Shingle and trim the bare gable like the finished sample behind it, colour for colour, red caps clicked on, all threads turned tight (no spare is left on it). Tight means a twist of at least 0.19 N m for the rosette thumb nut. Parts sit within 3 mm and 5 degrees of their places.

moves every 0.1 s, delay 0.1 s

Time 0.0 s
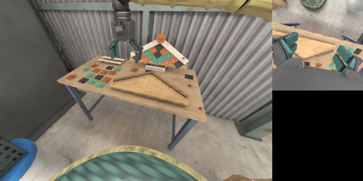C543 R491545357500600500408500538112e600499308 E522543

hold
R500496500
R500491499
R500487495
R500485489
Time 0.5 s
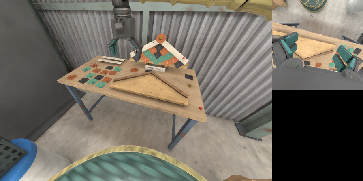C543 R491543356500600500408500538112e600498307 E522543

R501488479
R501493468
R502496466
R502498470
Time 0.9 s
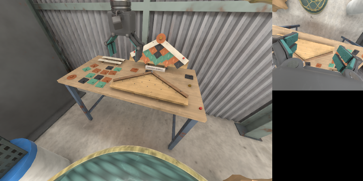C543 R492538346500600500408500538112e602494303 E522543

R501499478
R501499486
R500499492
R500500497
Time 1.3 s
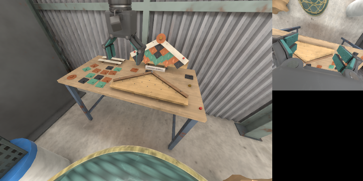C543 R492538337500600500408500538112e605492300 E522543

hold
hold
hold
B500500502
B501500506
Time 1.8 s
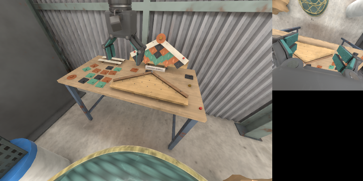C543 R492538337500600500408500538112e605492299 E522543

B502500512
B503500518
B503500524
R499500500 B504500530
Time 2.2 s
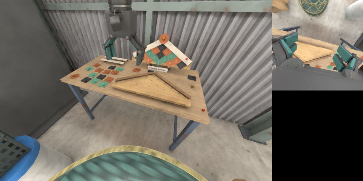C543 R492538337500600500408500538112e605492299 E522543

B505500536
R499500501 B506500541
B507500546
B507500551
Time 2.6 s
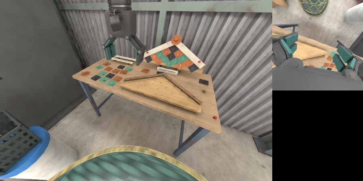C543 R492538337500600500408500538112e605492299 E522543

R499500500 B508500556
B509501560
B509501565
B509501567
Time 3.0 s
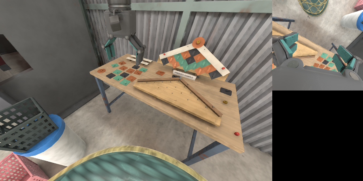C543 R492538337500600500408500538112e605492300 E522543

B510501571
B511501575
B511501577
R499500500 B512501579
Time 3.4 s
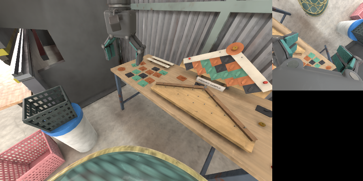C543 R492538337500600500408500538112e605492300 E522543

B512501581
B512501582
B512501583
B512501583
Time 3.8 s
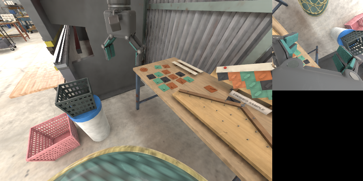C543 R492538337500600500408500538112e605492300 E522543

B512501584
B511501583
B511501583
B512501582
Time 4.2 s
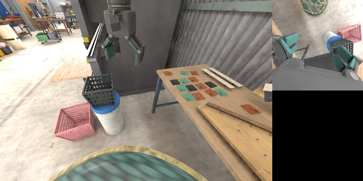C543 R492538337500600500408500538112e605492299 E522543

B512501580
B511501577
B511501575
B510501572
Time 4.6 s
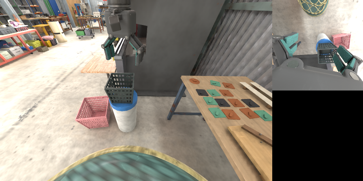C543 R492538337500600500408500538112e605492299 E522543

B510501569
B509501565
B509501561
B508501556
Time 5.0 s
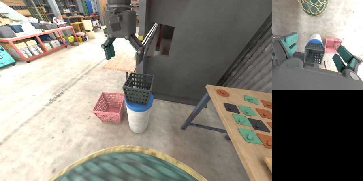C543 R492538337500600500408500538112e605492299 E522543

B507501553
B506501548
B506501542
B506501536
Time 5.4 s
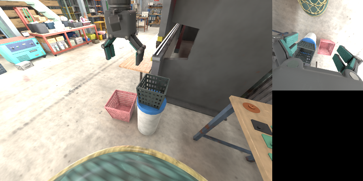C543 R492538337500600500408500538112e605492300 E522543

R501500500 B505501531
B503501526
B502501520
B502501514
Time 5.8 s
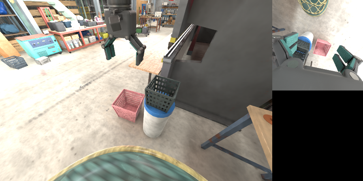C543 R492538337500600500408500538112e605492299 E522543

R501500500 B501501508
B501501502
B505501494
B511501484
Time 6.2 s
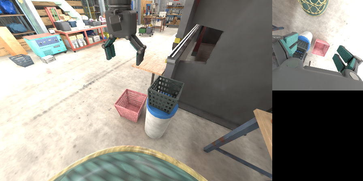C543 R492538337500600500408500538112e605492299 E522543

B517500472
R502500501 B523500461
B529499452
B535499443
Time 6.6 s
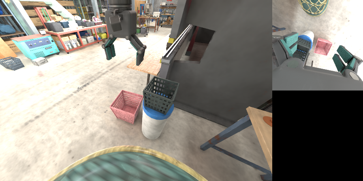C543 R492538337500600500408500538112e605492300 E522543

B540498436
B544497429
B548496424
R501500499 B552496421
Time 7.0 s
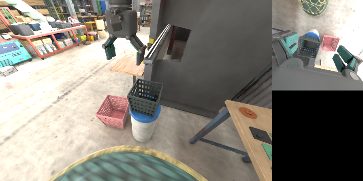C543 R492538337500600500408500538112e606492299 E522543

R501500500 B554495419
B555495417
B556495418
B556495419
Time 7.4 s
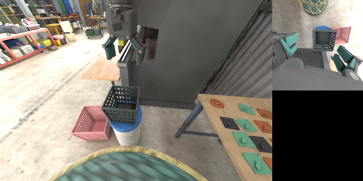C543 R492538337500600500408500538112e606492299 E522543

B555495420
B553495424
B551495428
B548496434
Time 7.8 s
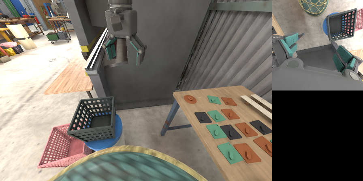C543 R492538337500600500408500538112e606492299 E522543

B544496440
B539497445
B535497453
B530497460
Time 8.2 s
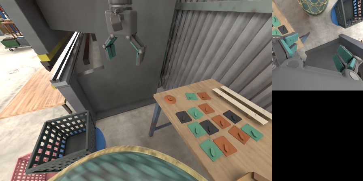C543 R492538337500600500408500538112e606492299 E522543

R499500500 B524498469
B517498479
B511498485
R498500499 B505498493
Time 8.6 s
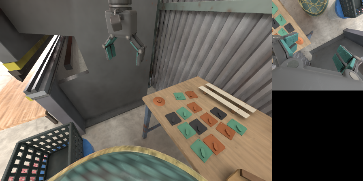C543 R492538337500600500408500538112e605492299 E522543

B501498494
B499498487
B499498476
R502500500 B500498466
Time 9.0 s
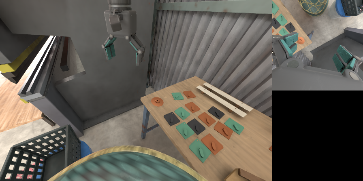C543 R492538337500600500408500538112e606492299 E522543

B500498458
R501500500 B499498452
B499498446
B500498438
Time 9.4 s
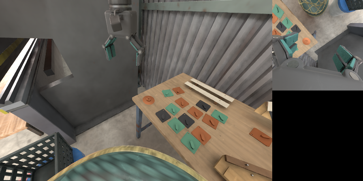C543 R492538337500600500408500538112e606492299 E522543

B500498433
B499498430
B499498426
B499498422
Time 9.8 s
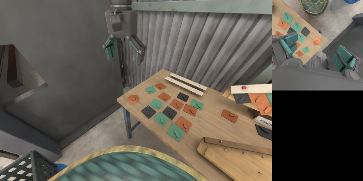C543 R492538337500600500408500538112e606492299 E522543

B499498420
B498498421
B498498420
B498498421
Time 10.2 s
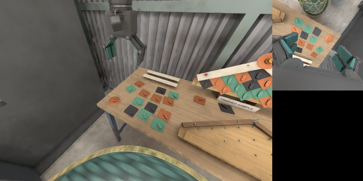C543 R492538337500600500408500538112e606492299 E522543

B498498425
R500500500 B498498429
B499498434
B499497440
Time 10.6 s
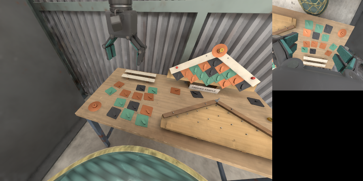C543 R492538337500600500408500538112e606492299 E522543

B499497447
B499497454
R498500500 B499497462
B499497471
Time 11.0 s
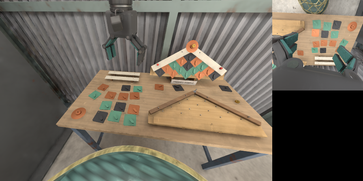C543 R493538337500600500408500538112e606492299 E522543

B499497479
B500497488
R499500500
hold
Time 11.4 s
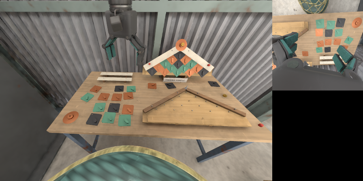C543 R492538337500600500408500538112e606492300 E522543

hold
R499499499
hold
hold
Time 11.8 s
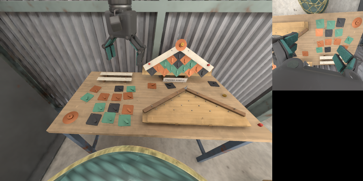C543 R492538337500600500408500538112e605492299 E522543

B500500500 E499500
E487502
E469504
E457506
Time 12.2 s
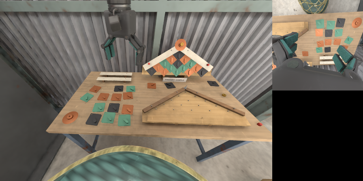C543 R491538337500600500407500537112e604492301 E521543

E463505
hold
hold
hold
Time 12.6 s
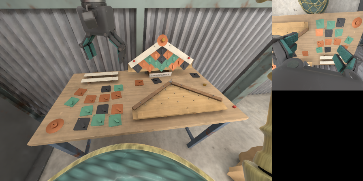C544 R474537334500600500402500522112e592492316 E512544

hold
hold
hold
R500494500
R499490501500501500460
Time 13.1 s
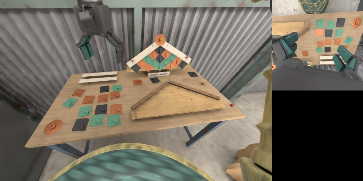C544 R473537334500600500402500521112e591492317 E511544

R497492503500504500460
R495499507500507500460
R492511512500511500460
R490520516500515500462
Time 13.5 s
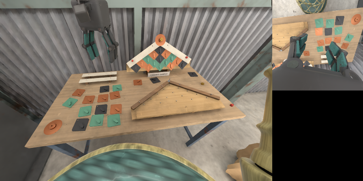C544 R472535336500600500404500529066e590490316 E511544

R488524517500517500500
R487526517501518500500
R487527518501518500500
R488527518500518500500
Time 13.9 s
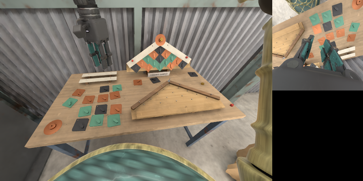C544 R467546344500600500415500553034e584490318 E511544

R488527519500518500500
R487526519501518500500
R487526518501518501500
R488527518501519501500
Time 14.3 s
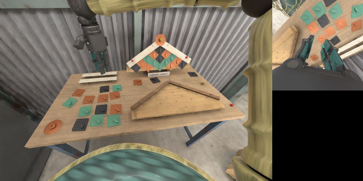C544 R461558352501600500433501574034e577492321 E511544

R488527518500518500500
R487526518500518500500e480502504
R487527518501518500500
R488526518501518500500
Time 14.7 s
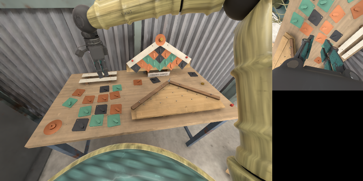C544 R456570361500600499457501590034e569493323 E511544

R488527518501518501500
R487527518501518501500
R487526518500518500500
R488526518500518500500
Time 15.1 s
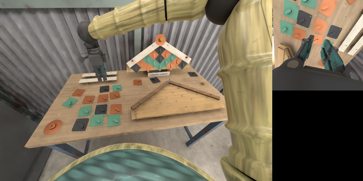C544 R450582369500600500483500599034e560496327 E511544

R488527518501518500500
R488527518501518500500e477507504
R488526518501518500500
R487526518501518500500
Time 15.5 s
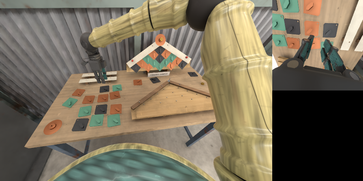C544 R445594377501600500511500599034e550500330 E511544

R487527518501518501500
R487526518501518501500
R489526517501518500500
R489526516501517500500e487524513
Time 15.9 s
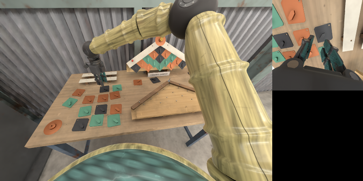C544 R440606385500600500538500592034e540506332 E511544

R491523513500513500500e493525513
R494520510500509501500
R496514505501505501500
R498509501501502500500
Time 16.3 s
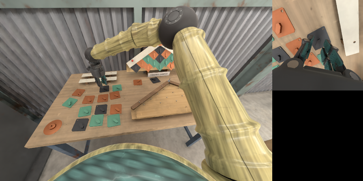C544 R436616391500600500554500584034e535515337 E511544

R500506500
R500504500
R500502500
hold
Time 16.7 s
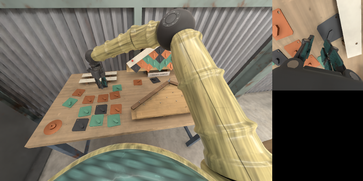C544 R436618391500600500555499583034e534517338 E511544

hold
R500494501
R500487503
R499485510500499500500
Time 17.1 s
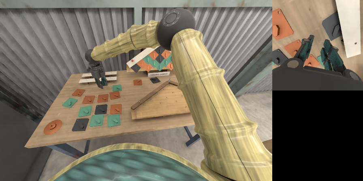C544 R436617391500600501555499583034e534517337 E511544

R497487518500498500500
R496495523500497500500
R496501523500497500500
R498505515
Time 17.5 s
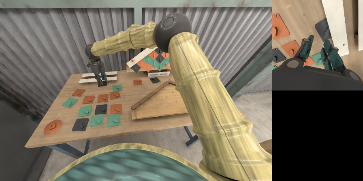C544 R435613399500600500552500585034e533519338 E511544

R498507507
R499506502
R500504501e502506503
R500502500e505508505
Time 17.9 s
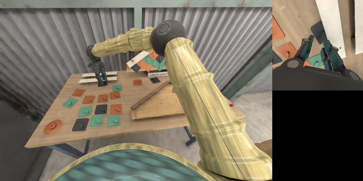C544 R434615403500600500552500586034e531523340 E511544

R500501500e505508505
hold
hold
hold
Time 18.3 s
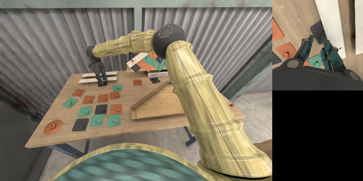C544 R434616403500600500552500586034e533526342 E511544

R500494500
R499489502
R496490508500499500500
R493496513500498500500
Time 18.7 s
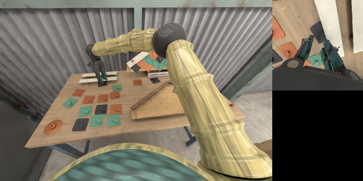C544 R434613404500600500552500586034e533526341 E511544

R492506516500497500500
R493512516
R496512510500499500500
R498510504500499500500
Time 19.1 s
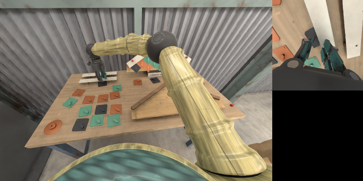C544 R431616410500600500549500587034e527532342 E511544

R500506501
R500503500
R500502500
hold
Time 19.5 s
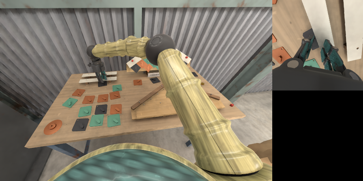C544 R431618411500600500548500588034e526534343 E511544

hold
hold
R500500499500500500466
hold
hold
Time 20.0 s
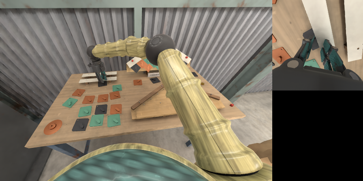C544 R431619411500600500548500588024e526534343 E511544

hold
hold
hold
R500499497
R501499492
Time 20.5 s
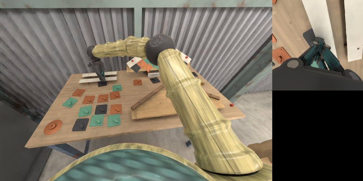C544 R431619411500600500548500588000e526534343 E511544

R501499487500501500500
R501499483
R501501483500501500500
R500506488
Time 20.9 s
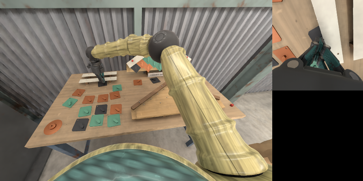C544 R431618405500600500549500587000e529531343 E511544

R500511494
R500516498
R500516500
R500512500
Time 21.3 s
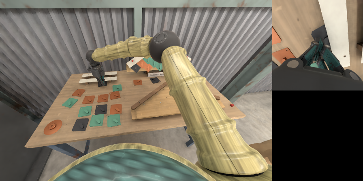C544 R431624402500600500549500587000e530531343 E511544

R500508500e498502500
R500506499e498500499
R501504498
R501505496
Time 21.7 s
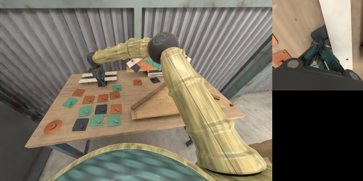C544 R431626402500600500550500587000e529533344 E511544

R502505492
R503505486
R504504482
R505504479
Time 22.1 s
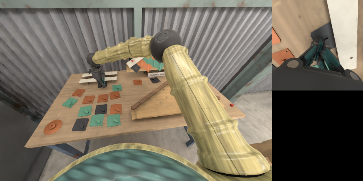C544 R432626398500600501550499587000e531531343 E511544

R505504479
R504504480
R503504484
R502504489
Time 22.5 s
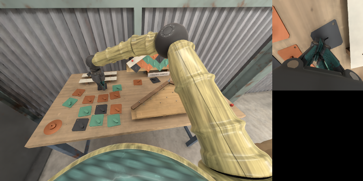C544 R434626390500600501550499587000e535526342 E511544

R502502494
R501497497
R500490501499500500528
R500482505
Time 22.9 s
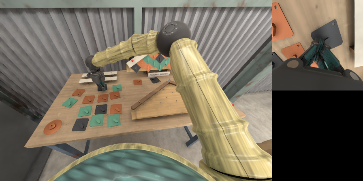C544 R434625388500600500550500587000e536524341 E511544

R501482509
R501487511e498495498
R501493509e497497499
R500496506e499500500
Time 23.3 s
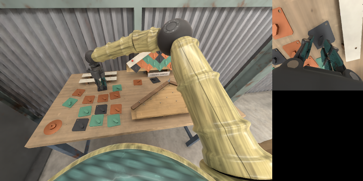C544 R435619392500600500550500587034e536523341 E511544

R500498504e499501500
R500498503e499501500
R500498502
hold
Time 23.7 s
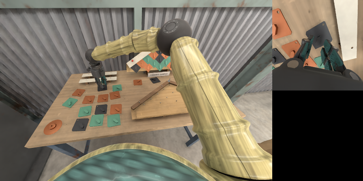C544 R435618394500600500550500587034e536523341 E511544

hold
hold
R500504500
R500509500
R500514501
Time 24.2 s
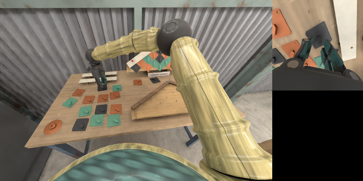C544 R435618394500600500550500587034e536523341 E511544

R500515501
R501512500
R501507500
R500503500
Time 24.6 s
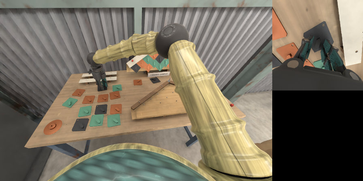C544 R435624394500600500550500587034e535526342 E511544

R500501500
R500500500501500500474
hold
hold
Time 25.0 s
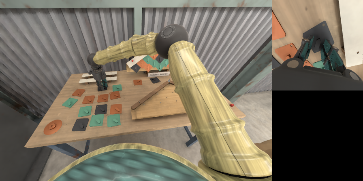C544 R435625394500600500550500587034e535527342 E511544

R500500500
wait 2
R500499500
R500494500
R501487499500501500500
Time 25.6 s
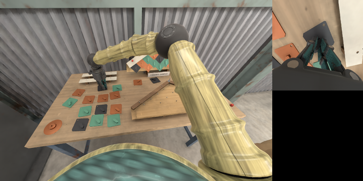C544 R435625394500600501550500587013e535526342 E511544

R506478495500502500500
R511473491500503500500
R519476484500506500500
R527482478501509500500
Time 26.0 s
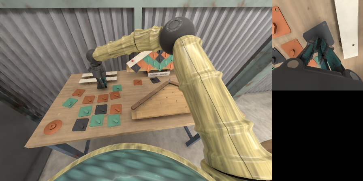C544 R437617392500600501552499585013e539521340 E511544

R535487471501510500500e532466485
R539489467501511500500e534464482
R540490466500512500500e535466480
R541491466500513500500
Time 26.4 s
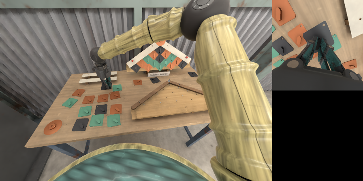C544 R451610380500600504564497577013e553506334 E511544

R541491467501513501500
R541491467501513501500
R541491466500513500500
R541491466500513500500e529471470
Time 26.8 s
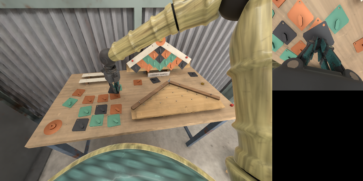C544 R469606365499600506578497563013e568492323 E511544

R540491467501512500500e528472467
R540492466501512501500e529475466
R541494466501513501500
R541496466500513501500
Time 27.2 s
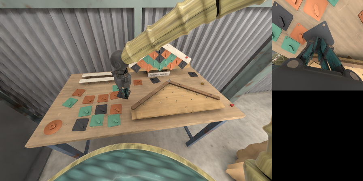C544 R487603350499600508589497546013e581480308 E511544

R540498466500512500500
R540499466501512500500
R539500467501512501500
R536501469501511501500
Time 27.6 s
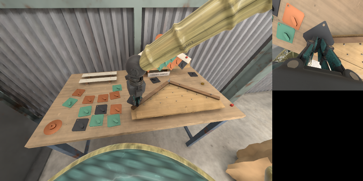C544 R504602335499599510596498529013e593471292 E511544

R530505476500509501500
R522509482500507500500e505492482
R513513490500505500500
R505514496
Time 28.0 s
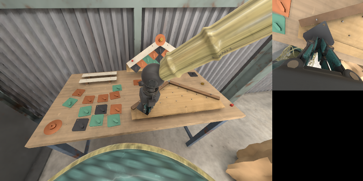C544 R518604324498599512599500515013e600467280 E511544

R502511500
R500507501
R499504500
R499503500
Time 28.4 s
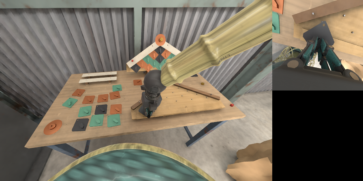C544 R519609323498599512599500513013e598466281 E511544

hold
hold
R500500500
hold
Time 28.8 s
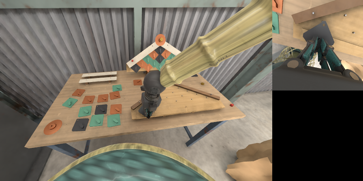C544 R519610323498599512599500513013e597466282 E511544

hold
R500500500
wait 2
R499502501
R497503502500501499500
R496505503
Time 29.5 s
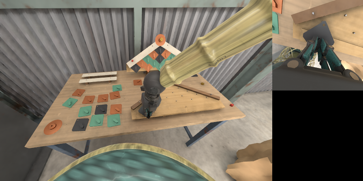C544 R519610323498599512599500513013e596467283 E511544

R496505504501501500500
R497504503
R498502502
R499503501
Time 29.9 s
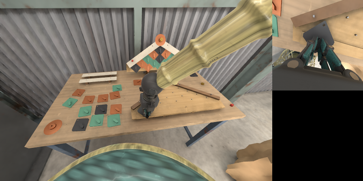C544 R518612325499599512599500512013e592466285 E511544

R499504501
R500504501
R500504501500500500513
R500503500
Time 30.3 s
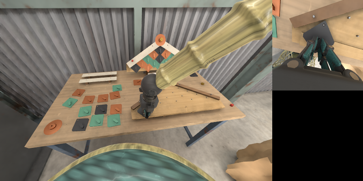C544 R517614325499599512599500512013e591467286 E511544

hold
R500500500
hold
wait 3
R499494500
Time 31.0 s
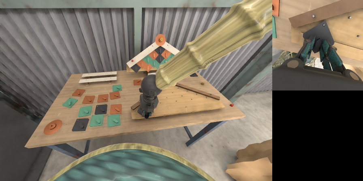C544 R517615325499599512599500512027e590467287 E511544

R498487500500500499507
R492481502500498499500
R485479506499495499500
R477483512499492499500
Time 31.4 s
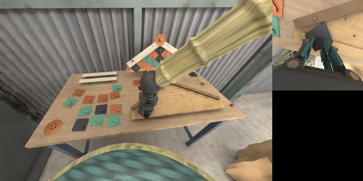C544 R516610326500599513599499513034e592466285 E511544

R471490517499490499500
R462496521498488499500
R455501524498487499500
R453505525498486499500e468518537
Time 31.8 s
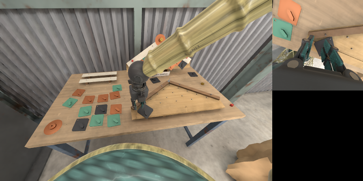C544 R503604333500599510596497528034e589470293 E511544

R453507524498486499500e468520536
R453507524498486499500e469523535
R453508524498486500500e469525533
R453508524498486500500
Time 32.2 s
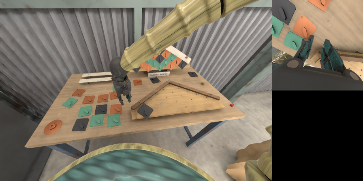C544 R483607344501600506588496548034e575480310 E511544

R453508525499486500500
R453508525499486500500
R455507523499486500500
R459507521499488500500
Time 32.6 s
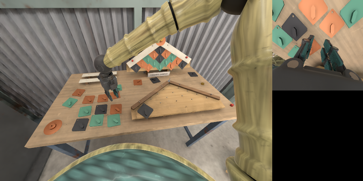C544 R462610355500600503576498565034e561492323 E511544

R464507519499490501500
R473509515499492501500e478518512
R482510510500494500500e483513507
R489509505501496500500e490509505
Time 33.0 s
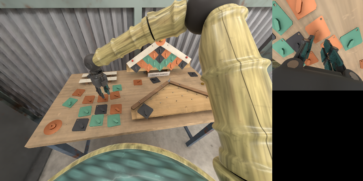C544 R446614363500600500564500577034e549503331 E511544

R495508503e495506503
R499505501e498502501
R500503500e499501501
R500502500
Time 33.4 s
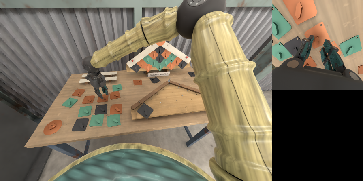C544 R443617365500600501561499579034e546506333 E511544

hold
hold
hold
R500504499
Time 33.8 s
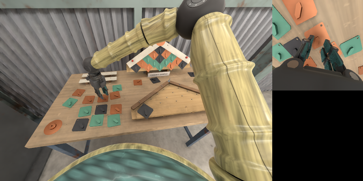C544 R443618365500600501561499579034e546507333 E511544

R500510498
R501515498499499500500
R501516498
R500512498
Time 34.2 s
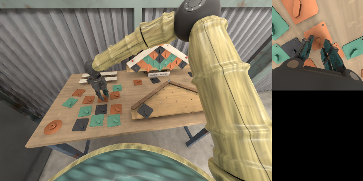C544 R444623364500600500561500579034e545509335 E511544

R500507498
R500503499
hold
R500500500500500500475
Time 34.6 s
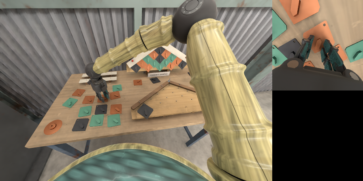C544 R443626364500600500561500579034e545510335 E511544

hold
hold
hold
hold
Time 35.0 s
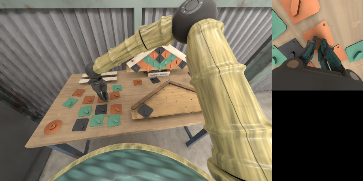C544 R443626364500600500561500579014e545510336 E511544

hold
R500499500
R501493500
R502486499500501500500
R508478497500502500500
R516474494501504500500e517478487
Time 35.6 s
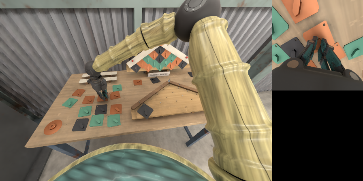C544 R444621363500600500562500579014e546509335 E511544

R529477490501506500500e525474484
R539482486501509500500e534473482
R546484484501511500500e539473480
R549484483501511500500e541472476
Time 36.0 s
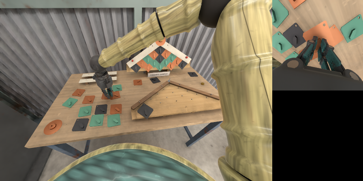C544 R458612358500600502570499571014e557498328 E511544

R550484482501511500500e541473474
R551484482501511500500e542475472
R551485483501512500500e542478470
R551488483501512500500e541480469
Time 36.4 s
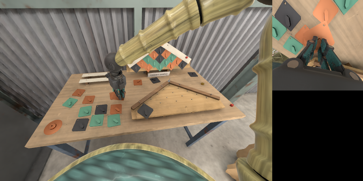C544 R480605350499600505581498559014e575486316 E511544

R551491482501511500500e540483468
R552493482501512500500e540485466
R552496482501512500500e540488466
R552498482501511500500e539490466
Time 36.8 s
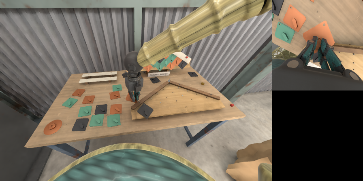C544 R503601342499600507590498543014e594478301 E511544

R552500482501511500500e539492464
R552502481501512501500e538495463
R552504481501512501500
R550506482501511500500
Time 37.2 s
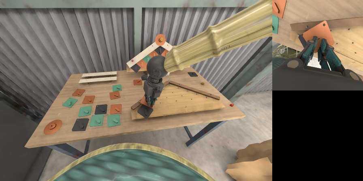C544 R526602333498600510596499526014e611475285 E511544

R543508484501509500500
R534510487501508500500
R523513492501506500500
R513515497500503499500
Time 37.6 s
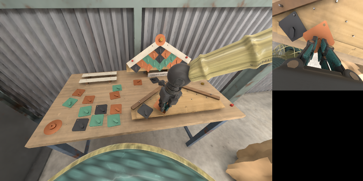C544 R543606327498599512599501513014e625476271 E511544

R505512501500501499500
R501509501
R500505500
R500503500
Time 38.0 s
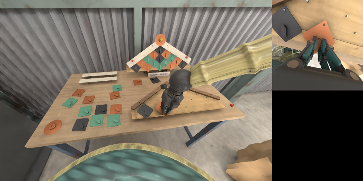C544 R545611326499599512599500511014e625476273 E511544

hold
R500501500
hold
hold
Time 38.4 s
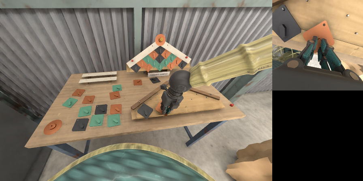C544 R545611327499599512599500511014e625477273 E511544

hold
R499503503
R499505505500499500500
R499506504
R499504502
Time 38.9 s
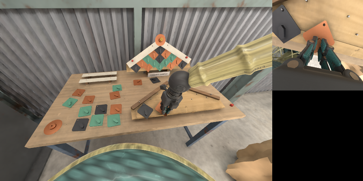C544 R545613328499599512599500512014e624477275 E511544

R499504501
R499504501500500500513
R500503500
R500502500
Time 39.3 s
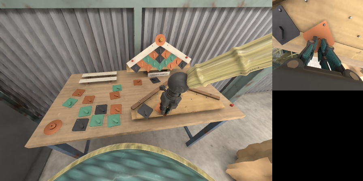C544 R545615328499599512599500512014e623478277 E511544

hold
hold
hold
hold
R499494499
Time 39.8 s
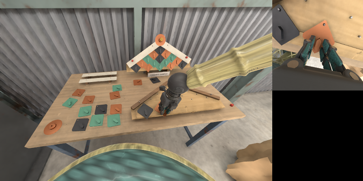C544 R545615328499599512599500512027e623478278 E511544

R497488498500500500507
R492485497499497500500
R484486497499494499500
R471491496499491498500
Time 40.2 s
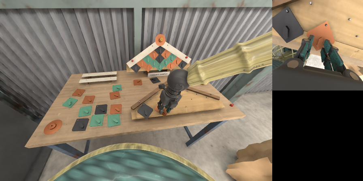C544 R542610328498599511599500515034e624477275 E511544

R460496494499487498500
R452499494498485499500
R448499493497483499500
R447499493498482499500
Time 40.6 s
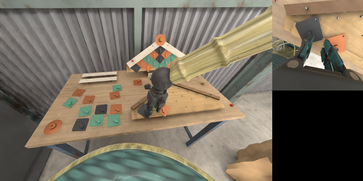C544 R524608325499600509594498535034e613475284 E511544

R446499492498482499500
R446501492498482499500
R446502492497482499500
R447504492497483499500
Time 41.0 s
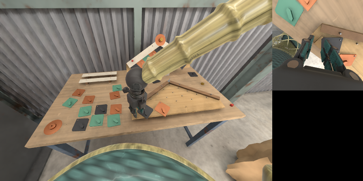C544 R501608322500600506581496559034e595475298 E511544

R449507492498483500500
R454509493498484500500
R461510494498487500500e465513521
R470512496498490501500e472511516
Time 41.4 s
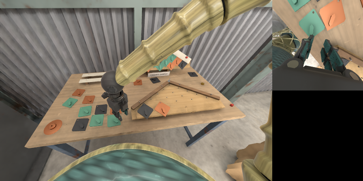C544 R480611319501600502564497577034e576480310 E511544

R479512497499493501500e480510513
R488511498500496501500e487507509
R494508499500498501500e492504505
R498505500
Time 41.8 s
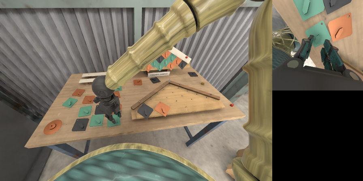C544 R471616318501600501556499583034e566485316 E511544

R500503500
R500502500500500500500
R500501500
R500501500
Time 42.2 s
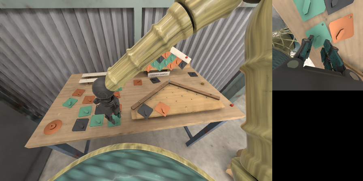C544 R471617318501600501556499583034e565485317 E511544

hold
hold
hold
R500504500
R500509500
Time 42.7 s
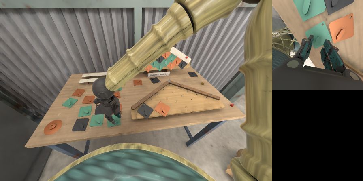C544 R471618318501600501556499583034e565485317 E511544

R500514500499499500500
R500516500
R501513500
R501507500
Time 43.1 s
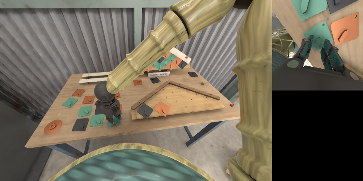C544 R471623318501600500555500583034e562488320 E511544

R500503500
hold
hold
R500499500500500501475
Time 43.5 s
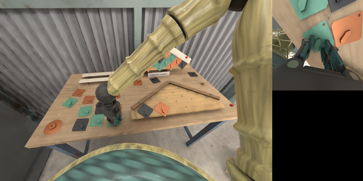C544 R472625318501600500555500583034e561489320 E511544

hold
R500500500
hold
R500499499
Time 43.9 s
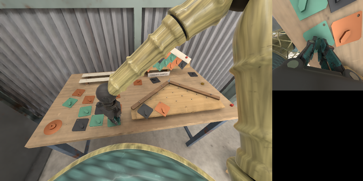C544 R472625318500600500555500583013e562489320 E511544

R500494500
R501486500
R507476501500502500500
R515468502501504499500
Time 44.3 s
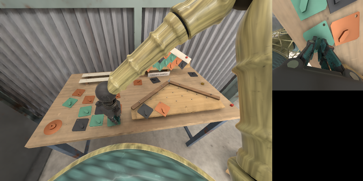C544 R472622318500600500555500583014e564488319 E511544

R526466503501508500500
R536469504501511500500e543482472
R544476506501512500500e546484470
R548482507502512500500
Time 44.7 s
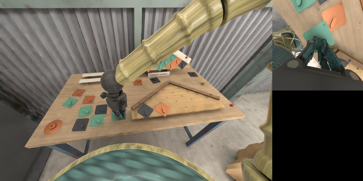C544 R483608319499600502564499576014e580481310 E511544

R551488507502513500500
R552493506501513500500
R553497506501513500500
R553499507502513499500
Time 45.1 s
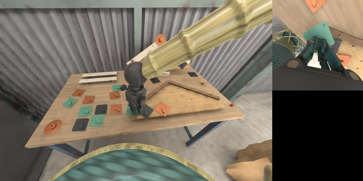C544 R505602322498600504578499563014e602478296 E511544

R553501507502513499500
R553502506502512500500
R553502507502512501500
R554503507502513500500
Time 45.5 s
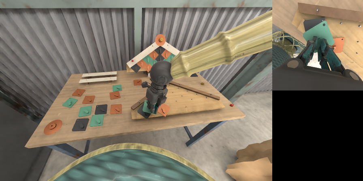C544 R528603324499600507588498547014e622480282 E511544

R553503507502513500500
R552503507502513500500
R552503506501512500500
R549503506501511500500
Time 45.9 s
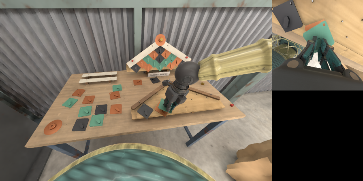C544 R552604327498599510596499528014e641486266 E511544

R541505506502510500500
R532507505501508500500
R521510504501505499500
R511513503500503499500
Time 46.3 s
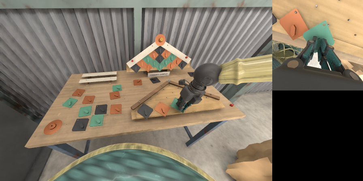C544 R570606329498599512599501514014e653494254 E511544

R503512503
R500508502
R500504501
R500502500
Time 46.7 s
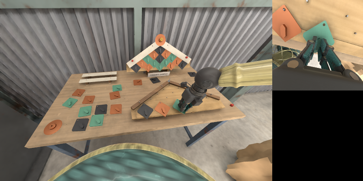C544 R573611330499599511599500512014e654495256 E511544

R499501500
R499501500
hold
hold
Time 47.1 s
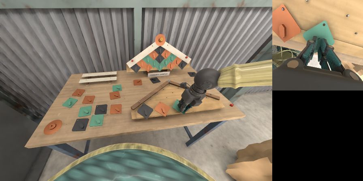C544 R573612330499599512599500512014e654495256 E511544

hold
R499501502
R499503504
R499504504
R499504502
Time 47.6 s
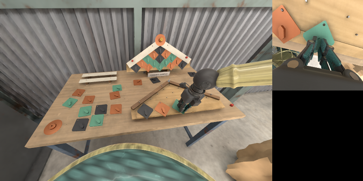C544 R573613331499599511599500512014e653495258 E511544

R500504501
R500504501500500500513
R500503501
R499502500
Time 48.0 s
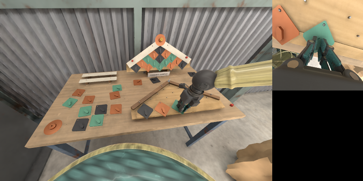C544 R573615332499599511599500512018e653496259 E511544

hold
hold
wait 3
R499493500
R497487500500499500507
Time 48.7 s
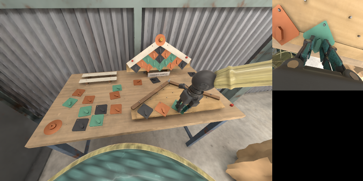C544 R573615332499599511599500511027e653496260 E511544

R491485501500497500500
R482486505499495500500
R470489511499493499500
R459492515499490498500
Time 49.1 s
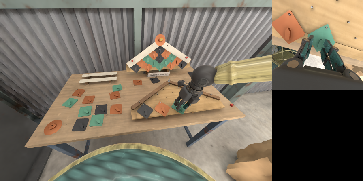C544 R569609333498599511599500516034e651493260 E511544

R452494518499488499500
R450493519499488499500
R449493519499487499500
R448494519499487499500
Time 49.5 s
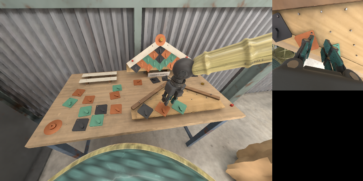C544 R549606340499600509595498532034e635487278 E511544

R448495519499487500500
R449496519499487500500
R449499519499487500500
R448502519499487500500
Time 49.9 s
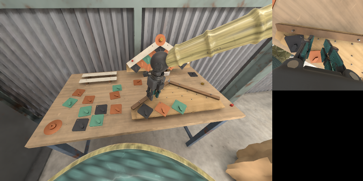C544 R526603349500600507586497550034e617485295 E511544

R448505519499487500500
R449508519499487500500
R450509518499487500500
R449510518499487500500
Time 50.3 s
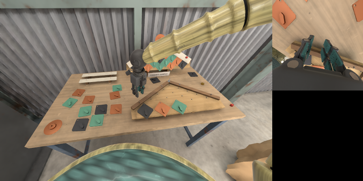C544 R504605357500600504575497566034e600490312 E511544

R449510518499487500500
R451510518499488500500
R454510517499489500500
R460510515500490500500e464517518
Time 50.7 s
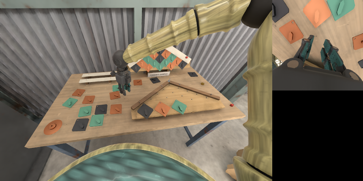C544 R481610366500600502560499580034e582499326 E511544

R468510512500492500500e471513513
R478511508500494500500
R488510506
R494509503500498501500
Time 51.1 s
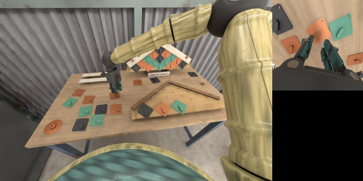C544 R467614371501600501550499587034e568506333 E511544

R497506501
R500503500
R500502500
R500501500
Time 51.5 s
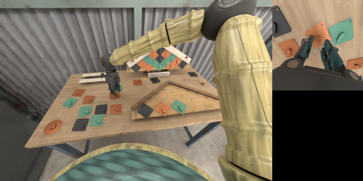C544 R465617372500600500548500588034e567508334 E511544

hold
hold
R500505500
R500510500
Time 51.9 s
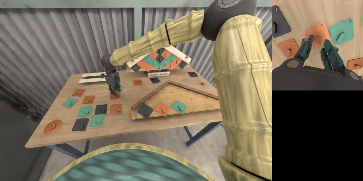C544 R465617372500600501548500588034e567508334 E511544

R500515499
R500516499
R500513499
R500508500
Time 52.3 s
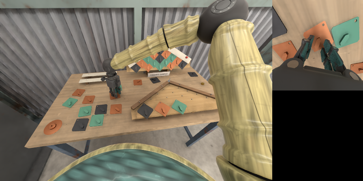C544 R465624372500600500548500588034e566511336 E511544

hold
R500501500
R500500500500500500475
hold
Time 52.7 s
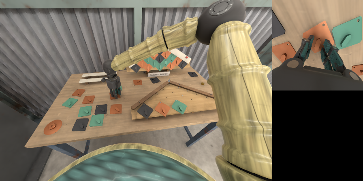C544 R465625372500600500548500588034e565512337 E511544

hold
hold
R500499500
R500493500
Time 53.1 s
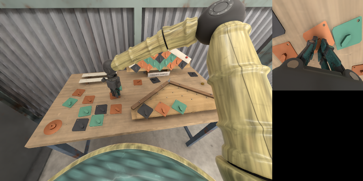C544 R465625372500600500548500588014e565512337 E511544

R502486499
R508478497500502500500
R516473495500504500500
R528475492500506500500
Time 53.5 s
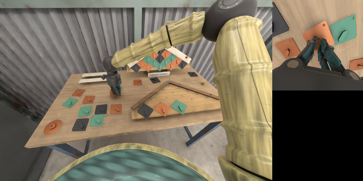C544 R468618371500600501550500587014e568509334 E511544

R539479490501508500500e533477479
R546481488501509500500e537476475
R547481487501510500500
R548482487500510500500
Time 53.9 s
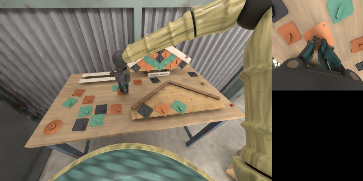C544 R485609366499600503560498580014e583499325 E511544

R550483487500510499500
R551485487501511499500
R550488486501511500500
R551491486501510500500
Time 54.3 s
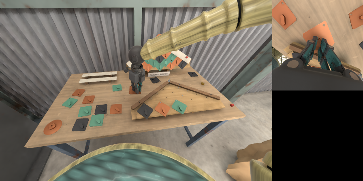C544 R507602360499600505572497569014e602491312 E511544

R553494486501510500500
R553497486500510500500
R552500486500511500500
R553502486501511500500
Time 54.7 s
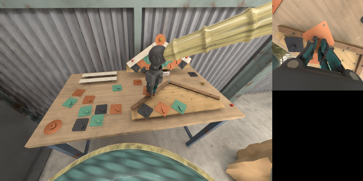C544 R530600353499600506582498557014e621489297 E511544

R553503486501510500500e537502461
R552503485501510500500e536504461
R551504486501510500500
R552504486501511500500
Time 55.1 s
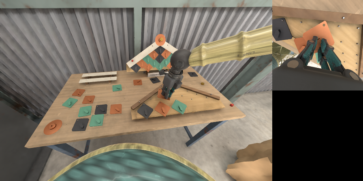C544 R553601347498600508590498543014e639491279 E511544

R554504486501511500500
R553504485501510500500
R552504486501510500500
R551503486500510500500
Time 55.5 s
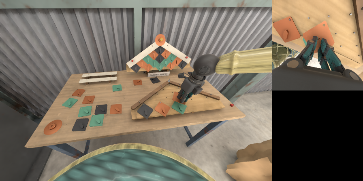C544 R576603340498599510596499529014e655499260 E511544

R549504487500510500500
R543506489501509500500
R535508492501507500500
R523510496500504499500
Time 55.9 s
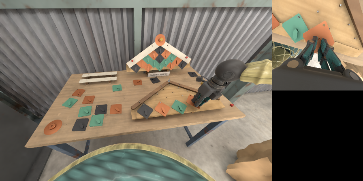C544 R596606334497599512599501515014e668511240 E511544

R511513499500502499500
R504511501500501499500
R501508501
R500505501
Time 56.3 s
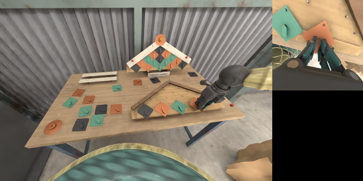C544 R600611333498599512599500512014e672516236 E511544

R500503501
hold
R500500500
R499500500
hold
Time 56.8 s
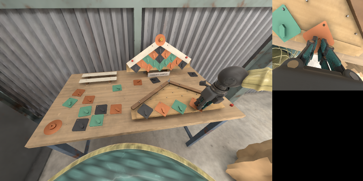C544 R601612333498599512599500512014e672516237 E511544

hold
R500500500
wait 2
R499502502
R498504504
R498504503501500500500
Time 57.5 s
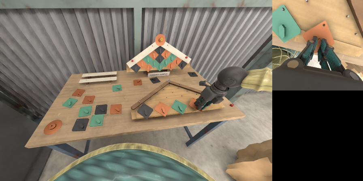C544 R601613334498599512599500512014e672516238 E511544

R499504502
R500504501
R500504501500500500513
R499503500
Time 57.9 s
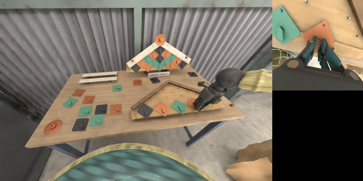C544 R600615335498599513599500512014e671516239 E511544

R499502500
hold
hold
hold
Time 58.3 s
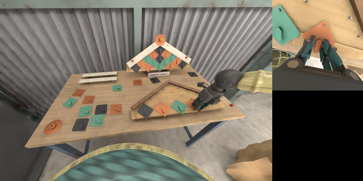C544 R600616335498599513599500512027e671516240 E511544

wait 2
R500493499
R501487500500499499507
R503484505500496499500
R505484513499492499500e500500502
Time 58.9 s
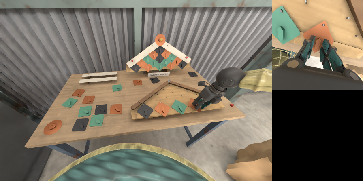C544 R600613335499599513599500513027e671516239 E511544

R509487521499488498500e498500509
R512491527499484498500e496497515
R512493531499482498500e496497518
R513493532500482498500
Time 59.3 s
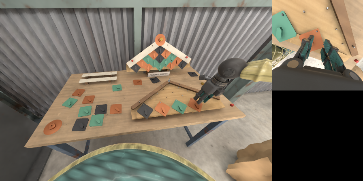C544 R604607343499599511595498530034e670515242 E511544

R513494531500482498500
R514494531500482497500
R513495531500482497500
R513497531499482498500
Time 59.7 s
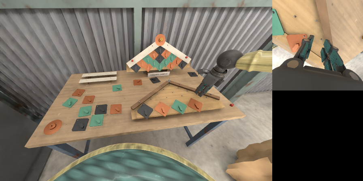C544 R611604357499600510583496555034e668514251 E511544

R513498531499482498500
R513500531500482498500
R513501531500482498500
R514502531500482498500
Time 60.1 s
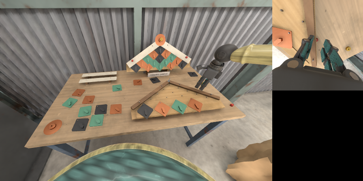C544 R617604371499600508565495576034e666515261 E511544

R514503532500482498500
R514504531500482498500
R513504531500482498500
R514504531499482498500
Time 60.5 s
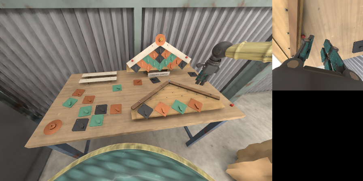C544 R624605385499600507541494591034e663518271 E511544

R513504531499482499500
R513504531500482499500
R513504531500482498500
R514504531500482498500
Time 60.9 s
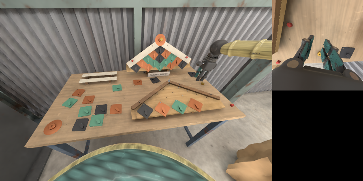C544 R630607399499600505514495599034e660522282 E511544

R513504531500482499500
R514504531500482499500
R514503531500482499500
R513503531500482498500
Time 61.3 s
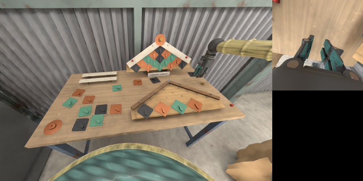C544 R637609412499600504486496599034e655528294 E511544

R513504531500482498500
R513504531499482499500
R513504531499482499500
R514504532500482499500
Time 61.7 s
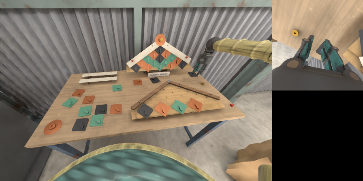C544 R643610426499600502459498591034e648535306 E511544

R513504531500482499500
R513505529500483499500
R510507524500486499500
R508509518500490499500
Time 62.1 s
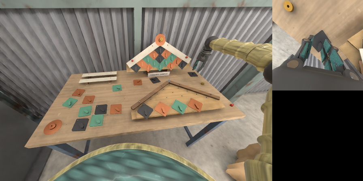C544 R650612440499600501436499577034e638545320 E511544

R505508511500494499500
R502507506500497499500
R500505502
R499503500
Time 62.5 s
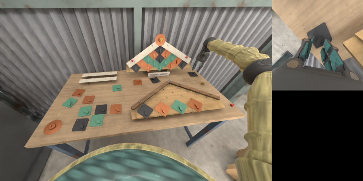C544 R652616445500600500428500569034e631551327 E511544

R499501500
R500500500
hold
hold
hold
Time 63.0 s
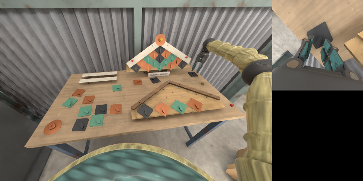C544 R652618445500600500428500569034e631552327 E511544

R499499500
hold
R498499500
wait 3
R499503500
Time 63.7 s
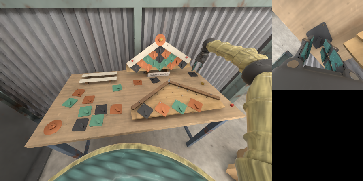C544 R652617445500600500428500569034e631552327 E511544

R499508501
R499514502500499500500
R498516502
R498513501
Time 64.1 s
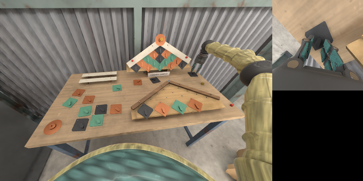C544 R652622446500600500427500568034e631553328 E511544

R499507500
R499502500
hold
R500499500500500500475
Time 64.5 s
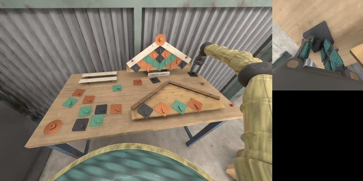C544 R651625446500600500427500568034e631556328 E511544

hold
hold
hold
hold
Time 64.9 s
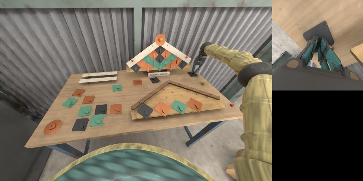C544 R651625446500600500427500568014e631556328 E511544

hold
R499499499
R499493499
R500486497
R499479492500504500500
R498477485501508500500
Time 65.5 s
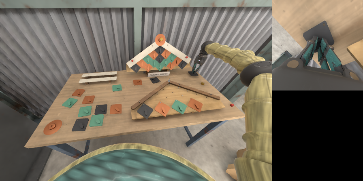C544 R651621445500600500428500569014e632554327 E511544

R496480478501512500500
R494487472501516501500e526474471
R493491470500518501500
R493492469500518501500
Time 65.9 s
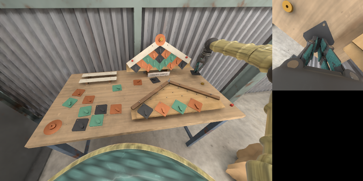C544 R649614435500600502444499583014e641543317 E511544

R494493469501518501500
R494493468501518501500
R494492469500518501500
R493493470500518501500
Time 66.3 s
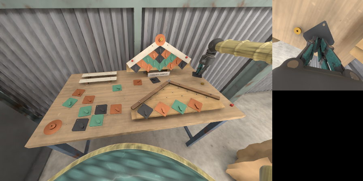C544 R646611422500600503468497595014e651535303 E511544

R493493470500519502500
R493493469500518502500
R494492469501518501500
R494493469501518501500
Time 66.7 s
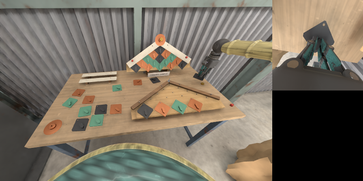C544 R643609408500600505495495600014e658529290 E511544

R493492469500518502500
R493493469500518501500
R493493470500519501500e508488473
R493493470500519502500
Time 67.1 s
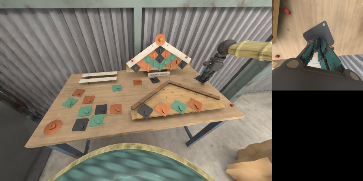C544 R640606395500600506523494597014e664525277 E511544

R493492469500518502500
R494494469500517501500
R494495470500518501500
R493495470500518502500
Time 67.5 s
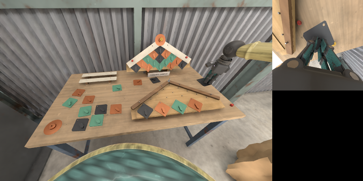C544 R638603381500600507550494587014e667522265 E511544

R494495470501518502500
R494496469501518502500
R494497469500518502500
R494498470500518502500
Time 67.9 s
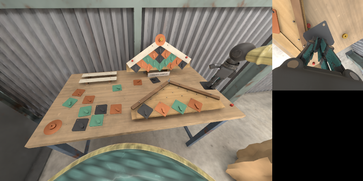C544 R635602367499600509572494569014e672522252 E511544

R493499470500518502500
R493500469500518502500
R494500469500518502500
R494500469500518502500
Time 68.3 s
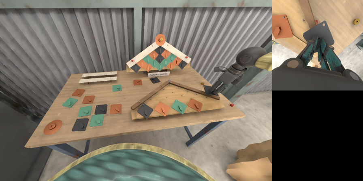C544 R632602354499599511588496546014e675525239 E511544

R494501469500517502500
R493502470500517502500e511526474
R494507474500516502500e512535481
R496512481500513501500e511535487
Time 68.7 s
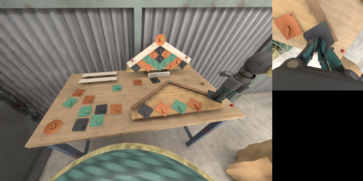C544 R629602341499599512598499522014e680533227 E511544

R497516490500507501500e508529494
R498517496500503501500
R499513499
R499508501
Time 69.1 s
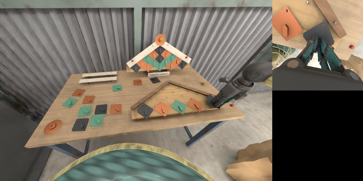C544 R628610336498599512599500512014e683545223 E511544

R499504501
R499502500
R500501500
hold
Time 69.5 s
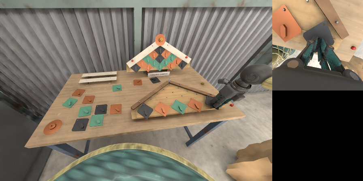C544 R628612336498599512599500512014e683546223 E511544

R499500500
hold
hold
hold
R499502502
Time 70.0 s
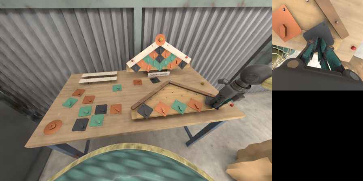C544 R628612337498599512599500512014e683546223 E511544

R498504504
R499504504
R499504502
R499504501
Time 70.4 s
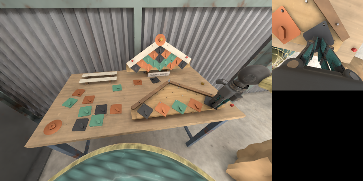C544 R628613338498599512599500512014e683545224 E511544

R499504501501500500513
hold
R500501500
hold
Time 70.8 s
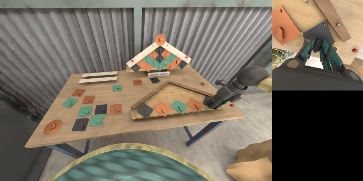C544 R627615338498599513599500512027e683545225 E511544

hold
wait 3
R498494499
R497488498500499500507
R490486498499498500500
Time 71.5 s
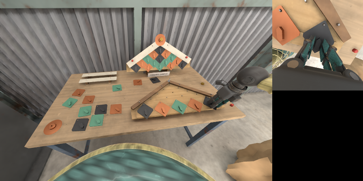C544 R627614338498599513599500512027e683545224 E511544

R481488498499498499500
R469492500499496499500
R458495500499494499500
R451497500499494499500
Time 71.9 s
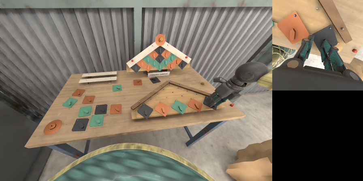C544 R619609338499599512599500516034e681538228 E511544

R447497500499493500500
R445497499499492500500e482469537
R446497500499493500500e480471539
R447497500499493500500
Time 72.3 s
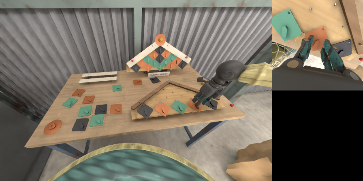C544 R597608338499599510596498526034e674523244 E511544

R447497500499493500500
R446497499499493500500
R446496500499492500500
R446497500499492500500
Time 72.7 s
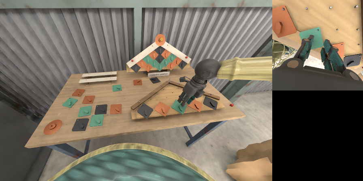C544 R574607338500600508593497536034e662510262 E511544

R446497500499493501500
R446497500499493501500e464484539
R447497500499493500500e463486538
R446497500499493500500
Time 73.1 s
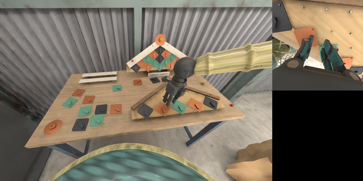C544 R550605338500600507588497547034e646500280 E511544

R446497501499493501500
R446497500499493501500
R447497500499493500500
R446497500499492500500
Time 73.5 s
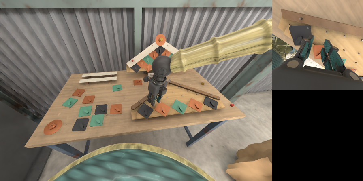C544 R527604338500600505583497556034e627493296 E511544

R445499500499492501500
R446502500499493501500
R447504501499493500500
R448509500499493500500
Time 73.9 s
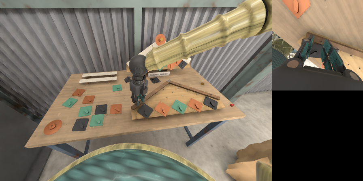C544 R503604338500600503576498565034e606491309 E511544

R449513500499493501500
R455514500499493501500
R461514500499494501500
R471514501500496501500
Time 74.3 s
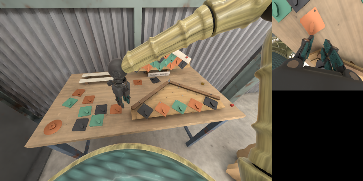C544 R482609338501600501569499573034e585494321 E511544

R480514500500497501500
R489511500
R495509500
R498505500500500500500
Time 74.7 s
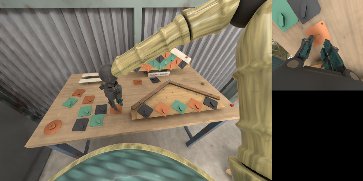C544 R472615338500600501565499576034e575498326 E511544

R500503500
R500502500
hold
R500501500
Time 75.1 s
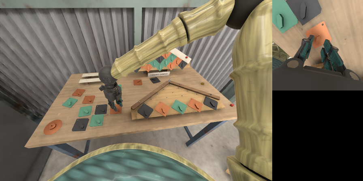C544 R471617339500600501565499576034e574499327 E511544

hold
R500500500
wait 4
R501500500
hold
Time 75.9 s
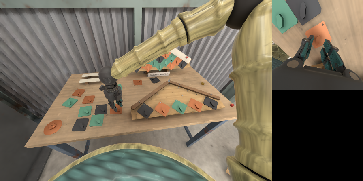C544 R471617339500600501565499576034e574499327 E511544

hold
hold
R500505500
R500510500
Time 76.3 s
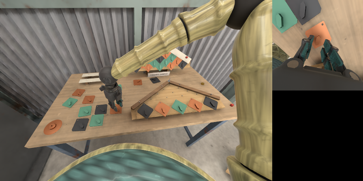C544 R472617339500600501565499576034e574499327 E511544

R500515500
R500516500
R500513499
R500508500
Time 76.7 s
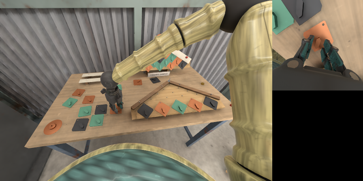C544 R472624339500600501565499576034e572501329 E511544

R500503500
hold
R500500499499500500475
hold
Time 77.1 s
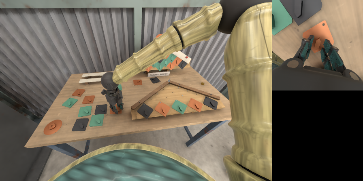C544 R472625339500600500565499576034e572502330 E511544

hold
hold
R500498500
R500493501
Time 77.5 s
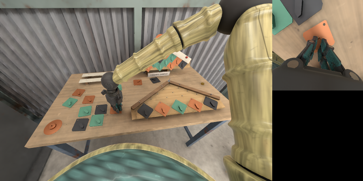C544 R472625339500600500565500576014e572503330 E511544

R501485500
R504472500501501500500
R508462499501503500500
R515462498501506500500
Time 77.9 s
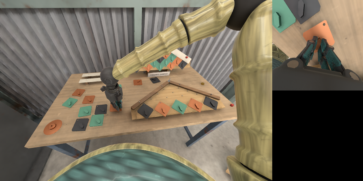C544 R473616339500600501566499575014e575499327 E511544

R523469498501508500500
R532478498501512500500
R540487497502515501500
R546493496503517501500
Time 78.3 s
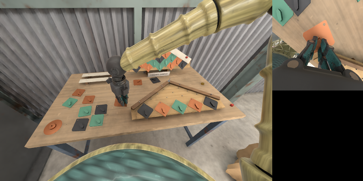C544 R485604337499600503577499564014e587491318 E511544

R550495495503518500500
R550497495502518501500
R549499496502518501500
R549501496502518501500
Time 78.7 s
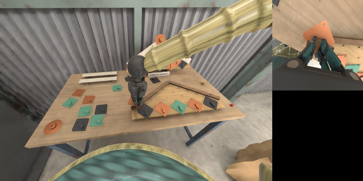C544 R507602335498600507591499541014e605485304 E511544

R547501495503517501500
R541504496502515501500
R533507497502512501500
R521512500501507500500
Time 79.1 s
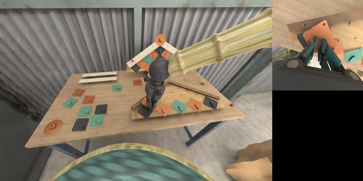C544 R526604333498599511598500517014e621484290 E511544

R510515501500504499500
R503513501
R500508501
R499505500
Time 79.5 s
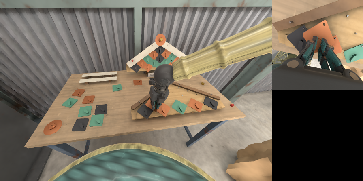C544 R531609333499599511599500512014e624485289 E511544

R499503500
hold
R500500501
hold
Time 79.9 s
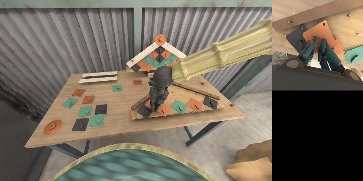C544 R531611333499599511599500512014e623485290 E511544

hold
R499500500
hold
hold
hold
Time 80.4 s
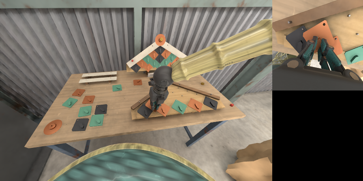C544 R531611333499599511599500512014e623485290 E511544

R499500501501500500500
R499500502
R499502502
R499504501
R499504501
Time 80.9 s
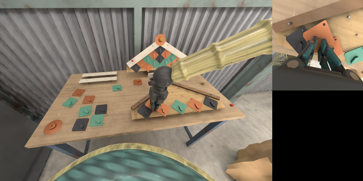C544 R530611334499599512599499512014e622485291 E511544

R500504501500500500513
R500503500
R500502500
hold
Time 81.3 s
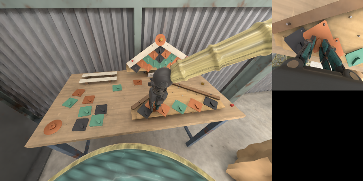C544 R530613334499599512599500512027e621486292 E511544

hold
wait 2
R499494499
R497488498500500500507
R491483496500498500500
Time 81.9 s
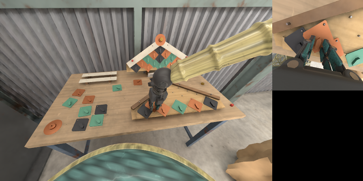C544 R530612334499599512599500512027e622485291 E511544

R482482496499496500500
R470486495498493499500
R459491493498490498500
R451496492498488498500
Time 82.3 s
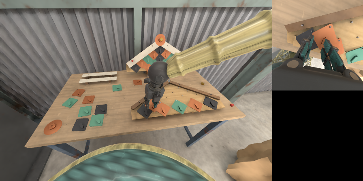C544 R522605333499599511598499518034e617483292 E511544

R449501490498487498500
R448505490498487499500
R448507490498487499500
R448507490498488499500
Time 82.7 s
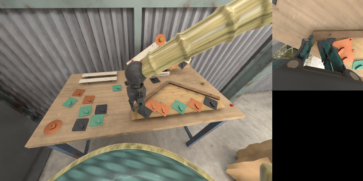C544 R500605329501600508593497537034e598481303 E511544

R448508489498488499500
R448508489498487499500
R448508490498487500500
R448507490498488500500
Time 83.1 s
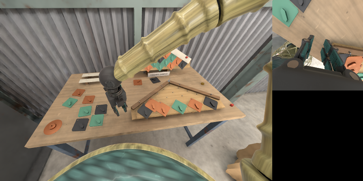C544 R477608324502600505584495554034e576484314 E511544

R449507490498488500500
R454507491498489500500
R460508492498490500500
R470509494499492500500
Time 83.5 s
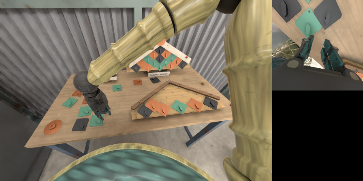C544 R455611320503600502573496568034e556491322 E511544

R479509496499495500500
R488509497500497501500
R495508499
R499505500
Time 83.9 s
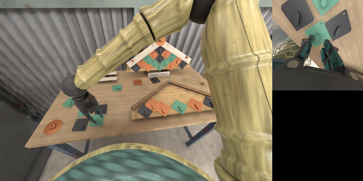C544 R445615318503600501567497575034e546495325 E511544

R499503500500500500500
R500502500
R500502500e498499499
Re499498499
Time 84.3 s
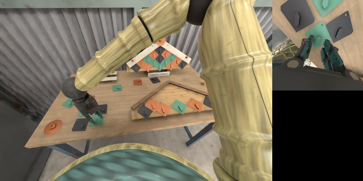C544 R444617318503600501566497575034e544496326 E511544

hold
hold
hold
R500504499499499500500
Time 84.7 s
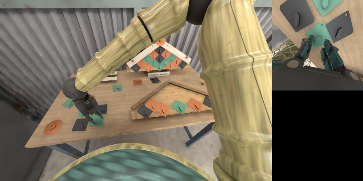C544 R444618318503600501566497575034e544496326 E511544

R501509499499499501500
R501514500
R501516500500499502500
R501513499
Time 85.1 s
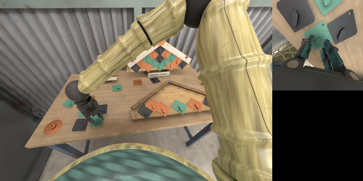C544 R445622318501600500565499576034e544498327 E511544

R501507500500499501500
R500503500
hold
hold
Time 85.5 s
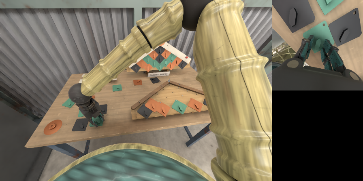C544 R445625318500600501564500576034e543500329 E511544

R500499500500500500475
hold
hold
hold
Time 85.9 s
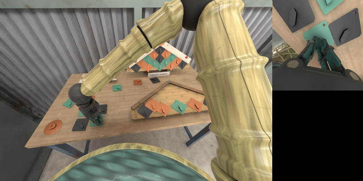C544 R445625318500600501565500576013e543500329 E511544

hold
R501494500
R502487500
R508479501500502500500
R516475502500503500500
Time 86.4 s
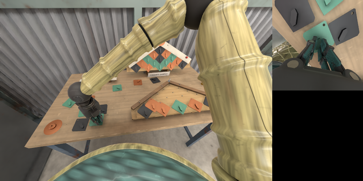C544 R445622318500600501565500576014e545499328 E511544

R528477505500505500500
R538482507501508500500e538482486
R545484508501509500500
R548484508501509500500
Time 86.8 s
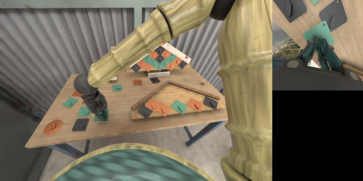C544 R457613320499600501571499571014e559492323 E511544

R550484509501510500500
R550485509502510499500
R551486509502510499500
R551487509501510500500
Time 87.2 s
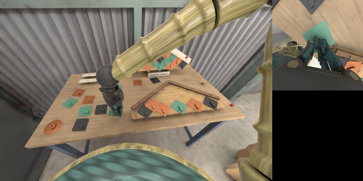C544 R479606324499600504580499560014e582486314 E511544

R552491510501510500500
R552494510502510500500
R552496510502510500500
R552498509501510500500
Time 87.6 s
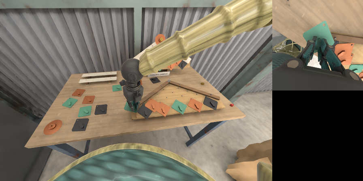C544 R502602327498600506588499547014e605484303 E511544

R553500509501510500500
R553501510502510500500
R553502509502510500500
R552502508502510500500
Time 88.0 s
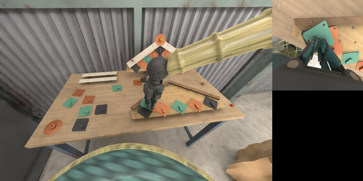C544 R525601331498600508594499533014e626488290 E511544

R551502509501510500500
R548502508501509500500
R542505508501508500500
R534508506501506499500
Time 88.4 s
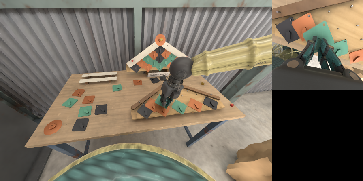C544 R547602334497599510598501519014e644494275 E511544

R521511505501504499500
R509513504
R503511503500501499500
R501508502
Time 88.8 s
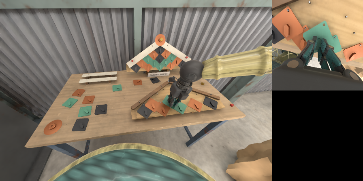C544 R558607336498599512599500512014e650499271 E511544

R499504500
R499502500
hold
R500501500
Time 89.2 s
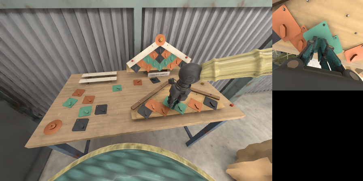C544 R558610336499599512599500512014e650499273 E511544

hold
R499500500
hold
hold
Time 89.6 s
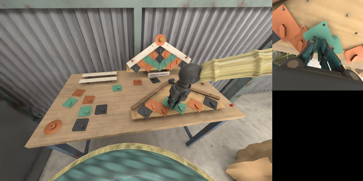C544 R558610336499599512599500512014e650499273 E511544

R500500500
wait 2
R499501503
R499502505
R500503504
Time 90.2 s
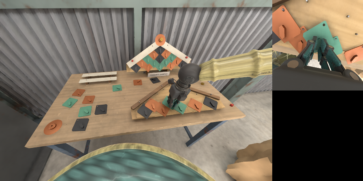C544 R558610337499599511599500512014e649499273 E511544

R500504502
R500504501
R499504501500500500513
R499503500
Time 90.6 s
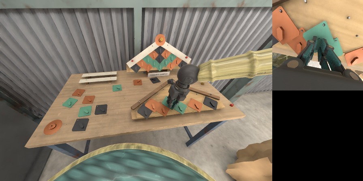C544 R558612338499599512599500512014e649500275 E511544

R500502500
hold
hold
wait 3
R499494499
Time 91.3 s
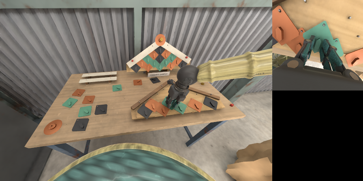C544 R558613338499599511599500512027e649500276 E511544

R497487498500499500507
R490485498500498500500
R481487499500497499500
R468491499499494499500
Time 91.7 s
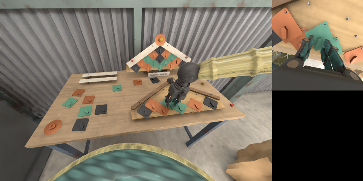C544 R556609338498599512599500513034e648498274 E511544

R456493499499492499500
R450495499499491499500
R448495499499491499500
R447495499499490499500
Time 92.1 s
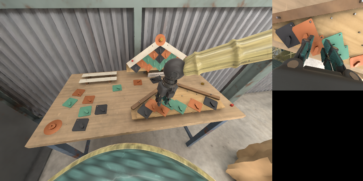C544 R538605338499599510597498524034e634491285 E511544

R446496499499490500500
R446497499498490500500e459498532
R446498499498490500500e458500531
R446501498499490500500e455501529
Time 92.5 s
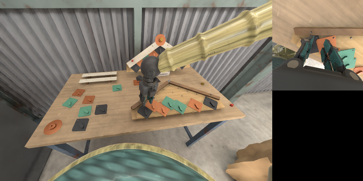C544 R515603337500600508592497538034e614487300 E511544

R446503498499491500500
R446504499499491500500
R446505498499490500500
R446507498499490500500
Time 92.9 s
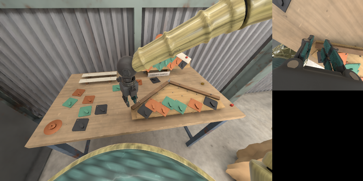C544 R491604337500600506586497551034e593487312 E511544

R446507498499490500500
R447507498499490500500
R446507499499490500500
R446507499499490501500
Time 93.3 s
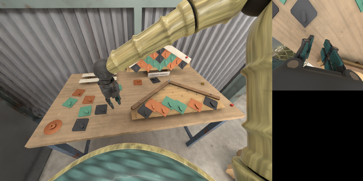C544 R467607336501600504577497564034e571492322 E511544

R446507498499490501500
R447507498499490500500
R448507499499491500500
R451507499499492501500
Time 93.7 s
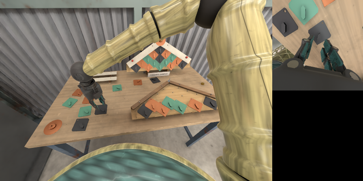C544 R444610336501600502566498575034e551499329 E511544

R458507499499492501500
R468508499500494500500e470512502
R477509499500496500500e477508500
R487509499500497501500
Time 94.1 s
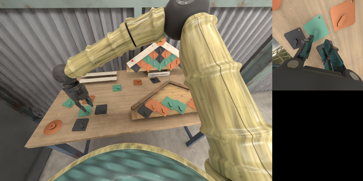C544 R425613336501600501557499582034e534507332 E511544

R494507501
R498505501
R499504499
hold
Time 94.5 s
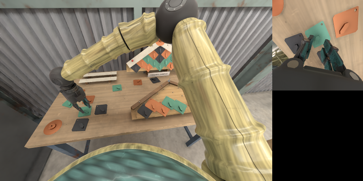C544 R421616336500600500555500583034e530509332 E511544

R500501500
hold
hold
hold
R501505500
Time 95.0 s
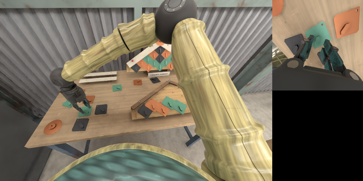C544 R421617336500600501555500583034e530510333 E511544

R501510500
R500515500
R500516499
R500513499
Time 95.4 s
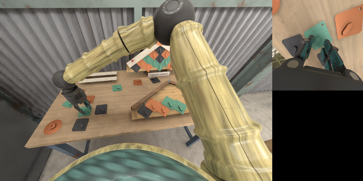C544 R421621336500600501555500583034e529512333 E511544

R500508500
hold
R500501500
R500500500500500500475
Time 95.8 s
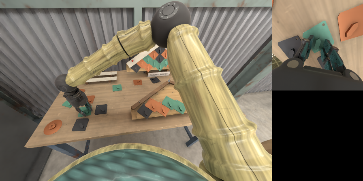C544 R421625335500600501555500583034e528513334 E511544

hold
hold
hold
R500499500
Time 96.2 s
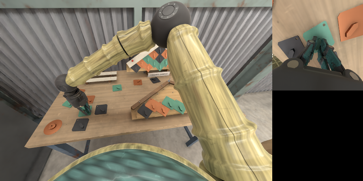C544 R421625335500600501555500583014e528513334 E511544

R501493500
R502486500
R508480500500501500500
R516477500500502500500
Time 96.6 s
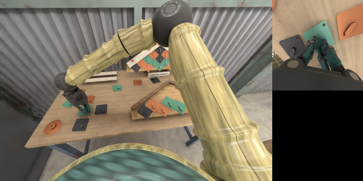C544 R421622336500600501555500583014e529512334 E511544

R529479501500504500500
R541484502500506500500e537479493
R548488502501508500500e542478492
R551488502501508500500e546480491
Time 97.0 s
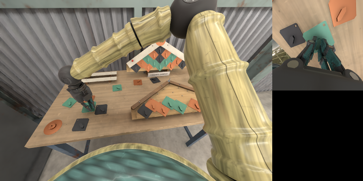C544 R433614336499600501560500580014e542504331 E511544

R553488502501508499500
R554488502501508499500
R552488502500508500500
R552488503500508500500
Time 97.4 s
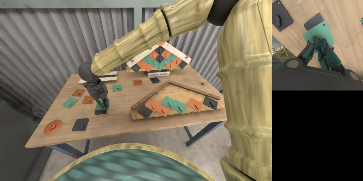C544 R457609336499600503570498572014e563496326 E511544

R553489503501508499500
R553490502501509499500
R553490502501509500500
R553493503501508500500
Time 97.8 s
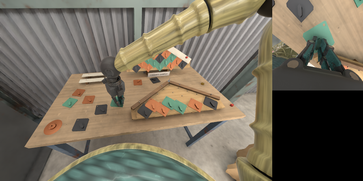C544 R480604337499600505578498562014e585491318 E511544

R553495503501508500500
R554496502501508500500
R554497502501508500500
R554499503501508499500
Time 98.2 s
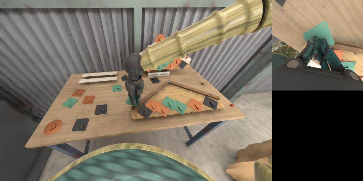C544 R504601338498600506585498552014e608490307 E511544

R554501503501508499500
R554501503501508500500
R554500502501508500500
R554500502501509500500
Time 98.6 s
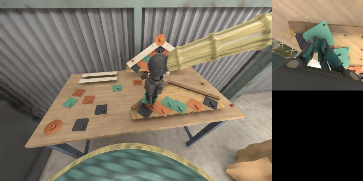C544 R528602338498600508591498541014e629492293 E511544

R554501503501509500500
R554501502501508500500
R555501502501508500500
R554501503501508500500
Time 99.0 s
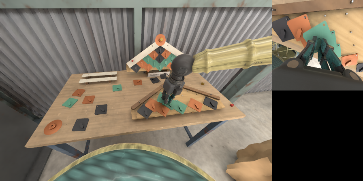C544 R551602338498600510596499529014e648499276 E511544

R553501503501508500500
R550501503501508499500
R544503502501507499500
R536506503501505499500
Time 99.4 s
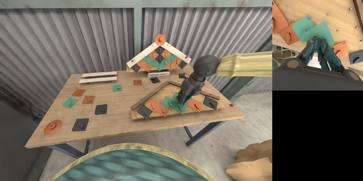C544 R574603339498599511598500517014e663509259 E511544

R523510503500503499500
R511512503500502500500e506511499
R503511502e503508502
R501508501e500503503
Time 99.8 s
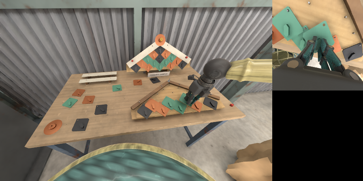C544 R585607340498599512599500512014e669516252 E511544

R500504501e499501503
R499502501e500501502
hold
R500501500
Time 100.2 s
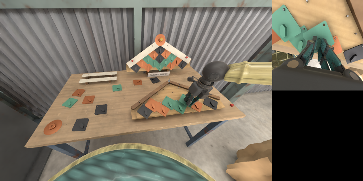C544 R586610340498599512599500512014e669517253 E511544

hold
hold
hold
R499502502500500499500
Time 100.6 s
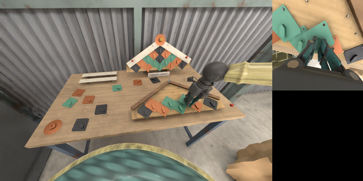C544 R586610340498599512599500512014e669517253 E511544

R498504504
R498505503
R500504501
R500504501
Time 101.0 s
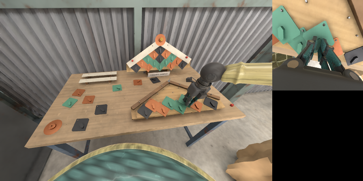C544 R585612341499599512599499512014e668516255 E511544

R499504501500500500513
R499504501
hold
hold
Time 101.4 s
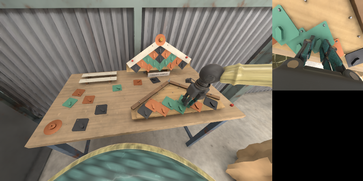C544 R585614342499599512599499512027e668517257 E511544

hold
R499493499
R498487500500499500507
R494484504500495499500
R489485508500491499500
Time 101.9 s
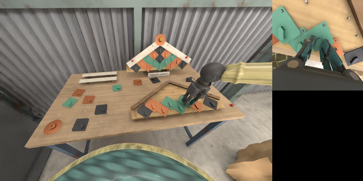C544 R585611341499599512599500512030e668516256 E511544

R484488514499487498500
R480491518499484498500
R478493520499482498500
R478493520499482498500
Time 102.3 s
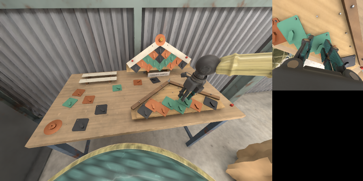C544 R579605347499599511595497531034e662511263 E511544

R478493520500482498500
R478493520500482499500
R478493519499482499500
R478494520499482498500
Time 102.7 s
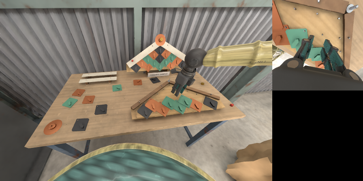C544 R569602356499600509583495556034e655508275 E511544

R478495520500482499500
R478495520500482499500
R479495519500482499500
R478496519499482499500
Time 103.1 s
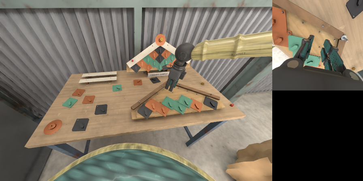C544 R560600365499600508564494577034e647506286 E511544

R477497520499482499500
R477499521500482499500
R478501520500482499500
R478502519500482499500
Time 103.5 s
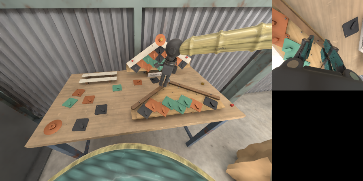C544 R550598374499600506540495592034e639508297 E511544

R478503519500482499500
R477504520499482499500
R478505520499482499500
R478507519500482499500
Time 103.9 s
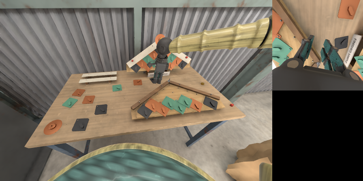C544 R540600383499600505513495599034e631511308 E511544

R478507519500482499500
R478508519500482499500
R478509519500482500500
R479509519500482500500
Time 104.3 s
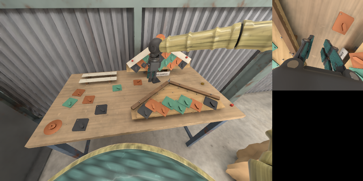C544 R531603392500600503485497599034e623516318 E511544

R479509519500482499500
R478509519499482499500
R478510519499482500500
R478510519500482500500
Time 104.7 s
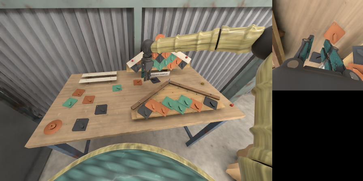C544 R522607400500600502458498591034e614522327 E511544

R479509519500482500500
R480510518500483500500
R483511515500486500500
R487512511500489500500
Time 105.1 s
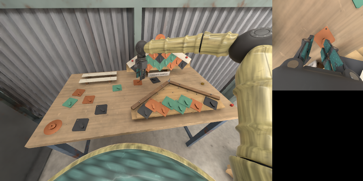C544 R513611409500600501435499576034e604529335 E511544

R492510507500494500500
R496509503501497500500
R499505501
R500503500
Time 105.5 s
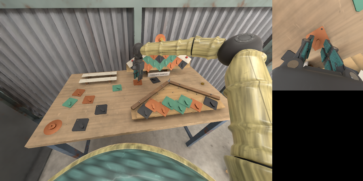C544 R509616413500600500427500568034e600533339 E511544

R500502500500500500500
hold
hold
hold
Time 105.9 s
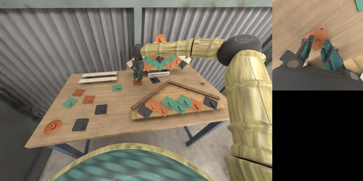C544 R509617413500600501426499568034e600534339 E511544

R499505500
R499510500
R499515500
R499517501499499500500
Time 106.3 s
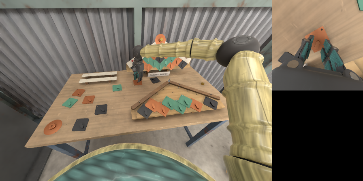C544 R508620413500600501426499568034e600535339 E511544

R499514501
R499508501
R500503500
hold
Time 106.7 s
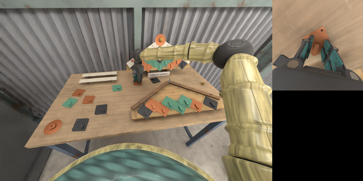C544 R508625413500600500426500567034e599538341 E511544

R500500500500500500475
hold
hold
R500500499
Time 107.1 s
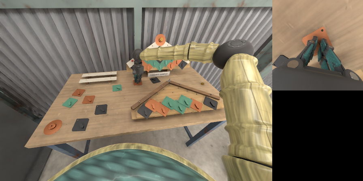C544 R508626413500600500426500567013e599538341 E511544

R500499499
R500494500
R501486499500501500500
R505477496501504500500
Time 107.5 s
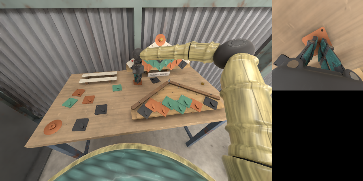C544 R508624413500600500426500567013e599538340 E511544

R511472493501508500500
R518473489500512500500
R523478486500515500500
R526481484500517500500
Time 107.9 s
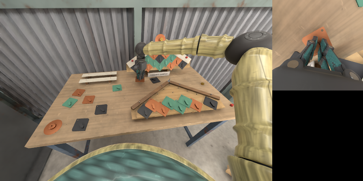C544 R514613409500600501437499577013e604530336 E511544

R528481483501518500500
R527482483501518500500
R527481483500518500500
R527481484500518501500
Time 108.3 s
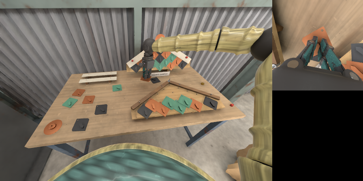C544 R526605402500600503460497592013e616522327 E511544

R527482484500518501500
R527483483500518500500
R527483483500518500500
R527484483501517501500
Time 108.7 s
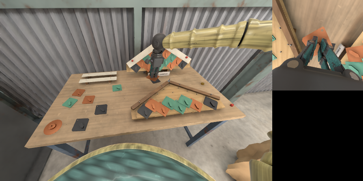C544 R538597394500600504487496599013e626516316 E511544

R528486483501518501500
R529489482500518501500
R529492482500518501500
R529494482500518501500
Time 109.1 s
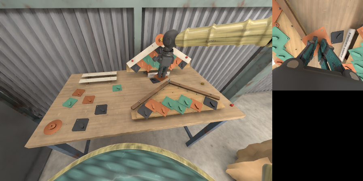C544 R551591386499600506515495599013e636511304 E511544

R530496482500518501500
R530497481500518500500
R531499481501518500500
R530501481501518501500
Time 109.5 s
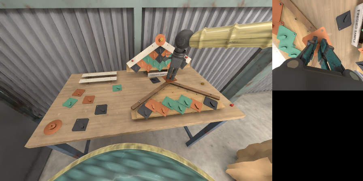C544 R564590378499600507542494591013e646510291 E511544

R531502481500518502500
R531503481500518501500
R530504481500517501500
R529506481501517501500
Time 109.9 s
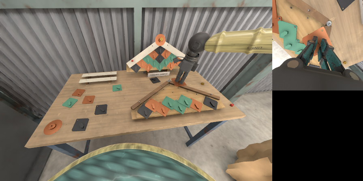C544 R578591369499600508565495576013e655511278 E511544

R530507481501518501500
R530509481500518501500
R529509482500518502500
R528509482500518502500
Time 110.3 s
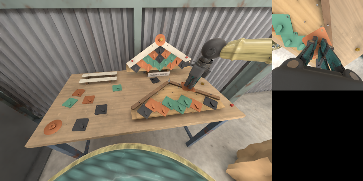C544 R591595360499600510583496555013e664515264 E511544

R529510481501518501500
R529510481501518501500
R529510482500517502500e517523471
R527512483500516502500
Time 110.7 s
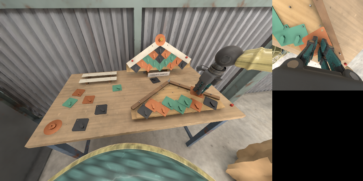C544 R604600352498599511595498530013e672522250 E511544

R523515486500514501500
R514515492500510500500
R506514497500505500500
R501511500
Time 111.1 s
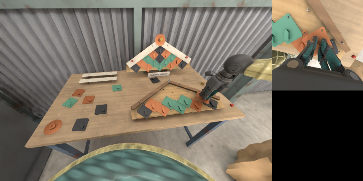C544 R613606347499599512599500512013e678531240 E511544

R500507500
R500504500
R499503500
hold
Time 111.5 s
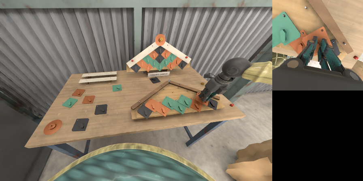C544 R613609347499599512599500512013e678532241 E511544

hold
R500500500
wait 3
R499501503
R498503505
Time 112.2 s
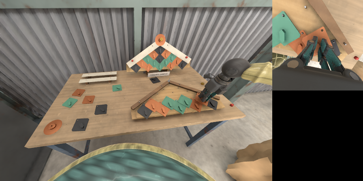C544 R613610347499599512599500512013e678532241 E511544

R498504504500501499500
R499504502
R499504501
R499504501500500500514
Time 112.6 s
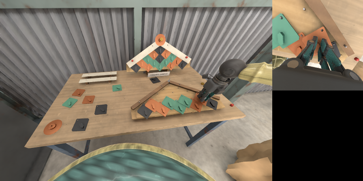C544 R613612348500599512599499511013e677531243 E511544

hold
R500501500
hold
hold
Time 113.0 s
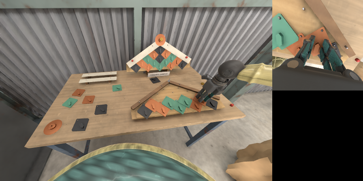C544 R613613349500599512599499511027e677531244 E511544

R499500500
hold
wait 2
R499493499
R497487499500499500507
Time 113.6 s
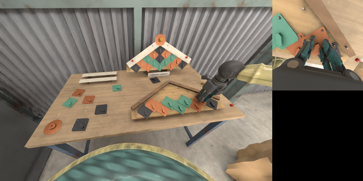C544 R613613349500599512599499511027e677531244 E511544

R489484502500498500500
R480485505500497500500
R467488509499495499500
R456491513499493499500
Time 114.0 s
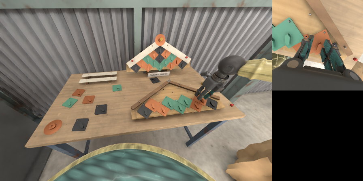C544 R608607349499599512599499514034e675528246 E511544

R450492515499492499500
R448492515499491499500e474477543
R448491515499491500500
R447492516499491500500
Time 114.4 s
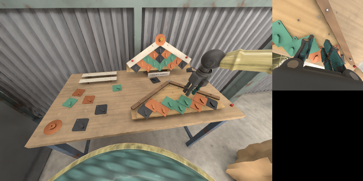C544 R588603356500599510597497525034e665515263 E511544

R447492516499491500500
R447493516499491500500
R447493516499491500500
R447496516499491500500
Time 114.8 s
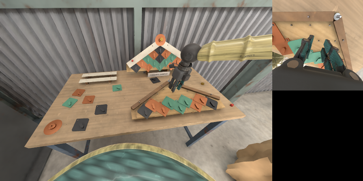C544 R565600363500600508592497538034e650507282 E511544

R447499515499491500500
R447502515499491500500
R447505516499491500500
R448507515499492500500
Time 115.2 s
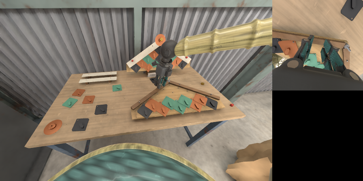C544 R541599370500600506586497551034e632502300 E511544

R448508515500492500500
R448510515500491500500
R448510515499491500500
R448511515499491500500
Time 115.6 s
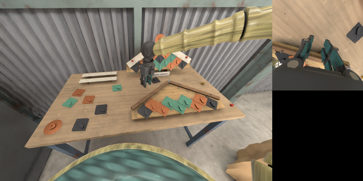C544 R518602377500600504579497562034e614503316 E511544

R448510516500491500500
R448510516500491500500
R448510515499491500500
R450511515499492500500
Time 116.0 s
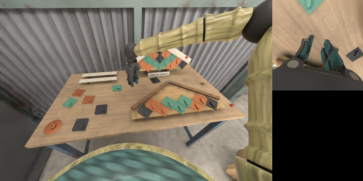C544 R495607384501600502569498572034e594509329 E511544

R452510514500492501500
R456510513500493501500
R467510511500494500500
R477511508500496500500
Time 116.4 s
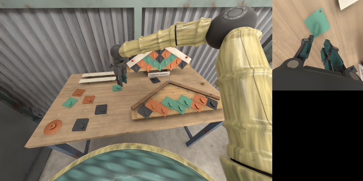C544 R474611391500600500560500580034e575516338 E511544

R487510505
R494508502501499501500
R498506500
R499504500
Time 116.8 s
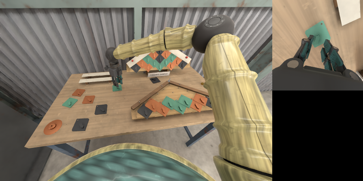C544 R467616393500600500557500582034e568521341 E511544

R499502500500500500500
R500501500
hold
hold
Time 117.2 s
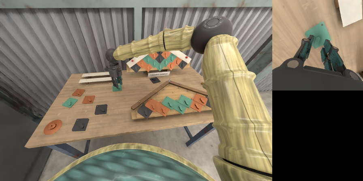C544 R467617393500600500557500582034e568521341 E511544

hold
R500504500
R500509499
R500515499
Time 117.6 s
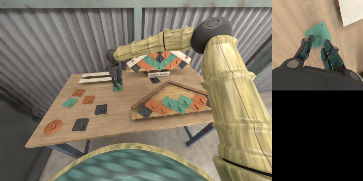C544 R467619393500600501557500582034e568522342 E511544

R500517499500499500500
R501513499
R501507500
R500503500
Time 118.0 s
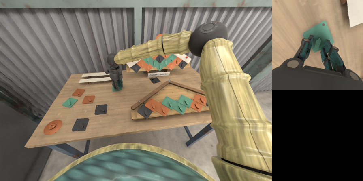C544 R467625393500600500556500583034e568525343 E511544

hold
hold
R500499500500500500474
hold
hold
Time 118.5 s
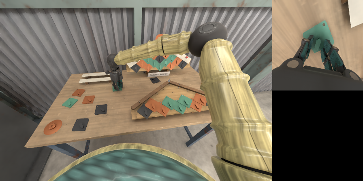C544 R467625393500600500556500583034e568525343 E511544

hold
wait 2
R500499500
R500493500
R502486499500501500500
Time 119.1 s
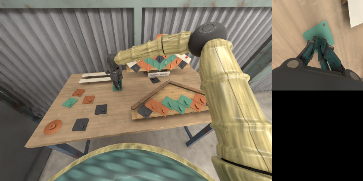C544 R467625393500600500556500583014e568525343 E511544

R507479495500503500500
R514475491500504500500
R525477485501507500500
R534481479501511500500
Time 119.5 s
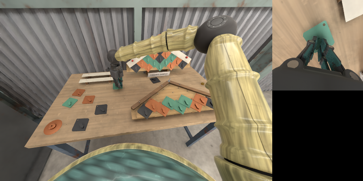C544 R470617391500600501559499581014e572520340 E511544

R540484474501513500500
R543484473501514500500
R545484473501514501500
R545484472501515501500
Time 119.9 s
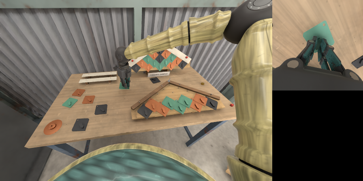C544 R487609380500600504573498568014e588508330 E511544

R545485472501515500500
R545486472501514500500
R545488472501514501500
R546491472501515501500
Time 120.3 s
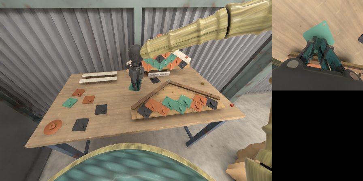C544 R506603367499600507586497551014e607498316 E511544

R546494472501515501500
R546497471501514501500
R544499471501514501500
R541502474501513501500
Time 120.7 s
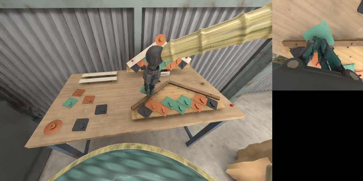C544 R526600355498600509595499530014e624493298 E511544

R534505478501511500500
R526508483501509500500
R516513490500505500500
R508515496500502500500
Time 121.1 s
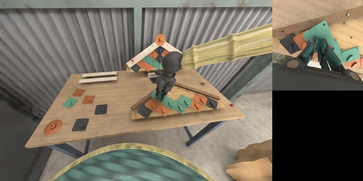C544 R541602345498599512599500514014e637493285 E511544

R502513500
R500508500
R500504500
R500503500
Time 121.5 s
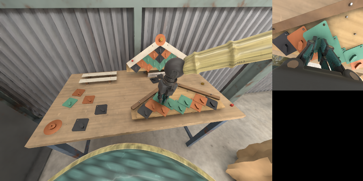C544 R543607343498599512599500512014e638494285 E511544

R499502500
R499501500
hold
hold
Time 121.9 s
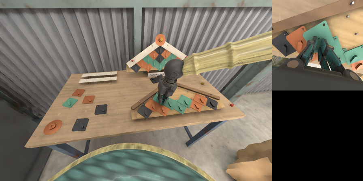C544 R543608344498599512599500512014e637495286 E511544

hold
R499501502499500499500
R499502503
R499503502499500500500
R499503501
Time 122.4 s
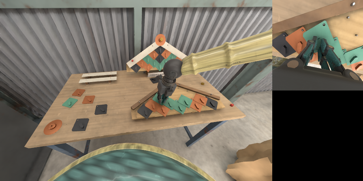C544 R543609344499599511599499512014e636495287 E511544

R500504501
R499504501500500500513
R499503501
hold
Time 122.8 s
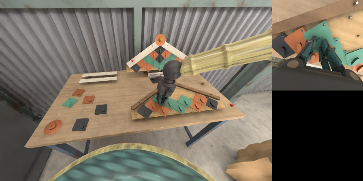C544 R543611345499599510599500512026e636496289 E511544

R500501500
hold
hold
hold
R499493499
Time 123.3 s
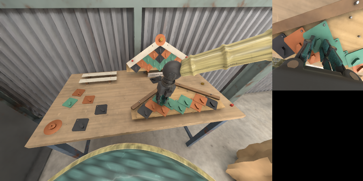C544 R543611345499599511599500512027e636496289 E511544

R498487499500500500507
R492484498500499499500
R483485498499496499500
R471490498499493499500
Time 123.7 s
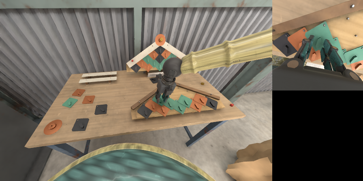C544 R541607344499599511599499513034e635494287 E511544

R460495497499491499500
R452497497498490499500
R448498497498488499500
R447499496498488499500
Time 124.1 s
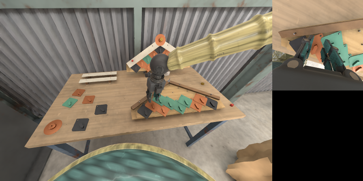C544 R525603343500600509597498525034e623490296 E511544

R447500496498488499500
R446501496498487499500
R447503496498487499500
R447506496498488500500
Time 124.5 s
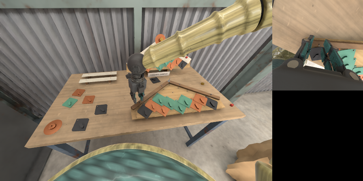C544 R502603342501600506590497543034e603489309 E511544

R448507496499488500500
R448509496498488500500
R448509496498488500500
R449510496498488500500
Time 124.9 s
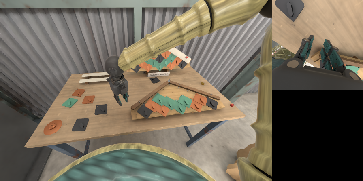C544 R479606341502600503581497559034e582493321 E511544

R450510496499488500500
R454510496499489500500
R461509497499491500500
R471510498499494501500
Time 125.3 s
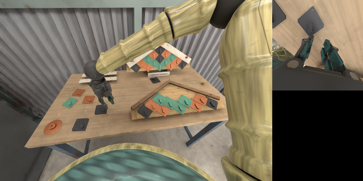C544 R457611339503600500568498573034e562499329 E511544

R481510499499496501500
R489510499499497501500
R495508500
R499505500
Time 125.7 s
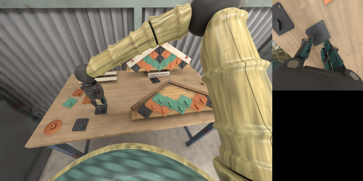C544 R447615338502600499563500578034e553505333 E511544

R500503500
R500502499
hold
R500500500
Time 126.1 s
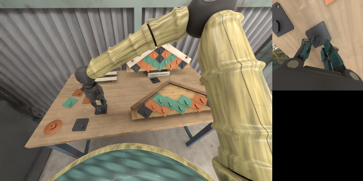C544 R446617338502600499563500578034e552506333 E511544

hold
hold
hold
R500505500
R500510500501499500500
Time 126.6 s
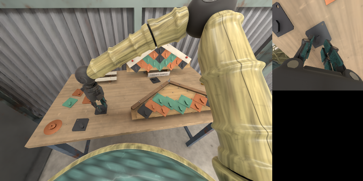C544 R446617338502600499563500578034e552506333 E511544

R500515500501499501500
R500517500
R501514500500500501500
R500508500
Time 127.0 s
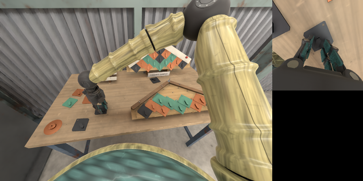C544 R447624338501600500562500579034e551508335 E511544

R500503499501500501500
hold
R500500500500500500500
R500500500500500500475
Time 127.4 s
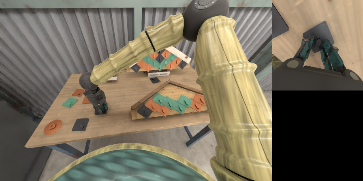C544 R447625338500600500562500579034e551509335 E511544

R500500500
hold
hold
R500499500
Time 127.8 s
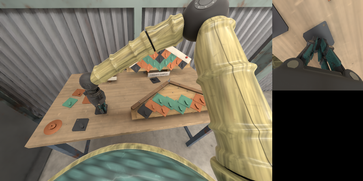C544 R447625338500600500562500579013e551509335 E511544

R500494500
R502487500
R508479500500501500500
R516474501500503500500
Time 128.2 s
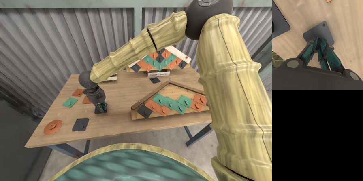C544 R447621338500600500562500578014e552507334 E511544

R528476503501506500500
R538481503501508500500e536480485
R545483503501508500500
R548483504501509500500
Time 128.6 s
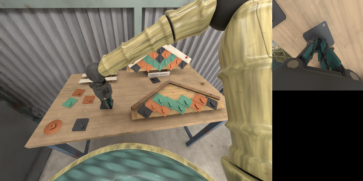C544 R461612339499600502569499572014e565500329 E511544

R550483504501509500500
R551484504501509499500
R551486504501510499500
R551488504501510500500
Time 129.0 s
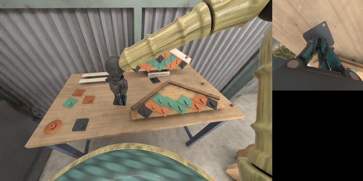C544 R483605341499600504579498562014e586493320 E511544

R552491505501510500500
R553494505501510500500
R552496504501509500500
R552498504501509500500
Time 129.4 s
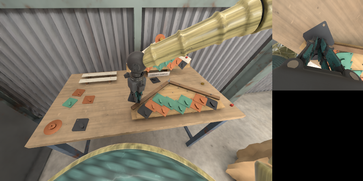C544 R506601342499600506587498549014e608491309 E511544

R553499504501510500500
R554499504501510500500
R553500504502509500500
R553500504502509500500
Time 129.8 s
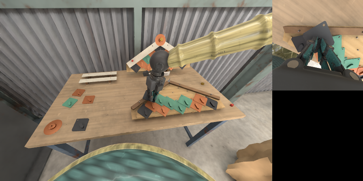C544 R530601344498600508593499536014e628493295 E511544

R553500504501510500500
R553500504501510500500
R551501504501509500500
R548501504501509500500
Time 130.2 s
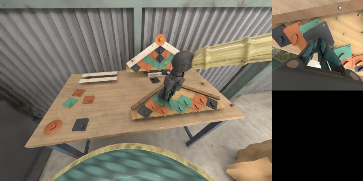C544 R553601345498599510597500522014e645499279 E511544

R541503504501507499500
R532507503501506499500
R519510503
R509512503501502500500
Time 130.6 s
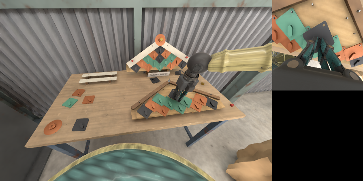C544 R570603346498599511599500512014e657505268 E511544

R503510502
R500507501
R499504500
R499503500
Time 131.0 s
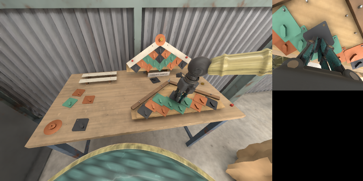C544 R571608346498599512599500511014e658507268 E511544

hold
hold
R499500501
hold
R500500500
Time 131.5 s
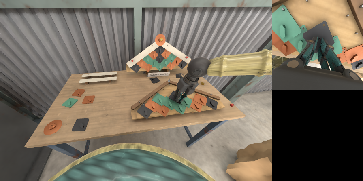C544 R571608347498599512599500511014e658507268 E511544

hold
hold
hold
R499501502
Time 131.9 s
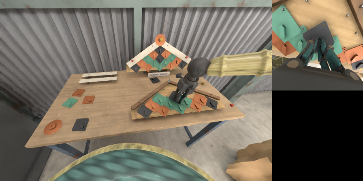C544 R571608347498599512599500511014e658507268 E511544

R499502504500499499500
R499503504
R499504502
R499504501
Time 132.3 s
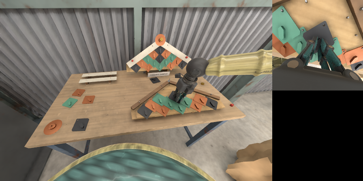C544 R571609348499599512599499512014e657507270 E511544

R500504501500500500513
R500503500
R499502500
hold
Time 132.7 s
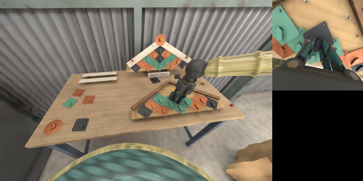C544 R571611348499599512599499512027e657508271 E511544

hold
R500500500
hold
R500499500
R500495499
R500488499
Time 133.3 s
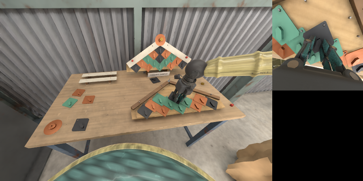C544 R571611348499599512599499512027e657508271 E511544

R499477498e503497490
R499467499
R500462500
R500462501
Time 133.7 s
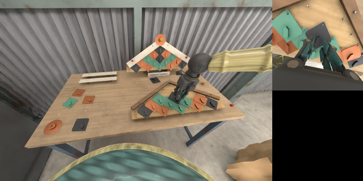C544 R571602348499599512599499512027e658506267 E511544

R499467501
R499474501
R499483501
R499490501
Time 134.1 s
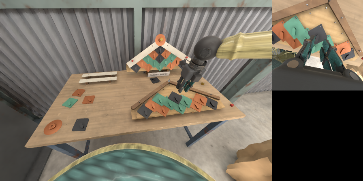C544 R571587348499599512599499512027e657502262 E511544

R500496501
R500499500
hold
hold
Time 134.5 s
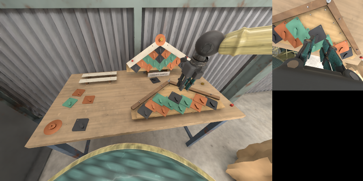C544 R571585348499599512599499512027e656501261 E511544

B500500501
B499500510
B496500526
R498500501 B494500543
B492500555
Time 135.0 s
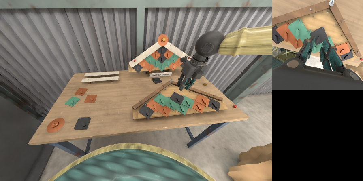C544 R571585348499599512599500512027e656501261 E511544

R498500501 B491500561
B491500562
R499499500 B493500555
B494500544
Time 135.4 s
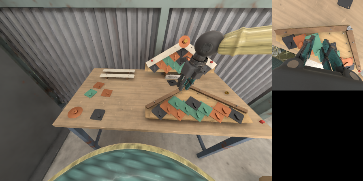C544 R570585348499599512599499512027e656501262 E511544

B496500528
R501500499
R502500499
hold
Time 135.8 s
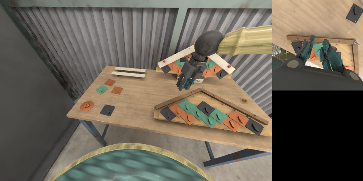C544 R570585348499599512599499512027e656501262 E511544

hold
hold
hold
E499500
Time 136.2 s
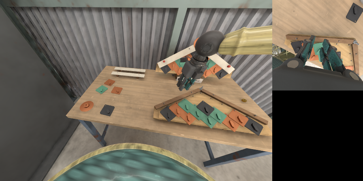C544 R571585348499599512599499512027e657501261 E511544

E487499
E463497
E437495
E425494
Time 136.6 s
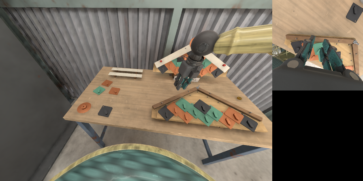C544 R564585352498599512598499517027e655501269 E508544

E436495
hold
hold
hold
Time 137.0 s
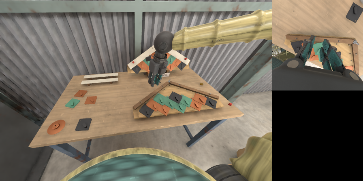C542 R529585364495599511590499544027e638502310 E492543

hold
hold
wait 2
Re502505502
Re506514507
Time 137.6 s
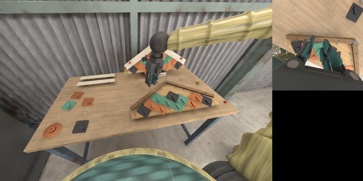C542 R526585364495599511589499546027e636502312 E491543

Re509521511
Re509524513
Re508524512
Re507523511
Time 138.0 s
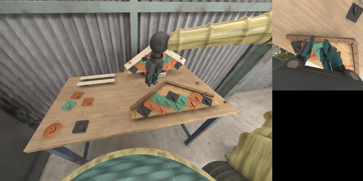C542 R526585364495599511589499546027e639510316 E491543

Re506523511
Re506523511
Re505523511
R499500500e504522511
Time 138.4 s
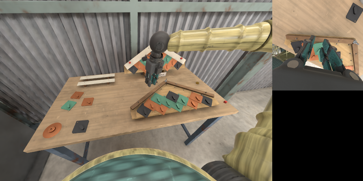C542 R526585364495599511589499546027e642520321 E491543

Re503521510
Re503522510
Re503523510
Re501522510
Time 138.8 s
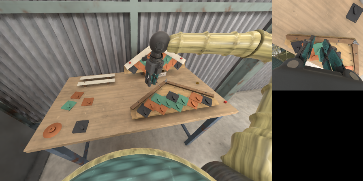C542 R526585364495599511589499546027e644529326 E491543

Re501521509
Re501519508
hold
hold
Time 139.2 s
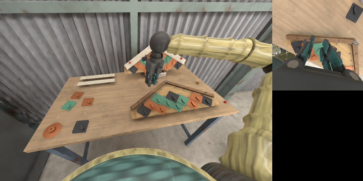C542 R526585364495599511589499546027e644539330 E491543

hold
R499493499
R498488498500500500507
R491489497
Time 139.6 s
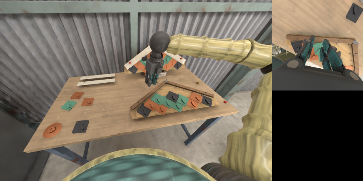C542 R526584364495599511589499546027e644539330 E491543

R483493497
R470500497e476493519
R460507496499499500500
R452511496498499499500
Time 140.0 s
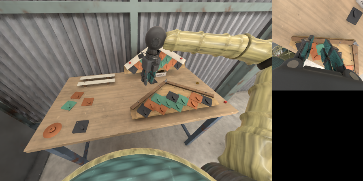C542 R518581363495599511589499546034e638535334 E491543

R449511496
R448511495499499500500e452493528
R448512495e451497527
R448512496499499500500e450496524
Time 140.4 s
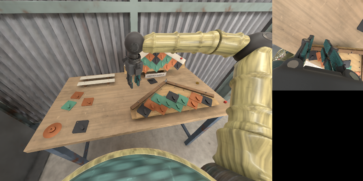C542 R497586362497600508588499547034e618531347 E491543

R448511495e448496521
R447511495499500500500e448498519
R448511496499499500500e448500517
R448512496e448501515
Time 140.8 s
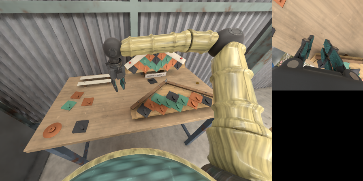C542 R474591360498600507588499547034e595529357 E491543

R448512495499499501500e448502512
R448511495e447504510
R448511496499500500500e447505508
R448512496e447505505
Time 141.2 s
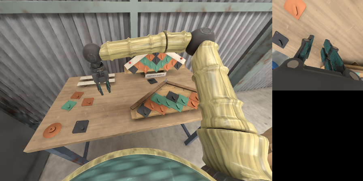C542 R450597358498600505587499549034e571530363 E491543

R448512496500499500500e448506503
R449511496499499500500e449508501
R448511496e449509499
R448512496500499500500
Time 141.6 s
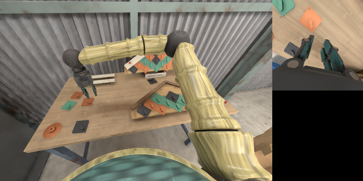C542 R427602357499600503587499549034e547532365 E491543

R448511496500499500500
R448510496499499501500
R449511497
R454511497500499500500
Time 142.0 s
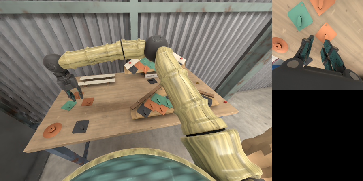C542 R404607355500600501586500550034e523537362 E491543

R459510497
R468510498500500501500
R479511500
R489510501500500501500
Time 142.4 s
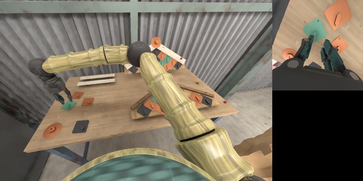C542 R386612353500600500586500551034e505542358 E491543

R494508500
R497505500
R500503500
R501502500
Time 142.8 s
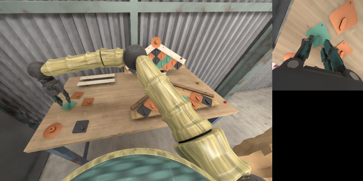C542 R382616353500600500586500551034e502544357 E491543

R500501500
hold
hold
hold
R500506500
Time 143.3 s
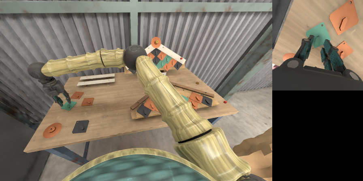C542 R382616353500600500586500551034e502545357 E491543

R500512499
R501518499e499513503
R501520499
R501517499
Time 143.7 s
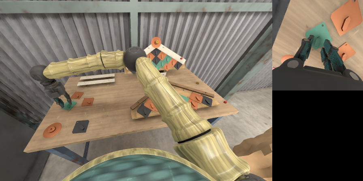C542 R383621353500600500586500551034e502547358 E491543

R500509499
R500504499
hold
hold
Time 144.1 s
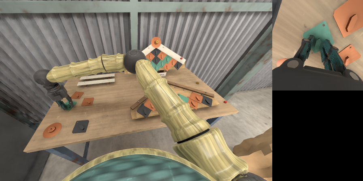C542 R383626353500600500586500551034e501550358 E491543

R500500499500500500475
hold
R500500500
hold
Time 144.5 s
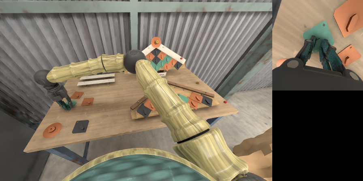C542 R383626353500600500586500551013e501550358 E491543

hold
hold
R500496500
R501490500
R505483500
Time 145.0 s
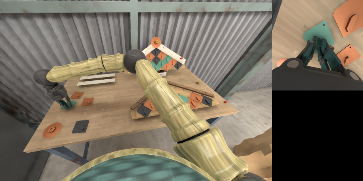C542 R383625353500600500586500551014e501550358 E491543

R512478500
R524479501500501499500
R537484502500502499500
R545490502500503500500
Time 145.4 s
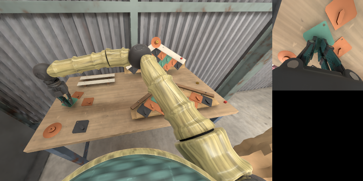C542 R391617353500600501586500550014e507544359 E491543

R551491503500503500500
R554492502500503500500
R555492502500502500500
R554492502501502499500e552492507
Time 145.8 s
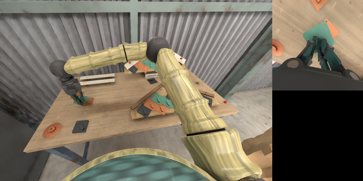C542 R413613354499600502589500546014e528538364 E491543

R554492502501503499500
R554493503500503499500
R555493503500503499500
R554492502500503500500
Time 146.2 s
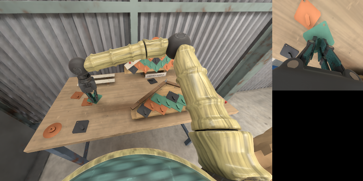C542 R436610354499600503590499543014e552535366 E491543

R554492502500503500500e555496495
R554493503500503499500e554498493
R554493503501503499500e555498490
R554492502
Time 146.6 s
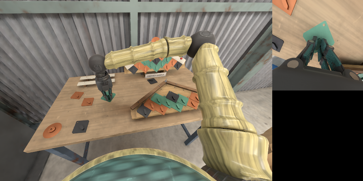C542 R460606355499600504592500539014e576532363 E491543

R555492502501502499500
R555493503500503499500
R554494503500503500500e556505480
R554494502501503500500e555507477
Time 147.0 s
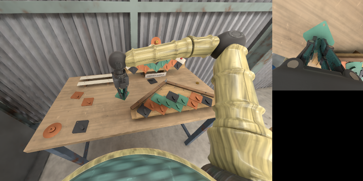C542 R484603356499600505593499536014e601531356 E491543

R554495502501503499500e553508475
R554496502500503499500
R554496503500503500500
R555497503501503500500
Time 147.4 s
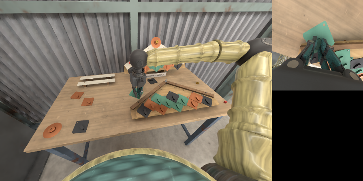C542 R508601356498600507595499531014e625535344 E491543

R554498502e549516464
R554498502501502499500e546520463
R554498502501503499500
R555498502501503500500
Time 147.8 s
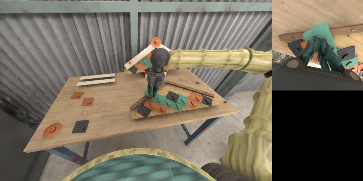C542 R532600357498600508596499528014e648542328 E491543

R554499502500503500500
R555499502500503499500
R554500502501503499500
R554500502501503499500
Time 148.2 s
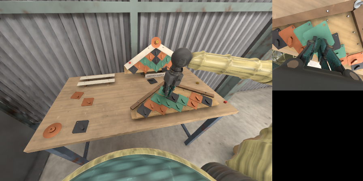C542 R556600357498600509597500524014e665551307 E491543

R555499502501503499500
R554500502501503500500
R552500502501503500500
R547501502
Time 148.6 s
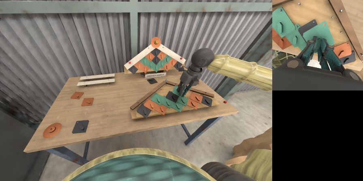C542 R580600358497599511598501520014e677563286 E491543

R540503502500502499500
R529507503500502499500
R517511503
R507512502
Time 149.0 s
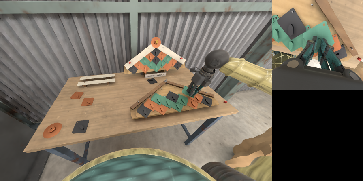C542 R596603358498599511599501517014e682571273 E491543

R502509501
R500506501
R499503500
R499502500
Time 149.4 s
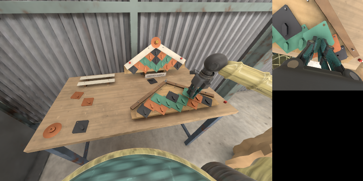C542 R597607359498599511599500517014e682573271 E491543

hold
hold
hold
R499500500
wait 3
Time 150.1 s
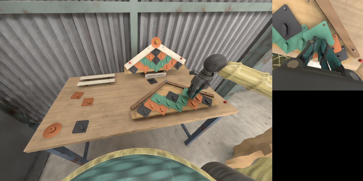C542 R597607359498599511599500517014e682573271 E491543

hold
hold
R499499500
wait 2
R499501501
R498503502
R498505503
R498505504
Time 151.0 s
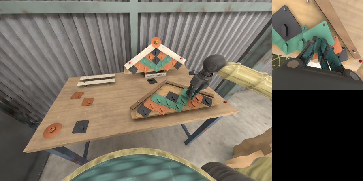C542 R596608360498599511599500517014e682573271 E491543

R498504503
R499503502
R499503501
R499503501
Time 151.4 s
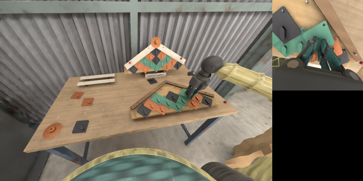C542 R596610361498599511599500517014e682572272 E491543

R499504501
R499504500500501500513
R499503500
hold
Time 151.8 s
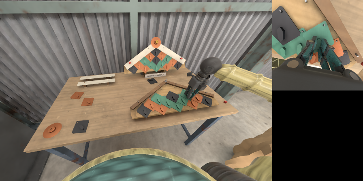C542 R596612361498599511599500516023e682573273 E491543

R500500500
hold
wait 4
R499494499
R497487498500499500507
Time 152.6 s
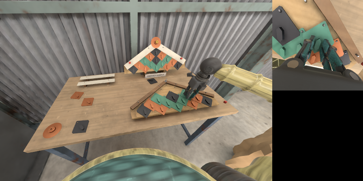C542 R596612361498599511599500516027e682573272 E491543

R490485498
R481487499500498500500
R469491500499497499500
R458495499499496499500e487481536
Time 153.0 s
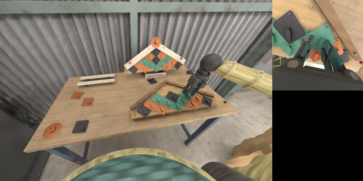C542 R592607361498599511598500518034e681570276 E491543

R450496500499495499500e483480543
R448496499499494499500
R446496499499494500500
R446497500499494500500
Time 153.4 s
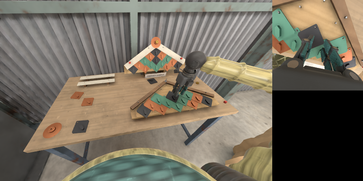C542 R571605361499600509597498525034e674560294 E491543

R446497500499494500500
R447497500500494500500e465479545
R447496499500494500500e463481544
R446497499499494500500e460480543
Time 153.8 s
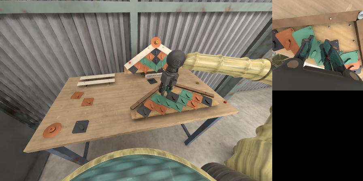C542 R548603361500600508594497534034e660549315 E491543

R446499500499495500500e456482542
R446501500499495500500
R447503499499494500500
R447504499499494500500
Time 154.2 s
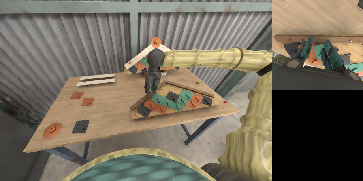C542 R524603361500600507591497542034e641541334 E491543

R447504500499494500500e451492533
R447505500500494500500e451494530
R447505499500494500500e449495528
R447505499499494500500e448497525
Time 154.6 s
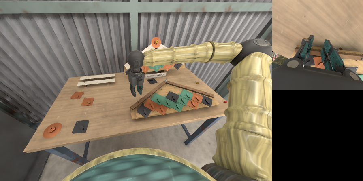C542 R501605361501600505587497550034e619536349 E491543

R447505500499495500500e448497522
R447505500500495500500e447499520
R447505499500494500500
R447506499499494500500
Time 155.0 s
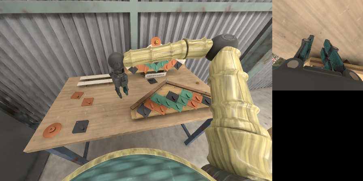C542 R477607361502600504582496557034e595534359 E491543

R447505499499494500500
R448505499499494500500e449505510
R447505500500494501500e450509509
R447506500500495501500
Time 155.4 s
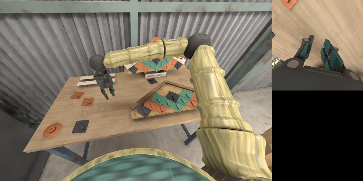C542 R454609361502600502576497564034e571535365 E491543

R448505500500495500500
R449505500499494500500
R453505500499495500500
R459506500500496500500
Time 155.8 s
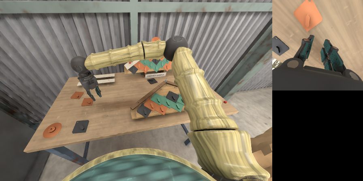C542 R431612361503600501571497571034e548538367 E491543

R468507500500496501500e469509498
R478508501e480511500
R488508502500499501500
R494507501
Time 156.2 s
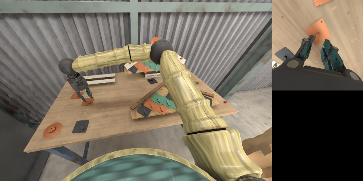C542 R416615361503600500567498574034e533542366 E491543

R498505500
R500504500
hold
hold
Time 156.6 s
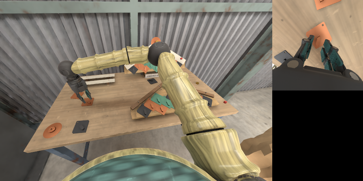C542 R414618361502600500567498575034e531544366 E491543

R500500500
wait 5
R501500500
hold
hold
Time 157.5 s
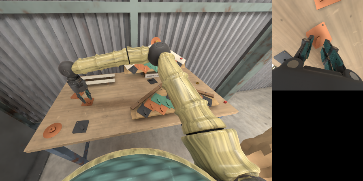C542 R414618361502600500567498575034e532544366 E491543

hold
R500505500500499500500
R501510500
R502515500500498501500
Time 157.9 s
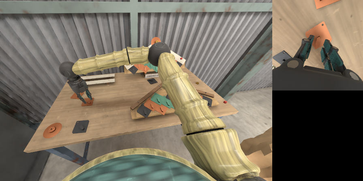C542 R414620362502600500566498575034e532544367 E491543

R502516500500498502500
R502513500
R501507500499499501500
R500503500
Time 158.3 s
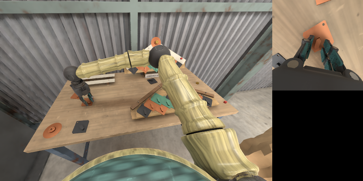C542 R415626362500600500564500576034e533548368 E491543

hold
hold
R500500499500500500475
hold
hold
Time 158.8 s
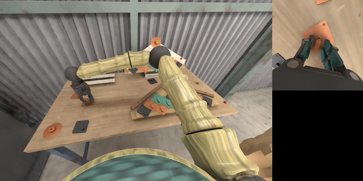C542 R415627362500600500564500577034e533549368 E491543

hold
hold
hold
R500496500
R500490500
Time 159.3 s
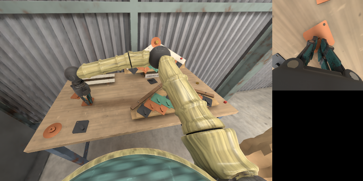C542 R415627362500600500564500577014e533549368 E491543

R505483500501501500500
R512478500501502500500
R522478501500503500500
R534483501500505500500e536491502
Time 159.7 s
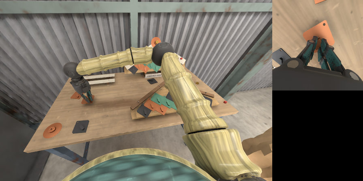C542 R419619362500600501566500575014e536544367 E491543

R545488501501507500500
R551489500501508500500
R552489500501508500500
R552490501501507499500
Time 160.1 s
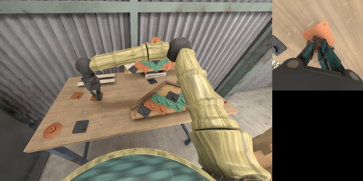C542 R439613362499600502573499568014e555539367 E491543

R553490501501508499500e552493493
R553490500500508500500
R553490501501508500500
R553490501501508500500
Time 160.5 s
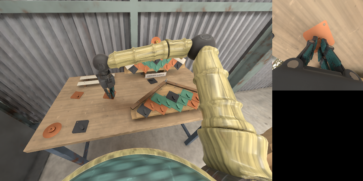C542 R462608361498600504581499559014e579535364 E491543

R553490500501508499500e553497484
R553490501501508499500
R552491501501508500500
R552491500501508500500
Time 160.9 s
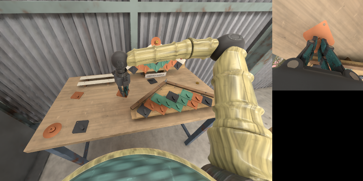C542 R486604361499600506587498549014e602534356 E491543

R554492500501508500500e553505473
R553494501500507500500e552510472
R553495502501507500500e551510469
R553496501501508500500e549509466
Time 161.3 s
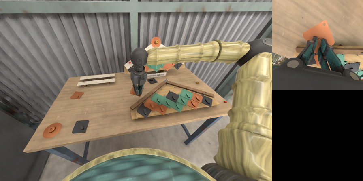C542 R509601361498600508592499539014e626536344 E491543

R554496500501508500500e549512463
R553496501501508500500e546517463
R552498501501508500500e544518461
R551499500501508500500
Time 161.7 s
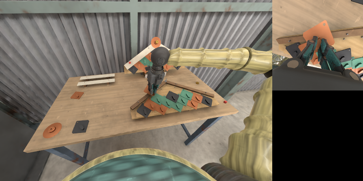C542 R533600361498599510596499527014e648542328 E491543

R545502499501507500500
R537505500501505500500
R526509500500504500500
R514512501
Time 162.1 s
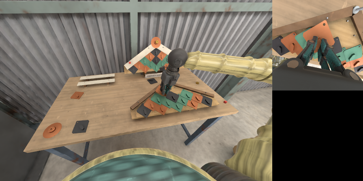C542 R551601361497599512598500518014e663549311 E491543

R506513501
R501510501
R500505501
R499503501
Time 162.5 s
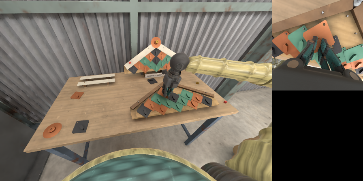C542 R554606361498599511599500517014e665553308 E491543

hold
R499501500
hold
hold
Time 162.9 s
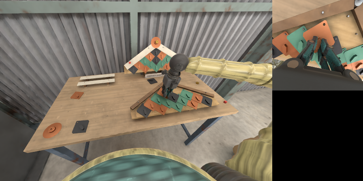C542 R554607361498599511599500517014e665553308 E491543

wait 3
R500502501
R500504502501500500500
R499504502
R499504501
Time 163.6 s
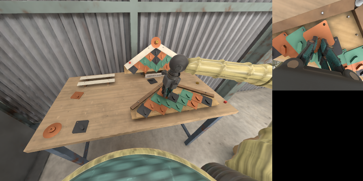C542 R554608362498599512599500517014e665553308 E491543

R499504501
R500504501500500500513
R500503500
hold
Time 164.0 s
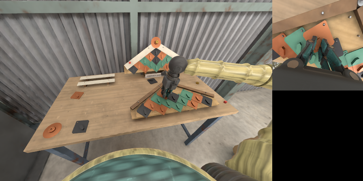C542 R554610362498599512599500517024e665554308 E491543

R499500500
hold
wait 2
R499494499
R498487498500500500507
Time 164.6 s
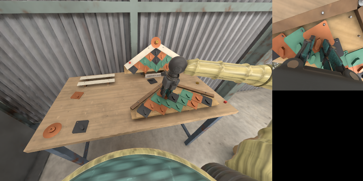C542 R554611362498599512599500517027e665554309 E491543

R492483499500499500500e495495506
R483483500
R470488503499498499500
R459493504499497499500
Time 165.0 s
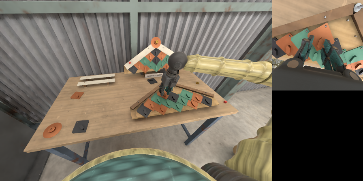C542 R550604362497599512598500518034e663551311 E491543

R451496505499496499500
R448498505499496499500e458483542
R447501505499496500500
R446504505499496500500
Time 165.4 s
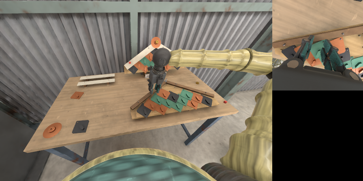C542 R530602365499599510597499523034e647542329 E491543

R447504504499496500500
R447504504499495500500e452492533
R448504504500495500500e450495531
R448505505500496500500e448496528
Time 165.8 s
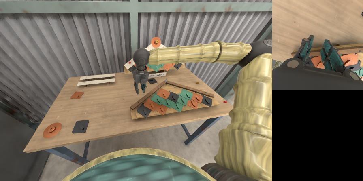C542 R507604367499600508596498529034e625536345 E491543

R447504505499496500500e448496525
R447504504499496500500e448497522
R447504504499496500500e447498520
R447504504500496500500e448500517
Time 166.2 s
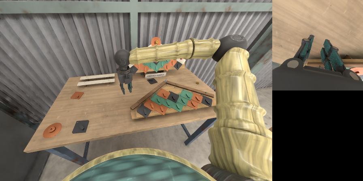C542 R483606369500600507594497535034e602534357 E491543

R447504505500496500500e448502515
R448505505499496500500e448504513
R448504505499496500500e448503510
R448504505500496500500e448504508
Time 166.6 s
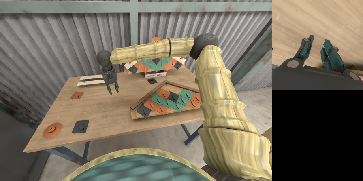C542 R460608372501600505591497541034e578535364 E491543

R448504504500496500500e448506506
R448504504499495500500
R447504505499495500500
R447504506500496500500
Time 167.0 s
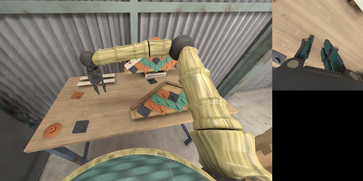C542 R437610374502600503588497547034e554537367 E491543

R448505505500496500500
R448505505500496500500
R449504506500496500500e450514493
R449504505500496501500
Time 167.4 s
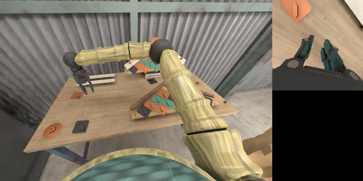C542 R413612376503600502585497552034e530541365 E491543

R453505505499496501500
R459505505500497500500
R468506504500498500500
R478508503
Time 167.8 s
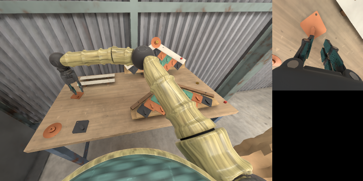C542 R393614378503600500582497557034e509547361 E491543

R488508503501499501500
R495507502
R499505501
R500504501
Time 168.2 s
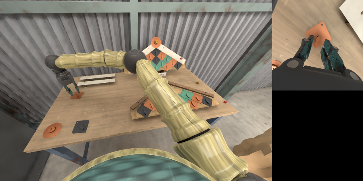C542 R386617379503600500581497559034e502550358 E491543

hold
R500501500
hold
hold
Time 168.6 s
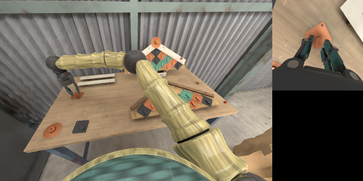C542 R386619379503600501581497558034e502551358 E491543

hold
R501504500500499500500
R501509499500499501500
R502514499499499502500
R502515499499498502500
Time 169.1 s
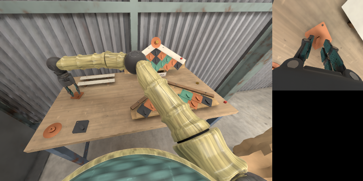C542 R386621379502600501581498559034e502552359 E491543

R502512500
R501508500
hold
hold
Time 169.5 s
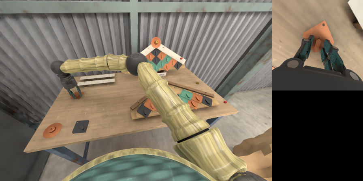C542 R387626379500600500580500561034e504555360 E491543

R500499499500500500475
R500500499
hold
hold
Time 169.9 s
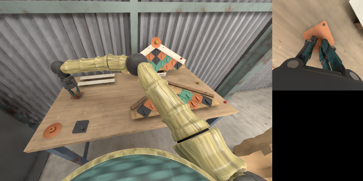C542 R387626379500600500580500561013e504555360 E491543

R500499500
R501493500
R502486500
R509480499
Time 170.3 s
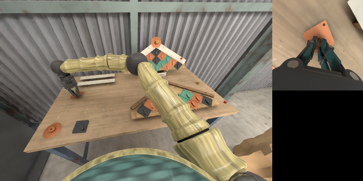C542 R387624379500600500580500561014e504554360 E491543

R518478498500501500500
R531482499501502501500
R542488499501503500500
R550491498500504500500
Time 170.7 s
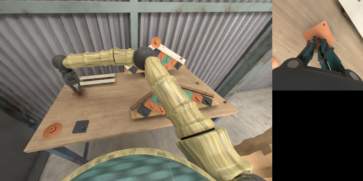C542 R397616378499600501581500559014e514548363 E491543

R553492497500504500500
R555493497500504500500
R555493497500504499500e554492506
R555492497500504499500
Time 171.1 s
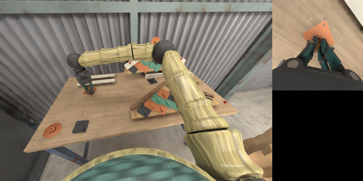C542 R420613376499600503584500554014e537542367 E491543

R556493497500504499500
R555493497500504500500
R555492498500504500500
R556492498500504499500e554495493
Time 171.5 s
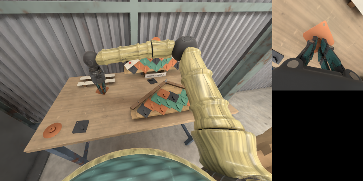C542 R445610375498600504587499549014e561538367 E491543

R555492497500504499500e553497491
R554492497501504500500e552498489
R554492497501504500500
R555493497500504499500
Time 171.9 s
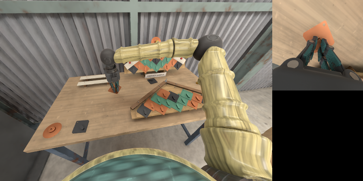C542 R469606373498600506590499543014e586536363 E491543

R555493498500504499500
R555492498501504500500e554502478
R556492497501504500500e553506476
R556492498500504500500
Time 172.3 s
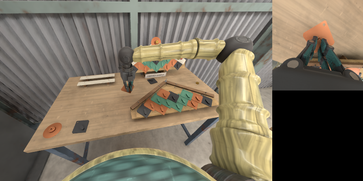C542 R493603371498600507593499538014e610535354 E491543

R555492498500504499500
R555493497500504499500
R555493497501504500500e550510465
R555493498501504500500e548514464
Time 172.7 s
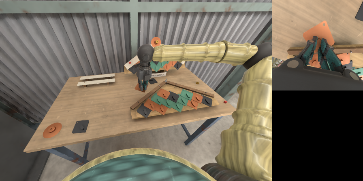C542 R517599370498600508595499532014e633537340 E491543

R555494498501504499500e544514463
R555495497500504499500e542516461
R555497497500505500500
R555499497501504500500
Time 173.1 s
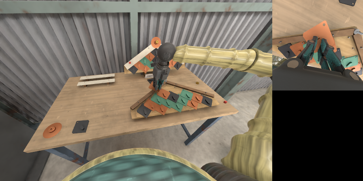C542 R542597368498600509596500526014e653544323 E491543

R555501498501504500500
R555503497501504499500
R553505496500504499500
R547507497500504500500
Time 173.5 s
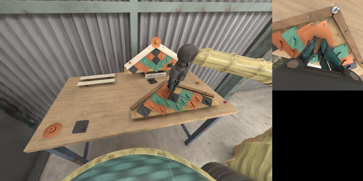C542 R566598366498599511598500520014e669554303 E491543

R538509498501503500500
R526512499
R514514500500501499500
R505513501
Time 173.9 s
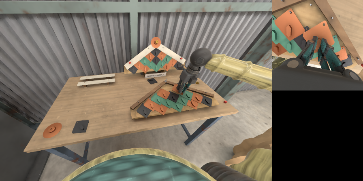C542 R581603365498599512599500517014e676563288 E491543

R500509501
R499505501
R499502500
hold
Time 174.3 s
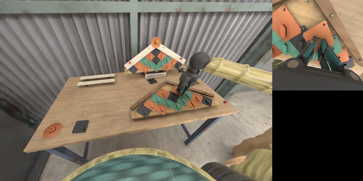C542 R581607366498599511599500516014e677564287 E491543

R500500500
hold
R499500500
hold
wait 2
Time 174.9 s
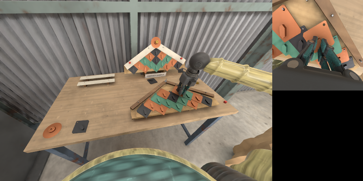C542 R581607366498599511599500516014e677564287 E491543

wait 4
R499501502
R498503504501500500500
R498504503
R499504501
R499504501
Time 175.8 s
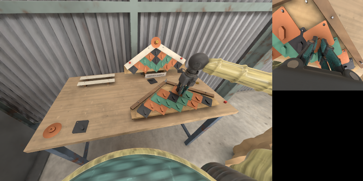C542 R581608367498599512599500516014e677564288 E491543

R499505501500500500513
hold
R500501500
hold
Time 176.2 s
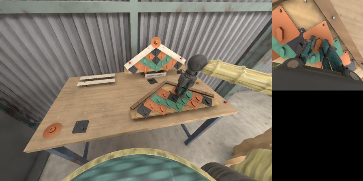C542 R581610367498599512599500516027e677564288 E491543

hold
R499500500
hold
R499499500
R499494499
R498488497500500500507
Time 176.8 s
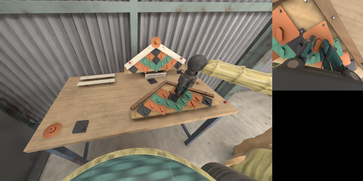C542 R581610367498599512599500516027e677564288 E491543

R491486495500499500500
R483487492500498499500e495496512
R472492489500496499500e490491519
R462497487499495499500e486486527
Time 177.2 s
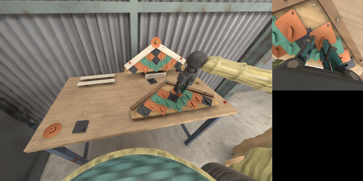C542 R576605365499599512598499519027e676563290 E491543

R454498485499495499500e482481533
R451500483498494499500e479480536
R450499482499494499500
R450499483499494500500
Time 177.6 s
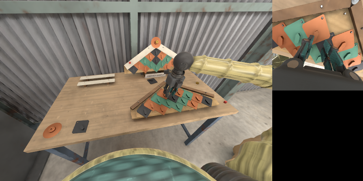C542 R556604358500599511596497527034e668555304 E491543

R450499482498494500500
R450499483499494500500
R450499483499494500500e461481539
R449499482499494500500e458482539
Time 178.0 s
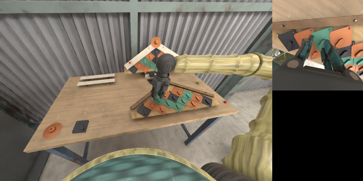C542 R534604351500600509593496536034e654544322 E491543

R449500482498494500500e453482538
R449500482498493499500e451481536
R450500483499493500500e449484533
R450501482499494500500e447486531
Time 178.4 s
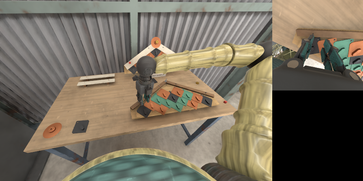C542 R511604343501600507589496545034e633536339 E491543

R450502482498494500500e445488528
R449503483498494500500e443490526
R450505483499494500500e442491523
R451506482499494500500e443494521
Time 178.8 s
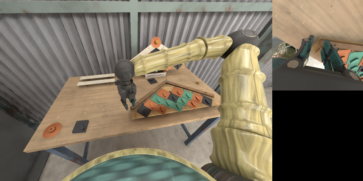C542 R489605336502600506585496553034e608530352 E491543

R451506482499494500500e442498518
R451506483499494500500e443499515
R451506482498494500500e443500512
R450506482498494500500e443501510
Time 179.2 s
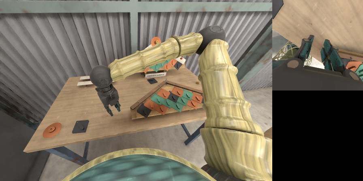C542 R468608328503600504580495560034e582527360 E491543

R450506483499494501500e443502506
R450506483499494501500e445504504
R451506483499494500500e444505501
R452506483499494500500e446506499
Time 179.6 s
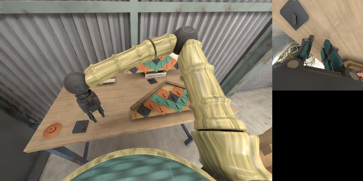C542 R446610320503600502574497568034e556528364 E491543

R456506485499494501500
R463506488499495501500
R472508491499497501500
R480510493500498500500
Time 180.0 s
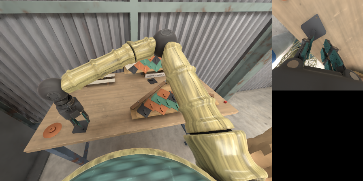C542 R427613314503600501568497573034e534531363 E491543

R488509496
R494507499500499501500
R499505500
R500503500
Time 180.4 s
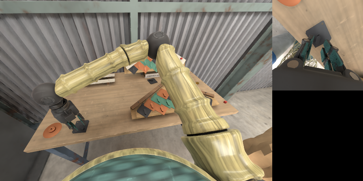C542 R423617313503600501566497575034e527533362 E491543

R500501500
R500501500
hold
hold
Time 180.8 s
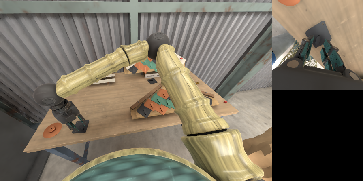C542 R423618313503600501566498575034e527533362 E491543

hold
R500505500
R500510500500499501500
R500515501499499502500
R501517501e502514505
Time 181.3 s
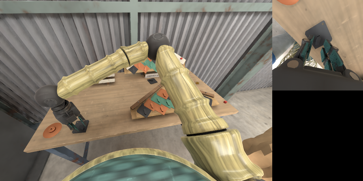C542 R423620313502600501566498575034e527535363 E491543

R501514501500499501500
R500508500500499501500
hold
R500501500
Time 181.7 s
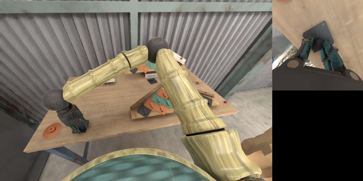C542 R423626313500600500565500576034e527539364 E491543

R500500500500500500475
hold
hold
hold
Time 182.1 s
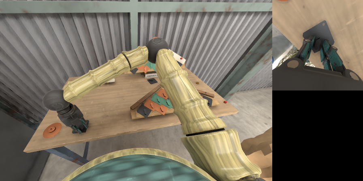C542 R423626313500600500565500576020e527539364 E491543

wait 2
R500499500
R500494500
R501487501
R508480503500501500500
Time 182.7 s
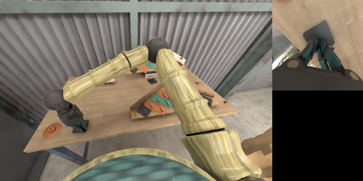C542 R423625313500600500565500576014e528538364 E491543

R516476507501503500500
R528480512501504500500
R537485516501505500500e544492504
R544488519501506500500
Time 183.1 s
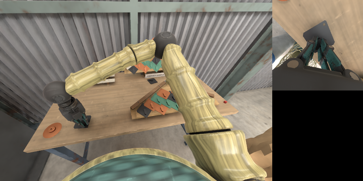C542 R430616316500600501568499573014e537532364 E491543

R548488520501507500500
R549488520501507500500
R549488521501507499500e558495496
R549489522501507499500e558498493
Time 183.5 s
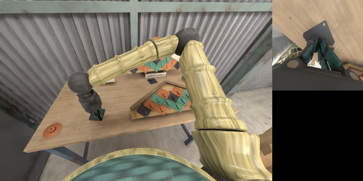C542 R451611324499600503575499566014e562529364 E491543

R548489521501507499500e558498490
R549488521501507500500e560498486
R550489521501507500500e559499483
R550490521501507499500e558503482
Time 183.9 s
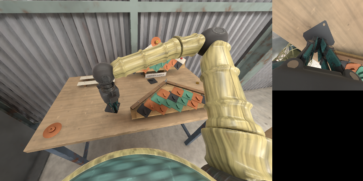C542 R473606333498600504582499558014e589529359 E491543

R549491521501507499500e556505479
R549492522501507500500e556507476
R550493522502507500500e555507473
R550494522502507500500e553509471
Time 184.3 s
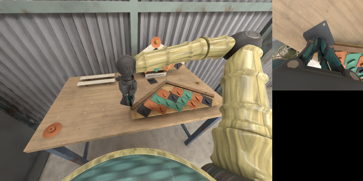C542 R495602342498600505587499549014e614531350 E491543

R550495521501507500500e550513470
R550495522501507500500e547516469
R549495522501507500500e544515468
R549495522502507500500e540516467
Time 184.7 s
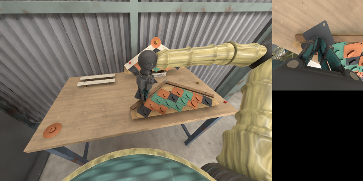C542 R517600352498600507592499539014e637537336 E491543

R550495521502507500500e537517466
R551497521501507499500e536518466
R550497522501507500500
R549498521501507500500
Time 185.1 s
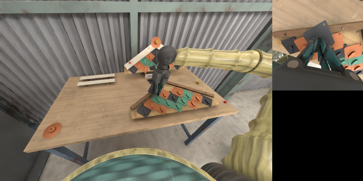C542 R539598360498600509596500529014e655545320 E491543

R547500519502507500500
R542503517502506500500
R533507515501505500500
R521511511
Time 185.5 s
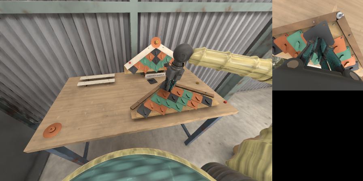C542 R560598368497599511598501520014e667552306 E491543

R510514506500501499500
R503512503
R500508502
R499504501
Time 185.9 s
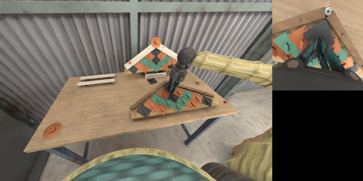C542 R566604372498599511599500517014e669556302 E491543

R499502500
R499501499
R499501500
hold
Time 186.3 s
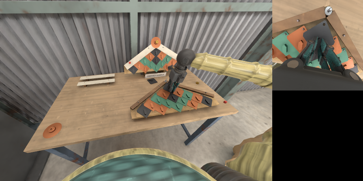C542 R566605372498599511599500517014e669556303 E491543

hold
hold
R499502501500501500500
R499504503499501500500
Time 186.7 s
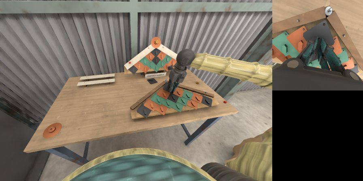C542 R566606372498599511599500517014e669556303 E491543

R499504502
R499504501
R499504501
R499504501500500500513
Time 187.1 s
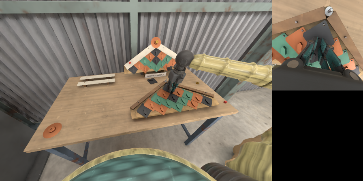C542 R566608373498599510599500516014e669556304 E491543

hold
R500501500
hold
hold
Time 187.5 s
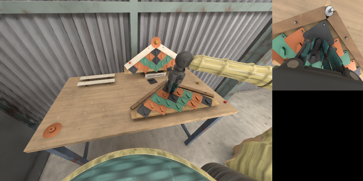C542 R566609373498599510599500516027e669556304 E491543

hold
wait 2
R499493499e500503501
R498486499500499500540e498499502
R493482500500498499540e495491506
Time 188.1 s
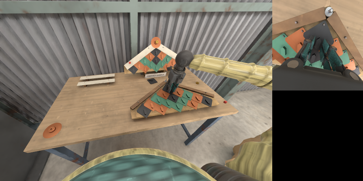C542 R566607373498599510599500516027e669557304 E491543

R485480503500496499540e490487513
R473484507499492499525e482484524
R463492511499489499500e475484533
R455497514500487499500e469484538
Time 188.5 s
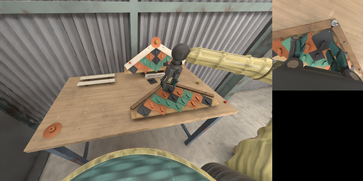C542 R557600375498600509597499525070e664552310 E491543

R450499515499485498500e465484541
R449500514499484498500e461486541
R447501514500484499500
R448502514500485499500
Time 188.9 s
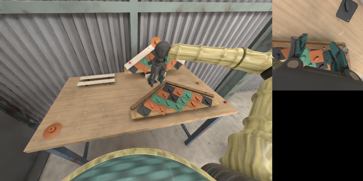C542 R536599382499600507588497547070e648545328 E491543

R449502515500485499500
R448503515499485500500e455496533
R448504514499485500500e455499531
R449504514500485499500e454498528
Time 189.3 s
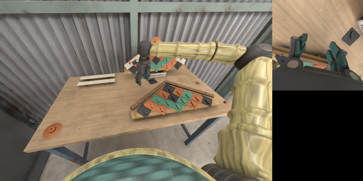C542 R513601389499600506575497566070e629540344 E491543

R449503514500484499500e453499526
R448503514500484500500e452501524
R448503515500484500500e451501522
R449503515500485500500e451504520
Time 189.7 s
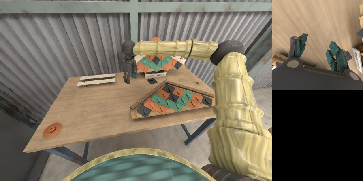C542 R490602396500600504557497582070e607540356 E491543

R448503515500485500500
R448504515500485500500
R448504515500484499500
R449503515500484499500
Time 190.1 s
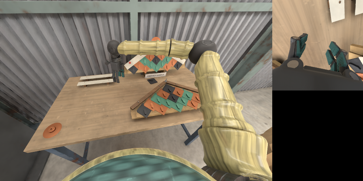C542 R467604403500600503536498593070e584541365 E491543

R449503515500485500500
R449503515500485500500
R449503515500484500500e447512504
R449503515500485500500
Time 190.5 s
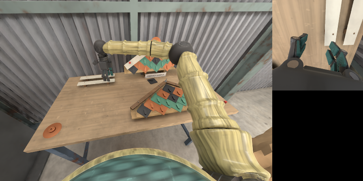C542 R444605409500600501512499599070e560544369 E491543

R450504515500485500500
R455504514500486501500
R461506512500488501500
R473509509501492500500
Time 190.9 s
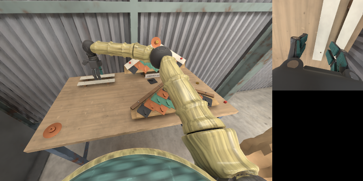C542 R423607415500600499490501600070e536549368 E491543

R483512506501495500500
R493511504
R499509502
R500506501
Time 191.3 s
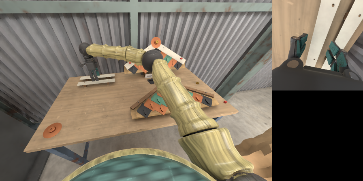C542 R416612418500600499484501599070e525553367 E491543

R500503500
R500502500
hold
hold
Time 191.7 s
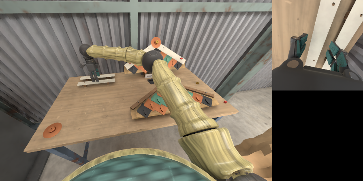C542 R416614418500600500484500599070e525554367 E491543

hold
R500505500
R501511500
R501516500500499500500
R500517500
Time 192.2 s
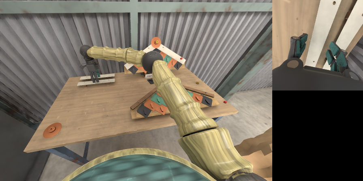C542 R416616418500600500484500599070e525555367 E491543

R500514500
R500509500
hold
R500500500
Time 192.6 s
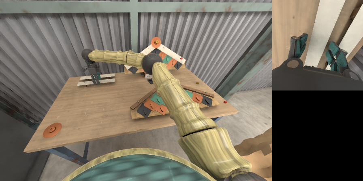C542 R417622418500600500483500599070e525558368 E491543

R500500500500500500473
R500500500
hold
hold
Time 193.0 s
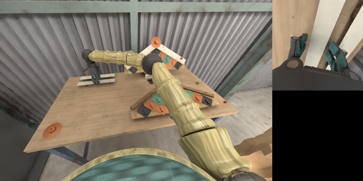C542 R417622418500600500483500599070e525559368 E491543

hold
hold
hold
hold
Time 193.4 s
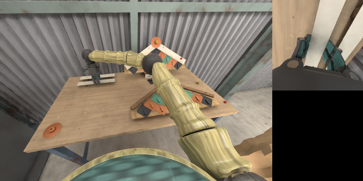C542 R417622418500600500483500599050e525559368 E491543

R500499500
R500493500
R502486499500500500490
R507478496501499500500
R515474493501498500500
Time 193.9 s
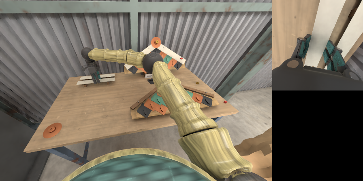C542 R417618418500600500483500599050e526557368 E491543

R527478488501496501500
R537485483501494501500
R545490480502493500500
R547490478502493500500
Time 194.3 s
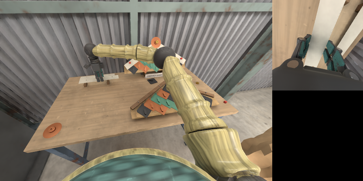C542 R430610412499600503476497597050e540550369 E491543

R549491477502493500500e557493500
R550492477502493499500e556495497
R551492478502493499500
R550491477501493499500
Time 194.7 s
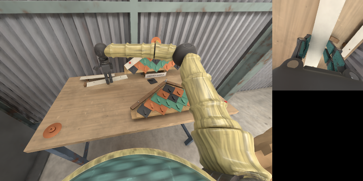C542 R451606401498600508466492594050e566546369 E491543

R550491477501493499500
R549491478502493499500
R549491477502493499500
R549492477502493499500e551499483
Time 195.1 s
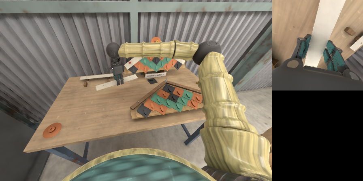C542 R473602391498599512456489589050e589542364 E491543

R550492477502493499500e551501481
R550492478502493499500e551501478
R549492477502493499500e548502476
R548493477502493498500
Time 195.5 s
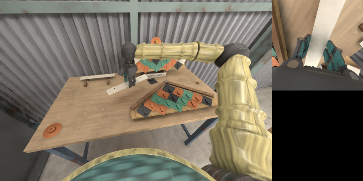C542 R495599381497599516446485583050e612542355 E491543

R548494477502493498500
R545496478502493499500
R537501481502495499500
R528506486501496499500
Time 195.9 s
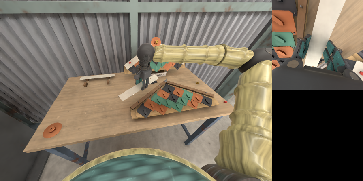C542 R515597371496598520438482576050e633543342 E491543

R516511493501497499500
R508514498e507512497
R503513500e501510501
R500509501
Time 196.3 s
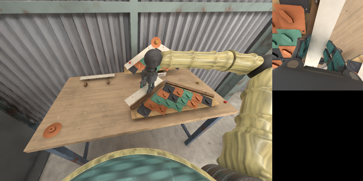C542 R521602368497598521435482574050e641547336 E491543

R499505501
hold
R500501500
hold
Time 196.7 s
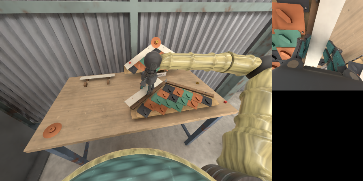C542 R521604368497598521435482574050e641549336 E491543

R500500500
hold
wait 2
R504500498
R509501495
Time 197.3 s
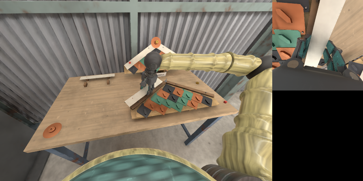C542 R522605368497598521435482574050e642549336 E491543

R513501492499499501500
R516501490
R515502491
R511501493
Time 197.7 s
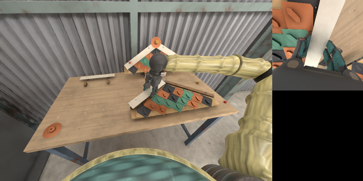C542 R528605365495598520435482574050e647550331 E491543

R507501495
R504501497
R502501499
R500501500
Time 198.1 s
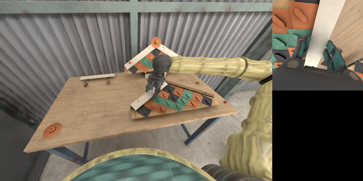C542 R531606363495598520435482574050e651552328 E491543

R499503501
R499504501
R500504501
R500505501
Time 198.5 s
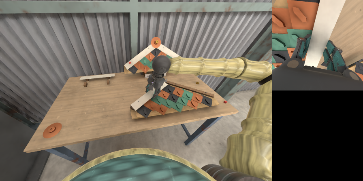C542 R531608363496598520435482574050e651552328 E491543

R499505501
R499505501500500500510
R499503500500500500509
R499501500
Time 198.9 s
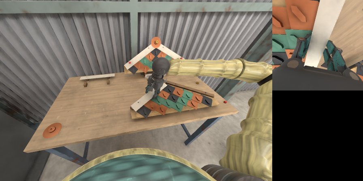C542 R531610364495598519435482574056e651553328 E491543

hold
R500500500
hold
hold
hold
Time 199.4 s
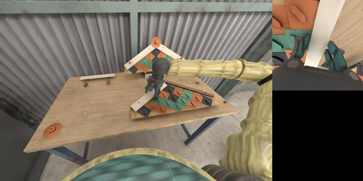C542 R531610364495598519435482574059e651553328 E491543

hold
R500493499
R499487499500500500511
R494482501500501500500
R488482505499502500500e489493510
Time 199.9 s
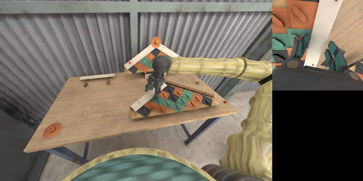C542 R530606364495598520435482574068e650552328 E491543

R478487513498503500500
R470494520498504500500
R462499525498504501500
R457500527498505501500
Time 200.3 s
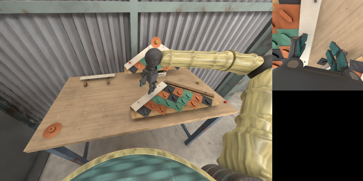C542 R520602371496598517439484577070e642548336 E491543

R455501528498506500500e455497533
R455502528499506501500e454498530
R455503528499506501500e455497526
R455502528498506501500e454497524
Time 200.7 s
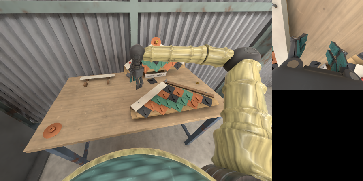C542 R500602383497599514446487583070e622545350 E491543

R455502528498506501500e453499522
R454502529499506501500e453499520
R455502528499506500500e452500518
R455502528499506500500e452502516
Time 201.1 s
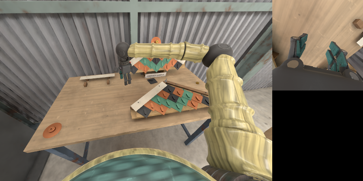C542 R481603396498599510454490588070e601544360 E491543

R455503528499505501500e452504514
R455503528499505501500e450504512
R455502528499506500500e449505510
R455502528499506500500e447505508
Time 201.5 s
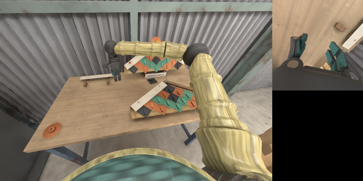C542 R461604409498600507462493592070e579545367 E491543

R454502529499506500500
R455502528499506501500
R456502528499506501500
R455503529499506500500
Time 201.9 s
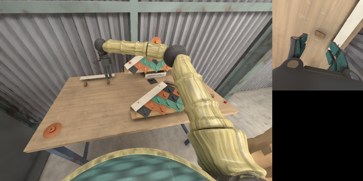C542 R441605422499600504470496595070e554548370 E491543

R455503529499506500500
R456503527499506500500
R461503525500505500500
R465506522500504500500
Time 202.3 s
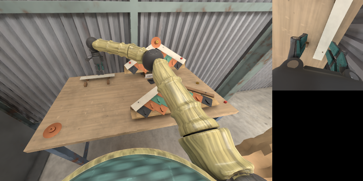C542 R422606434499600500479500598070e525553367 E491543

R475510516500503500500
R485512510501502499500
R495511506
R499509503501501500500
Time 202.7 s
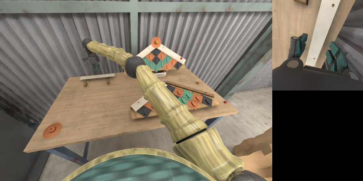C542 R412611440500600499483501599070e502559360 E491543

R500505501
R499503499
R500502500
hold
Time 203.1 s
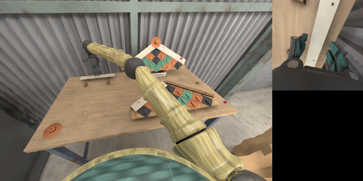C542 R412613440500600500484500599070e501560360 E491543

hold
R500500499
hold
hold
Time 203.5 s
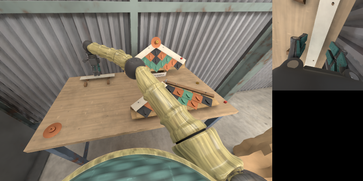C542 R412613440500600500484500599070e501560360 E491543

R500505500
R500510499
R500515499
R500517499
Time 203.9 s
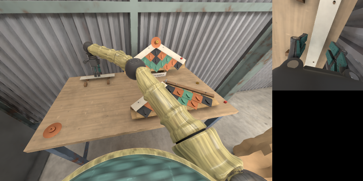C542 R412616440500600500484500599070e502561360 E491543

R501513499
R501508500
hold
R500501499500499500500
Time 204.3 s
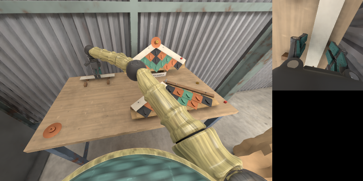C542 R413622440500600500484500599070e503564361 E491543

R500500499500499500473
hold
hold
hold
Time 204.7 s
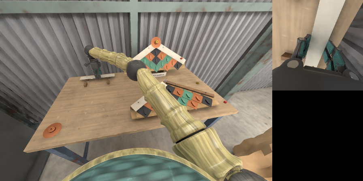C542 R413622440500600500483500599050e503564361 E491543

R500498500
R500493500
R500486498500500500490
R500478492501501500500
R501474485
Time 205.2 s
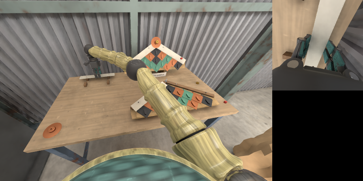C542 R413619440500600500483500599050e503563361 E491543

R502476471499502500500
R503482464500503500500
R505489463500503501500
R510491464500503501500
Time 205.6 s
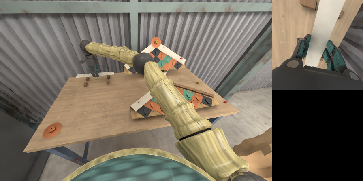C542 R413610429500600502486498599050e515555364 E491543

R522490467500503500500
R533489470500504500500
R543488475500505501500
R548489480500504501500
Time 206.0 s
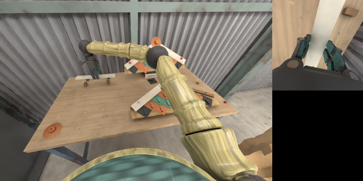C542 R422606414500600504491496600050e534548368 E491543

R551489484501504500500
R552490487501504500500
R553490489500504500500e555494497
R553490491500504500500e554496495
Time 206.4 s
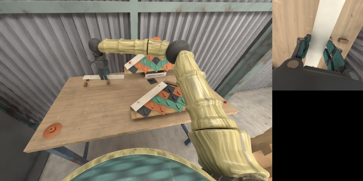C542 R443601407499600506497494600050e559542368 E491543

R553491493500504500500e552496493
R552491493501504500500e552495490
R553491494501504500500e553495487
R553490494501504500500e551496485
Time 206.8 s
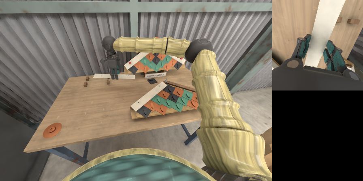C542 R466597403498600508503492600050e582540365 E491543

R553490494500504500500e549498484
R553491494501504500500e548499482
R553491494501504500500e550500479
R553491494501504500500e548501477
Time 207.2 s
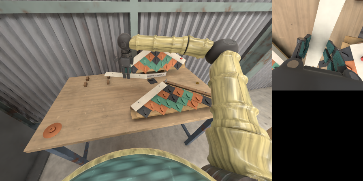C542 R489593400498599510509490599050e605539357 E491543

R553491494501504500500e546502476
R553492494501503500500e546504474
R553493493500503500500e544504472
R552495493500504500500e543508471
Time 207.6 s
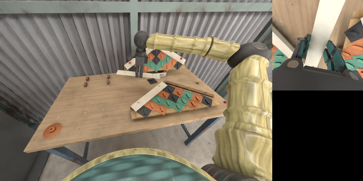C542 R513590397498599512515488598050e625540346 E491543

R552495493501504500500
R553496493501504500500
R553498492501504501500
R552500492501504501500
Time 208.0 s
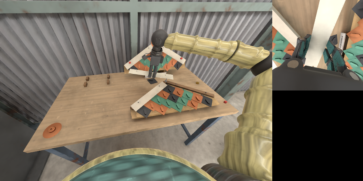C542 R536588393498599514520487597050e644544332 E491543

R552500492501504500500
R552499492501504500500e533518464
R552500492501504500500
R553501492501503500500
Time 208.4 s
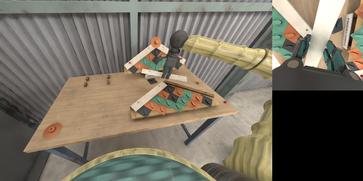C542 R559588389497599516526486595050e660550315 E491543

R552500492501504500500
R552499491501504500500
R551499492501504500500
R551501492501504500500
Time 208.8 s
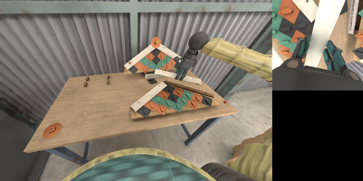C542 R583588386497598518532484594050e672558298 E491543

R547506494501503500500
R539511496501503500500
R528519499501502500500
R518524502501501500500
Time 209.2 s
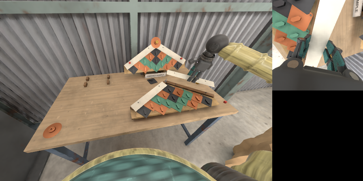C542 R603591383497598519537483592050e679566282 E491543

R509522504
R502518503
R499512502
R499507501
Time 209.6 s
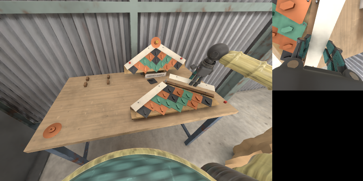C542 R609601384497598520537483591050e680570278 E491543

R499503501
R499502501
hold
hold
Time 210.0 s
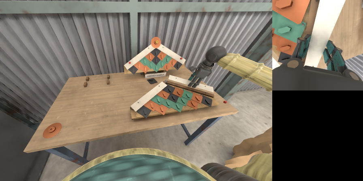C542 R609604384497598520537483591050e680570278 E491543

R499499499
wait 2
R498501495
R498502489
R497503483
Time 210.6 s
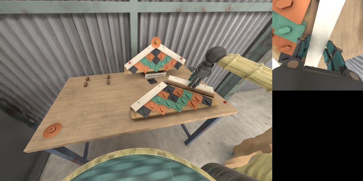C542 R609604383497598520537483591050e681570277 E491543

R496503480501501501500
R497503482
R498502486500500500500
R498502491
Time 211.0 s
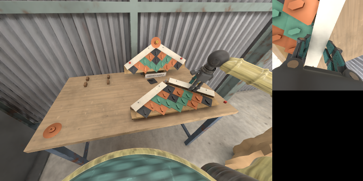C542 R607606376496598522538482590050e682573271 E491543

R498501494
R499501497
R499501500
R499502501
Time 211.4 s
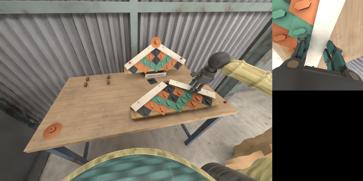C542 R607607373496598521538482591050e683574269 E491543

R499503501
R499504500
R499505500
R499505501
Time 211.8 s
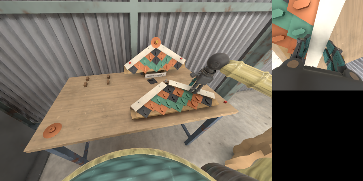C542 R607609374496598521538482591050e683574270 E491543

R499504501500501500510
R499503500500500500509
hold
R500500500
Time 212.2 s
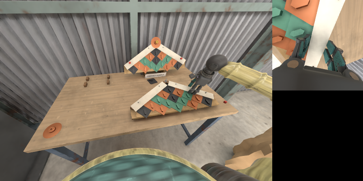C542 R607611374497598521538482591059e683574270 E491543

hold
hold
hold
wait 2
R500494498
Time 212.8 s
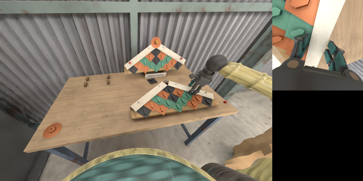C542 R607611374496598521538482591059e683574270 E491543

R501488497500500500473
R507484495499500500500
R515484493
R525489492498500499500
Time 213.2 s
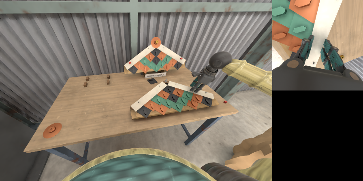C542 R609606372496598520538483591032e683575269 E491543

R535495492496500499500
R543499491495500499500
R548501490495500499500
R549501490495500499500e503508479
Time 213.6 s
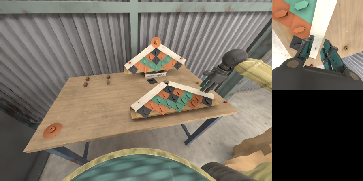C542 R626604368497599515537487592032e684579260 E491543

R548502490495500498500e503506478
R549505489495500498500
R548507489496500498500
R546511489496500498500
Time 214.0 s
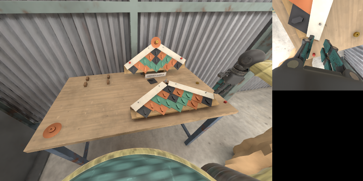C542 R648605363498600508537494593032e685582251 E491543

R543515489495500498500
R537517491496500498500
R530518492497500498500
R517516495498500499500
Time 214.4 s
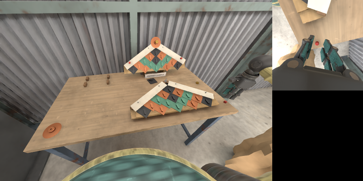C542 R665613359499600502537499593032e684585244 E491543

R507514498499500499500
R500510499
R496506499
R495502499
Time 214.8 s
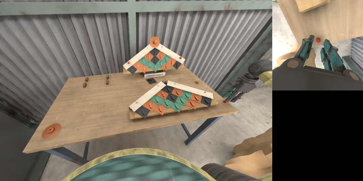C542 R667620357499600500537500593032e681587241 E491543

R496501499
hold
hold
R497500500
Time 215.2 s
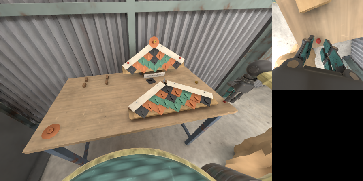C543 R665620357500600500537500593032e680587241 E491543

hold
hold
hold
hold
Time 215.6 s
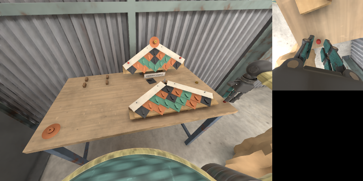C542 R665620357500600500537500593032e681587241 E491543

hold
R502502500
R502503500
hold
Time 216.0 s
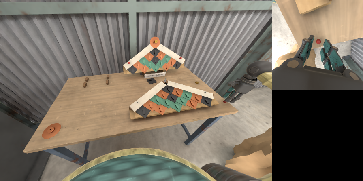C542 R667620357500600500537500593032e683587241 E491543

hold
hold
hold
R500504501
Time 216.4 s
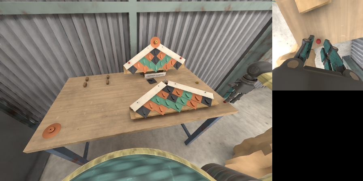C542 R668621357500600500537500593032e683587241 E491543

R500509501
R500512501
R500513501
R499511501
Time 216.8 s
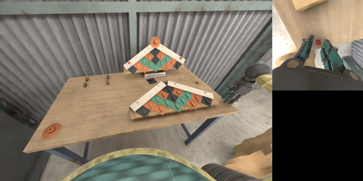C542 R668625358500600500537500593032e683587241 E491543

R499507501
hold
hold
R498499499500500500476
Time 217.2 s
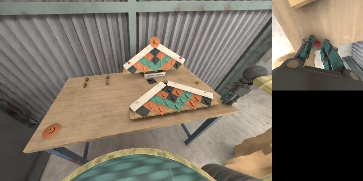C542 R668628358500600500537500593032e682587240 E491543

hold
hold
hold
R498499500
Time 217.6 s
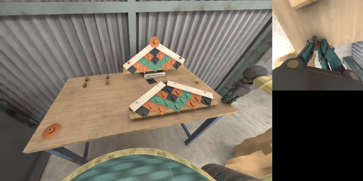C542 R667628358500600500537500593016e681587240 E491543

R498493500
R496486500
R490478499
R481473498
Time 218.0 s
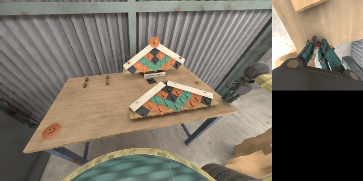C542 R666623358500600500537500593016e681587241 E491543

R469473497501500500500
R458476495502500500500
R451479494502500500500
R447483494502500501500
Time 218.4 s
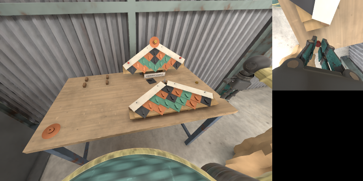C542 R651612356500600503537497593016e681586244 E491543

R446488495
R446493494501500501500e500492510
R446497494502500501500
R447499494502500502500
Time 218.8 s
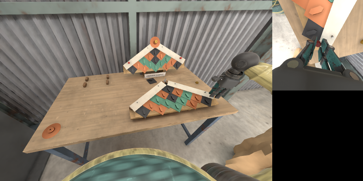C542 R629606354501600505537495593016e683583250 E491543

R447500494502500502500
R449502495
R450502495501500502500
R448500494502500502500
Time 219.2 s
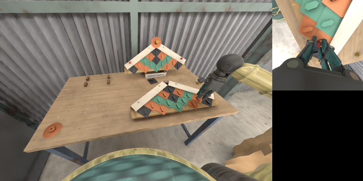C542 R607605352500600508537492593016e684579259 E491543

R445498493502500502500
R444498493502500501500
R444499494502500501500
R445499494
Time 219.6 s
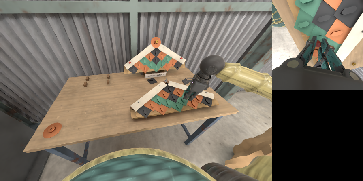C542 R584605350500599512537489592016e682571274 E491543

R446499494501500502500
R444498494502500502500e479478548
R444498494502500501500e474477551
R444499493502500501500e470476552
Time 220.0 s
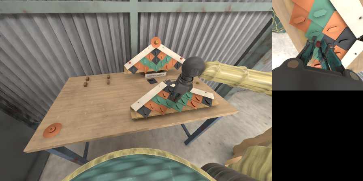C542 R560604347498599514538487592016e674561294 E491543

R445498494502500502500e465476550
R444498494502500502500e461476551
R445498494502500501500e456476550
R445499494502500501500e453477548
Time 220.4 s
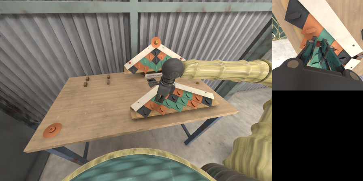C542 R536603345498598518538485591016e659550317 E491543

R451499495
R458500495501500501500
R468504497
R478508500501499501500
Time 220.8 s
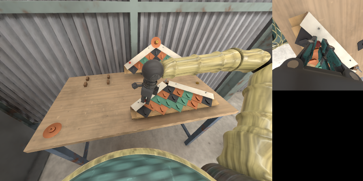C542 R516603343498598520538482591016e639540336 E491543

R489508501
R496507501
R499505501
R500503501
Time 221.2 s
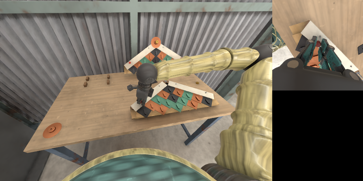C542 R512607343497598520538482591016e632540341 E491543

hold
R500501500
hold
hold
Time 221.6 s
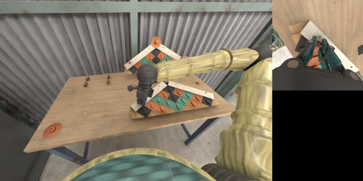C542 R512607343497598520538482591016e633540341 E491543

hold
hold
hold
R499498499
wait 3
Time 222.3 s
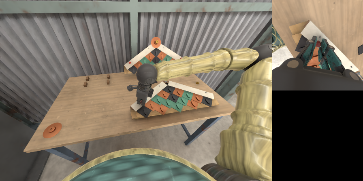C542 R512607343497598520538482591016e633540341 E491543

R496499501e496503504
R493498503
R491497504
R492497503
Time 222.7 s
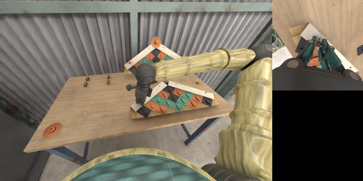C542 R510607344497598520538482591016e631541342 E491543

R494498502
R496499501
R498500501
R499502501
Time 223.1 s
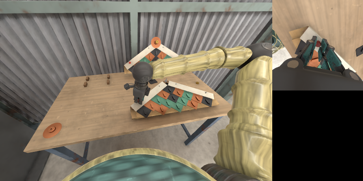C542 R507606345497598520538482591016e628539344 E491543

R500504500
R500505500
R499505501
R499505501
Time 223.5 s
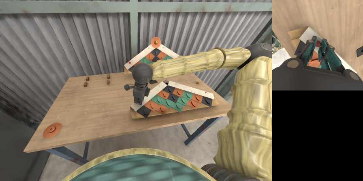C542 R507608345497598520538482591016e628540344 E491543

R499504501
R500504501500500500511
hold
hold
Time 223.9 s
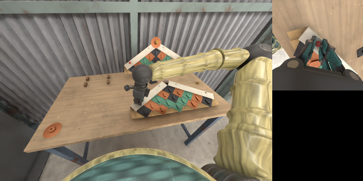C542 R507609346497598521538482591026e628541345 E491543

hold
R499500499
hold
hold
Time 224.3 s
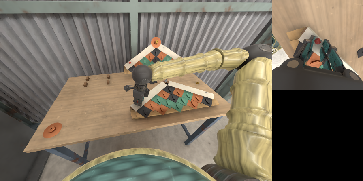C542 R507610346497598520538482591027e628541345 E491543

hold
R500501499
R499503499500500500483
R499503500
hold
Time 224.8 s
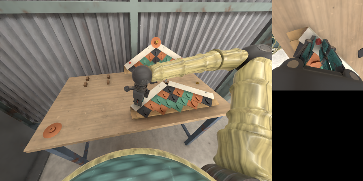C542 R507610346497598520538482591020e628541345 E491543

hold
R500500500
R500496499
R499490498
R497487499
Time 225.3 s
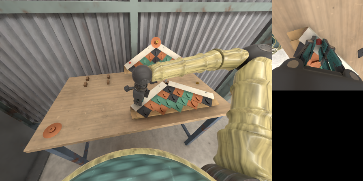C542 R507609345497598520538482591019e628541345 E491543

R494488502499499500500
R488494508497496499500
R482500513496495498500e482503513
R473506520495493498500e473507519
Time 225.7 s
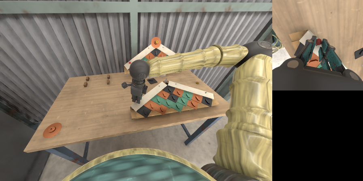C542 R503605348497598517534485593019e625538346 E491543

R467508526494491498500e467507521
R465509528493490498500e464508521
R465509527494490498500e465509520
R469511524495491499500
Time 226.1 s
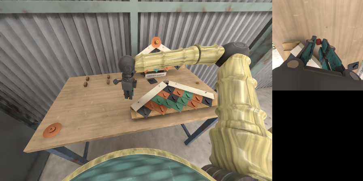C542 R489609359499600507521494598019e612541355 E491543

R474513520496492499500
R482516514497495500500
R488519509498497500500
R494522504
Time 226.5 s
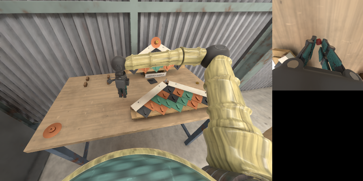C542 R480615367500600500511500599019e599546361 E491543

R497523501500499500500
R500520500e500513503
R501515500
R500510499
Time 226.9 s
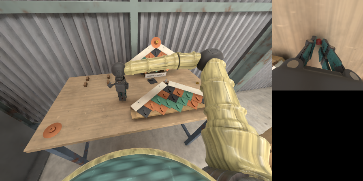C542 R479625368500600500510500600019e597551363 E491543

R500507499
R500504500
hold
hold
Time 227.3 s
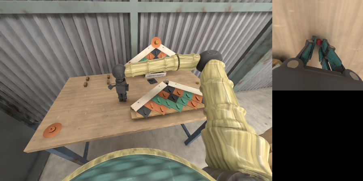C542 R479627368500600500509500600019e597553364 E491543

R500502500500500500513
hold
hold
hold
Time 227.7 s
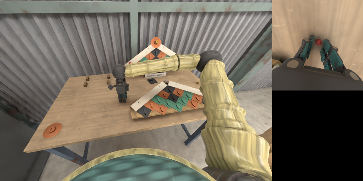C542 R479627368500600500509500600032e597553363 E491543

hold
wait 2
R500494500
R499488500
R498486500500498500500
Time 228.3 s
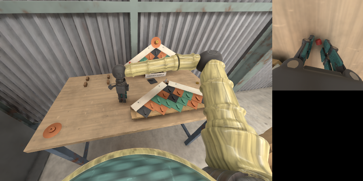C542 R479626367500600500509500600032e597552363 E491543

R497488499500495500500
R495493499500490500500
R493496498500485500500
R492498498500483499500e494503503
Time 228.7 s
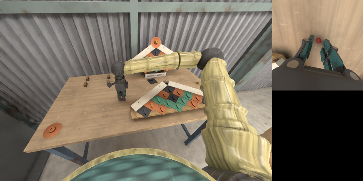C542 R477622367500600500501500600032e596550363 E491543

R493498498500483499500e494503503
R493499498500484500500e492504503
R492498498500484500500
R493499498500486500500
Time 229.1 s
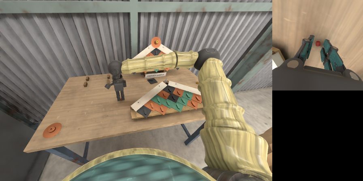C542 R474621367500600500476500597032e593551365 E491543

R495499499500490500500
R497500499500494500500
R498500499500496500500
hold
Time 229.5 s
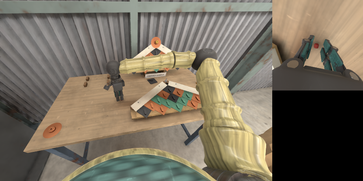C542 R472620366500600500460500592032e591551365 E491543

R500499500500499500500
R500499500500499500500
hold
hold
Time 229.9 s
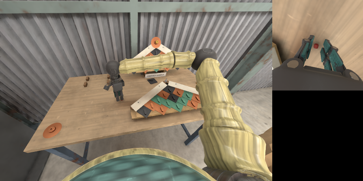C542 R472620366500600500458500591032e591551365 E491543

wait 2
R500505499500498500500
R500509499500497500500
R500513499500496500500
R500514499500495500500
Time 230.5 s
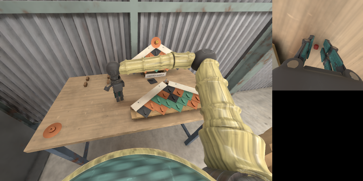C542 R472622366500600500455500589032e591552366 E491543

R500512499500496500500
R500507500
R500503500500499500500
hold
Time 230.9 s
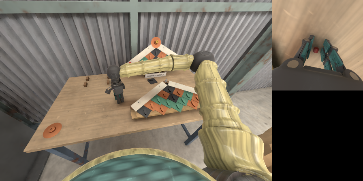C542 R472627366500600500451501587032e590555366 E491543

hold
R500500499500500500477
hold
R500500500
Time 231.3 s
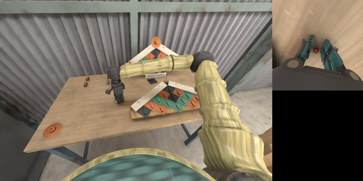C542 R472627365500600500450501587029e591555366 E491543

hold
R500499500
R500494500500500501500
R500490500500500502500
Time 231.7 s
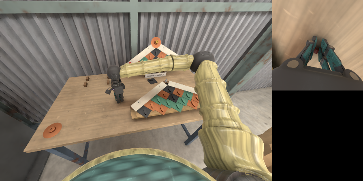C542 R472627366500600500450500587016e591555366 E491543

R500489500498500504500
R501490500496500507500e516508496
R502493501493500510500e525517495
R502497501492500513500e528524494
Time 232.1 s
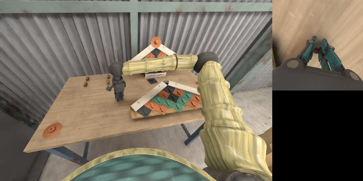C542 R472622366492600495450500587016e595555365 E491543

R501498502491500515500
R502499501491500516500
R502499501491500516500
R503499501491500516500
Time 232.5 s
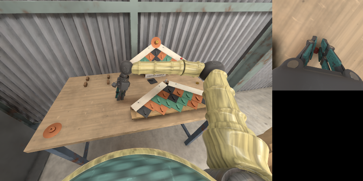C542 R473622366470594483450500587016e608566361 E491543

R502498502491500515500
R502498501490500515500
R502499501490500516500
R503499502491500516500
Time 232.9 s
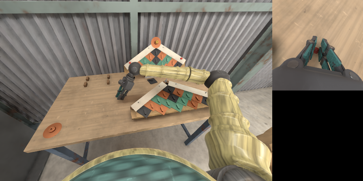C542 R474621367449581470450500587016e619578356 E491543

R503498502491500515500
R502498501491500515500
R501499501492500514500
R501501501494500511500
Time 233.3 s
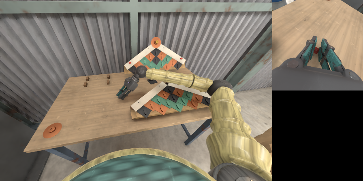C542 R475620368432563461450500587016e626590351 E491543

R501506500495500507500
R501508500497500504500
R500508500499500502500
R499506500
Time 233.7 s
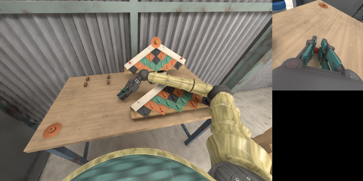C542 R476623368427553458450500587016e629598348 E491543

R499503499
hold
hold
hold
R500500500500500500516
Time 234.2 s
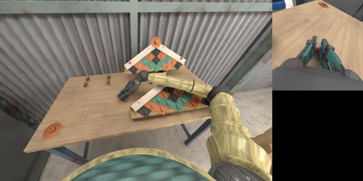C542 R476624368427553458450500587016e629599347 E491543

hold
hold
hold
hold
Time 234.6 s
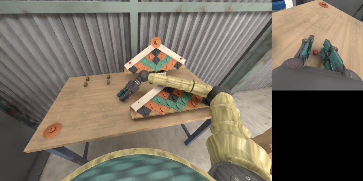C542 R476624368427553458450500587032e629599347 E491543

hold
R502495501
R504490502
R507486504e503499498
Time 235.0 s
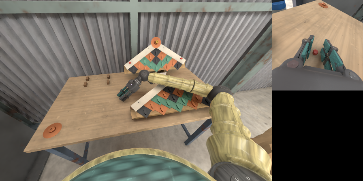C542 R477623368427553458450500587032e629599347 E491543

R508484505e504496498
R506487504e503494499
R503491502
R501496501
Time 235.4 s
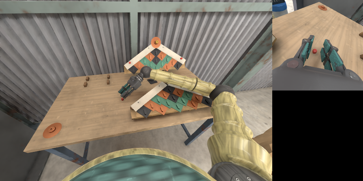C542 R479617370427553458450500587032e631597346 E491543

hold
hold
hold
R504497502
R508494504501500499500
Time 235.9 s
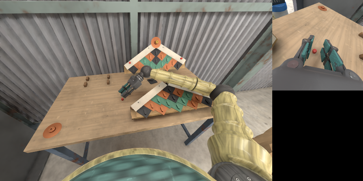C542 R480616370427553458450500587032e631596346 E491543

R508493504503500495500
R504494503506500490500
R498497500508500487500
R496500497509500485500
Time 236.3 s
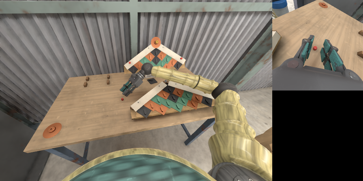C542 R483614372431560460450500587032e632591347 E491543

R495501497509500484500
R495500497509500484500
R494500497509500484500
R494500496509500484500
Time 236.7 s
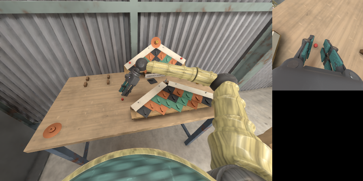C542 R481614371447579470450500587032e625578352 E491543

R495500497510500484500
R495500497510500485500e473475512
R495499497509500485500e471478512
R495500497509500484500e471474511
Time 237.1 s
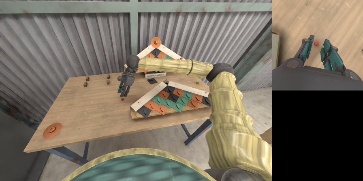C542 R479614370468593482450500587032e615566358 E491543

R494501497509500484500
R495504497509500485500
R496508498508500487500
R497511498506500490500
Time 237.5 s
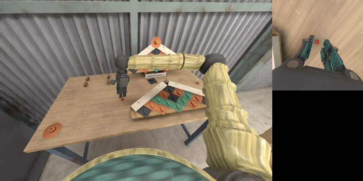C542 R477615368491599495450500587032e602555363 E491543

R498510498
R499508499
R500506500500500500500
R500503500
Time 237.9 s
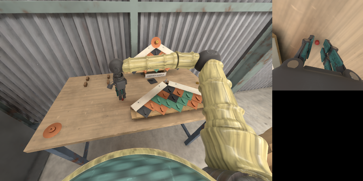C542 R476619368500600500450500587032e595553364 E491543

R500501500
R500501500
hold
hold
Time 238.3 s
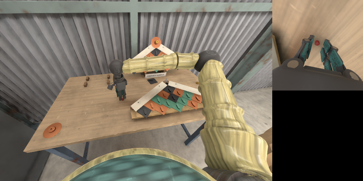C542 R476620368500600500450500587032e595553364 E491543

hold
R502503501
R504507502
R504511502
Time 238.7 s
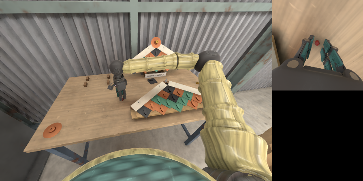C542 R476621368500600500450500587032e596553364 E491543

R503514501
R501513501
R500508500
hold
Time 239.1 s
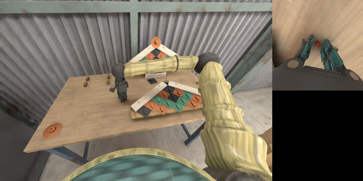C542 R478627369500600500450500587032e597556364 E491543

hold
R500500500500500500476
Re500503500
hold
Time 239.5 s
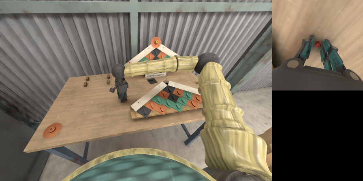C542 R478627369500600500450500587026e597556364 E491543

hold
R499498500
R500494500
R501487499
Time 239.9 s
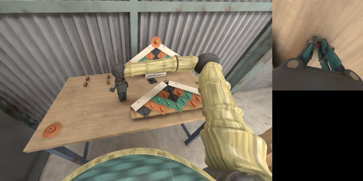C542 R477626369500600500450500587016e597556364 E491543

R506479495501500500500
R513473491503500500500
R523471487504500500500e526484488
R532472481505499501500e533488484
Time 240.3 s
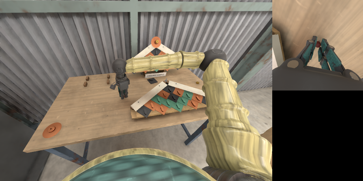C542 R482616366499600503450497587016e600551362 E491543

R536473478506499501500e538487480
R537475477506500500500e539486478
R538478476506500500500e539489476
R537483477505500500500
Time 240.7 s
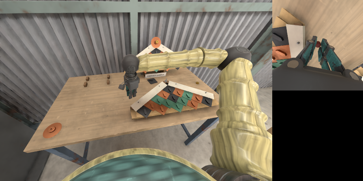C542 R497605356498599513450488586016e616546354 E491543

R533490479504500500500
R526496483504500500500
R518503488503500500500
R511507494
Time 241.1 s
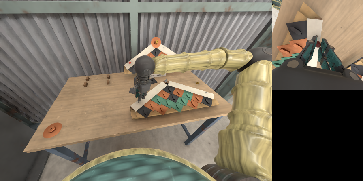C542 R510602348497598520450481584016e631543343 E491543

R504507499
R500506500
R499505500
R500503500
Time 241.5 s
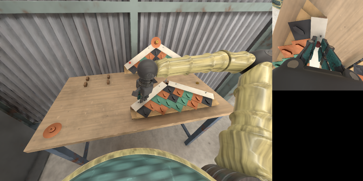C542 R512605347497598520450481584016e634545342 E491543

hold
R499501500
hold
hold
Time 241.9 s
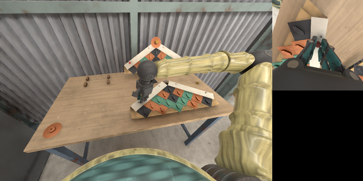C542 R512605347497598520450481584016e634545342 E491543

hold
R496501499
R492502498
R490502497
R490502497e490502508
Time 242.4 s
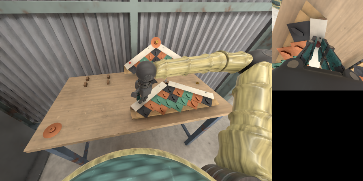C542 R511606347497598520450481584016e632545343 E491543

R493501498
R495501499
R497501500
R499503500
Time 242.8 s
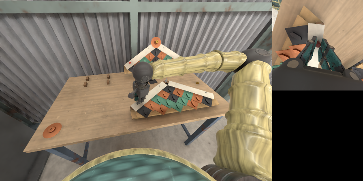C542 R508606346497598520450481584016e628545346 E491543

R500504500
R500504501
R500504501
R500505501
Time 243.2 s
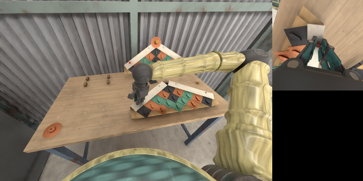C542 R507608346497598520450481584016e628546346 E491543

R499504501
R499503500
hold
hold
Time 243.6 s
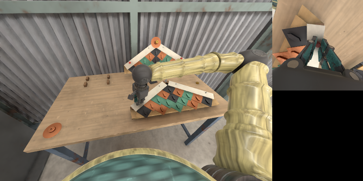C542 R507610346497598520450481584016e628547347 E491543

hold
R500500500500500500511
R500501501
hold
hold
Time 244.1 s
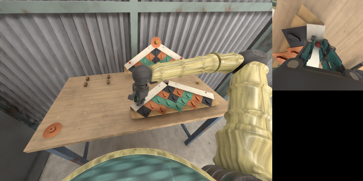C542 R507610347497598520450481584027e628547346 E491543

R499500499
hold
hold
hold
R500495499
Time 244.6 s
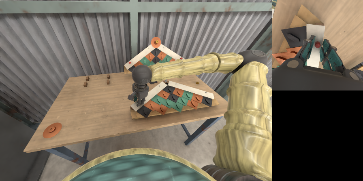C542 R507610347497598520450481584027e628547347 E491543

R500490498
R500489498
R500491498
R500496499
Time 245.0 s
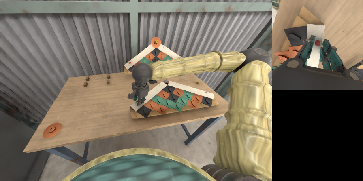C542 R507607346497598520450481584027e628545346 E491543

R499500500
hold
hold
R500500500500500500473
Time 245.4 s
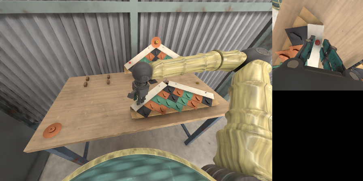C542 R507606346497598520450481584027e628544346 E491543

hold
hold
hold
hold
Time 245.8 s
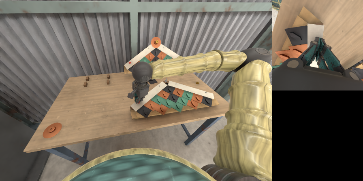C542 R507606346497598520450481584000e628545346 E491543

hold
R499502500
R499504500
R500507501
R500508502
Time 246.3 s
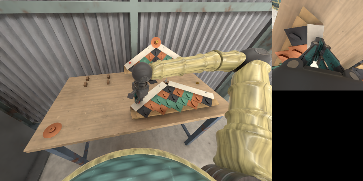C542 R507607346497598520450481584000e628545346 E491543

R500511502e500509503
R500514503500500500500
R500516504
R499518504
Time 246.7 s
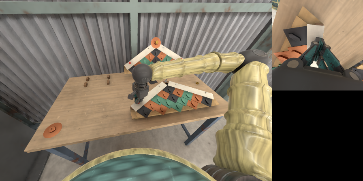C542 R507609347496598521450480584000e628547347 E491543

R499519504
hold
hold
R500512503
R500505501499500499540
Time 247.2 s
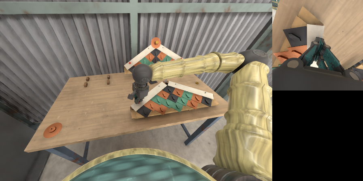C542 R507609347496598521450480584000e628547347 E491543

R498495499500500499540
R494485496500500500540
R484484495499500500536e483490508
R473490494e470491516
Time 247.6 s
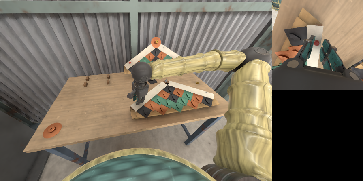C542 R506605345496598520450481584041e627544346 E491543

R461499492498500499500e455491523
R452502488498500499500e444490526
R447503486498500500500e439490524
R446504485497500500500e438492521
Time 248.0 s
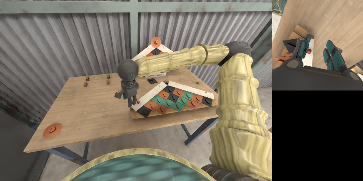C542 R490603342498598518450483585050e609539355 E491543

R448504484497500500500e440496518
R448504484498500500500e440498515
R448505484498500500500e440498511
R448505484497500501500e442501508
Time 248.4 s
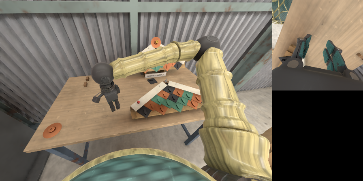C542 R467605335499599514450487586050e581537364 E491543

R448505484497500501500e444502505
R448505484498500500500e443503503
R447504484498500500500
R448504484497500501500
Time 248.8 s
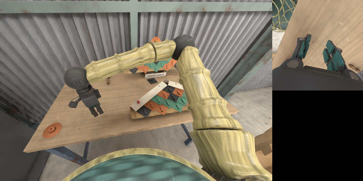C542 R443607329499599510450491586050e554537367 E491543

R448505484497500501500
R448505484498500500500e447506493
R447504484498500500500e447509491
R448504485498500501500
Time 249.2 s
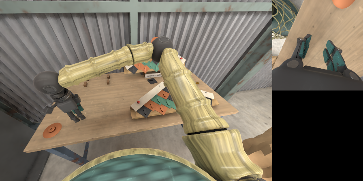C542 R420609322500600506450495586050e530539364 E491543

R449504485498500501500
R449504484498500501500
R452505486498500501500
R458506488498500501500
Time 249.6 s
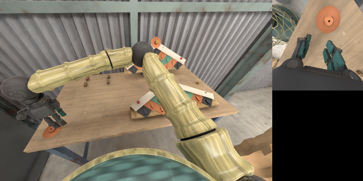C542 R397611315500600502450498587050e507542359 E491543

R469510491
R480513495499500500500
R490512498
R497509500500500501500
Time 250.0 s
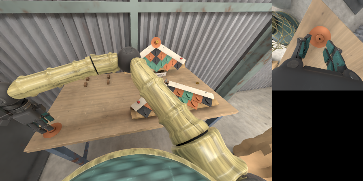C542 R382615311501600500450501587050e494546353 E491543

R500506501
R501503501
R500502500
R500501500
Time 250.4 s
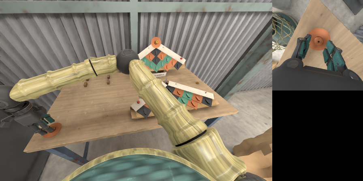C542 R382619311500600500450500587050e493548353 E491543

hold
hold
hold
R500504500
R500508501
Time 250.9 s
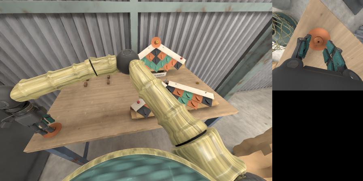C542 R382619311500600500450500587050e493548353 E491543

R499511501
R499512501
R499510501
R499506501
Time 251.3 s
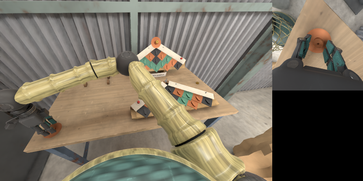C542 R381624311500600500450500587050e492550353 E491543

R500503500
hold
hold
R500499500500500500476
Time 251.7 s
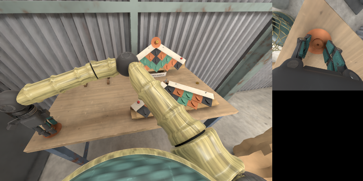C542 R381625311500600500450500587050e492551354 E491543

hold
hold
hold
R500499500
R501494500500500500492e501501501
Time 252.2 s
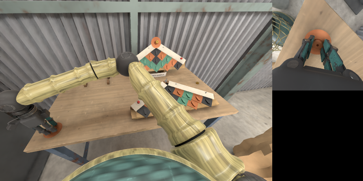C542 R381625311500600500450500587031e492551353 E491543

R503488501
R509485504
R517485508501500500500
R528488513
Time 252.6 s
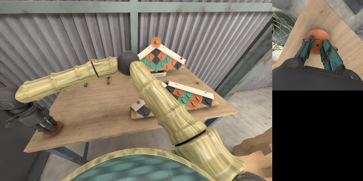C542 R383621312500600500450500587031e495550355 E491543

R539491518501500500500
R545492521501500500500
R547492522501500500500
R548492522501500499500
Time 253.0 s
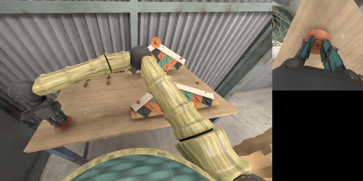C542 R399617319499600502450498587031e510546361 E491543

R548491522501500499500
R547491522502500499500e549495510
R548492522
R548492522501500500500
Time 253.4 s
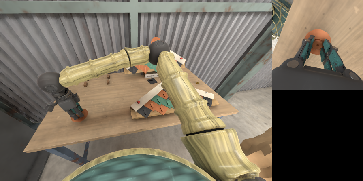C542 R420613329499600504450496587031e533542366 E491543

R547491522501500500500
R548491522502500499500
R548492522e553500500
R547492522501500500500
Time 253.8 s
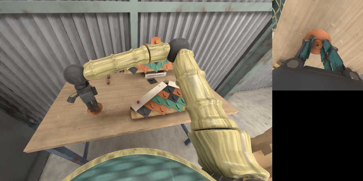C542 R441609338498600507450494586031e557540367 E491543

R548492523501500500500
R548492522502500499500
R547492521502500499500e552502490
R547491522
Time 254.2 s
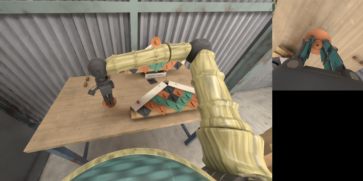C542 R463606348498600509450492586031e581540365 E491543

R548491523501500500500
R547491522502500500500
R546492521502500499500e549505481
R547492522502500499500e548507479
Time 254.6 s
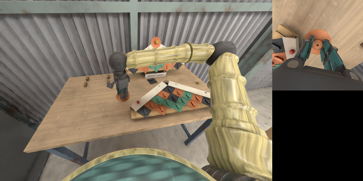C542 R484602357497599511450490586031e605541358 E491543

R547492522e547506477
R548491522502500500500e545507475
R547491522e543508474
R547492522e540508473
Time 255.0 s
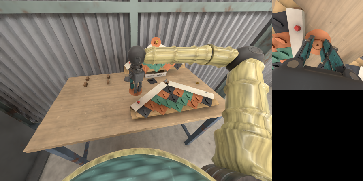C542 R505599366497599513450487586031e626545347 E491543

R546492522502500499500e537507473
R546491522e535508473
R547491521502501500500e533510472
R547492522502501500500
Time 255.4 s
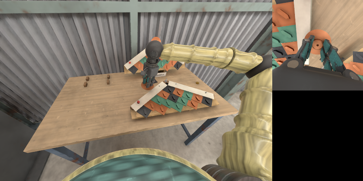C542 R526595376497599515450486585031e643549335 E491543

R547491522502500500500
R546491522
R547492521502500499500
R546492521e520510477
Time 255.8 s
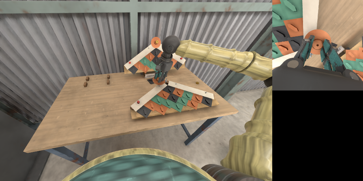C542 R548592385496598517450483585031e656552322 E491543

R545491521502500499500
R540493519
R533496516502500500500
R523501512
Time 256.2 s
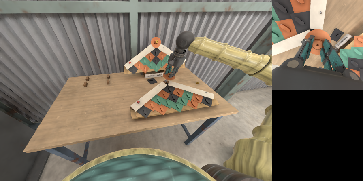C542 R568588394497598519450482585031e663556312 E491543

R513505509
R506506506
R501505502
R499503500
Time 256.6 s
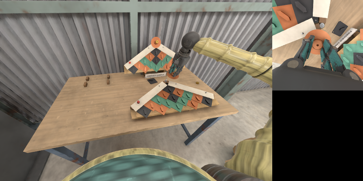C542 R575590398496598520450481584031e666558309 E491543

R499502500
R499501500
hold
R499500499
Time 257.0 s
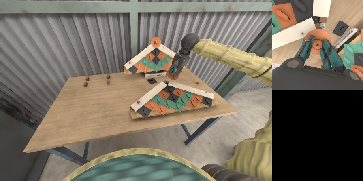C542 R575592399497598520450481584031e666558309 E491543

hold
hold
hold
R494500497
R487501494
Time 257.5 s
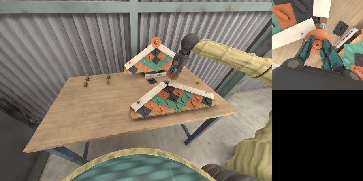C542 R575592398497598520450481584031e666558309 E491543

R481502490
R478503488
R480502489e495501508
R485501492
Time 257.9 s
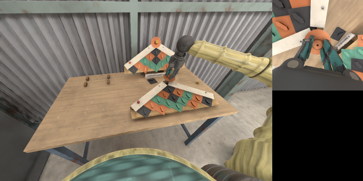C542 R567593394497598521450481584031e664557312 E491543

R490502494
R494501496
R496501498
R498502500
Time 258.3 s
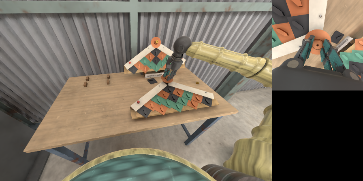C542 R563594392497598520450481584031e663557314 E491543

R499503501
R500504501
R500506501
R499507502
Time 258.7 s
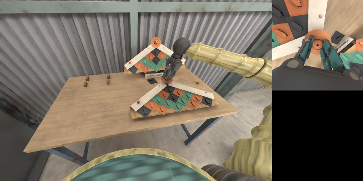C542 R563596393497598520450481584031e662557314 E491543

R499509502
R499510502
R499508502
R499506501500500500515
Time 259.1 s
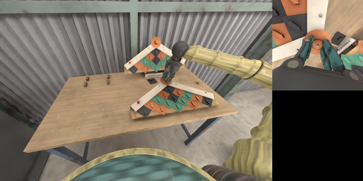C542 R563600394497598520450481584031e662559314 E491543

R500504501
R500504501
hold
hold
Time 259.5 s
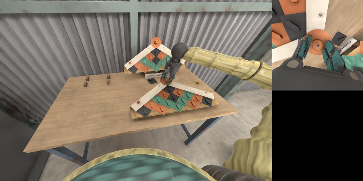C542 R563602394497598520450481584046e662559314 E491543

R499499499
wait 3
R500493499
R501486498500500500494
R505480498500498499500
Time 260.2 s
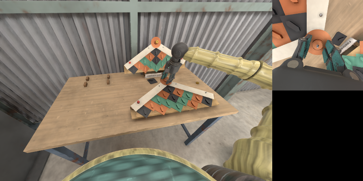C542 R563601394497598520450481584046e662559314 E491543

R511478499499495499500
R520484504498492498500
R527493509498489497500
R533502511498485497500
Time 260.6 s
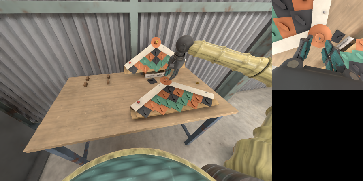C542 R568593394497598519444483581040e664557312 E491543

R537508511497483496500e510511487
R540512510497483496500e510513487
R540515510497483496500
R540515510497483497500
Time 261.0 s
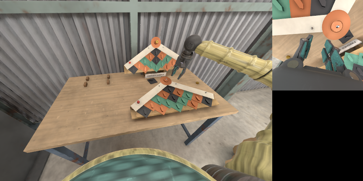C542 R584596399497599514425489565040e668561306 E491543

R540516509497482497500
R540516509497482497500
R539516509497482497500
R539515509497482497500
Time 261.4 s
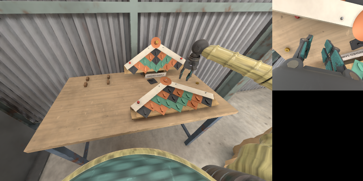C542 R602603403498600508410495543040e671565301 E491543

R539515509498483498500
R537515509498484498500
R534514508497484498500
R527512506498487498500
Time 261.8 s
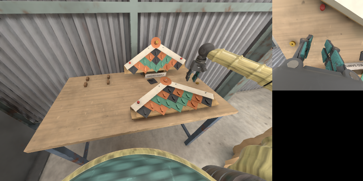C542 R620610406499600503402498517040e673567298 E491543

R520510504499491499500e501507499
R513508503499494499500
R507507502499497499500
R503504501500498499500
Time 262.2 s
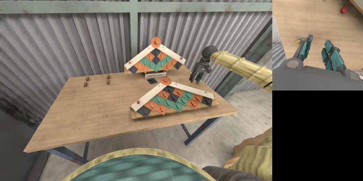C542 R630615409499600500400499502040e673568297 E491543

R500502500
R499501499
hold
hold
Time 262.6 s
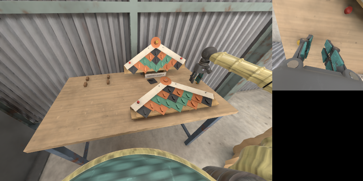C542 R631617409500600500400500500040e673569297 E491543

hold
R499497500499503500540
R498494499499507501540
R497494498498512501540
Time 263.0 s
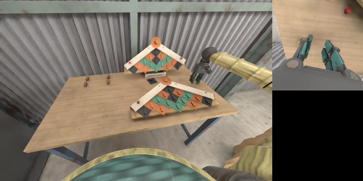C542 R631617409500600499400500502042e673569297 E491543

R498495497497516501500
R498497497496518500500
R497497497496518500500
R497496497496518500500
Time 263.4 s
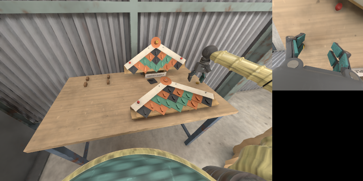C542 R630615408498600495403500524082e673568298 E491543

R497496497496518500500
R497497498496518500500
R497498498496517500500
R497497497496517499500
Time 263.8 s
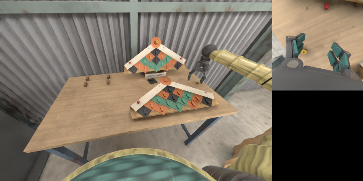C542 R629614407496599490414502550082e672567300 E491543

R497497497496517499500
R498497497496518499500
R498497497496518498500
R497496497496517498500
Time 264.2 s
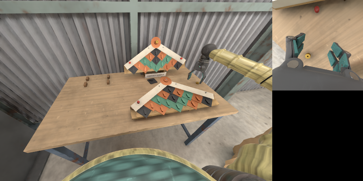C542 R628613406494599485430507571082e671566301 E491543

R497496497496517498500
R497497497495518498500
R497497497495518498500
R497497498495517498500e498502504
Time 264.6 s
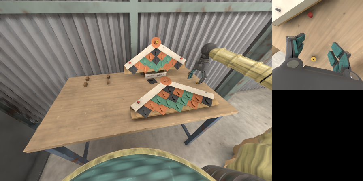C542 R627611404492598480452514587082e670565303 E491543

R498497498495517497500
R498497497495517497500
R497497497495517497500
R497497497495517497500
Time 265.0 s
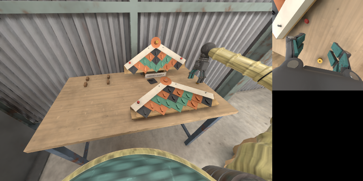C542 R627611403490596475478522595082e669565304 E491543

R497496497495517496500
R498496497495517496500
R498497497495517496500
R497497497494517496500
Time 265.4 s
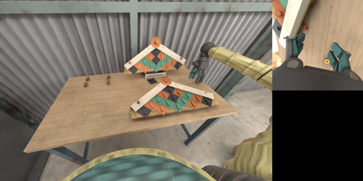C542 R626609402488595470505530595082e669564306 E491543

R497497497494517495500
R497497498495516495500
R497496497495516495500
R497496497494517495500
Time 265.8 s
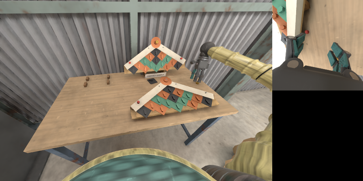C542 R625608401487593466531537588082e668564307 E491543

R497497497494516495500
R497497497494516495500
R498497497494516494500
R498497497494516494500e498502504
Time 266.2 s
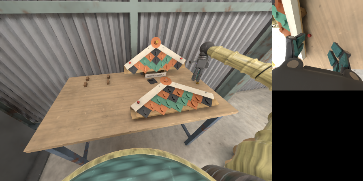C542 R624607400484591461555541573082e667563308 E491543

R497497498494516494500e498497502
R497497498494516493500
R497495497494516493500e497487502
R497496497494515493500e496482502
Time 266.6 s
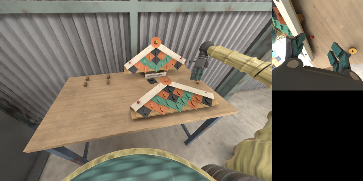C542 R623606399483588456574541553082e666561309 E491543

R497496497493515493500e495481503
R497497497493515493500e496484501
R497497497494515493500e495483503
R497497497494515492500e494480502
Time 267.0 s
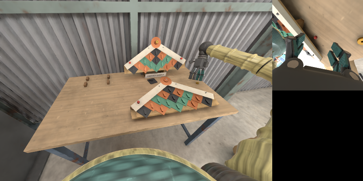C542 R622605398481585451588536529082e664554310 E491543

R497496497493515492500
R497496497493515492500
R498497498493515492500
R498497497493514491500
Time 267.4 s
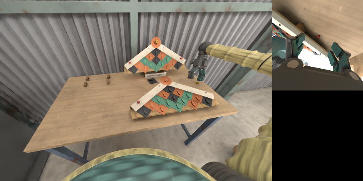C542 R621603397479582447596527504082e662548311 E491543

R497496497493514491500
R497496497493514491500
R497497497493514491500
R497497498493514491500
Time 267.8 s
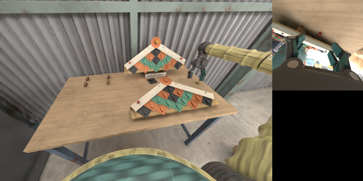C542 R620602396478579443597513480082e661546312 E491543

R498497498493514491500
R497496497493513491500
R497496497493513490500
R497497497492514490500
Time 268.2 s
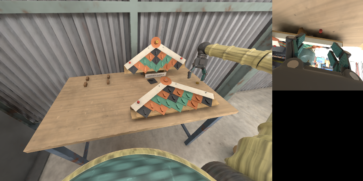C542 R619601395476576439591496459082e659544314 E491543

R497498498492513490500
R497498498493513490500
R497497498493513489500
R498497497492513489500
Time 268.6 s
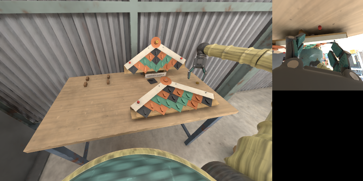C542 R618600394474572436579477443082e658541315 E491543

R498499498492512490500e493490505
R497500499492512490500
R497499499492512489500e491488506
R497499498492511488500
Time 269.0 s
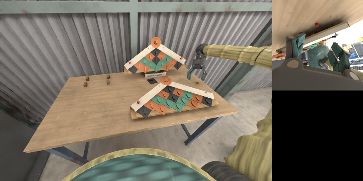C542 R618600393473568432561458433082e655538317 E491543

R497499499492511488500
R497501499492512489500e490489506
R497502500492512489500
R497501500492511488500
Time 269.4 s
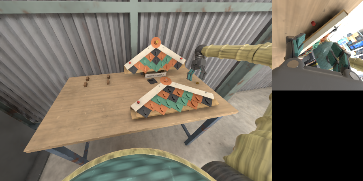C542 R617600393472564428540440431082e651533319 E491543

R497501500492510488500e488490508
R498502500492510488500
R497502500492511487500
R497503499492510487500e487491508
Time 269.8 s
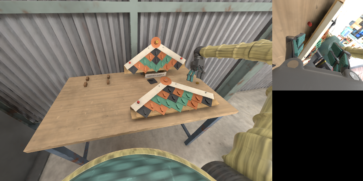C542 R616601393471559425516426435082e646529323 E491543

R497503499492509489500
R497501499495506493500
hold
hold
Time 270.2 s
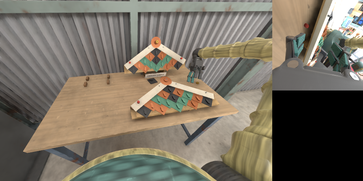C542 R615602393470555423496418443082e642526326 E491543

hold
R499500500
hold
R498502497498502497500
R495506492495506492500
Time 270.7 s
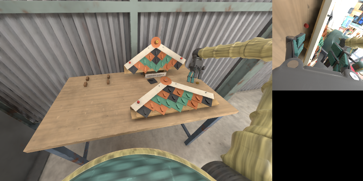C542 R615602393470556423496418443082e641526326 E491543

R493509488494507491500
R493510485496505494500
R494509487498502497500
R496506491499501499500
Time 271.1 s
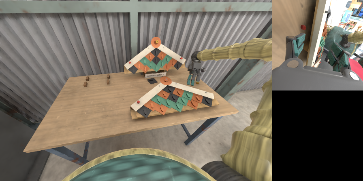C542 R612606388469553421482415450082e641524325 E491543

R497503494
R499501496
R499500498
R499500499
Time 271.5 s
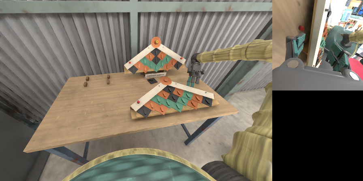C542 R611608385469553421481415451082e642524324 E491543

R499500499
R499500499
hold
hold
hold
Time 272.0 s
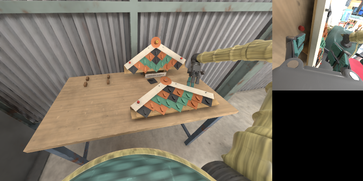C542 R611608385469553421481415451082e643524324 E491543

R500501495
R501504491
R502507485
R502509481500501499500
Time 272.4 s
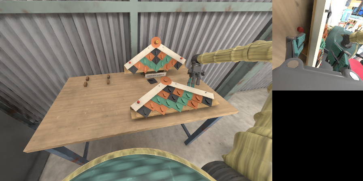C542 R611610382469553421481415451082e644524323 E491543

R502509481
R502509482500501500500
R500508486
R499507490
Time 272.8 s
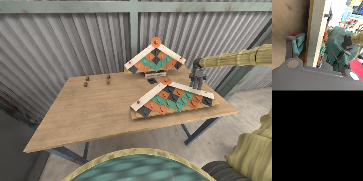C542 R612614374468553421480415451082e649524317 E491543

R499505493
R499503496
R500501501
R501500505
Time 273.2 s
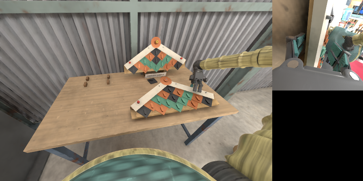C542 R612616372468553421480415451082e650525315 E491543

R503499509
R505499513
R505500516
R505500517
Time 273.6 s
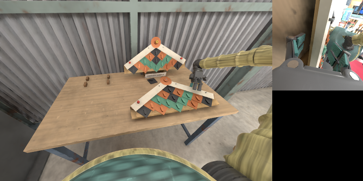C542 R614616377468553421480415451082e648526318 E491543

R505500514
R504498510
R502495505
R500491501
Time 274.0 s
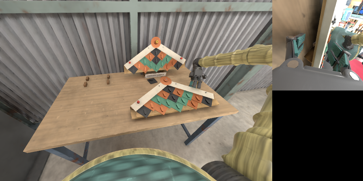C542 R616616382468553421480415451082e645527323 E491543

R499491499
R499493499
R499496500
hold
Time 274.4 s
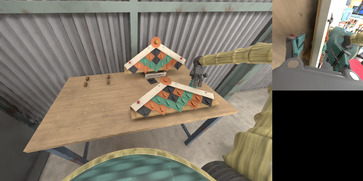C542 R616613382468553421480415451082e645526322 E491543

hold
hold
R501497504
R503493510501499501460
R505489515504497502460e500503502
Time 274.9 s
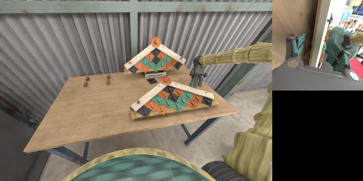C542 R617612383468553421480415451082e645526323 E491543

R506487516508496504460e502501499
R505490511511494506472e505498494
R502493506513491507500e509499489
R500496501513490507500
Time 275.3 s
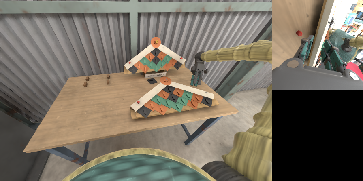C542 R619608389469559426488420441032e645526322 E491543

R499498499513490507500
R499498499513490507500
R499498499513490506500
R499498499513489506500
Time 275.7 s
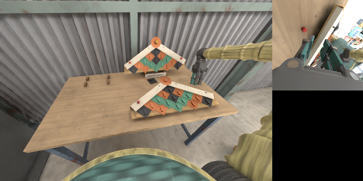C542 R619607390473570434507433426032e651526315 E491543

R499498499513489506500
R499499499512489505500
R499498499512488504500
R499498499512488504500
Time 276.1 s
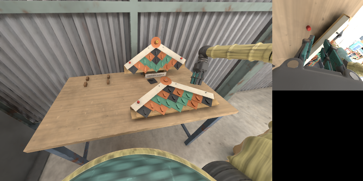C542 R619607389477580445525450417032e656527308 E491543

R499497498512487504500
R499498498511487503500
R499498499511487503500
R499498499511487503500
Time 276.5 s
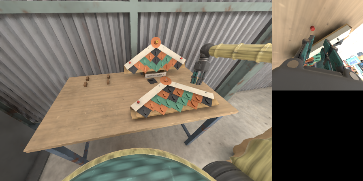C542 R619606389483588456544467416032e661529301 E491543

R499498499511487502500
R499498499511486501500
R498498499511486501500
R499498499511486501500
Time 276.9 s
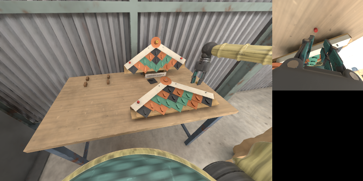C542 R619605389488594469562483423032e666532295 E491543

R499499499510486500500
R499499499510486499500
R499500499510485499500
R499503499510485499500
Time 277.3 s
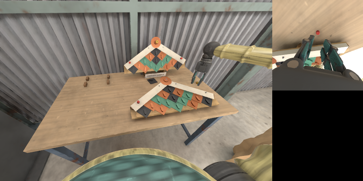C542 R619605388493598482577494437032e670536289 E491543

R499508499509486498500
R499516499508486497500
R500522499507488498500
R500523499505493499500
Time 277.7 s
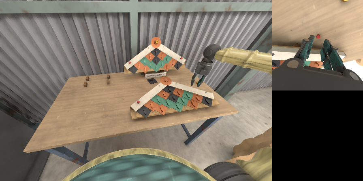C542 R618609388499600495589499455032e674543284 E491543

R500521499503497499500
R499514500
R498508500
R498504499
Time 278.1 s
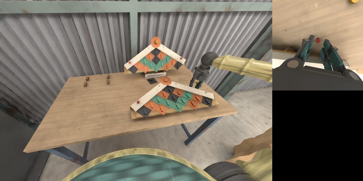C542 R619618388500600500592500462032e676548283 E491543

R499502499
R500501500
R500501500
hold
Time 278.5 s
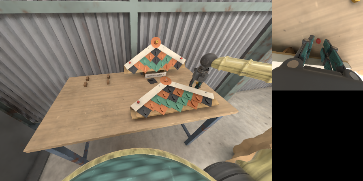C542 R618620388500600500592500461032e676548283 E491543

R499500500500499500500
R499499500
hold
hold
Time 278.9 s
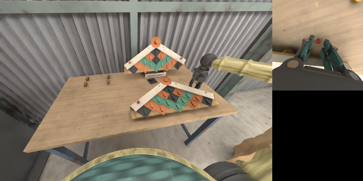C542 R619620388500600500593500462032e676548283 E491543

hold
R500504499
R500508499
R501512499
R501514499
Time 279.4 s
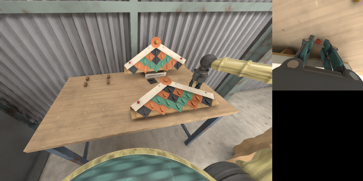C542 R619622388500600500593500462032e676548283 E491543

R500511500
R500506500
hold
R499500499
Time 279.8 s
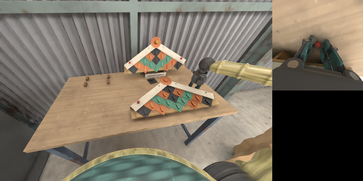C542 R619627388500600500593500462032e676550284 E491543

R499499499500500500476
hold
hold
hold
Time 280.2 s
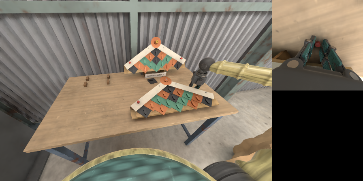C542 R619627387500600500593500462016e676550284 E491543

R499499500
R499493500
R500484500
R500471499
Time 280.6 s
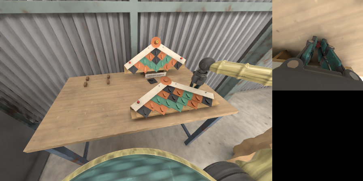C542 R619626388500600500593500462015e676550283 E491543

R500461497e504505493
R501457494501500500500e507518491
R503462490502500500500e508523489
R505474486503500500500e508527487
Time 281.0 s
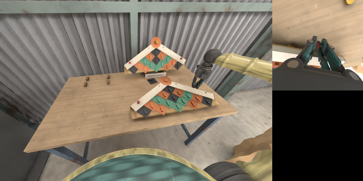C542 R620611386500600501593501462015e678553280 E491543

R506485482503500500500e509534484
R509492474505500501500
R512497468507500501500
R512499465507500501500e508559464
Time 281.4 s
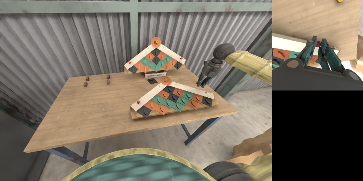C542 R623602378499600508593504463015e682569272 E491543

R512501464507500501500e503553464
R509505470505500501500e501542468
R505507480504499501500e499528476
R502508491e500512484
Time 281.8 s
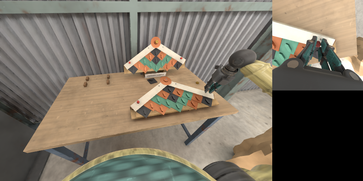C542 R627603364497598519592510463015e683593257 E491543

R500508497e500502493
R498506500500500499500e501499496
R499503501
hold
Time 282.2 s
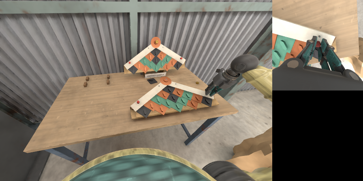C542 R628607361497598520593511464015e683596252 E491543

R500501501
hold
R499500500
hold
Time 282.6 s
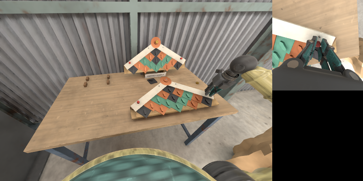C542 R628607362497598520593511464015e683596252 E491543

hold
hold
hold
R501499503
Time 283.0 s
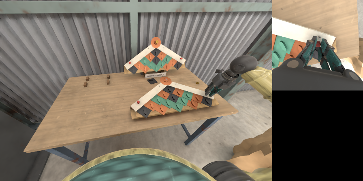C542 R628607362497598520593511464015e684596252 E491543

R502498507
R502498508
R503499508
R502499506
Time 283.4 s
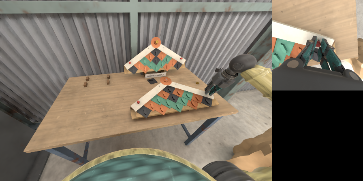C542 R629607364497598520593510464015e684594254 E491543

R501499503
R500500501
R499501501
R499503501
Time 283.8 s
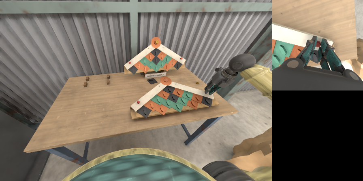C542 R630607366497598520593511464015e684593255 E491543

R499504501
R499504501
R499504500
R499504500
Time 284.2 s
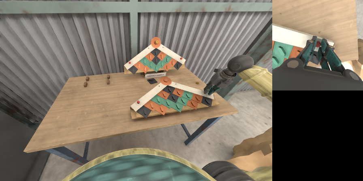C542 R630609366497598520593510464015e684593255 E491543

R499504501
hold
hold
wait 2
R499500500500500500511
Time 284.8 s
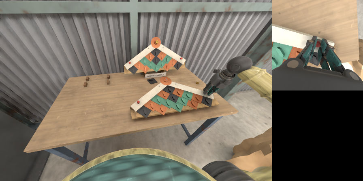C542 R630610367497598520593510464015e684593254 E491543

R499501500
hold
hold
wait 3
R500494498
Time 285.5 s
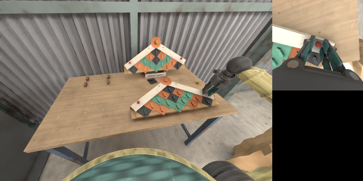C542 R630611367497598520593510464027e684593254 E491543

R500489497
R499489498
R499492499
R500496500
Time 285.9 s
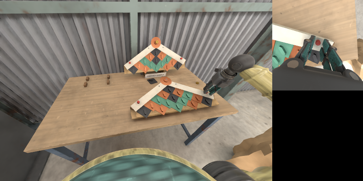C542 R630607366497598520593511464027e684593255 E491543

R501500500
R500501500
hold
R499499500500500500473
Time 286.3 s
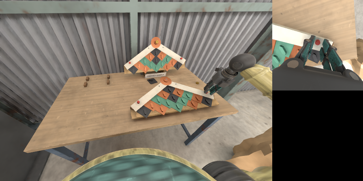C542 R630607366497598520593511464027e684593255 E491543

hold
hold
hold
hold
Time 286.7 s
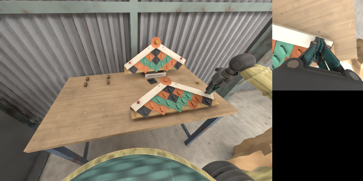C542 R630607366497598520593511464000e684593255 E491543

hold
R499502501
R499505501
R499507501
R499507501
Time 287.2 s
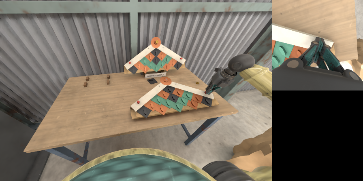C542 R630608366497598520593511464000e684593255 E491543

R499509502
R499513502
R500515502
R499517503
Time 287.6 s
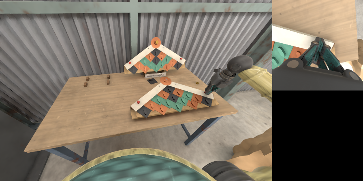C542 R630609367497598521593511464000e684593255 E491543

hold
R499517503
hold
hold
R499512502
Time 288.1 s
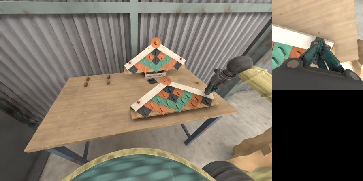C542 R631609367498598522593510464000e684593255 E491543

R499505501
R500495500
R501486500499498500533
R502483505499495499500
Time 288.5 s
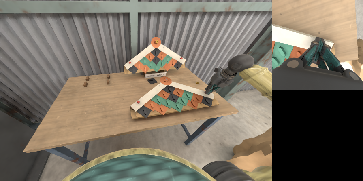C542 R630607367497598520593511464000e684593254 E491543

R503487514498493498500
R505495524497489497500
R508500531497485497500
R510503534497483497500
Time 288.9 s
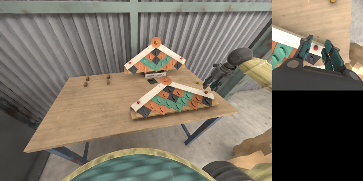C542 R633603374497599516597507478039e684585261 E491543

R510506534497483496500
R510508534497484496500
R509508534497484497500
R510508534497483498500
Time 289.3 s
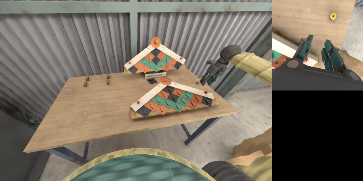C542 R638606390498599510600502502039e682571272 E491543

R510508534497482498500
R510510533497483497500
R510510534497483498500
R509511531497485498500
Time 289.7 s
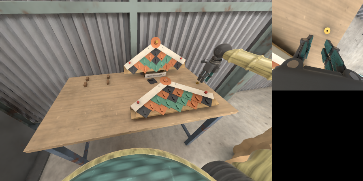C542 R643611405499600504596500529039e676559285 E491543

R508512527497487498500
R505514519498490499500
R503515511500494500500
R502512504501497500500
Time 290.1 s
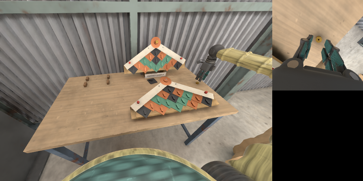C542 R646616415500600499589501545039e671552297 E491543

R501508500
R500505500
R499503500
R499501499
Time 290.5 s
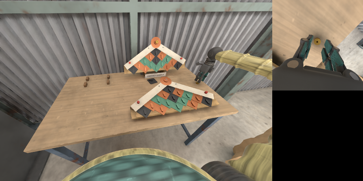C542 R647620416500600500588500547039e670553298 E491543

hold
hold
hold
hold
hold
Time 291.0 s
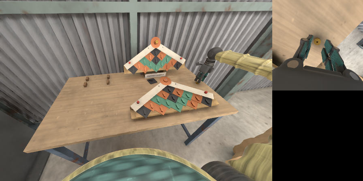C542 R646620416500600500589500547039e670553298 E491543

R498499500
R498499500
hold
hold
hold
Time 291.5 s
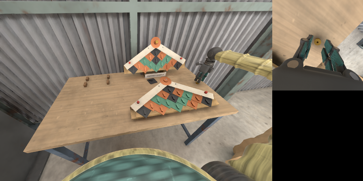C542 R646620416500600500589500547039e670553298 E491543

R500504499
R500508499
R500512499
R500514499
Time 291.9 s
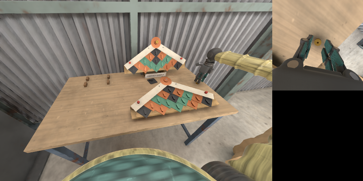C542 R647622416500600500589500547039e671553298 E491543

R499511499
R499505500
R499501500
hold
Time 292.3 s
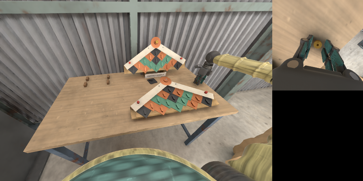C542 R647627415500600500589500546039e670554299 E491543

R498499499500500500475
hold
hold
hold
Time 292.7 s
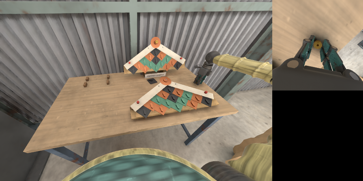C542 R646627415500600500589500546022e670554298 E491543

R499498500
R499492500
R497486499500499500490
R491480496500497500500
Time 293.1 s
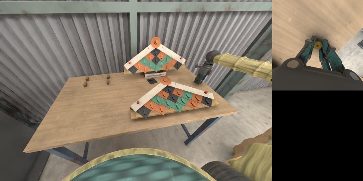C542 R646625415500600500588500547022e670554298 E491543

R483478494501493500500
R473479491502488500500
R464482488503485500500
R459484487503483499500
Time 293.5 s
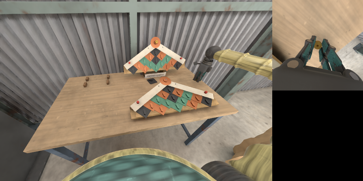C542 R637616412499600503581499558021e670553296 E491543

R457483486503482499500
R456483486503482500500
R457484486503482500500e500501500
R458485486502481500500e499498501
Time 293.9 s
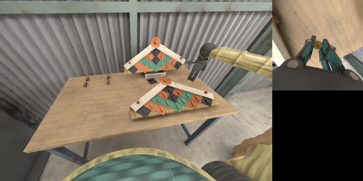C542 R618609407500600508562494578021e671551295 E491543

R460485487502482500500e498494502
R460484487503482499500
R458484486503482499500
R456484485503482499500
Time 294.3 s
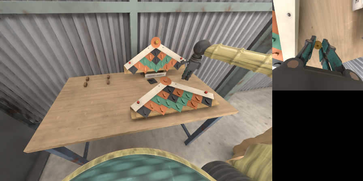C542 R600602401499599512538489592021e671549296 E491543

R457483486503482499500
R459483487504482498500
R459485487504482498500
R463487488503484498500
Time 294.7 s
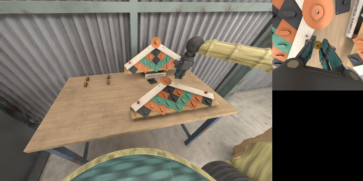C542 R582595395498598517511483598021e668543299 E491543

R468489489502487498500
R476495493502490499500
R483502497501493500500
R491505499
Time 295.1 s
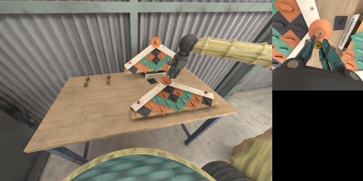C542 R570592392497598520492479598021e664537303 E491543

R497506500500499500500
R500505501
R500503501
hold
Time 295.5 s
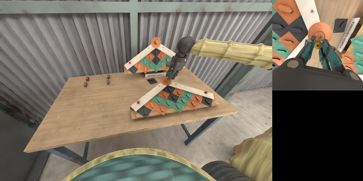C542 R568594392496598520491480597021e663537305 E491543

R499501500
hold
hold
hold
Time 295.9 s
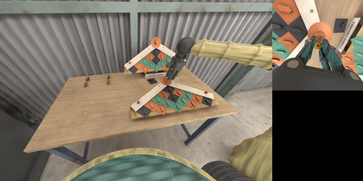C542 R568595392496598520491479597021e663537305 E491543

hold
hold
R500500499
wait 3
R496500500
R492500500
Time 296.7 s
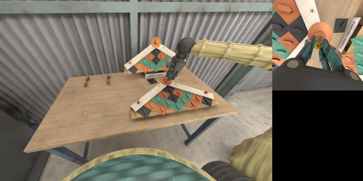C542 R568595392496598520491479597021e663537304 E491543

R490500500
R490500500
R492500500
R495500500
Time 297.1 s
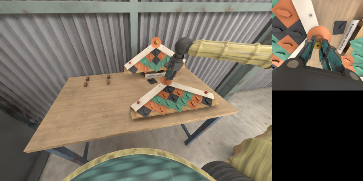C542 R565595392496598520491480597021e661536307 E491543

R498500500
R499501500
R500502501
R500504501
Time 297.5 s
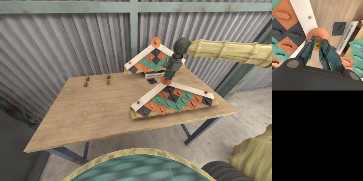C542 R563595392496598520491479597021e660535308 E491543

R499505501
R499507501e500504502
R499509501e501506502
R499510502
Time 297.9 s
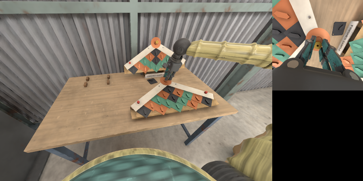C542 R563596393497598521491479597021e660535308 E491543

hold
hold
R499510502499510502500
R499510502499521504500
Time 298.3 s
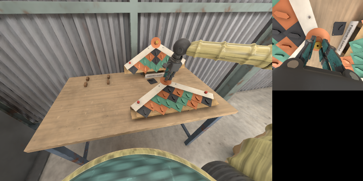C542 R563596393496598521491479597021e661536309 E491543

R499509502498532507500
R500509502498541509500
R500509502498545510500
R501502501499546509500
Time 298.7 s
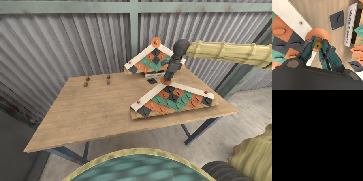C542 R563598393496598520537483591022e660535308 E491543

R501502501498547509500e499499501
R501502501498547510500
R501502501499548510500
R501502501498548509500
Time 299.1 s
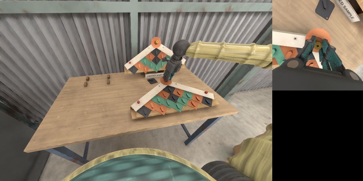C542 R563598393496598520589494546021e660534308 E491543

R501502501498547509500
R502502501498547510500
R502502501498547510500e499499500
R502502501498548509500
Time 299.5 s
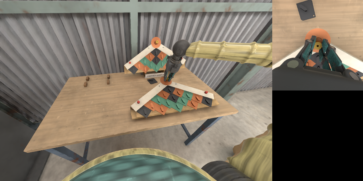C542 R563598393496598520597509477021e659532308 E491543

R502502501499547509500
R502502501498547509500
R502502501498548509500
R502502501498548509500e500499500
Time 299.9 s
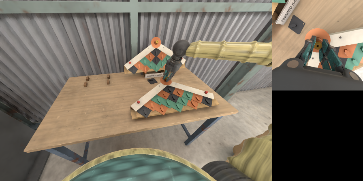C542 R563598393496598520556519419021e659530307 E491543

R502502501498546509500
R502502500498544509500
R502502500499536507500
R502502500499526505500
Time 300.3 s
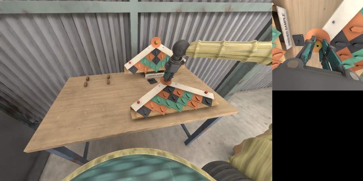C542 R563598393496598520488520403021e659529307 E491543

R502502500499515503500
hold
hold
R502501500
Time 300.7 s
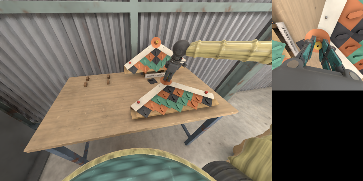C542 R563598393496598521464518408021e658528307 E491543

R502500500500501499510
hold
hold
R500499499
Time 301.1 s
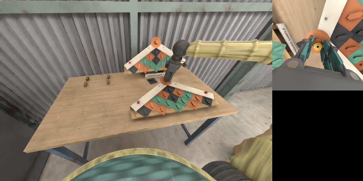C542 R563598393497598521463518409032e658528307 E491543

R498499499500498500500
R498499500500489498500
R499500500500478495500
R500500500501466492500
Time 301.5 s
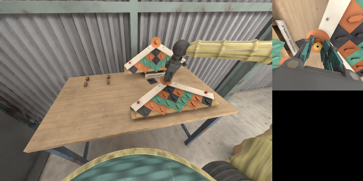C542 R563598393496598520475519405032e658528307 E491543

R500499500502457491500
R500499499502452490500e503508501
R500500499502450489500
R500501500502449489500
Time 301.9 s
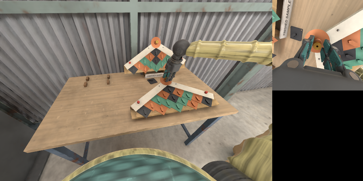C542 R563598393497598520541520411032e659530307 E491543

R499500500502449489500
R499500500502449489500
R500500500502450489500e502507501
R500500500501450489500
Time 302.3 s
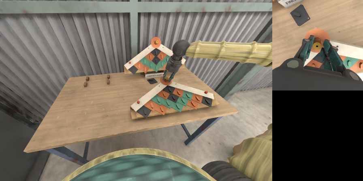C542 R563598393497598521594510467032e659531307 E491543

R500499500501449489500
R499499500502451490500
R499500499502452490500
R499500499502452490500
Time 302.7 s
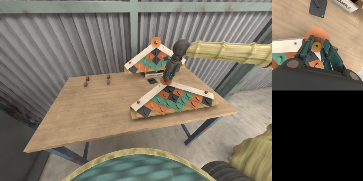C542 R563598393497598521591495541032e660533308 E491543

R499500500502452490500e502506501
R500499500502452490500
R500500500501452489500
R499499500502452489500
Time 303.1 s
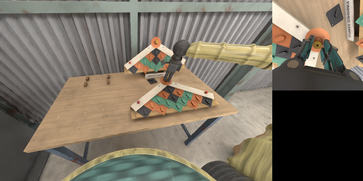C542 R563598393496598521538482591032e660535308 E491543

R499499500502452490500
R500500499501453490500
R500500499501452490500e501506502
R499500500502452490500
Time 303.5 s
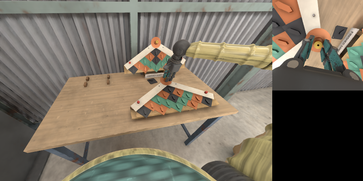C542 R563598393497598520465480592032e660536308 E491543

R500500500502451490500
R500500500502452489500
R499500500502452489500
R499500500502452490500
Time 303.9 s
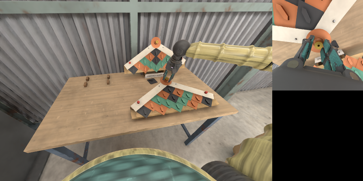C542 R563598393497598520410488543032e661538309 E491543

R499499499502452490500
R500499499502453490500e501506501
R499499500502452489500
R499500500502455490500
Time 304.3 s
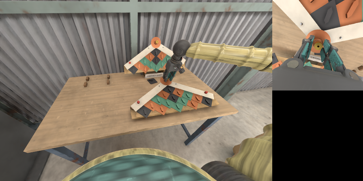C542 R563598393496598520404502471032e661539309 E491543

R499500500501464492500
R499500500501475495500
R499499500501487497500
R500499499500496499500
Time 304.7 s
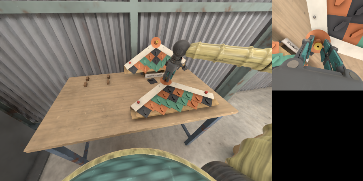C542 R563598393496598521429512430032e661540309 E491543

hold
R499500500500501500468
hold
R499500500500500500500
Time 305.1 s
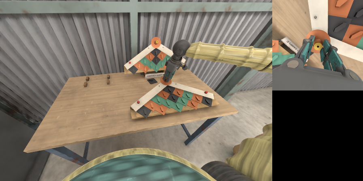C542 R563598393497598520430512429023e661540309 E491543

hold
R501499501500503501500
R501499501500513503500
R501499501499525505500
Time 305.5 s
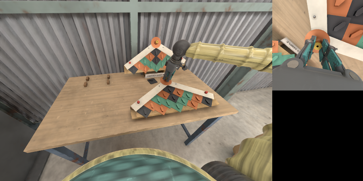C542 R563598393496598520427511432022e661540309 E491543

R501499501499537507500
R501499501499545509500
R501499501499549510500e501501499
R502499501499549510500
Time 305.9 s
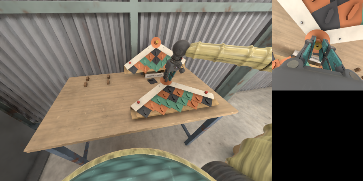C542 R563598393496598520401500483022e661539309 E491543

R502499501499549510500
R502499501498549510500
R502499501498549510500
R502499501499549510500
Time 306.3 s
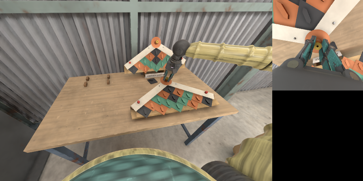C542 R563598393496598520417486553022e661538309 E491543

R502499501499550510500
R502499501498550510500e501499499
R502500500498550510500
R503500500499549510500
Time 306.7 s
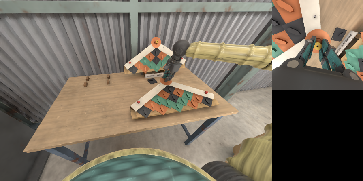C542 R563598393496598520478480595021e660537309 E491543

R503500500498549509500
R503500500498550510500
R502500500498549510500
R502500500498548509500e500499500
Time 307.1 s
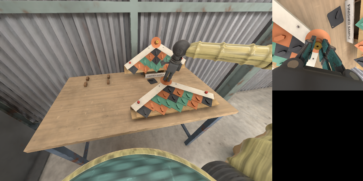C542 R563598393496598521551484585021e660535308 E491543

R502500500498549509500
R502500499498549510500
R502500499498550510500
R502500499498550510500
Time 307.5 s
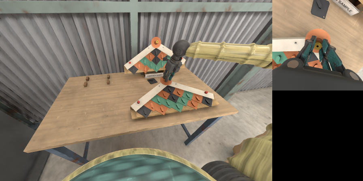C542 R563598393496598521596498529021e660534308 E491543

R502500499498549510500
R502500499498548510500
R502500499498549510500e500499499
R502500499498549510500
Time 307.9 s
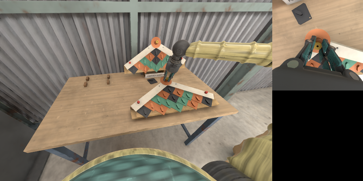C542 R563598393497598521589512457021e659532307 E491543

R502500499498549511500
R502500499498549511500
R501500500498549510500
R501500500498549510500
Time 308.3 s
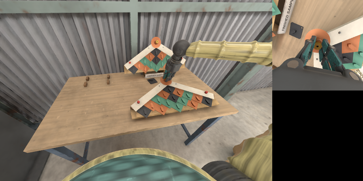C542 R563598393496598521535521408021e659530307 E491543

R501500500498547510500e500498499
R502500500498540508500
R502500500499529506500
R501500500499516503500
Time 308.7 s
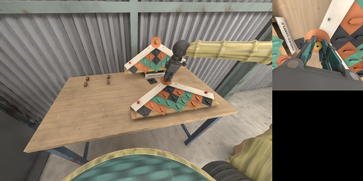C542 R563598393496598520471519406021e658529307 E491543

R501500500500506501500
R501499500500502500500
hold
R501499500500500499510
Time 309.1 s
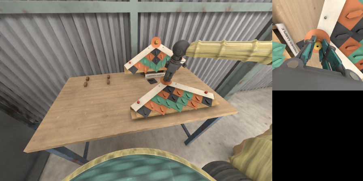C542 R563598393496598520462518409021e658528307 E491543

hold
hold
hold
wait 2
R500500500500499500500
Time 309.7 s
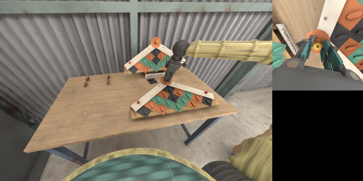C542 R563598393497598520462518409032e658528307 E491543

R500500500500490498500
R499500500501478495500
R498500500502465492500
R499499499502456491500
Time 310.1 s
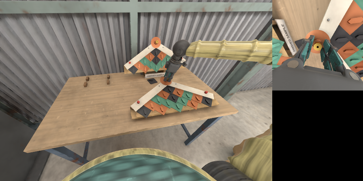C542 R563598393497598520479519404032e658528307 E491543

R500499499501453490500e503508501
R500500500501453490500
R500501500502451490500
R500499500502452490500
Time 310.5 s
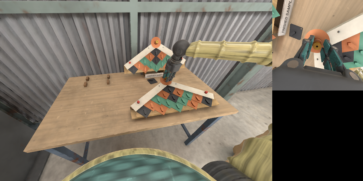C542 R563598393496598520548519414032e659531307 E491543

R500499499502452489500
R499500500502452489500
R499500500502452490500
R500500500502452490500e502507501
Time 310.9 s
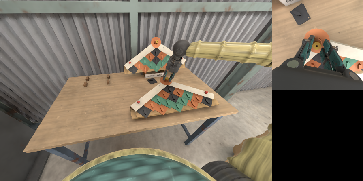C542 R563598393497598520595509470032e659532307 E491543

R500499500502452490500
R499500500501452490500
R499500499502451489500
R499500499502451489500
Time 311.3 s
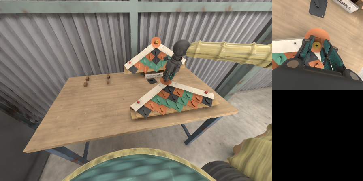C542 R563598393496598520591495542032e660534308 E491543

R499499500502452490500e501505502
R499499500501452490500
R500500500501453490500
R500500500502452490500
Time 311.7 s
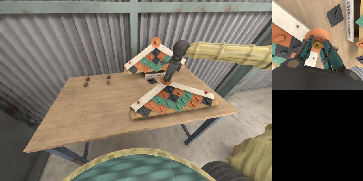C542 R563598393497598520537482591032e660536308 E491543

R500500499502451490500
R499500499502452489500e501505501
R499499500502452489500
R499499500502451490500
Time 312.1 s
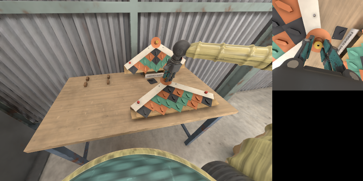C542 R563598393497598520464480591032e660537309 E491543

R500499500502451490500
R500500500502452489500
R499500500502453489500
R499500500501452489500
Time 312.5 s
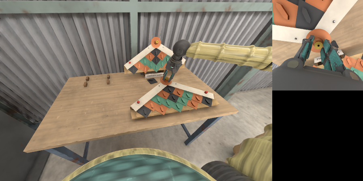C542 R563598393496598521410488541032e661538309 E491543

R500500499501451490500e501505501
R500500500502452490500
R500499500502453490500
R499499500502460491500
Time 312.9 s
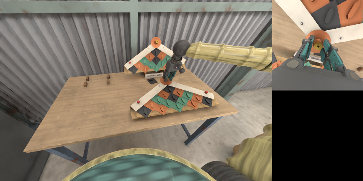C542 R563598393496598520405503469032e661539309 E491543

R498500500501469493500
R499500499500482496500
hold
hold
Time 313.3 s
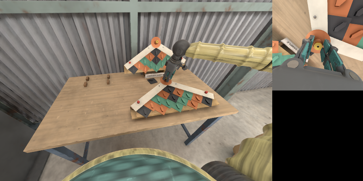C542 R563598393497598520430512429032e661539309 E491543

R499499500501500500468
hold
R500500500
hold
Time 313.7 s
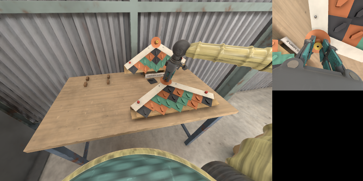C542 R563598393497598521431513429022e661539309 E491543

R501500500500501500500
R501500500499509502500
R501500500499520504500
R501500500499532506500e500501501
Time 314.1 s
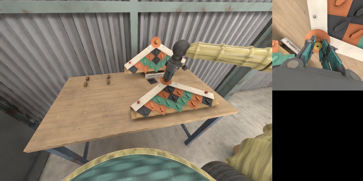C542 R563598393496598520427511432022e661539309 E491543

R501500500498543509500
R501500500498548510500
R501500500498549510500
R501500501498549510500
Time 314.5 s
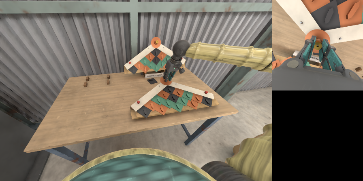C542 R563598393496598520401499484022e661539309 E491543

R502500501498549510500
R502500501498549510500e500501500
R502500501498550510500
R502500500499550510500
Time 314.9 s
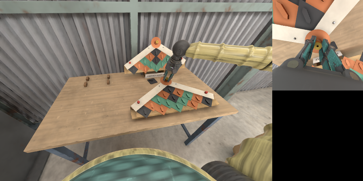C542 R563598393496598520417486554022e661538309 E491543

R502500500499549510500
R502500500498549510500
R502500500498549510500
R502500500498549510500
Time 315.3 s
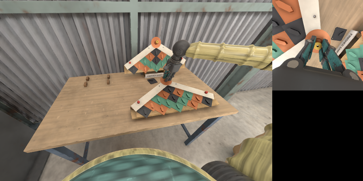C542 R563598393496598520479479596021e661537309 E491543

R502500500498549510500
R502500500498549510500e500499499
R502500500498550510500
R502500500498549510500
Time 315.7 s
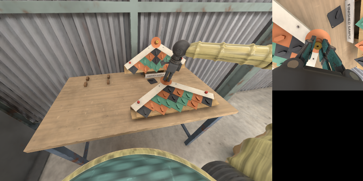C542 R563598393496598520552485584021e660535308 E491543

R502500500498549510500
R502500500498549510500
R502500500498549510500e500499500
R502500500498549510500
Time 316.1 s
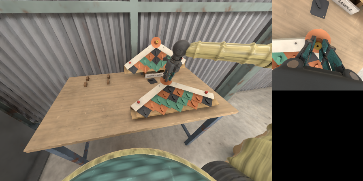C542 R563598393496598521596498527021e660533308 E491543

R502500500498549510500
R502500500498549510500
R502500500498549510500
R502500500498549510500
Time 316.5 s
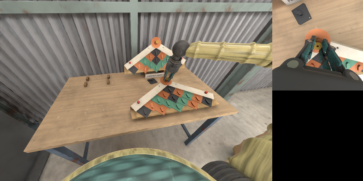C542 R563598393496598521589513456021e659532308 E491543

R502500500498549510500e500499499
R502500500498549510500
R502500500498549511500
R502500500498549510500
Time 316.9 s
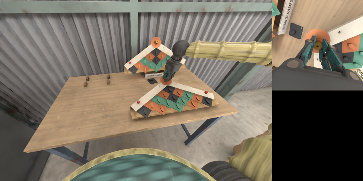C542 R563598393497598520534520408021e659530307 E491543

R502500500499543509500
R501500500499534507500
R501500500499522504500
hold
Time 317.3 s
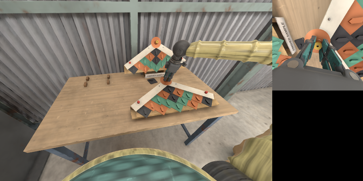C542 R563598393496598521470518406021e658528307 E491543

hold
R502500500500501499510
hold
hold
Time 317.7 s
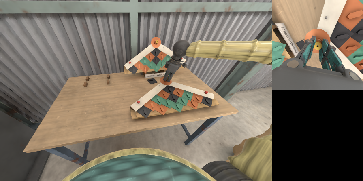C542 R563598393496598521463518409022e658528307 E491543

hold
hold
R498499500500493499500
R498499500500483496500e501504502
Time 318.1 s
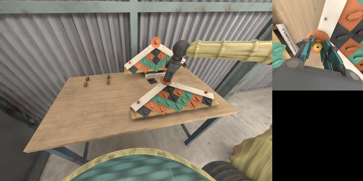C542 R563598393497598521463518409032e658528306 E491543

R499500500501471493500
R500500499502460492500
R500500499502454491500
R500500500502452490500
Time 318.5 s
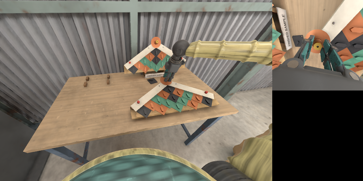C542 R563598393497598521505521402032e659530307 E491543

R500500500502452489500
R500499500502452489500e501505502
R499499499502452490500
R499500500501452490500
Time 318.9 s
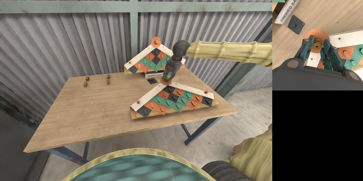C542 R563598393497598521572517433032e659531307 E491543

R499500500501452489500
R499499500502453490500
R500499500502452490500e502507501
R500499500502452490500
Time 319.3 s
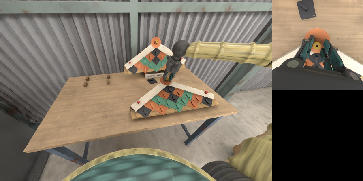C542 R563598393497598520600504499032e659533308 E491543

R499500500502452490500
R499500499502452490500
R500500499502451489500
R500500500502452489500
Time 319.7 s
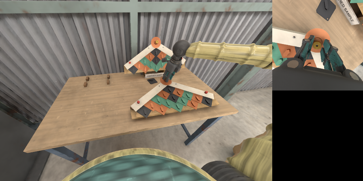C542 R563598393496598521574489566032e660535308 E491543

R499500500501453490500e501505502
R499499499501452490500
R500500500502452490500
R500500500502452490500
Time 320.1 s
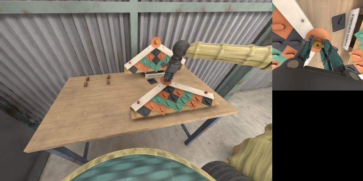C542 R563598393496598520508480598032e660536309 E491543

R499499500502452489500
R499499500502452489500
R499499500502452490500e501505501
R500500500502452490500
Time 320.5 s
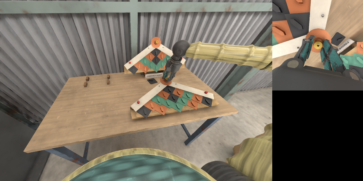C542 R563598393497598521438482576032e660537309 E491543

R500501499502452489500
R499500499501452489500
R499499500501452490500
R499499500502452490500
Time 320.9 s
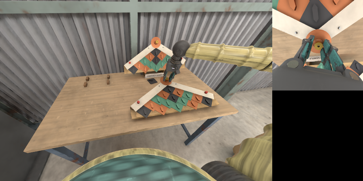C542 R563599393497598520401494513032e661538309 E491543

R500499500502452490500e501506501
R500499500502457490500
R499500500501466492500
R499500499501477495500
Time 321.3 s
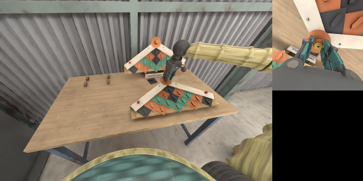C542 R563598393497598521416509446032e661540309 E491543

R499500499500489498500
hold
hold
R499499500501501500468
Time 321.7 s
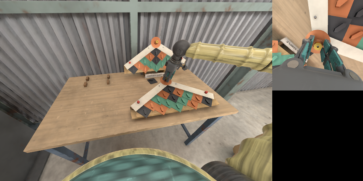C542 R563598393497598520430512429032e661540309 E491543

hold
R500500500500500500500
hold
R501500500500505501500
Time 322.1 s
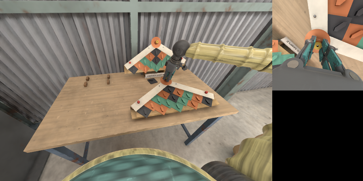C542 R563598393496598521430512430021e661540309 E491543

R501500500499515503500
R501500500499527505500
R502500500498539508500
R502500500498546510500
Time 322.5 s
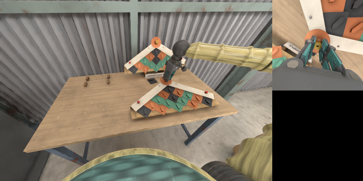C542 R563598393496598521416508446021e661539309 E491543

R502500500498548510500
R502500500498549510500e500500500
R502500500498549510500
R502500500498549510500
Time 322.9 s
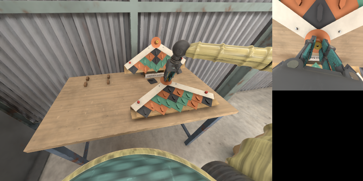C542 R563598393496598521401493515021e661538309 E491543

R502500500498549510500
R502500500498550510500
R502500500498549510500
R502500500498549510500e501500499
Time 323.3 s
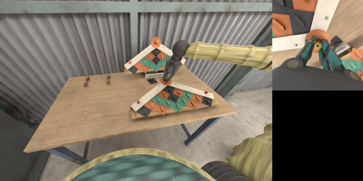C542 R563598393497598520439482577021e660537309 E491543

R502500500498549510500
R502500500498549510500
R502500500499549510500
R502500500499549510500
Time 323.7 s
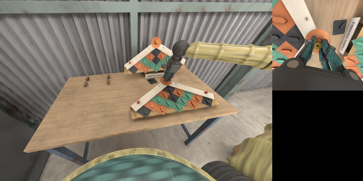C542 R563598393496598520509480598021e660536309 E491543

R502500500498549510500
R502500500498550510500e501500499
R502500500498549510500
R502500500498549510500
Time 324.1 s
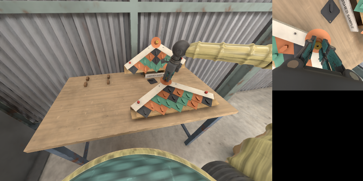C542 R563598393496598520575489565021e660535308 E491543

R502500500498549510500
R502500500498549510500
R502500500498549510500
R502500500498549510500
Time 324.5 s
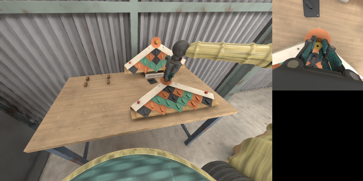C542 R563598393496598520600504498021e660533308 E491543

R502500500498550510500e501500499
R502500500498550510500
R502500500499549510500
R502500500499549510500
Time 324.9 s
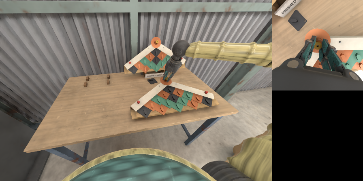C542 R563598393496598520570517431021e659532308 E491543

R502500500498549510500
R502500500498549510500
R502500500499546510500
R502500500499537508500e501499498
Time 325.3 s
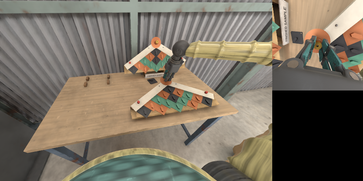C542 R563598393496598520503520402021e658529307 E491543

R502500500499526505500
R502500500499514502500
hold
hold
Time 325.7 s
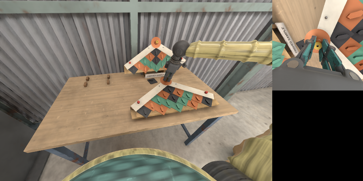C542 R563598393496598521463518409021e658529307 E491543

R502500500500501500510
hold
hold
hold
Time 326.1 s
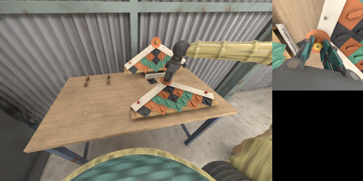C542 R563599393496598521462518409031e658529307 E491543

R498499500500497499500
R498499500500488497500
R499500500501476494500
R500500500501465492500
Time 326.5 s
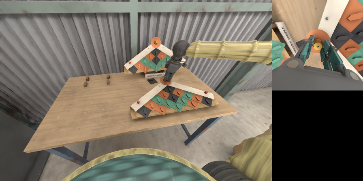C542 R563598393496598520470518406031e658529307 E491543

R500500499501457491500e502507501
R500500499502453490500
R500500500502452490500
R500499500502451490500
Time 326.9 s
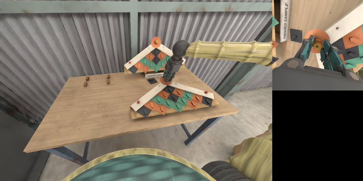C542 R563598393497598520532520408031e659530307 E491543

R499499499502451489500
R500500499502451489500
R500500500502451490500e502508502
R500500500502451490500
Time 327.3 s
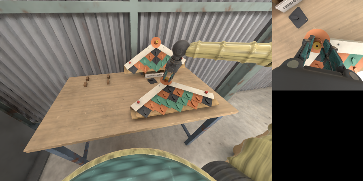C542 R563598393497598521589512456031e659531307 E491543

R499500500502451489500
R499500500502451489500
R499499500501451490500
R500499500501451490500
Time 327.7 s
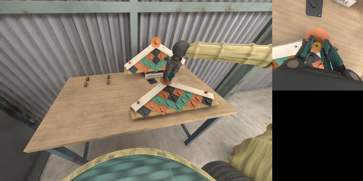C542 R563599393497598521596497529031e660534308 E491543

R499500500502451489500e501506502
R499500499502451489500
R499500499502451489500
R500499500502451490500
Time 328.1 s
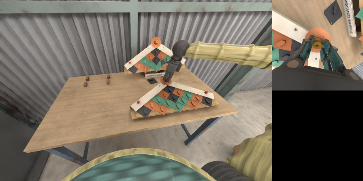C542 R563598393497598520549484586031e660536308 E491543

R500499500501451490500
R500500500502451489500
R499500500502451489500
R499499500502451490500e500505502
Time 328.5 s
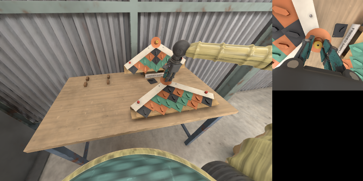C542 R563598393497598521474479594031e660536308 E491543

R499499500502452490500
R500500499502453490500
R500500499501456490500
R499500500501465492500
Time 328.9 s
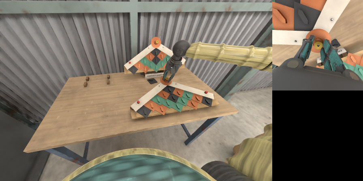C542 R563598393496598521415486550031e661538309 E491543

R499500500501475495500
R500500500501487497500
R500499500
hold
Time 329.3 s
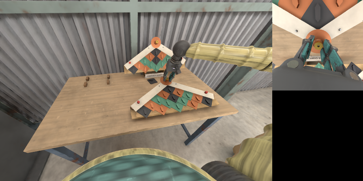C542 R563599393496598521401493514031e661538309 E491543

R499499499500501500469
hold
hold
hold
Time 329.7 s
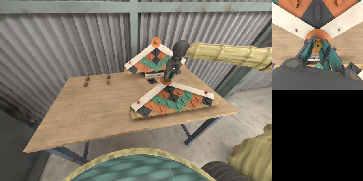C542 R563598393497598521401493514022e661538309 E491543

R501500500499503500500
R501500500499513503500
R501500500499525505500e501503500
R502500500499537507500
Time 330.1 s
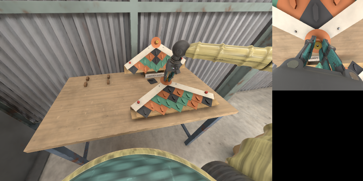C542 R563598393496598520403492522021e661538309 E491543

R502500500498545509500
R502500500498549510500
R501500500498550510500
R501500500498549510500
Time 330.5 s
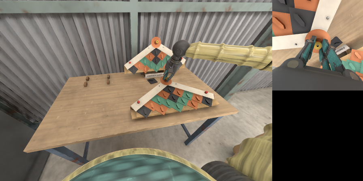C542 R563598393496598520437482575021e661537309 E491543

R501500500498549510500
R502500500498550510500e501500499
R502500500498550510500
R502500500499550510500
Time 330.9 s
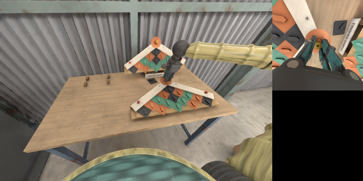C542 R563598393497598520507480598021e660536309 E491543

R501500500499549510500
R501500500498549510500
R502500500498549510500
R502500500498550510500
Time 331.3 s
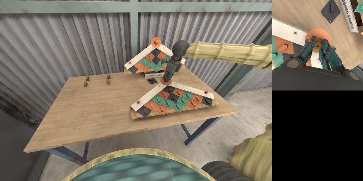C542 R563598393496598520574489567021e660534308 E491543

R502500500498550510500e501500499
R502500500499550510500
R502500500499549510500
R502500500498549510500
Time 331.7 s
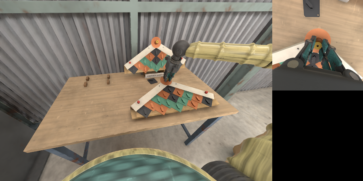C542 R563598393497598520600504498021e660533308 E491543

R502500500498550510500
R502500500498550510500
R502500500499549510500e500498499
R502500500499544509500
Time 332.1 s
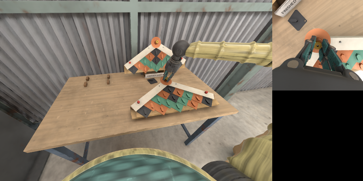C542 R563598393496598520570517431021e659531308 E491543

R502500500499536507500
R502500500499524505500
R502500500500512502500
hold
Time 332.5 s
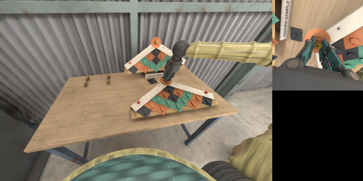C542 R563599393496598520525521405021e659531307 E491543

hold
R502500500499509501500
R502500500499516503500
R502500500500512502500
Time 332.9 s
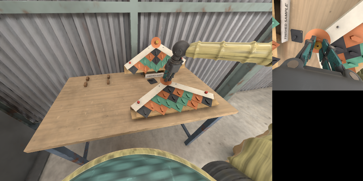C542 R563599393496598520517521404022e659530307 E491543

hold
hold
R502500500499509501500
R502500500499515503500
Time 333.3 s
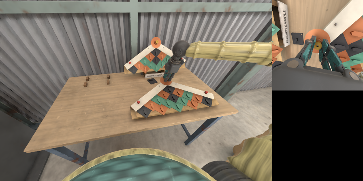C542 R563599393496598521507521402021e659530307 E491543

R502500500500511502500
hold
hold
R502500500499509501500
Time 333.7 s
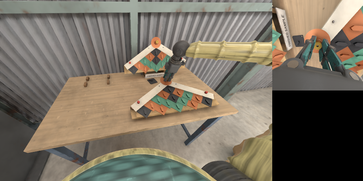C542 R563599393496598521493520402021e659529307 E491543

R502500500499516502500
R502500500500512502500
hold
hold
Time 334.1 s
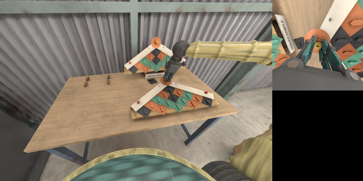C542 R563599393496598521480519404021e659529307 E491543

R502500500499510501500e500502501
R502500500499516502500
R502500500500513502500
hold
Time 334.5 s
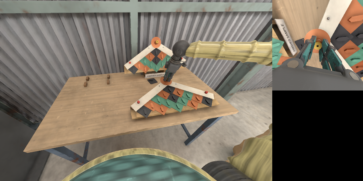C542 R563598393496598520469518407021e658529307 E491543

hold
R502500500500502500524
hold
hold
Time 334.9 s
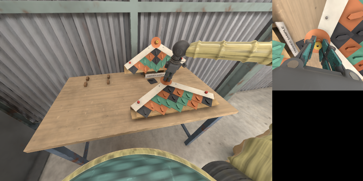C542 R563598393496598521466518408021e659529307 E491543

hold
R499499499
R498493499
R498486497500500500525
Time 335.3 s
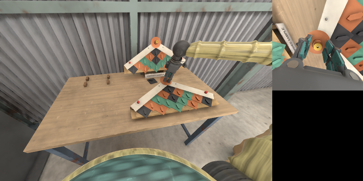C542 R563599393496598521464518408045e658529307 E491543

R498474490
R496464483
R493460477
R492463475
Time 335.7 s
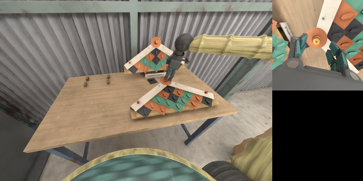C542 R562588389496598521464518408070e659526303 E491543

R493469477
R494475481
R496483488
R497490493
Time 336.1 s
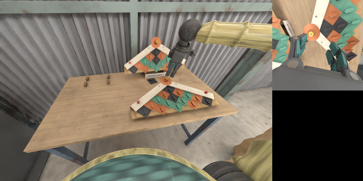C542 R559574379496598521464518408070e660522298 E491543

R498495497
hold
hold
hold
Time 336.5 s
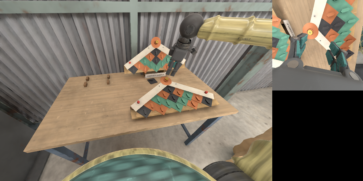C542 R558571377496598521464518408070e659521298 E491543

hold
hold
hold
hold
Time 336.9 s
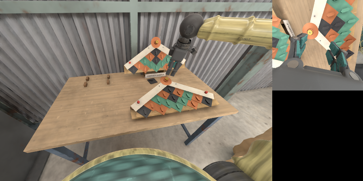C542 R558571377496598521464518408070e659521298 E491543

hold
hold
hold
hold
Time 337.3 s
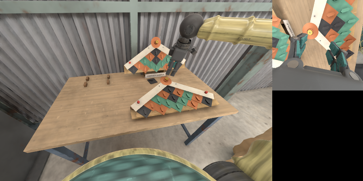C542 R558571377496598521464518408070e659521298 E491543

done
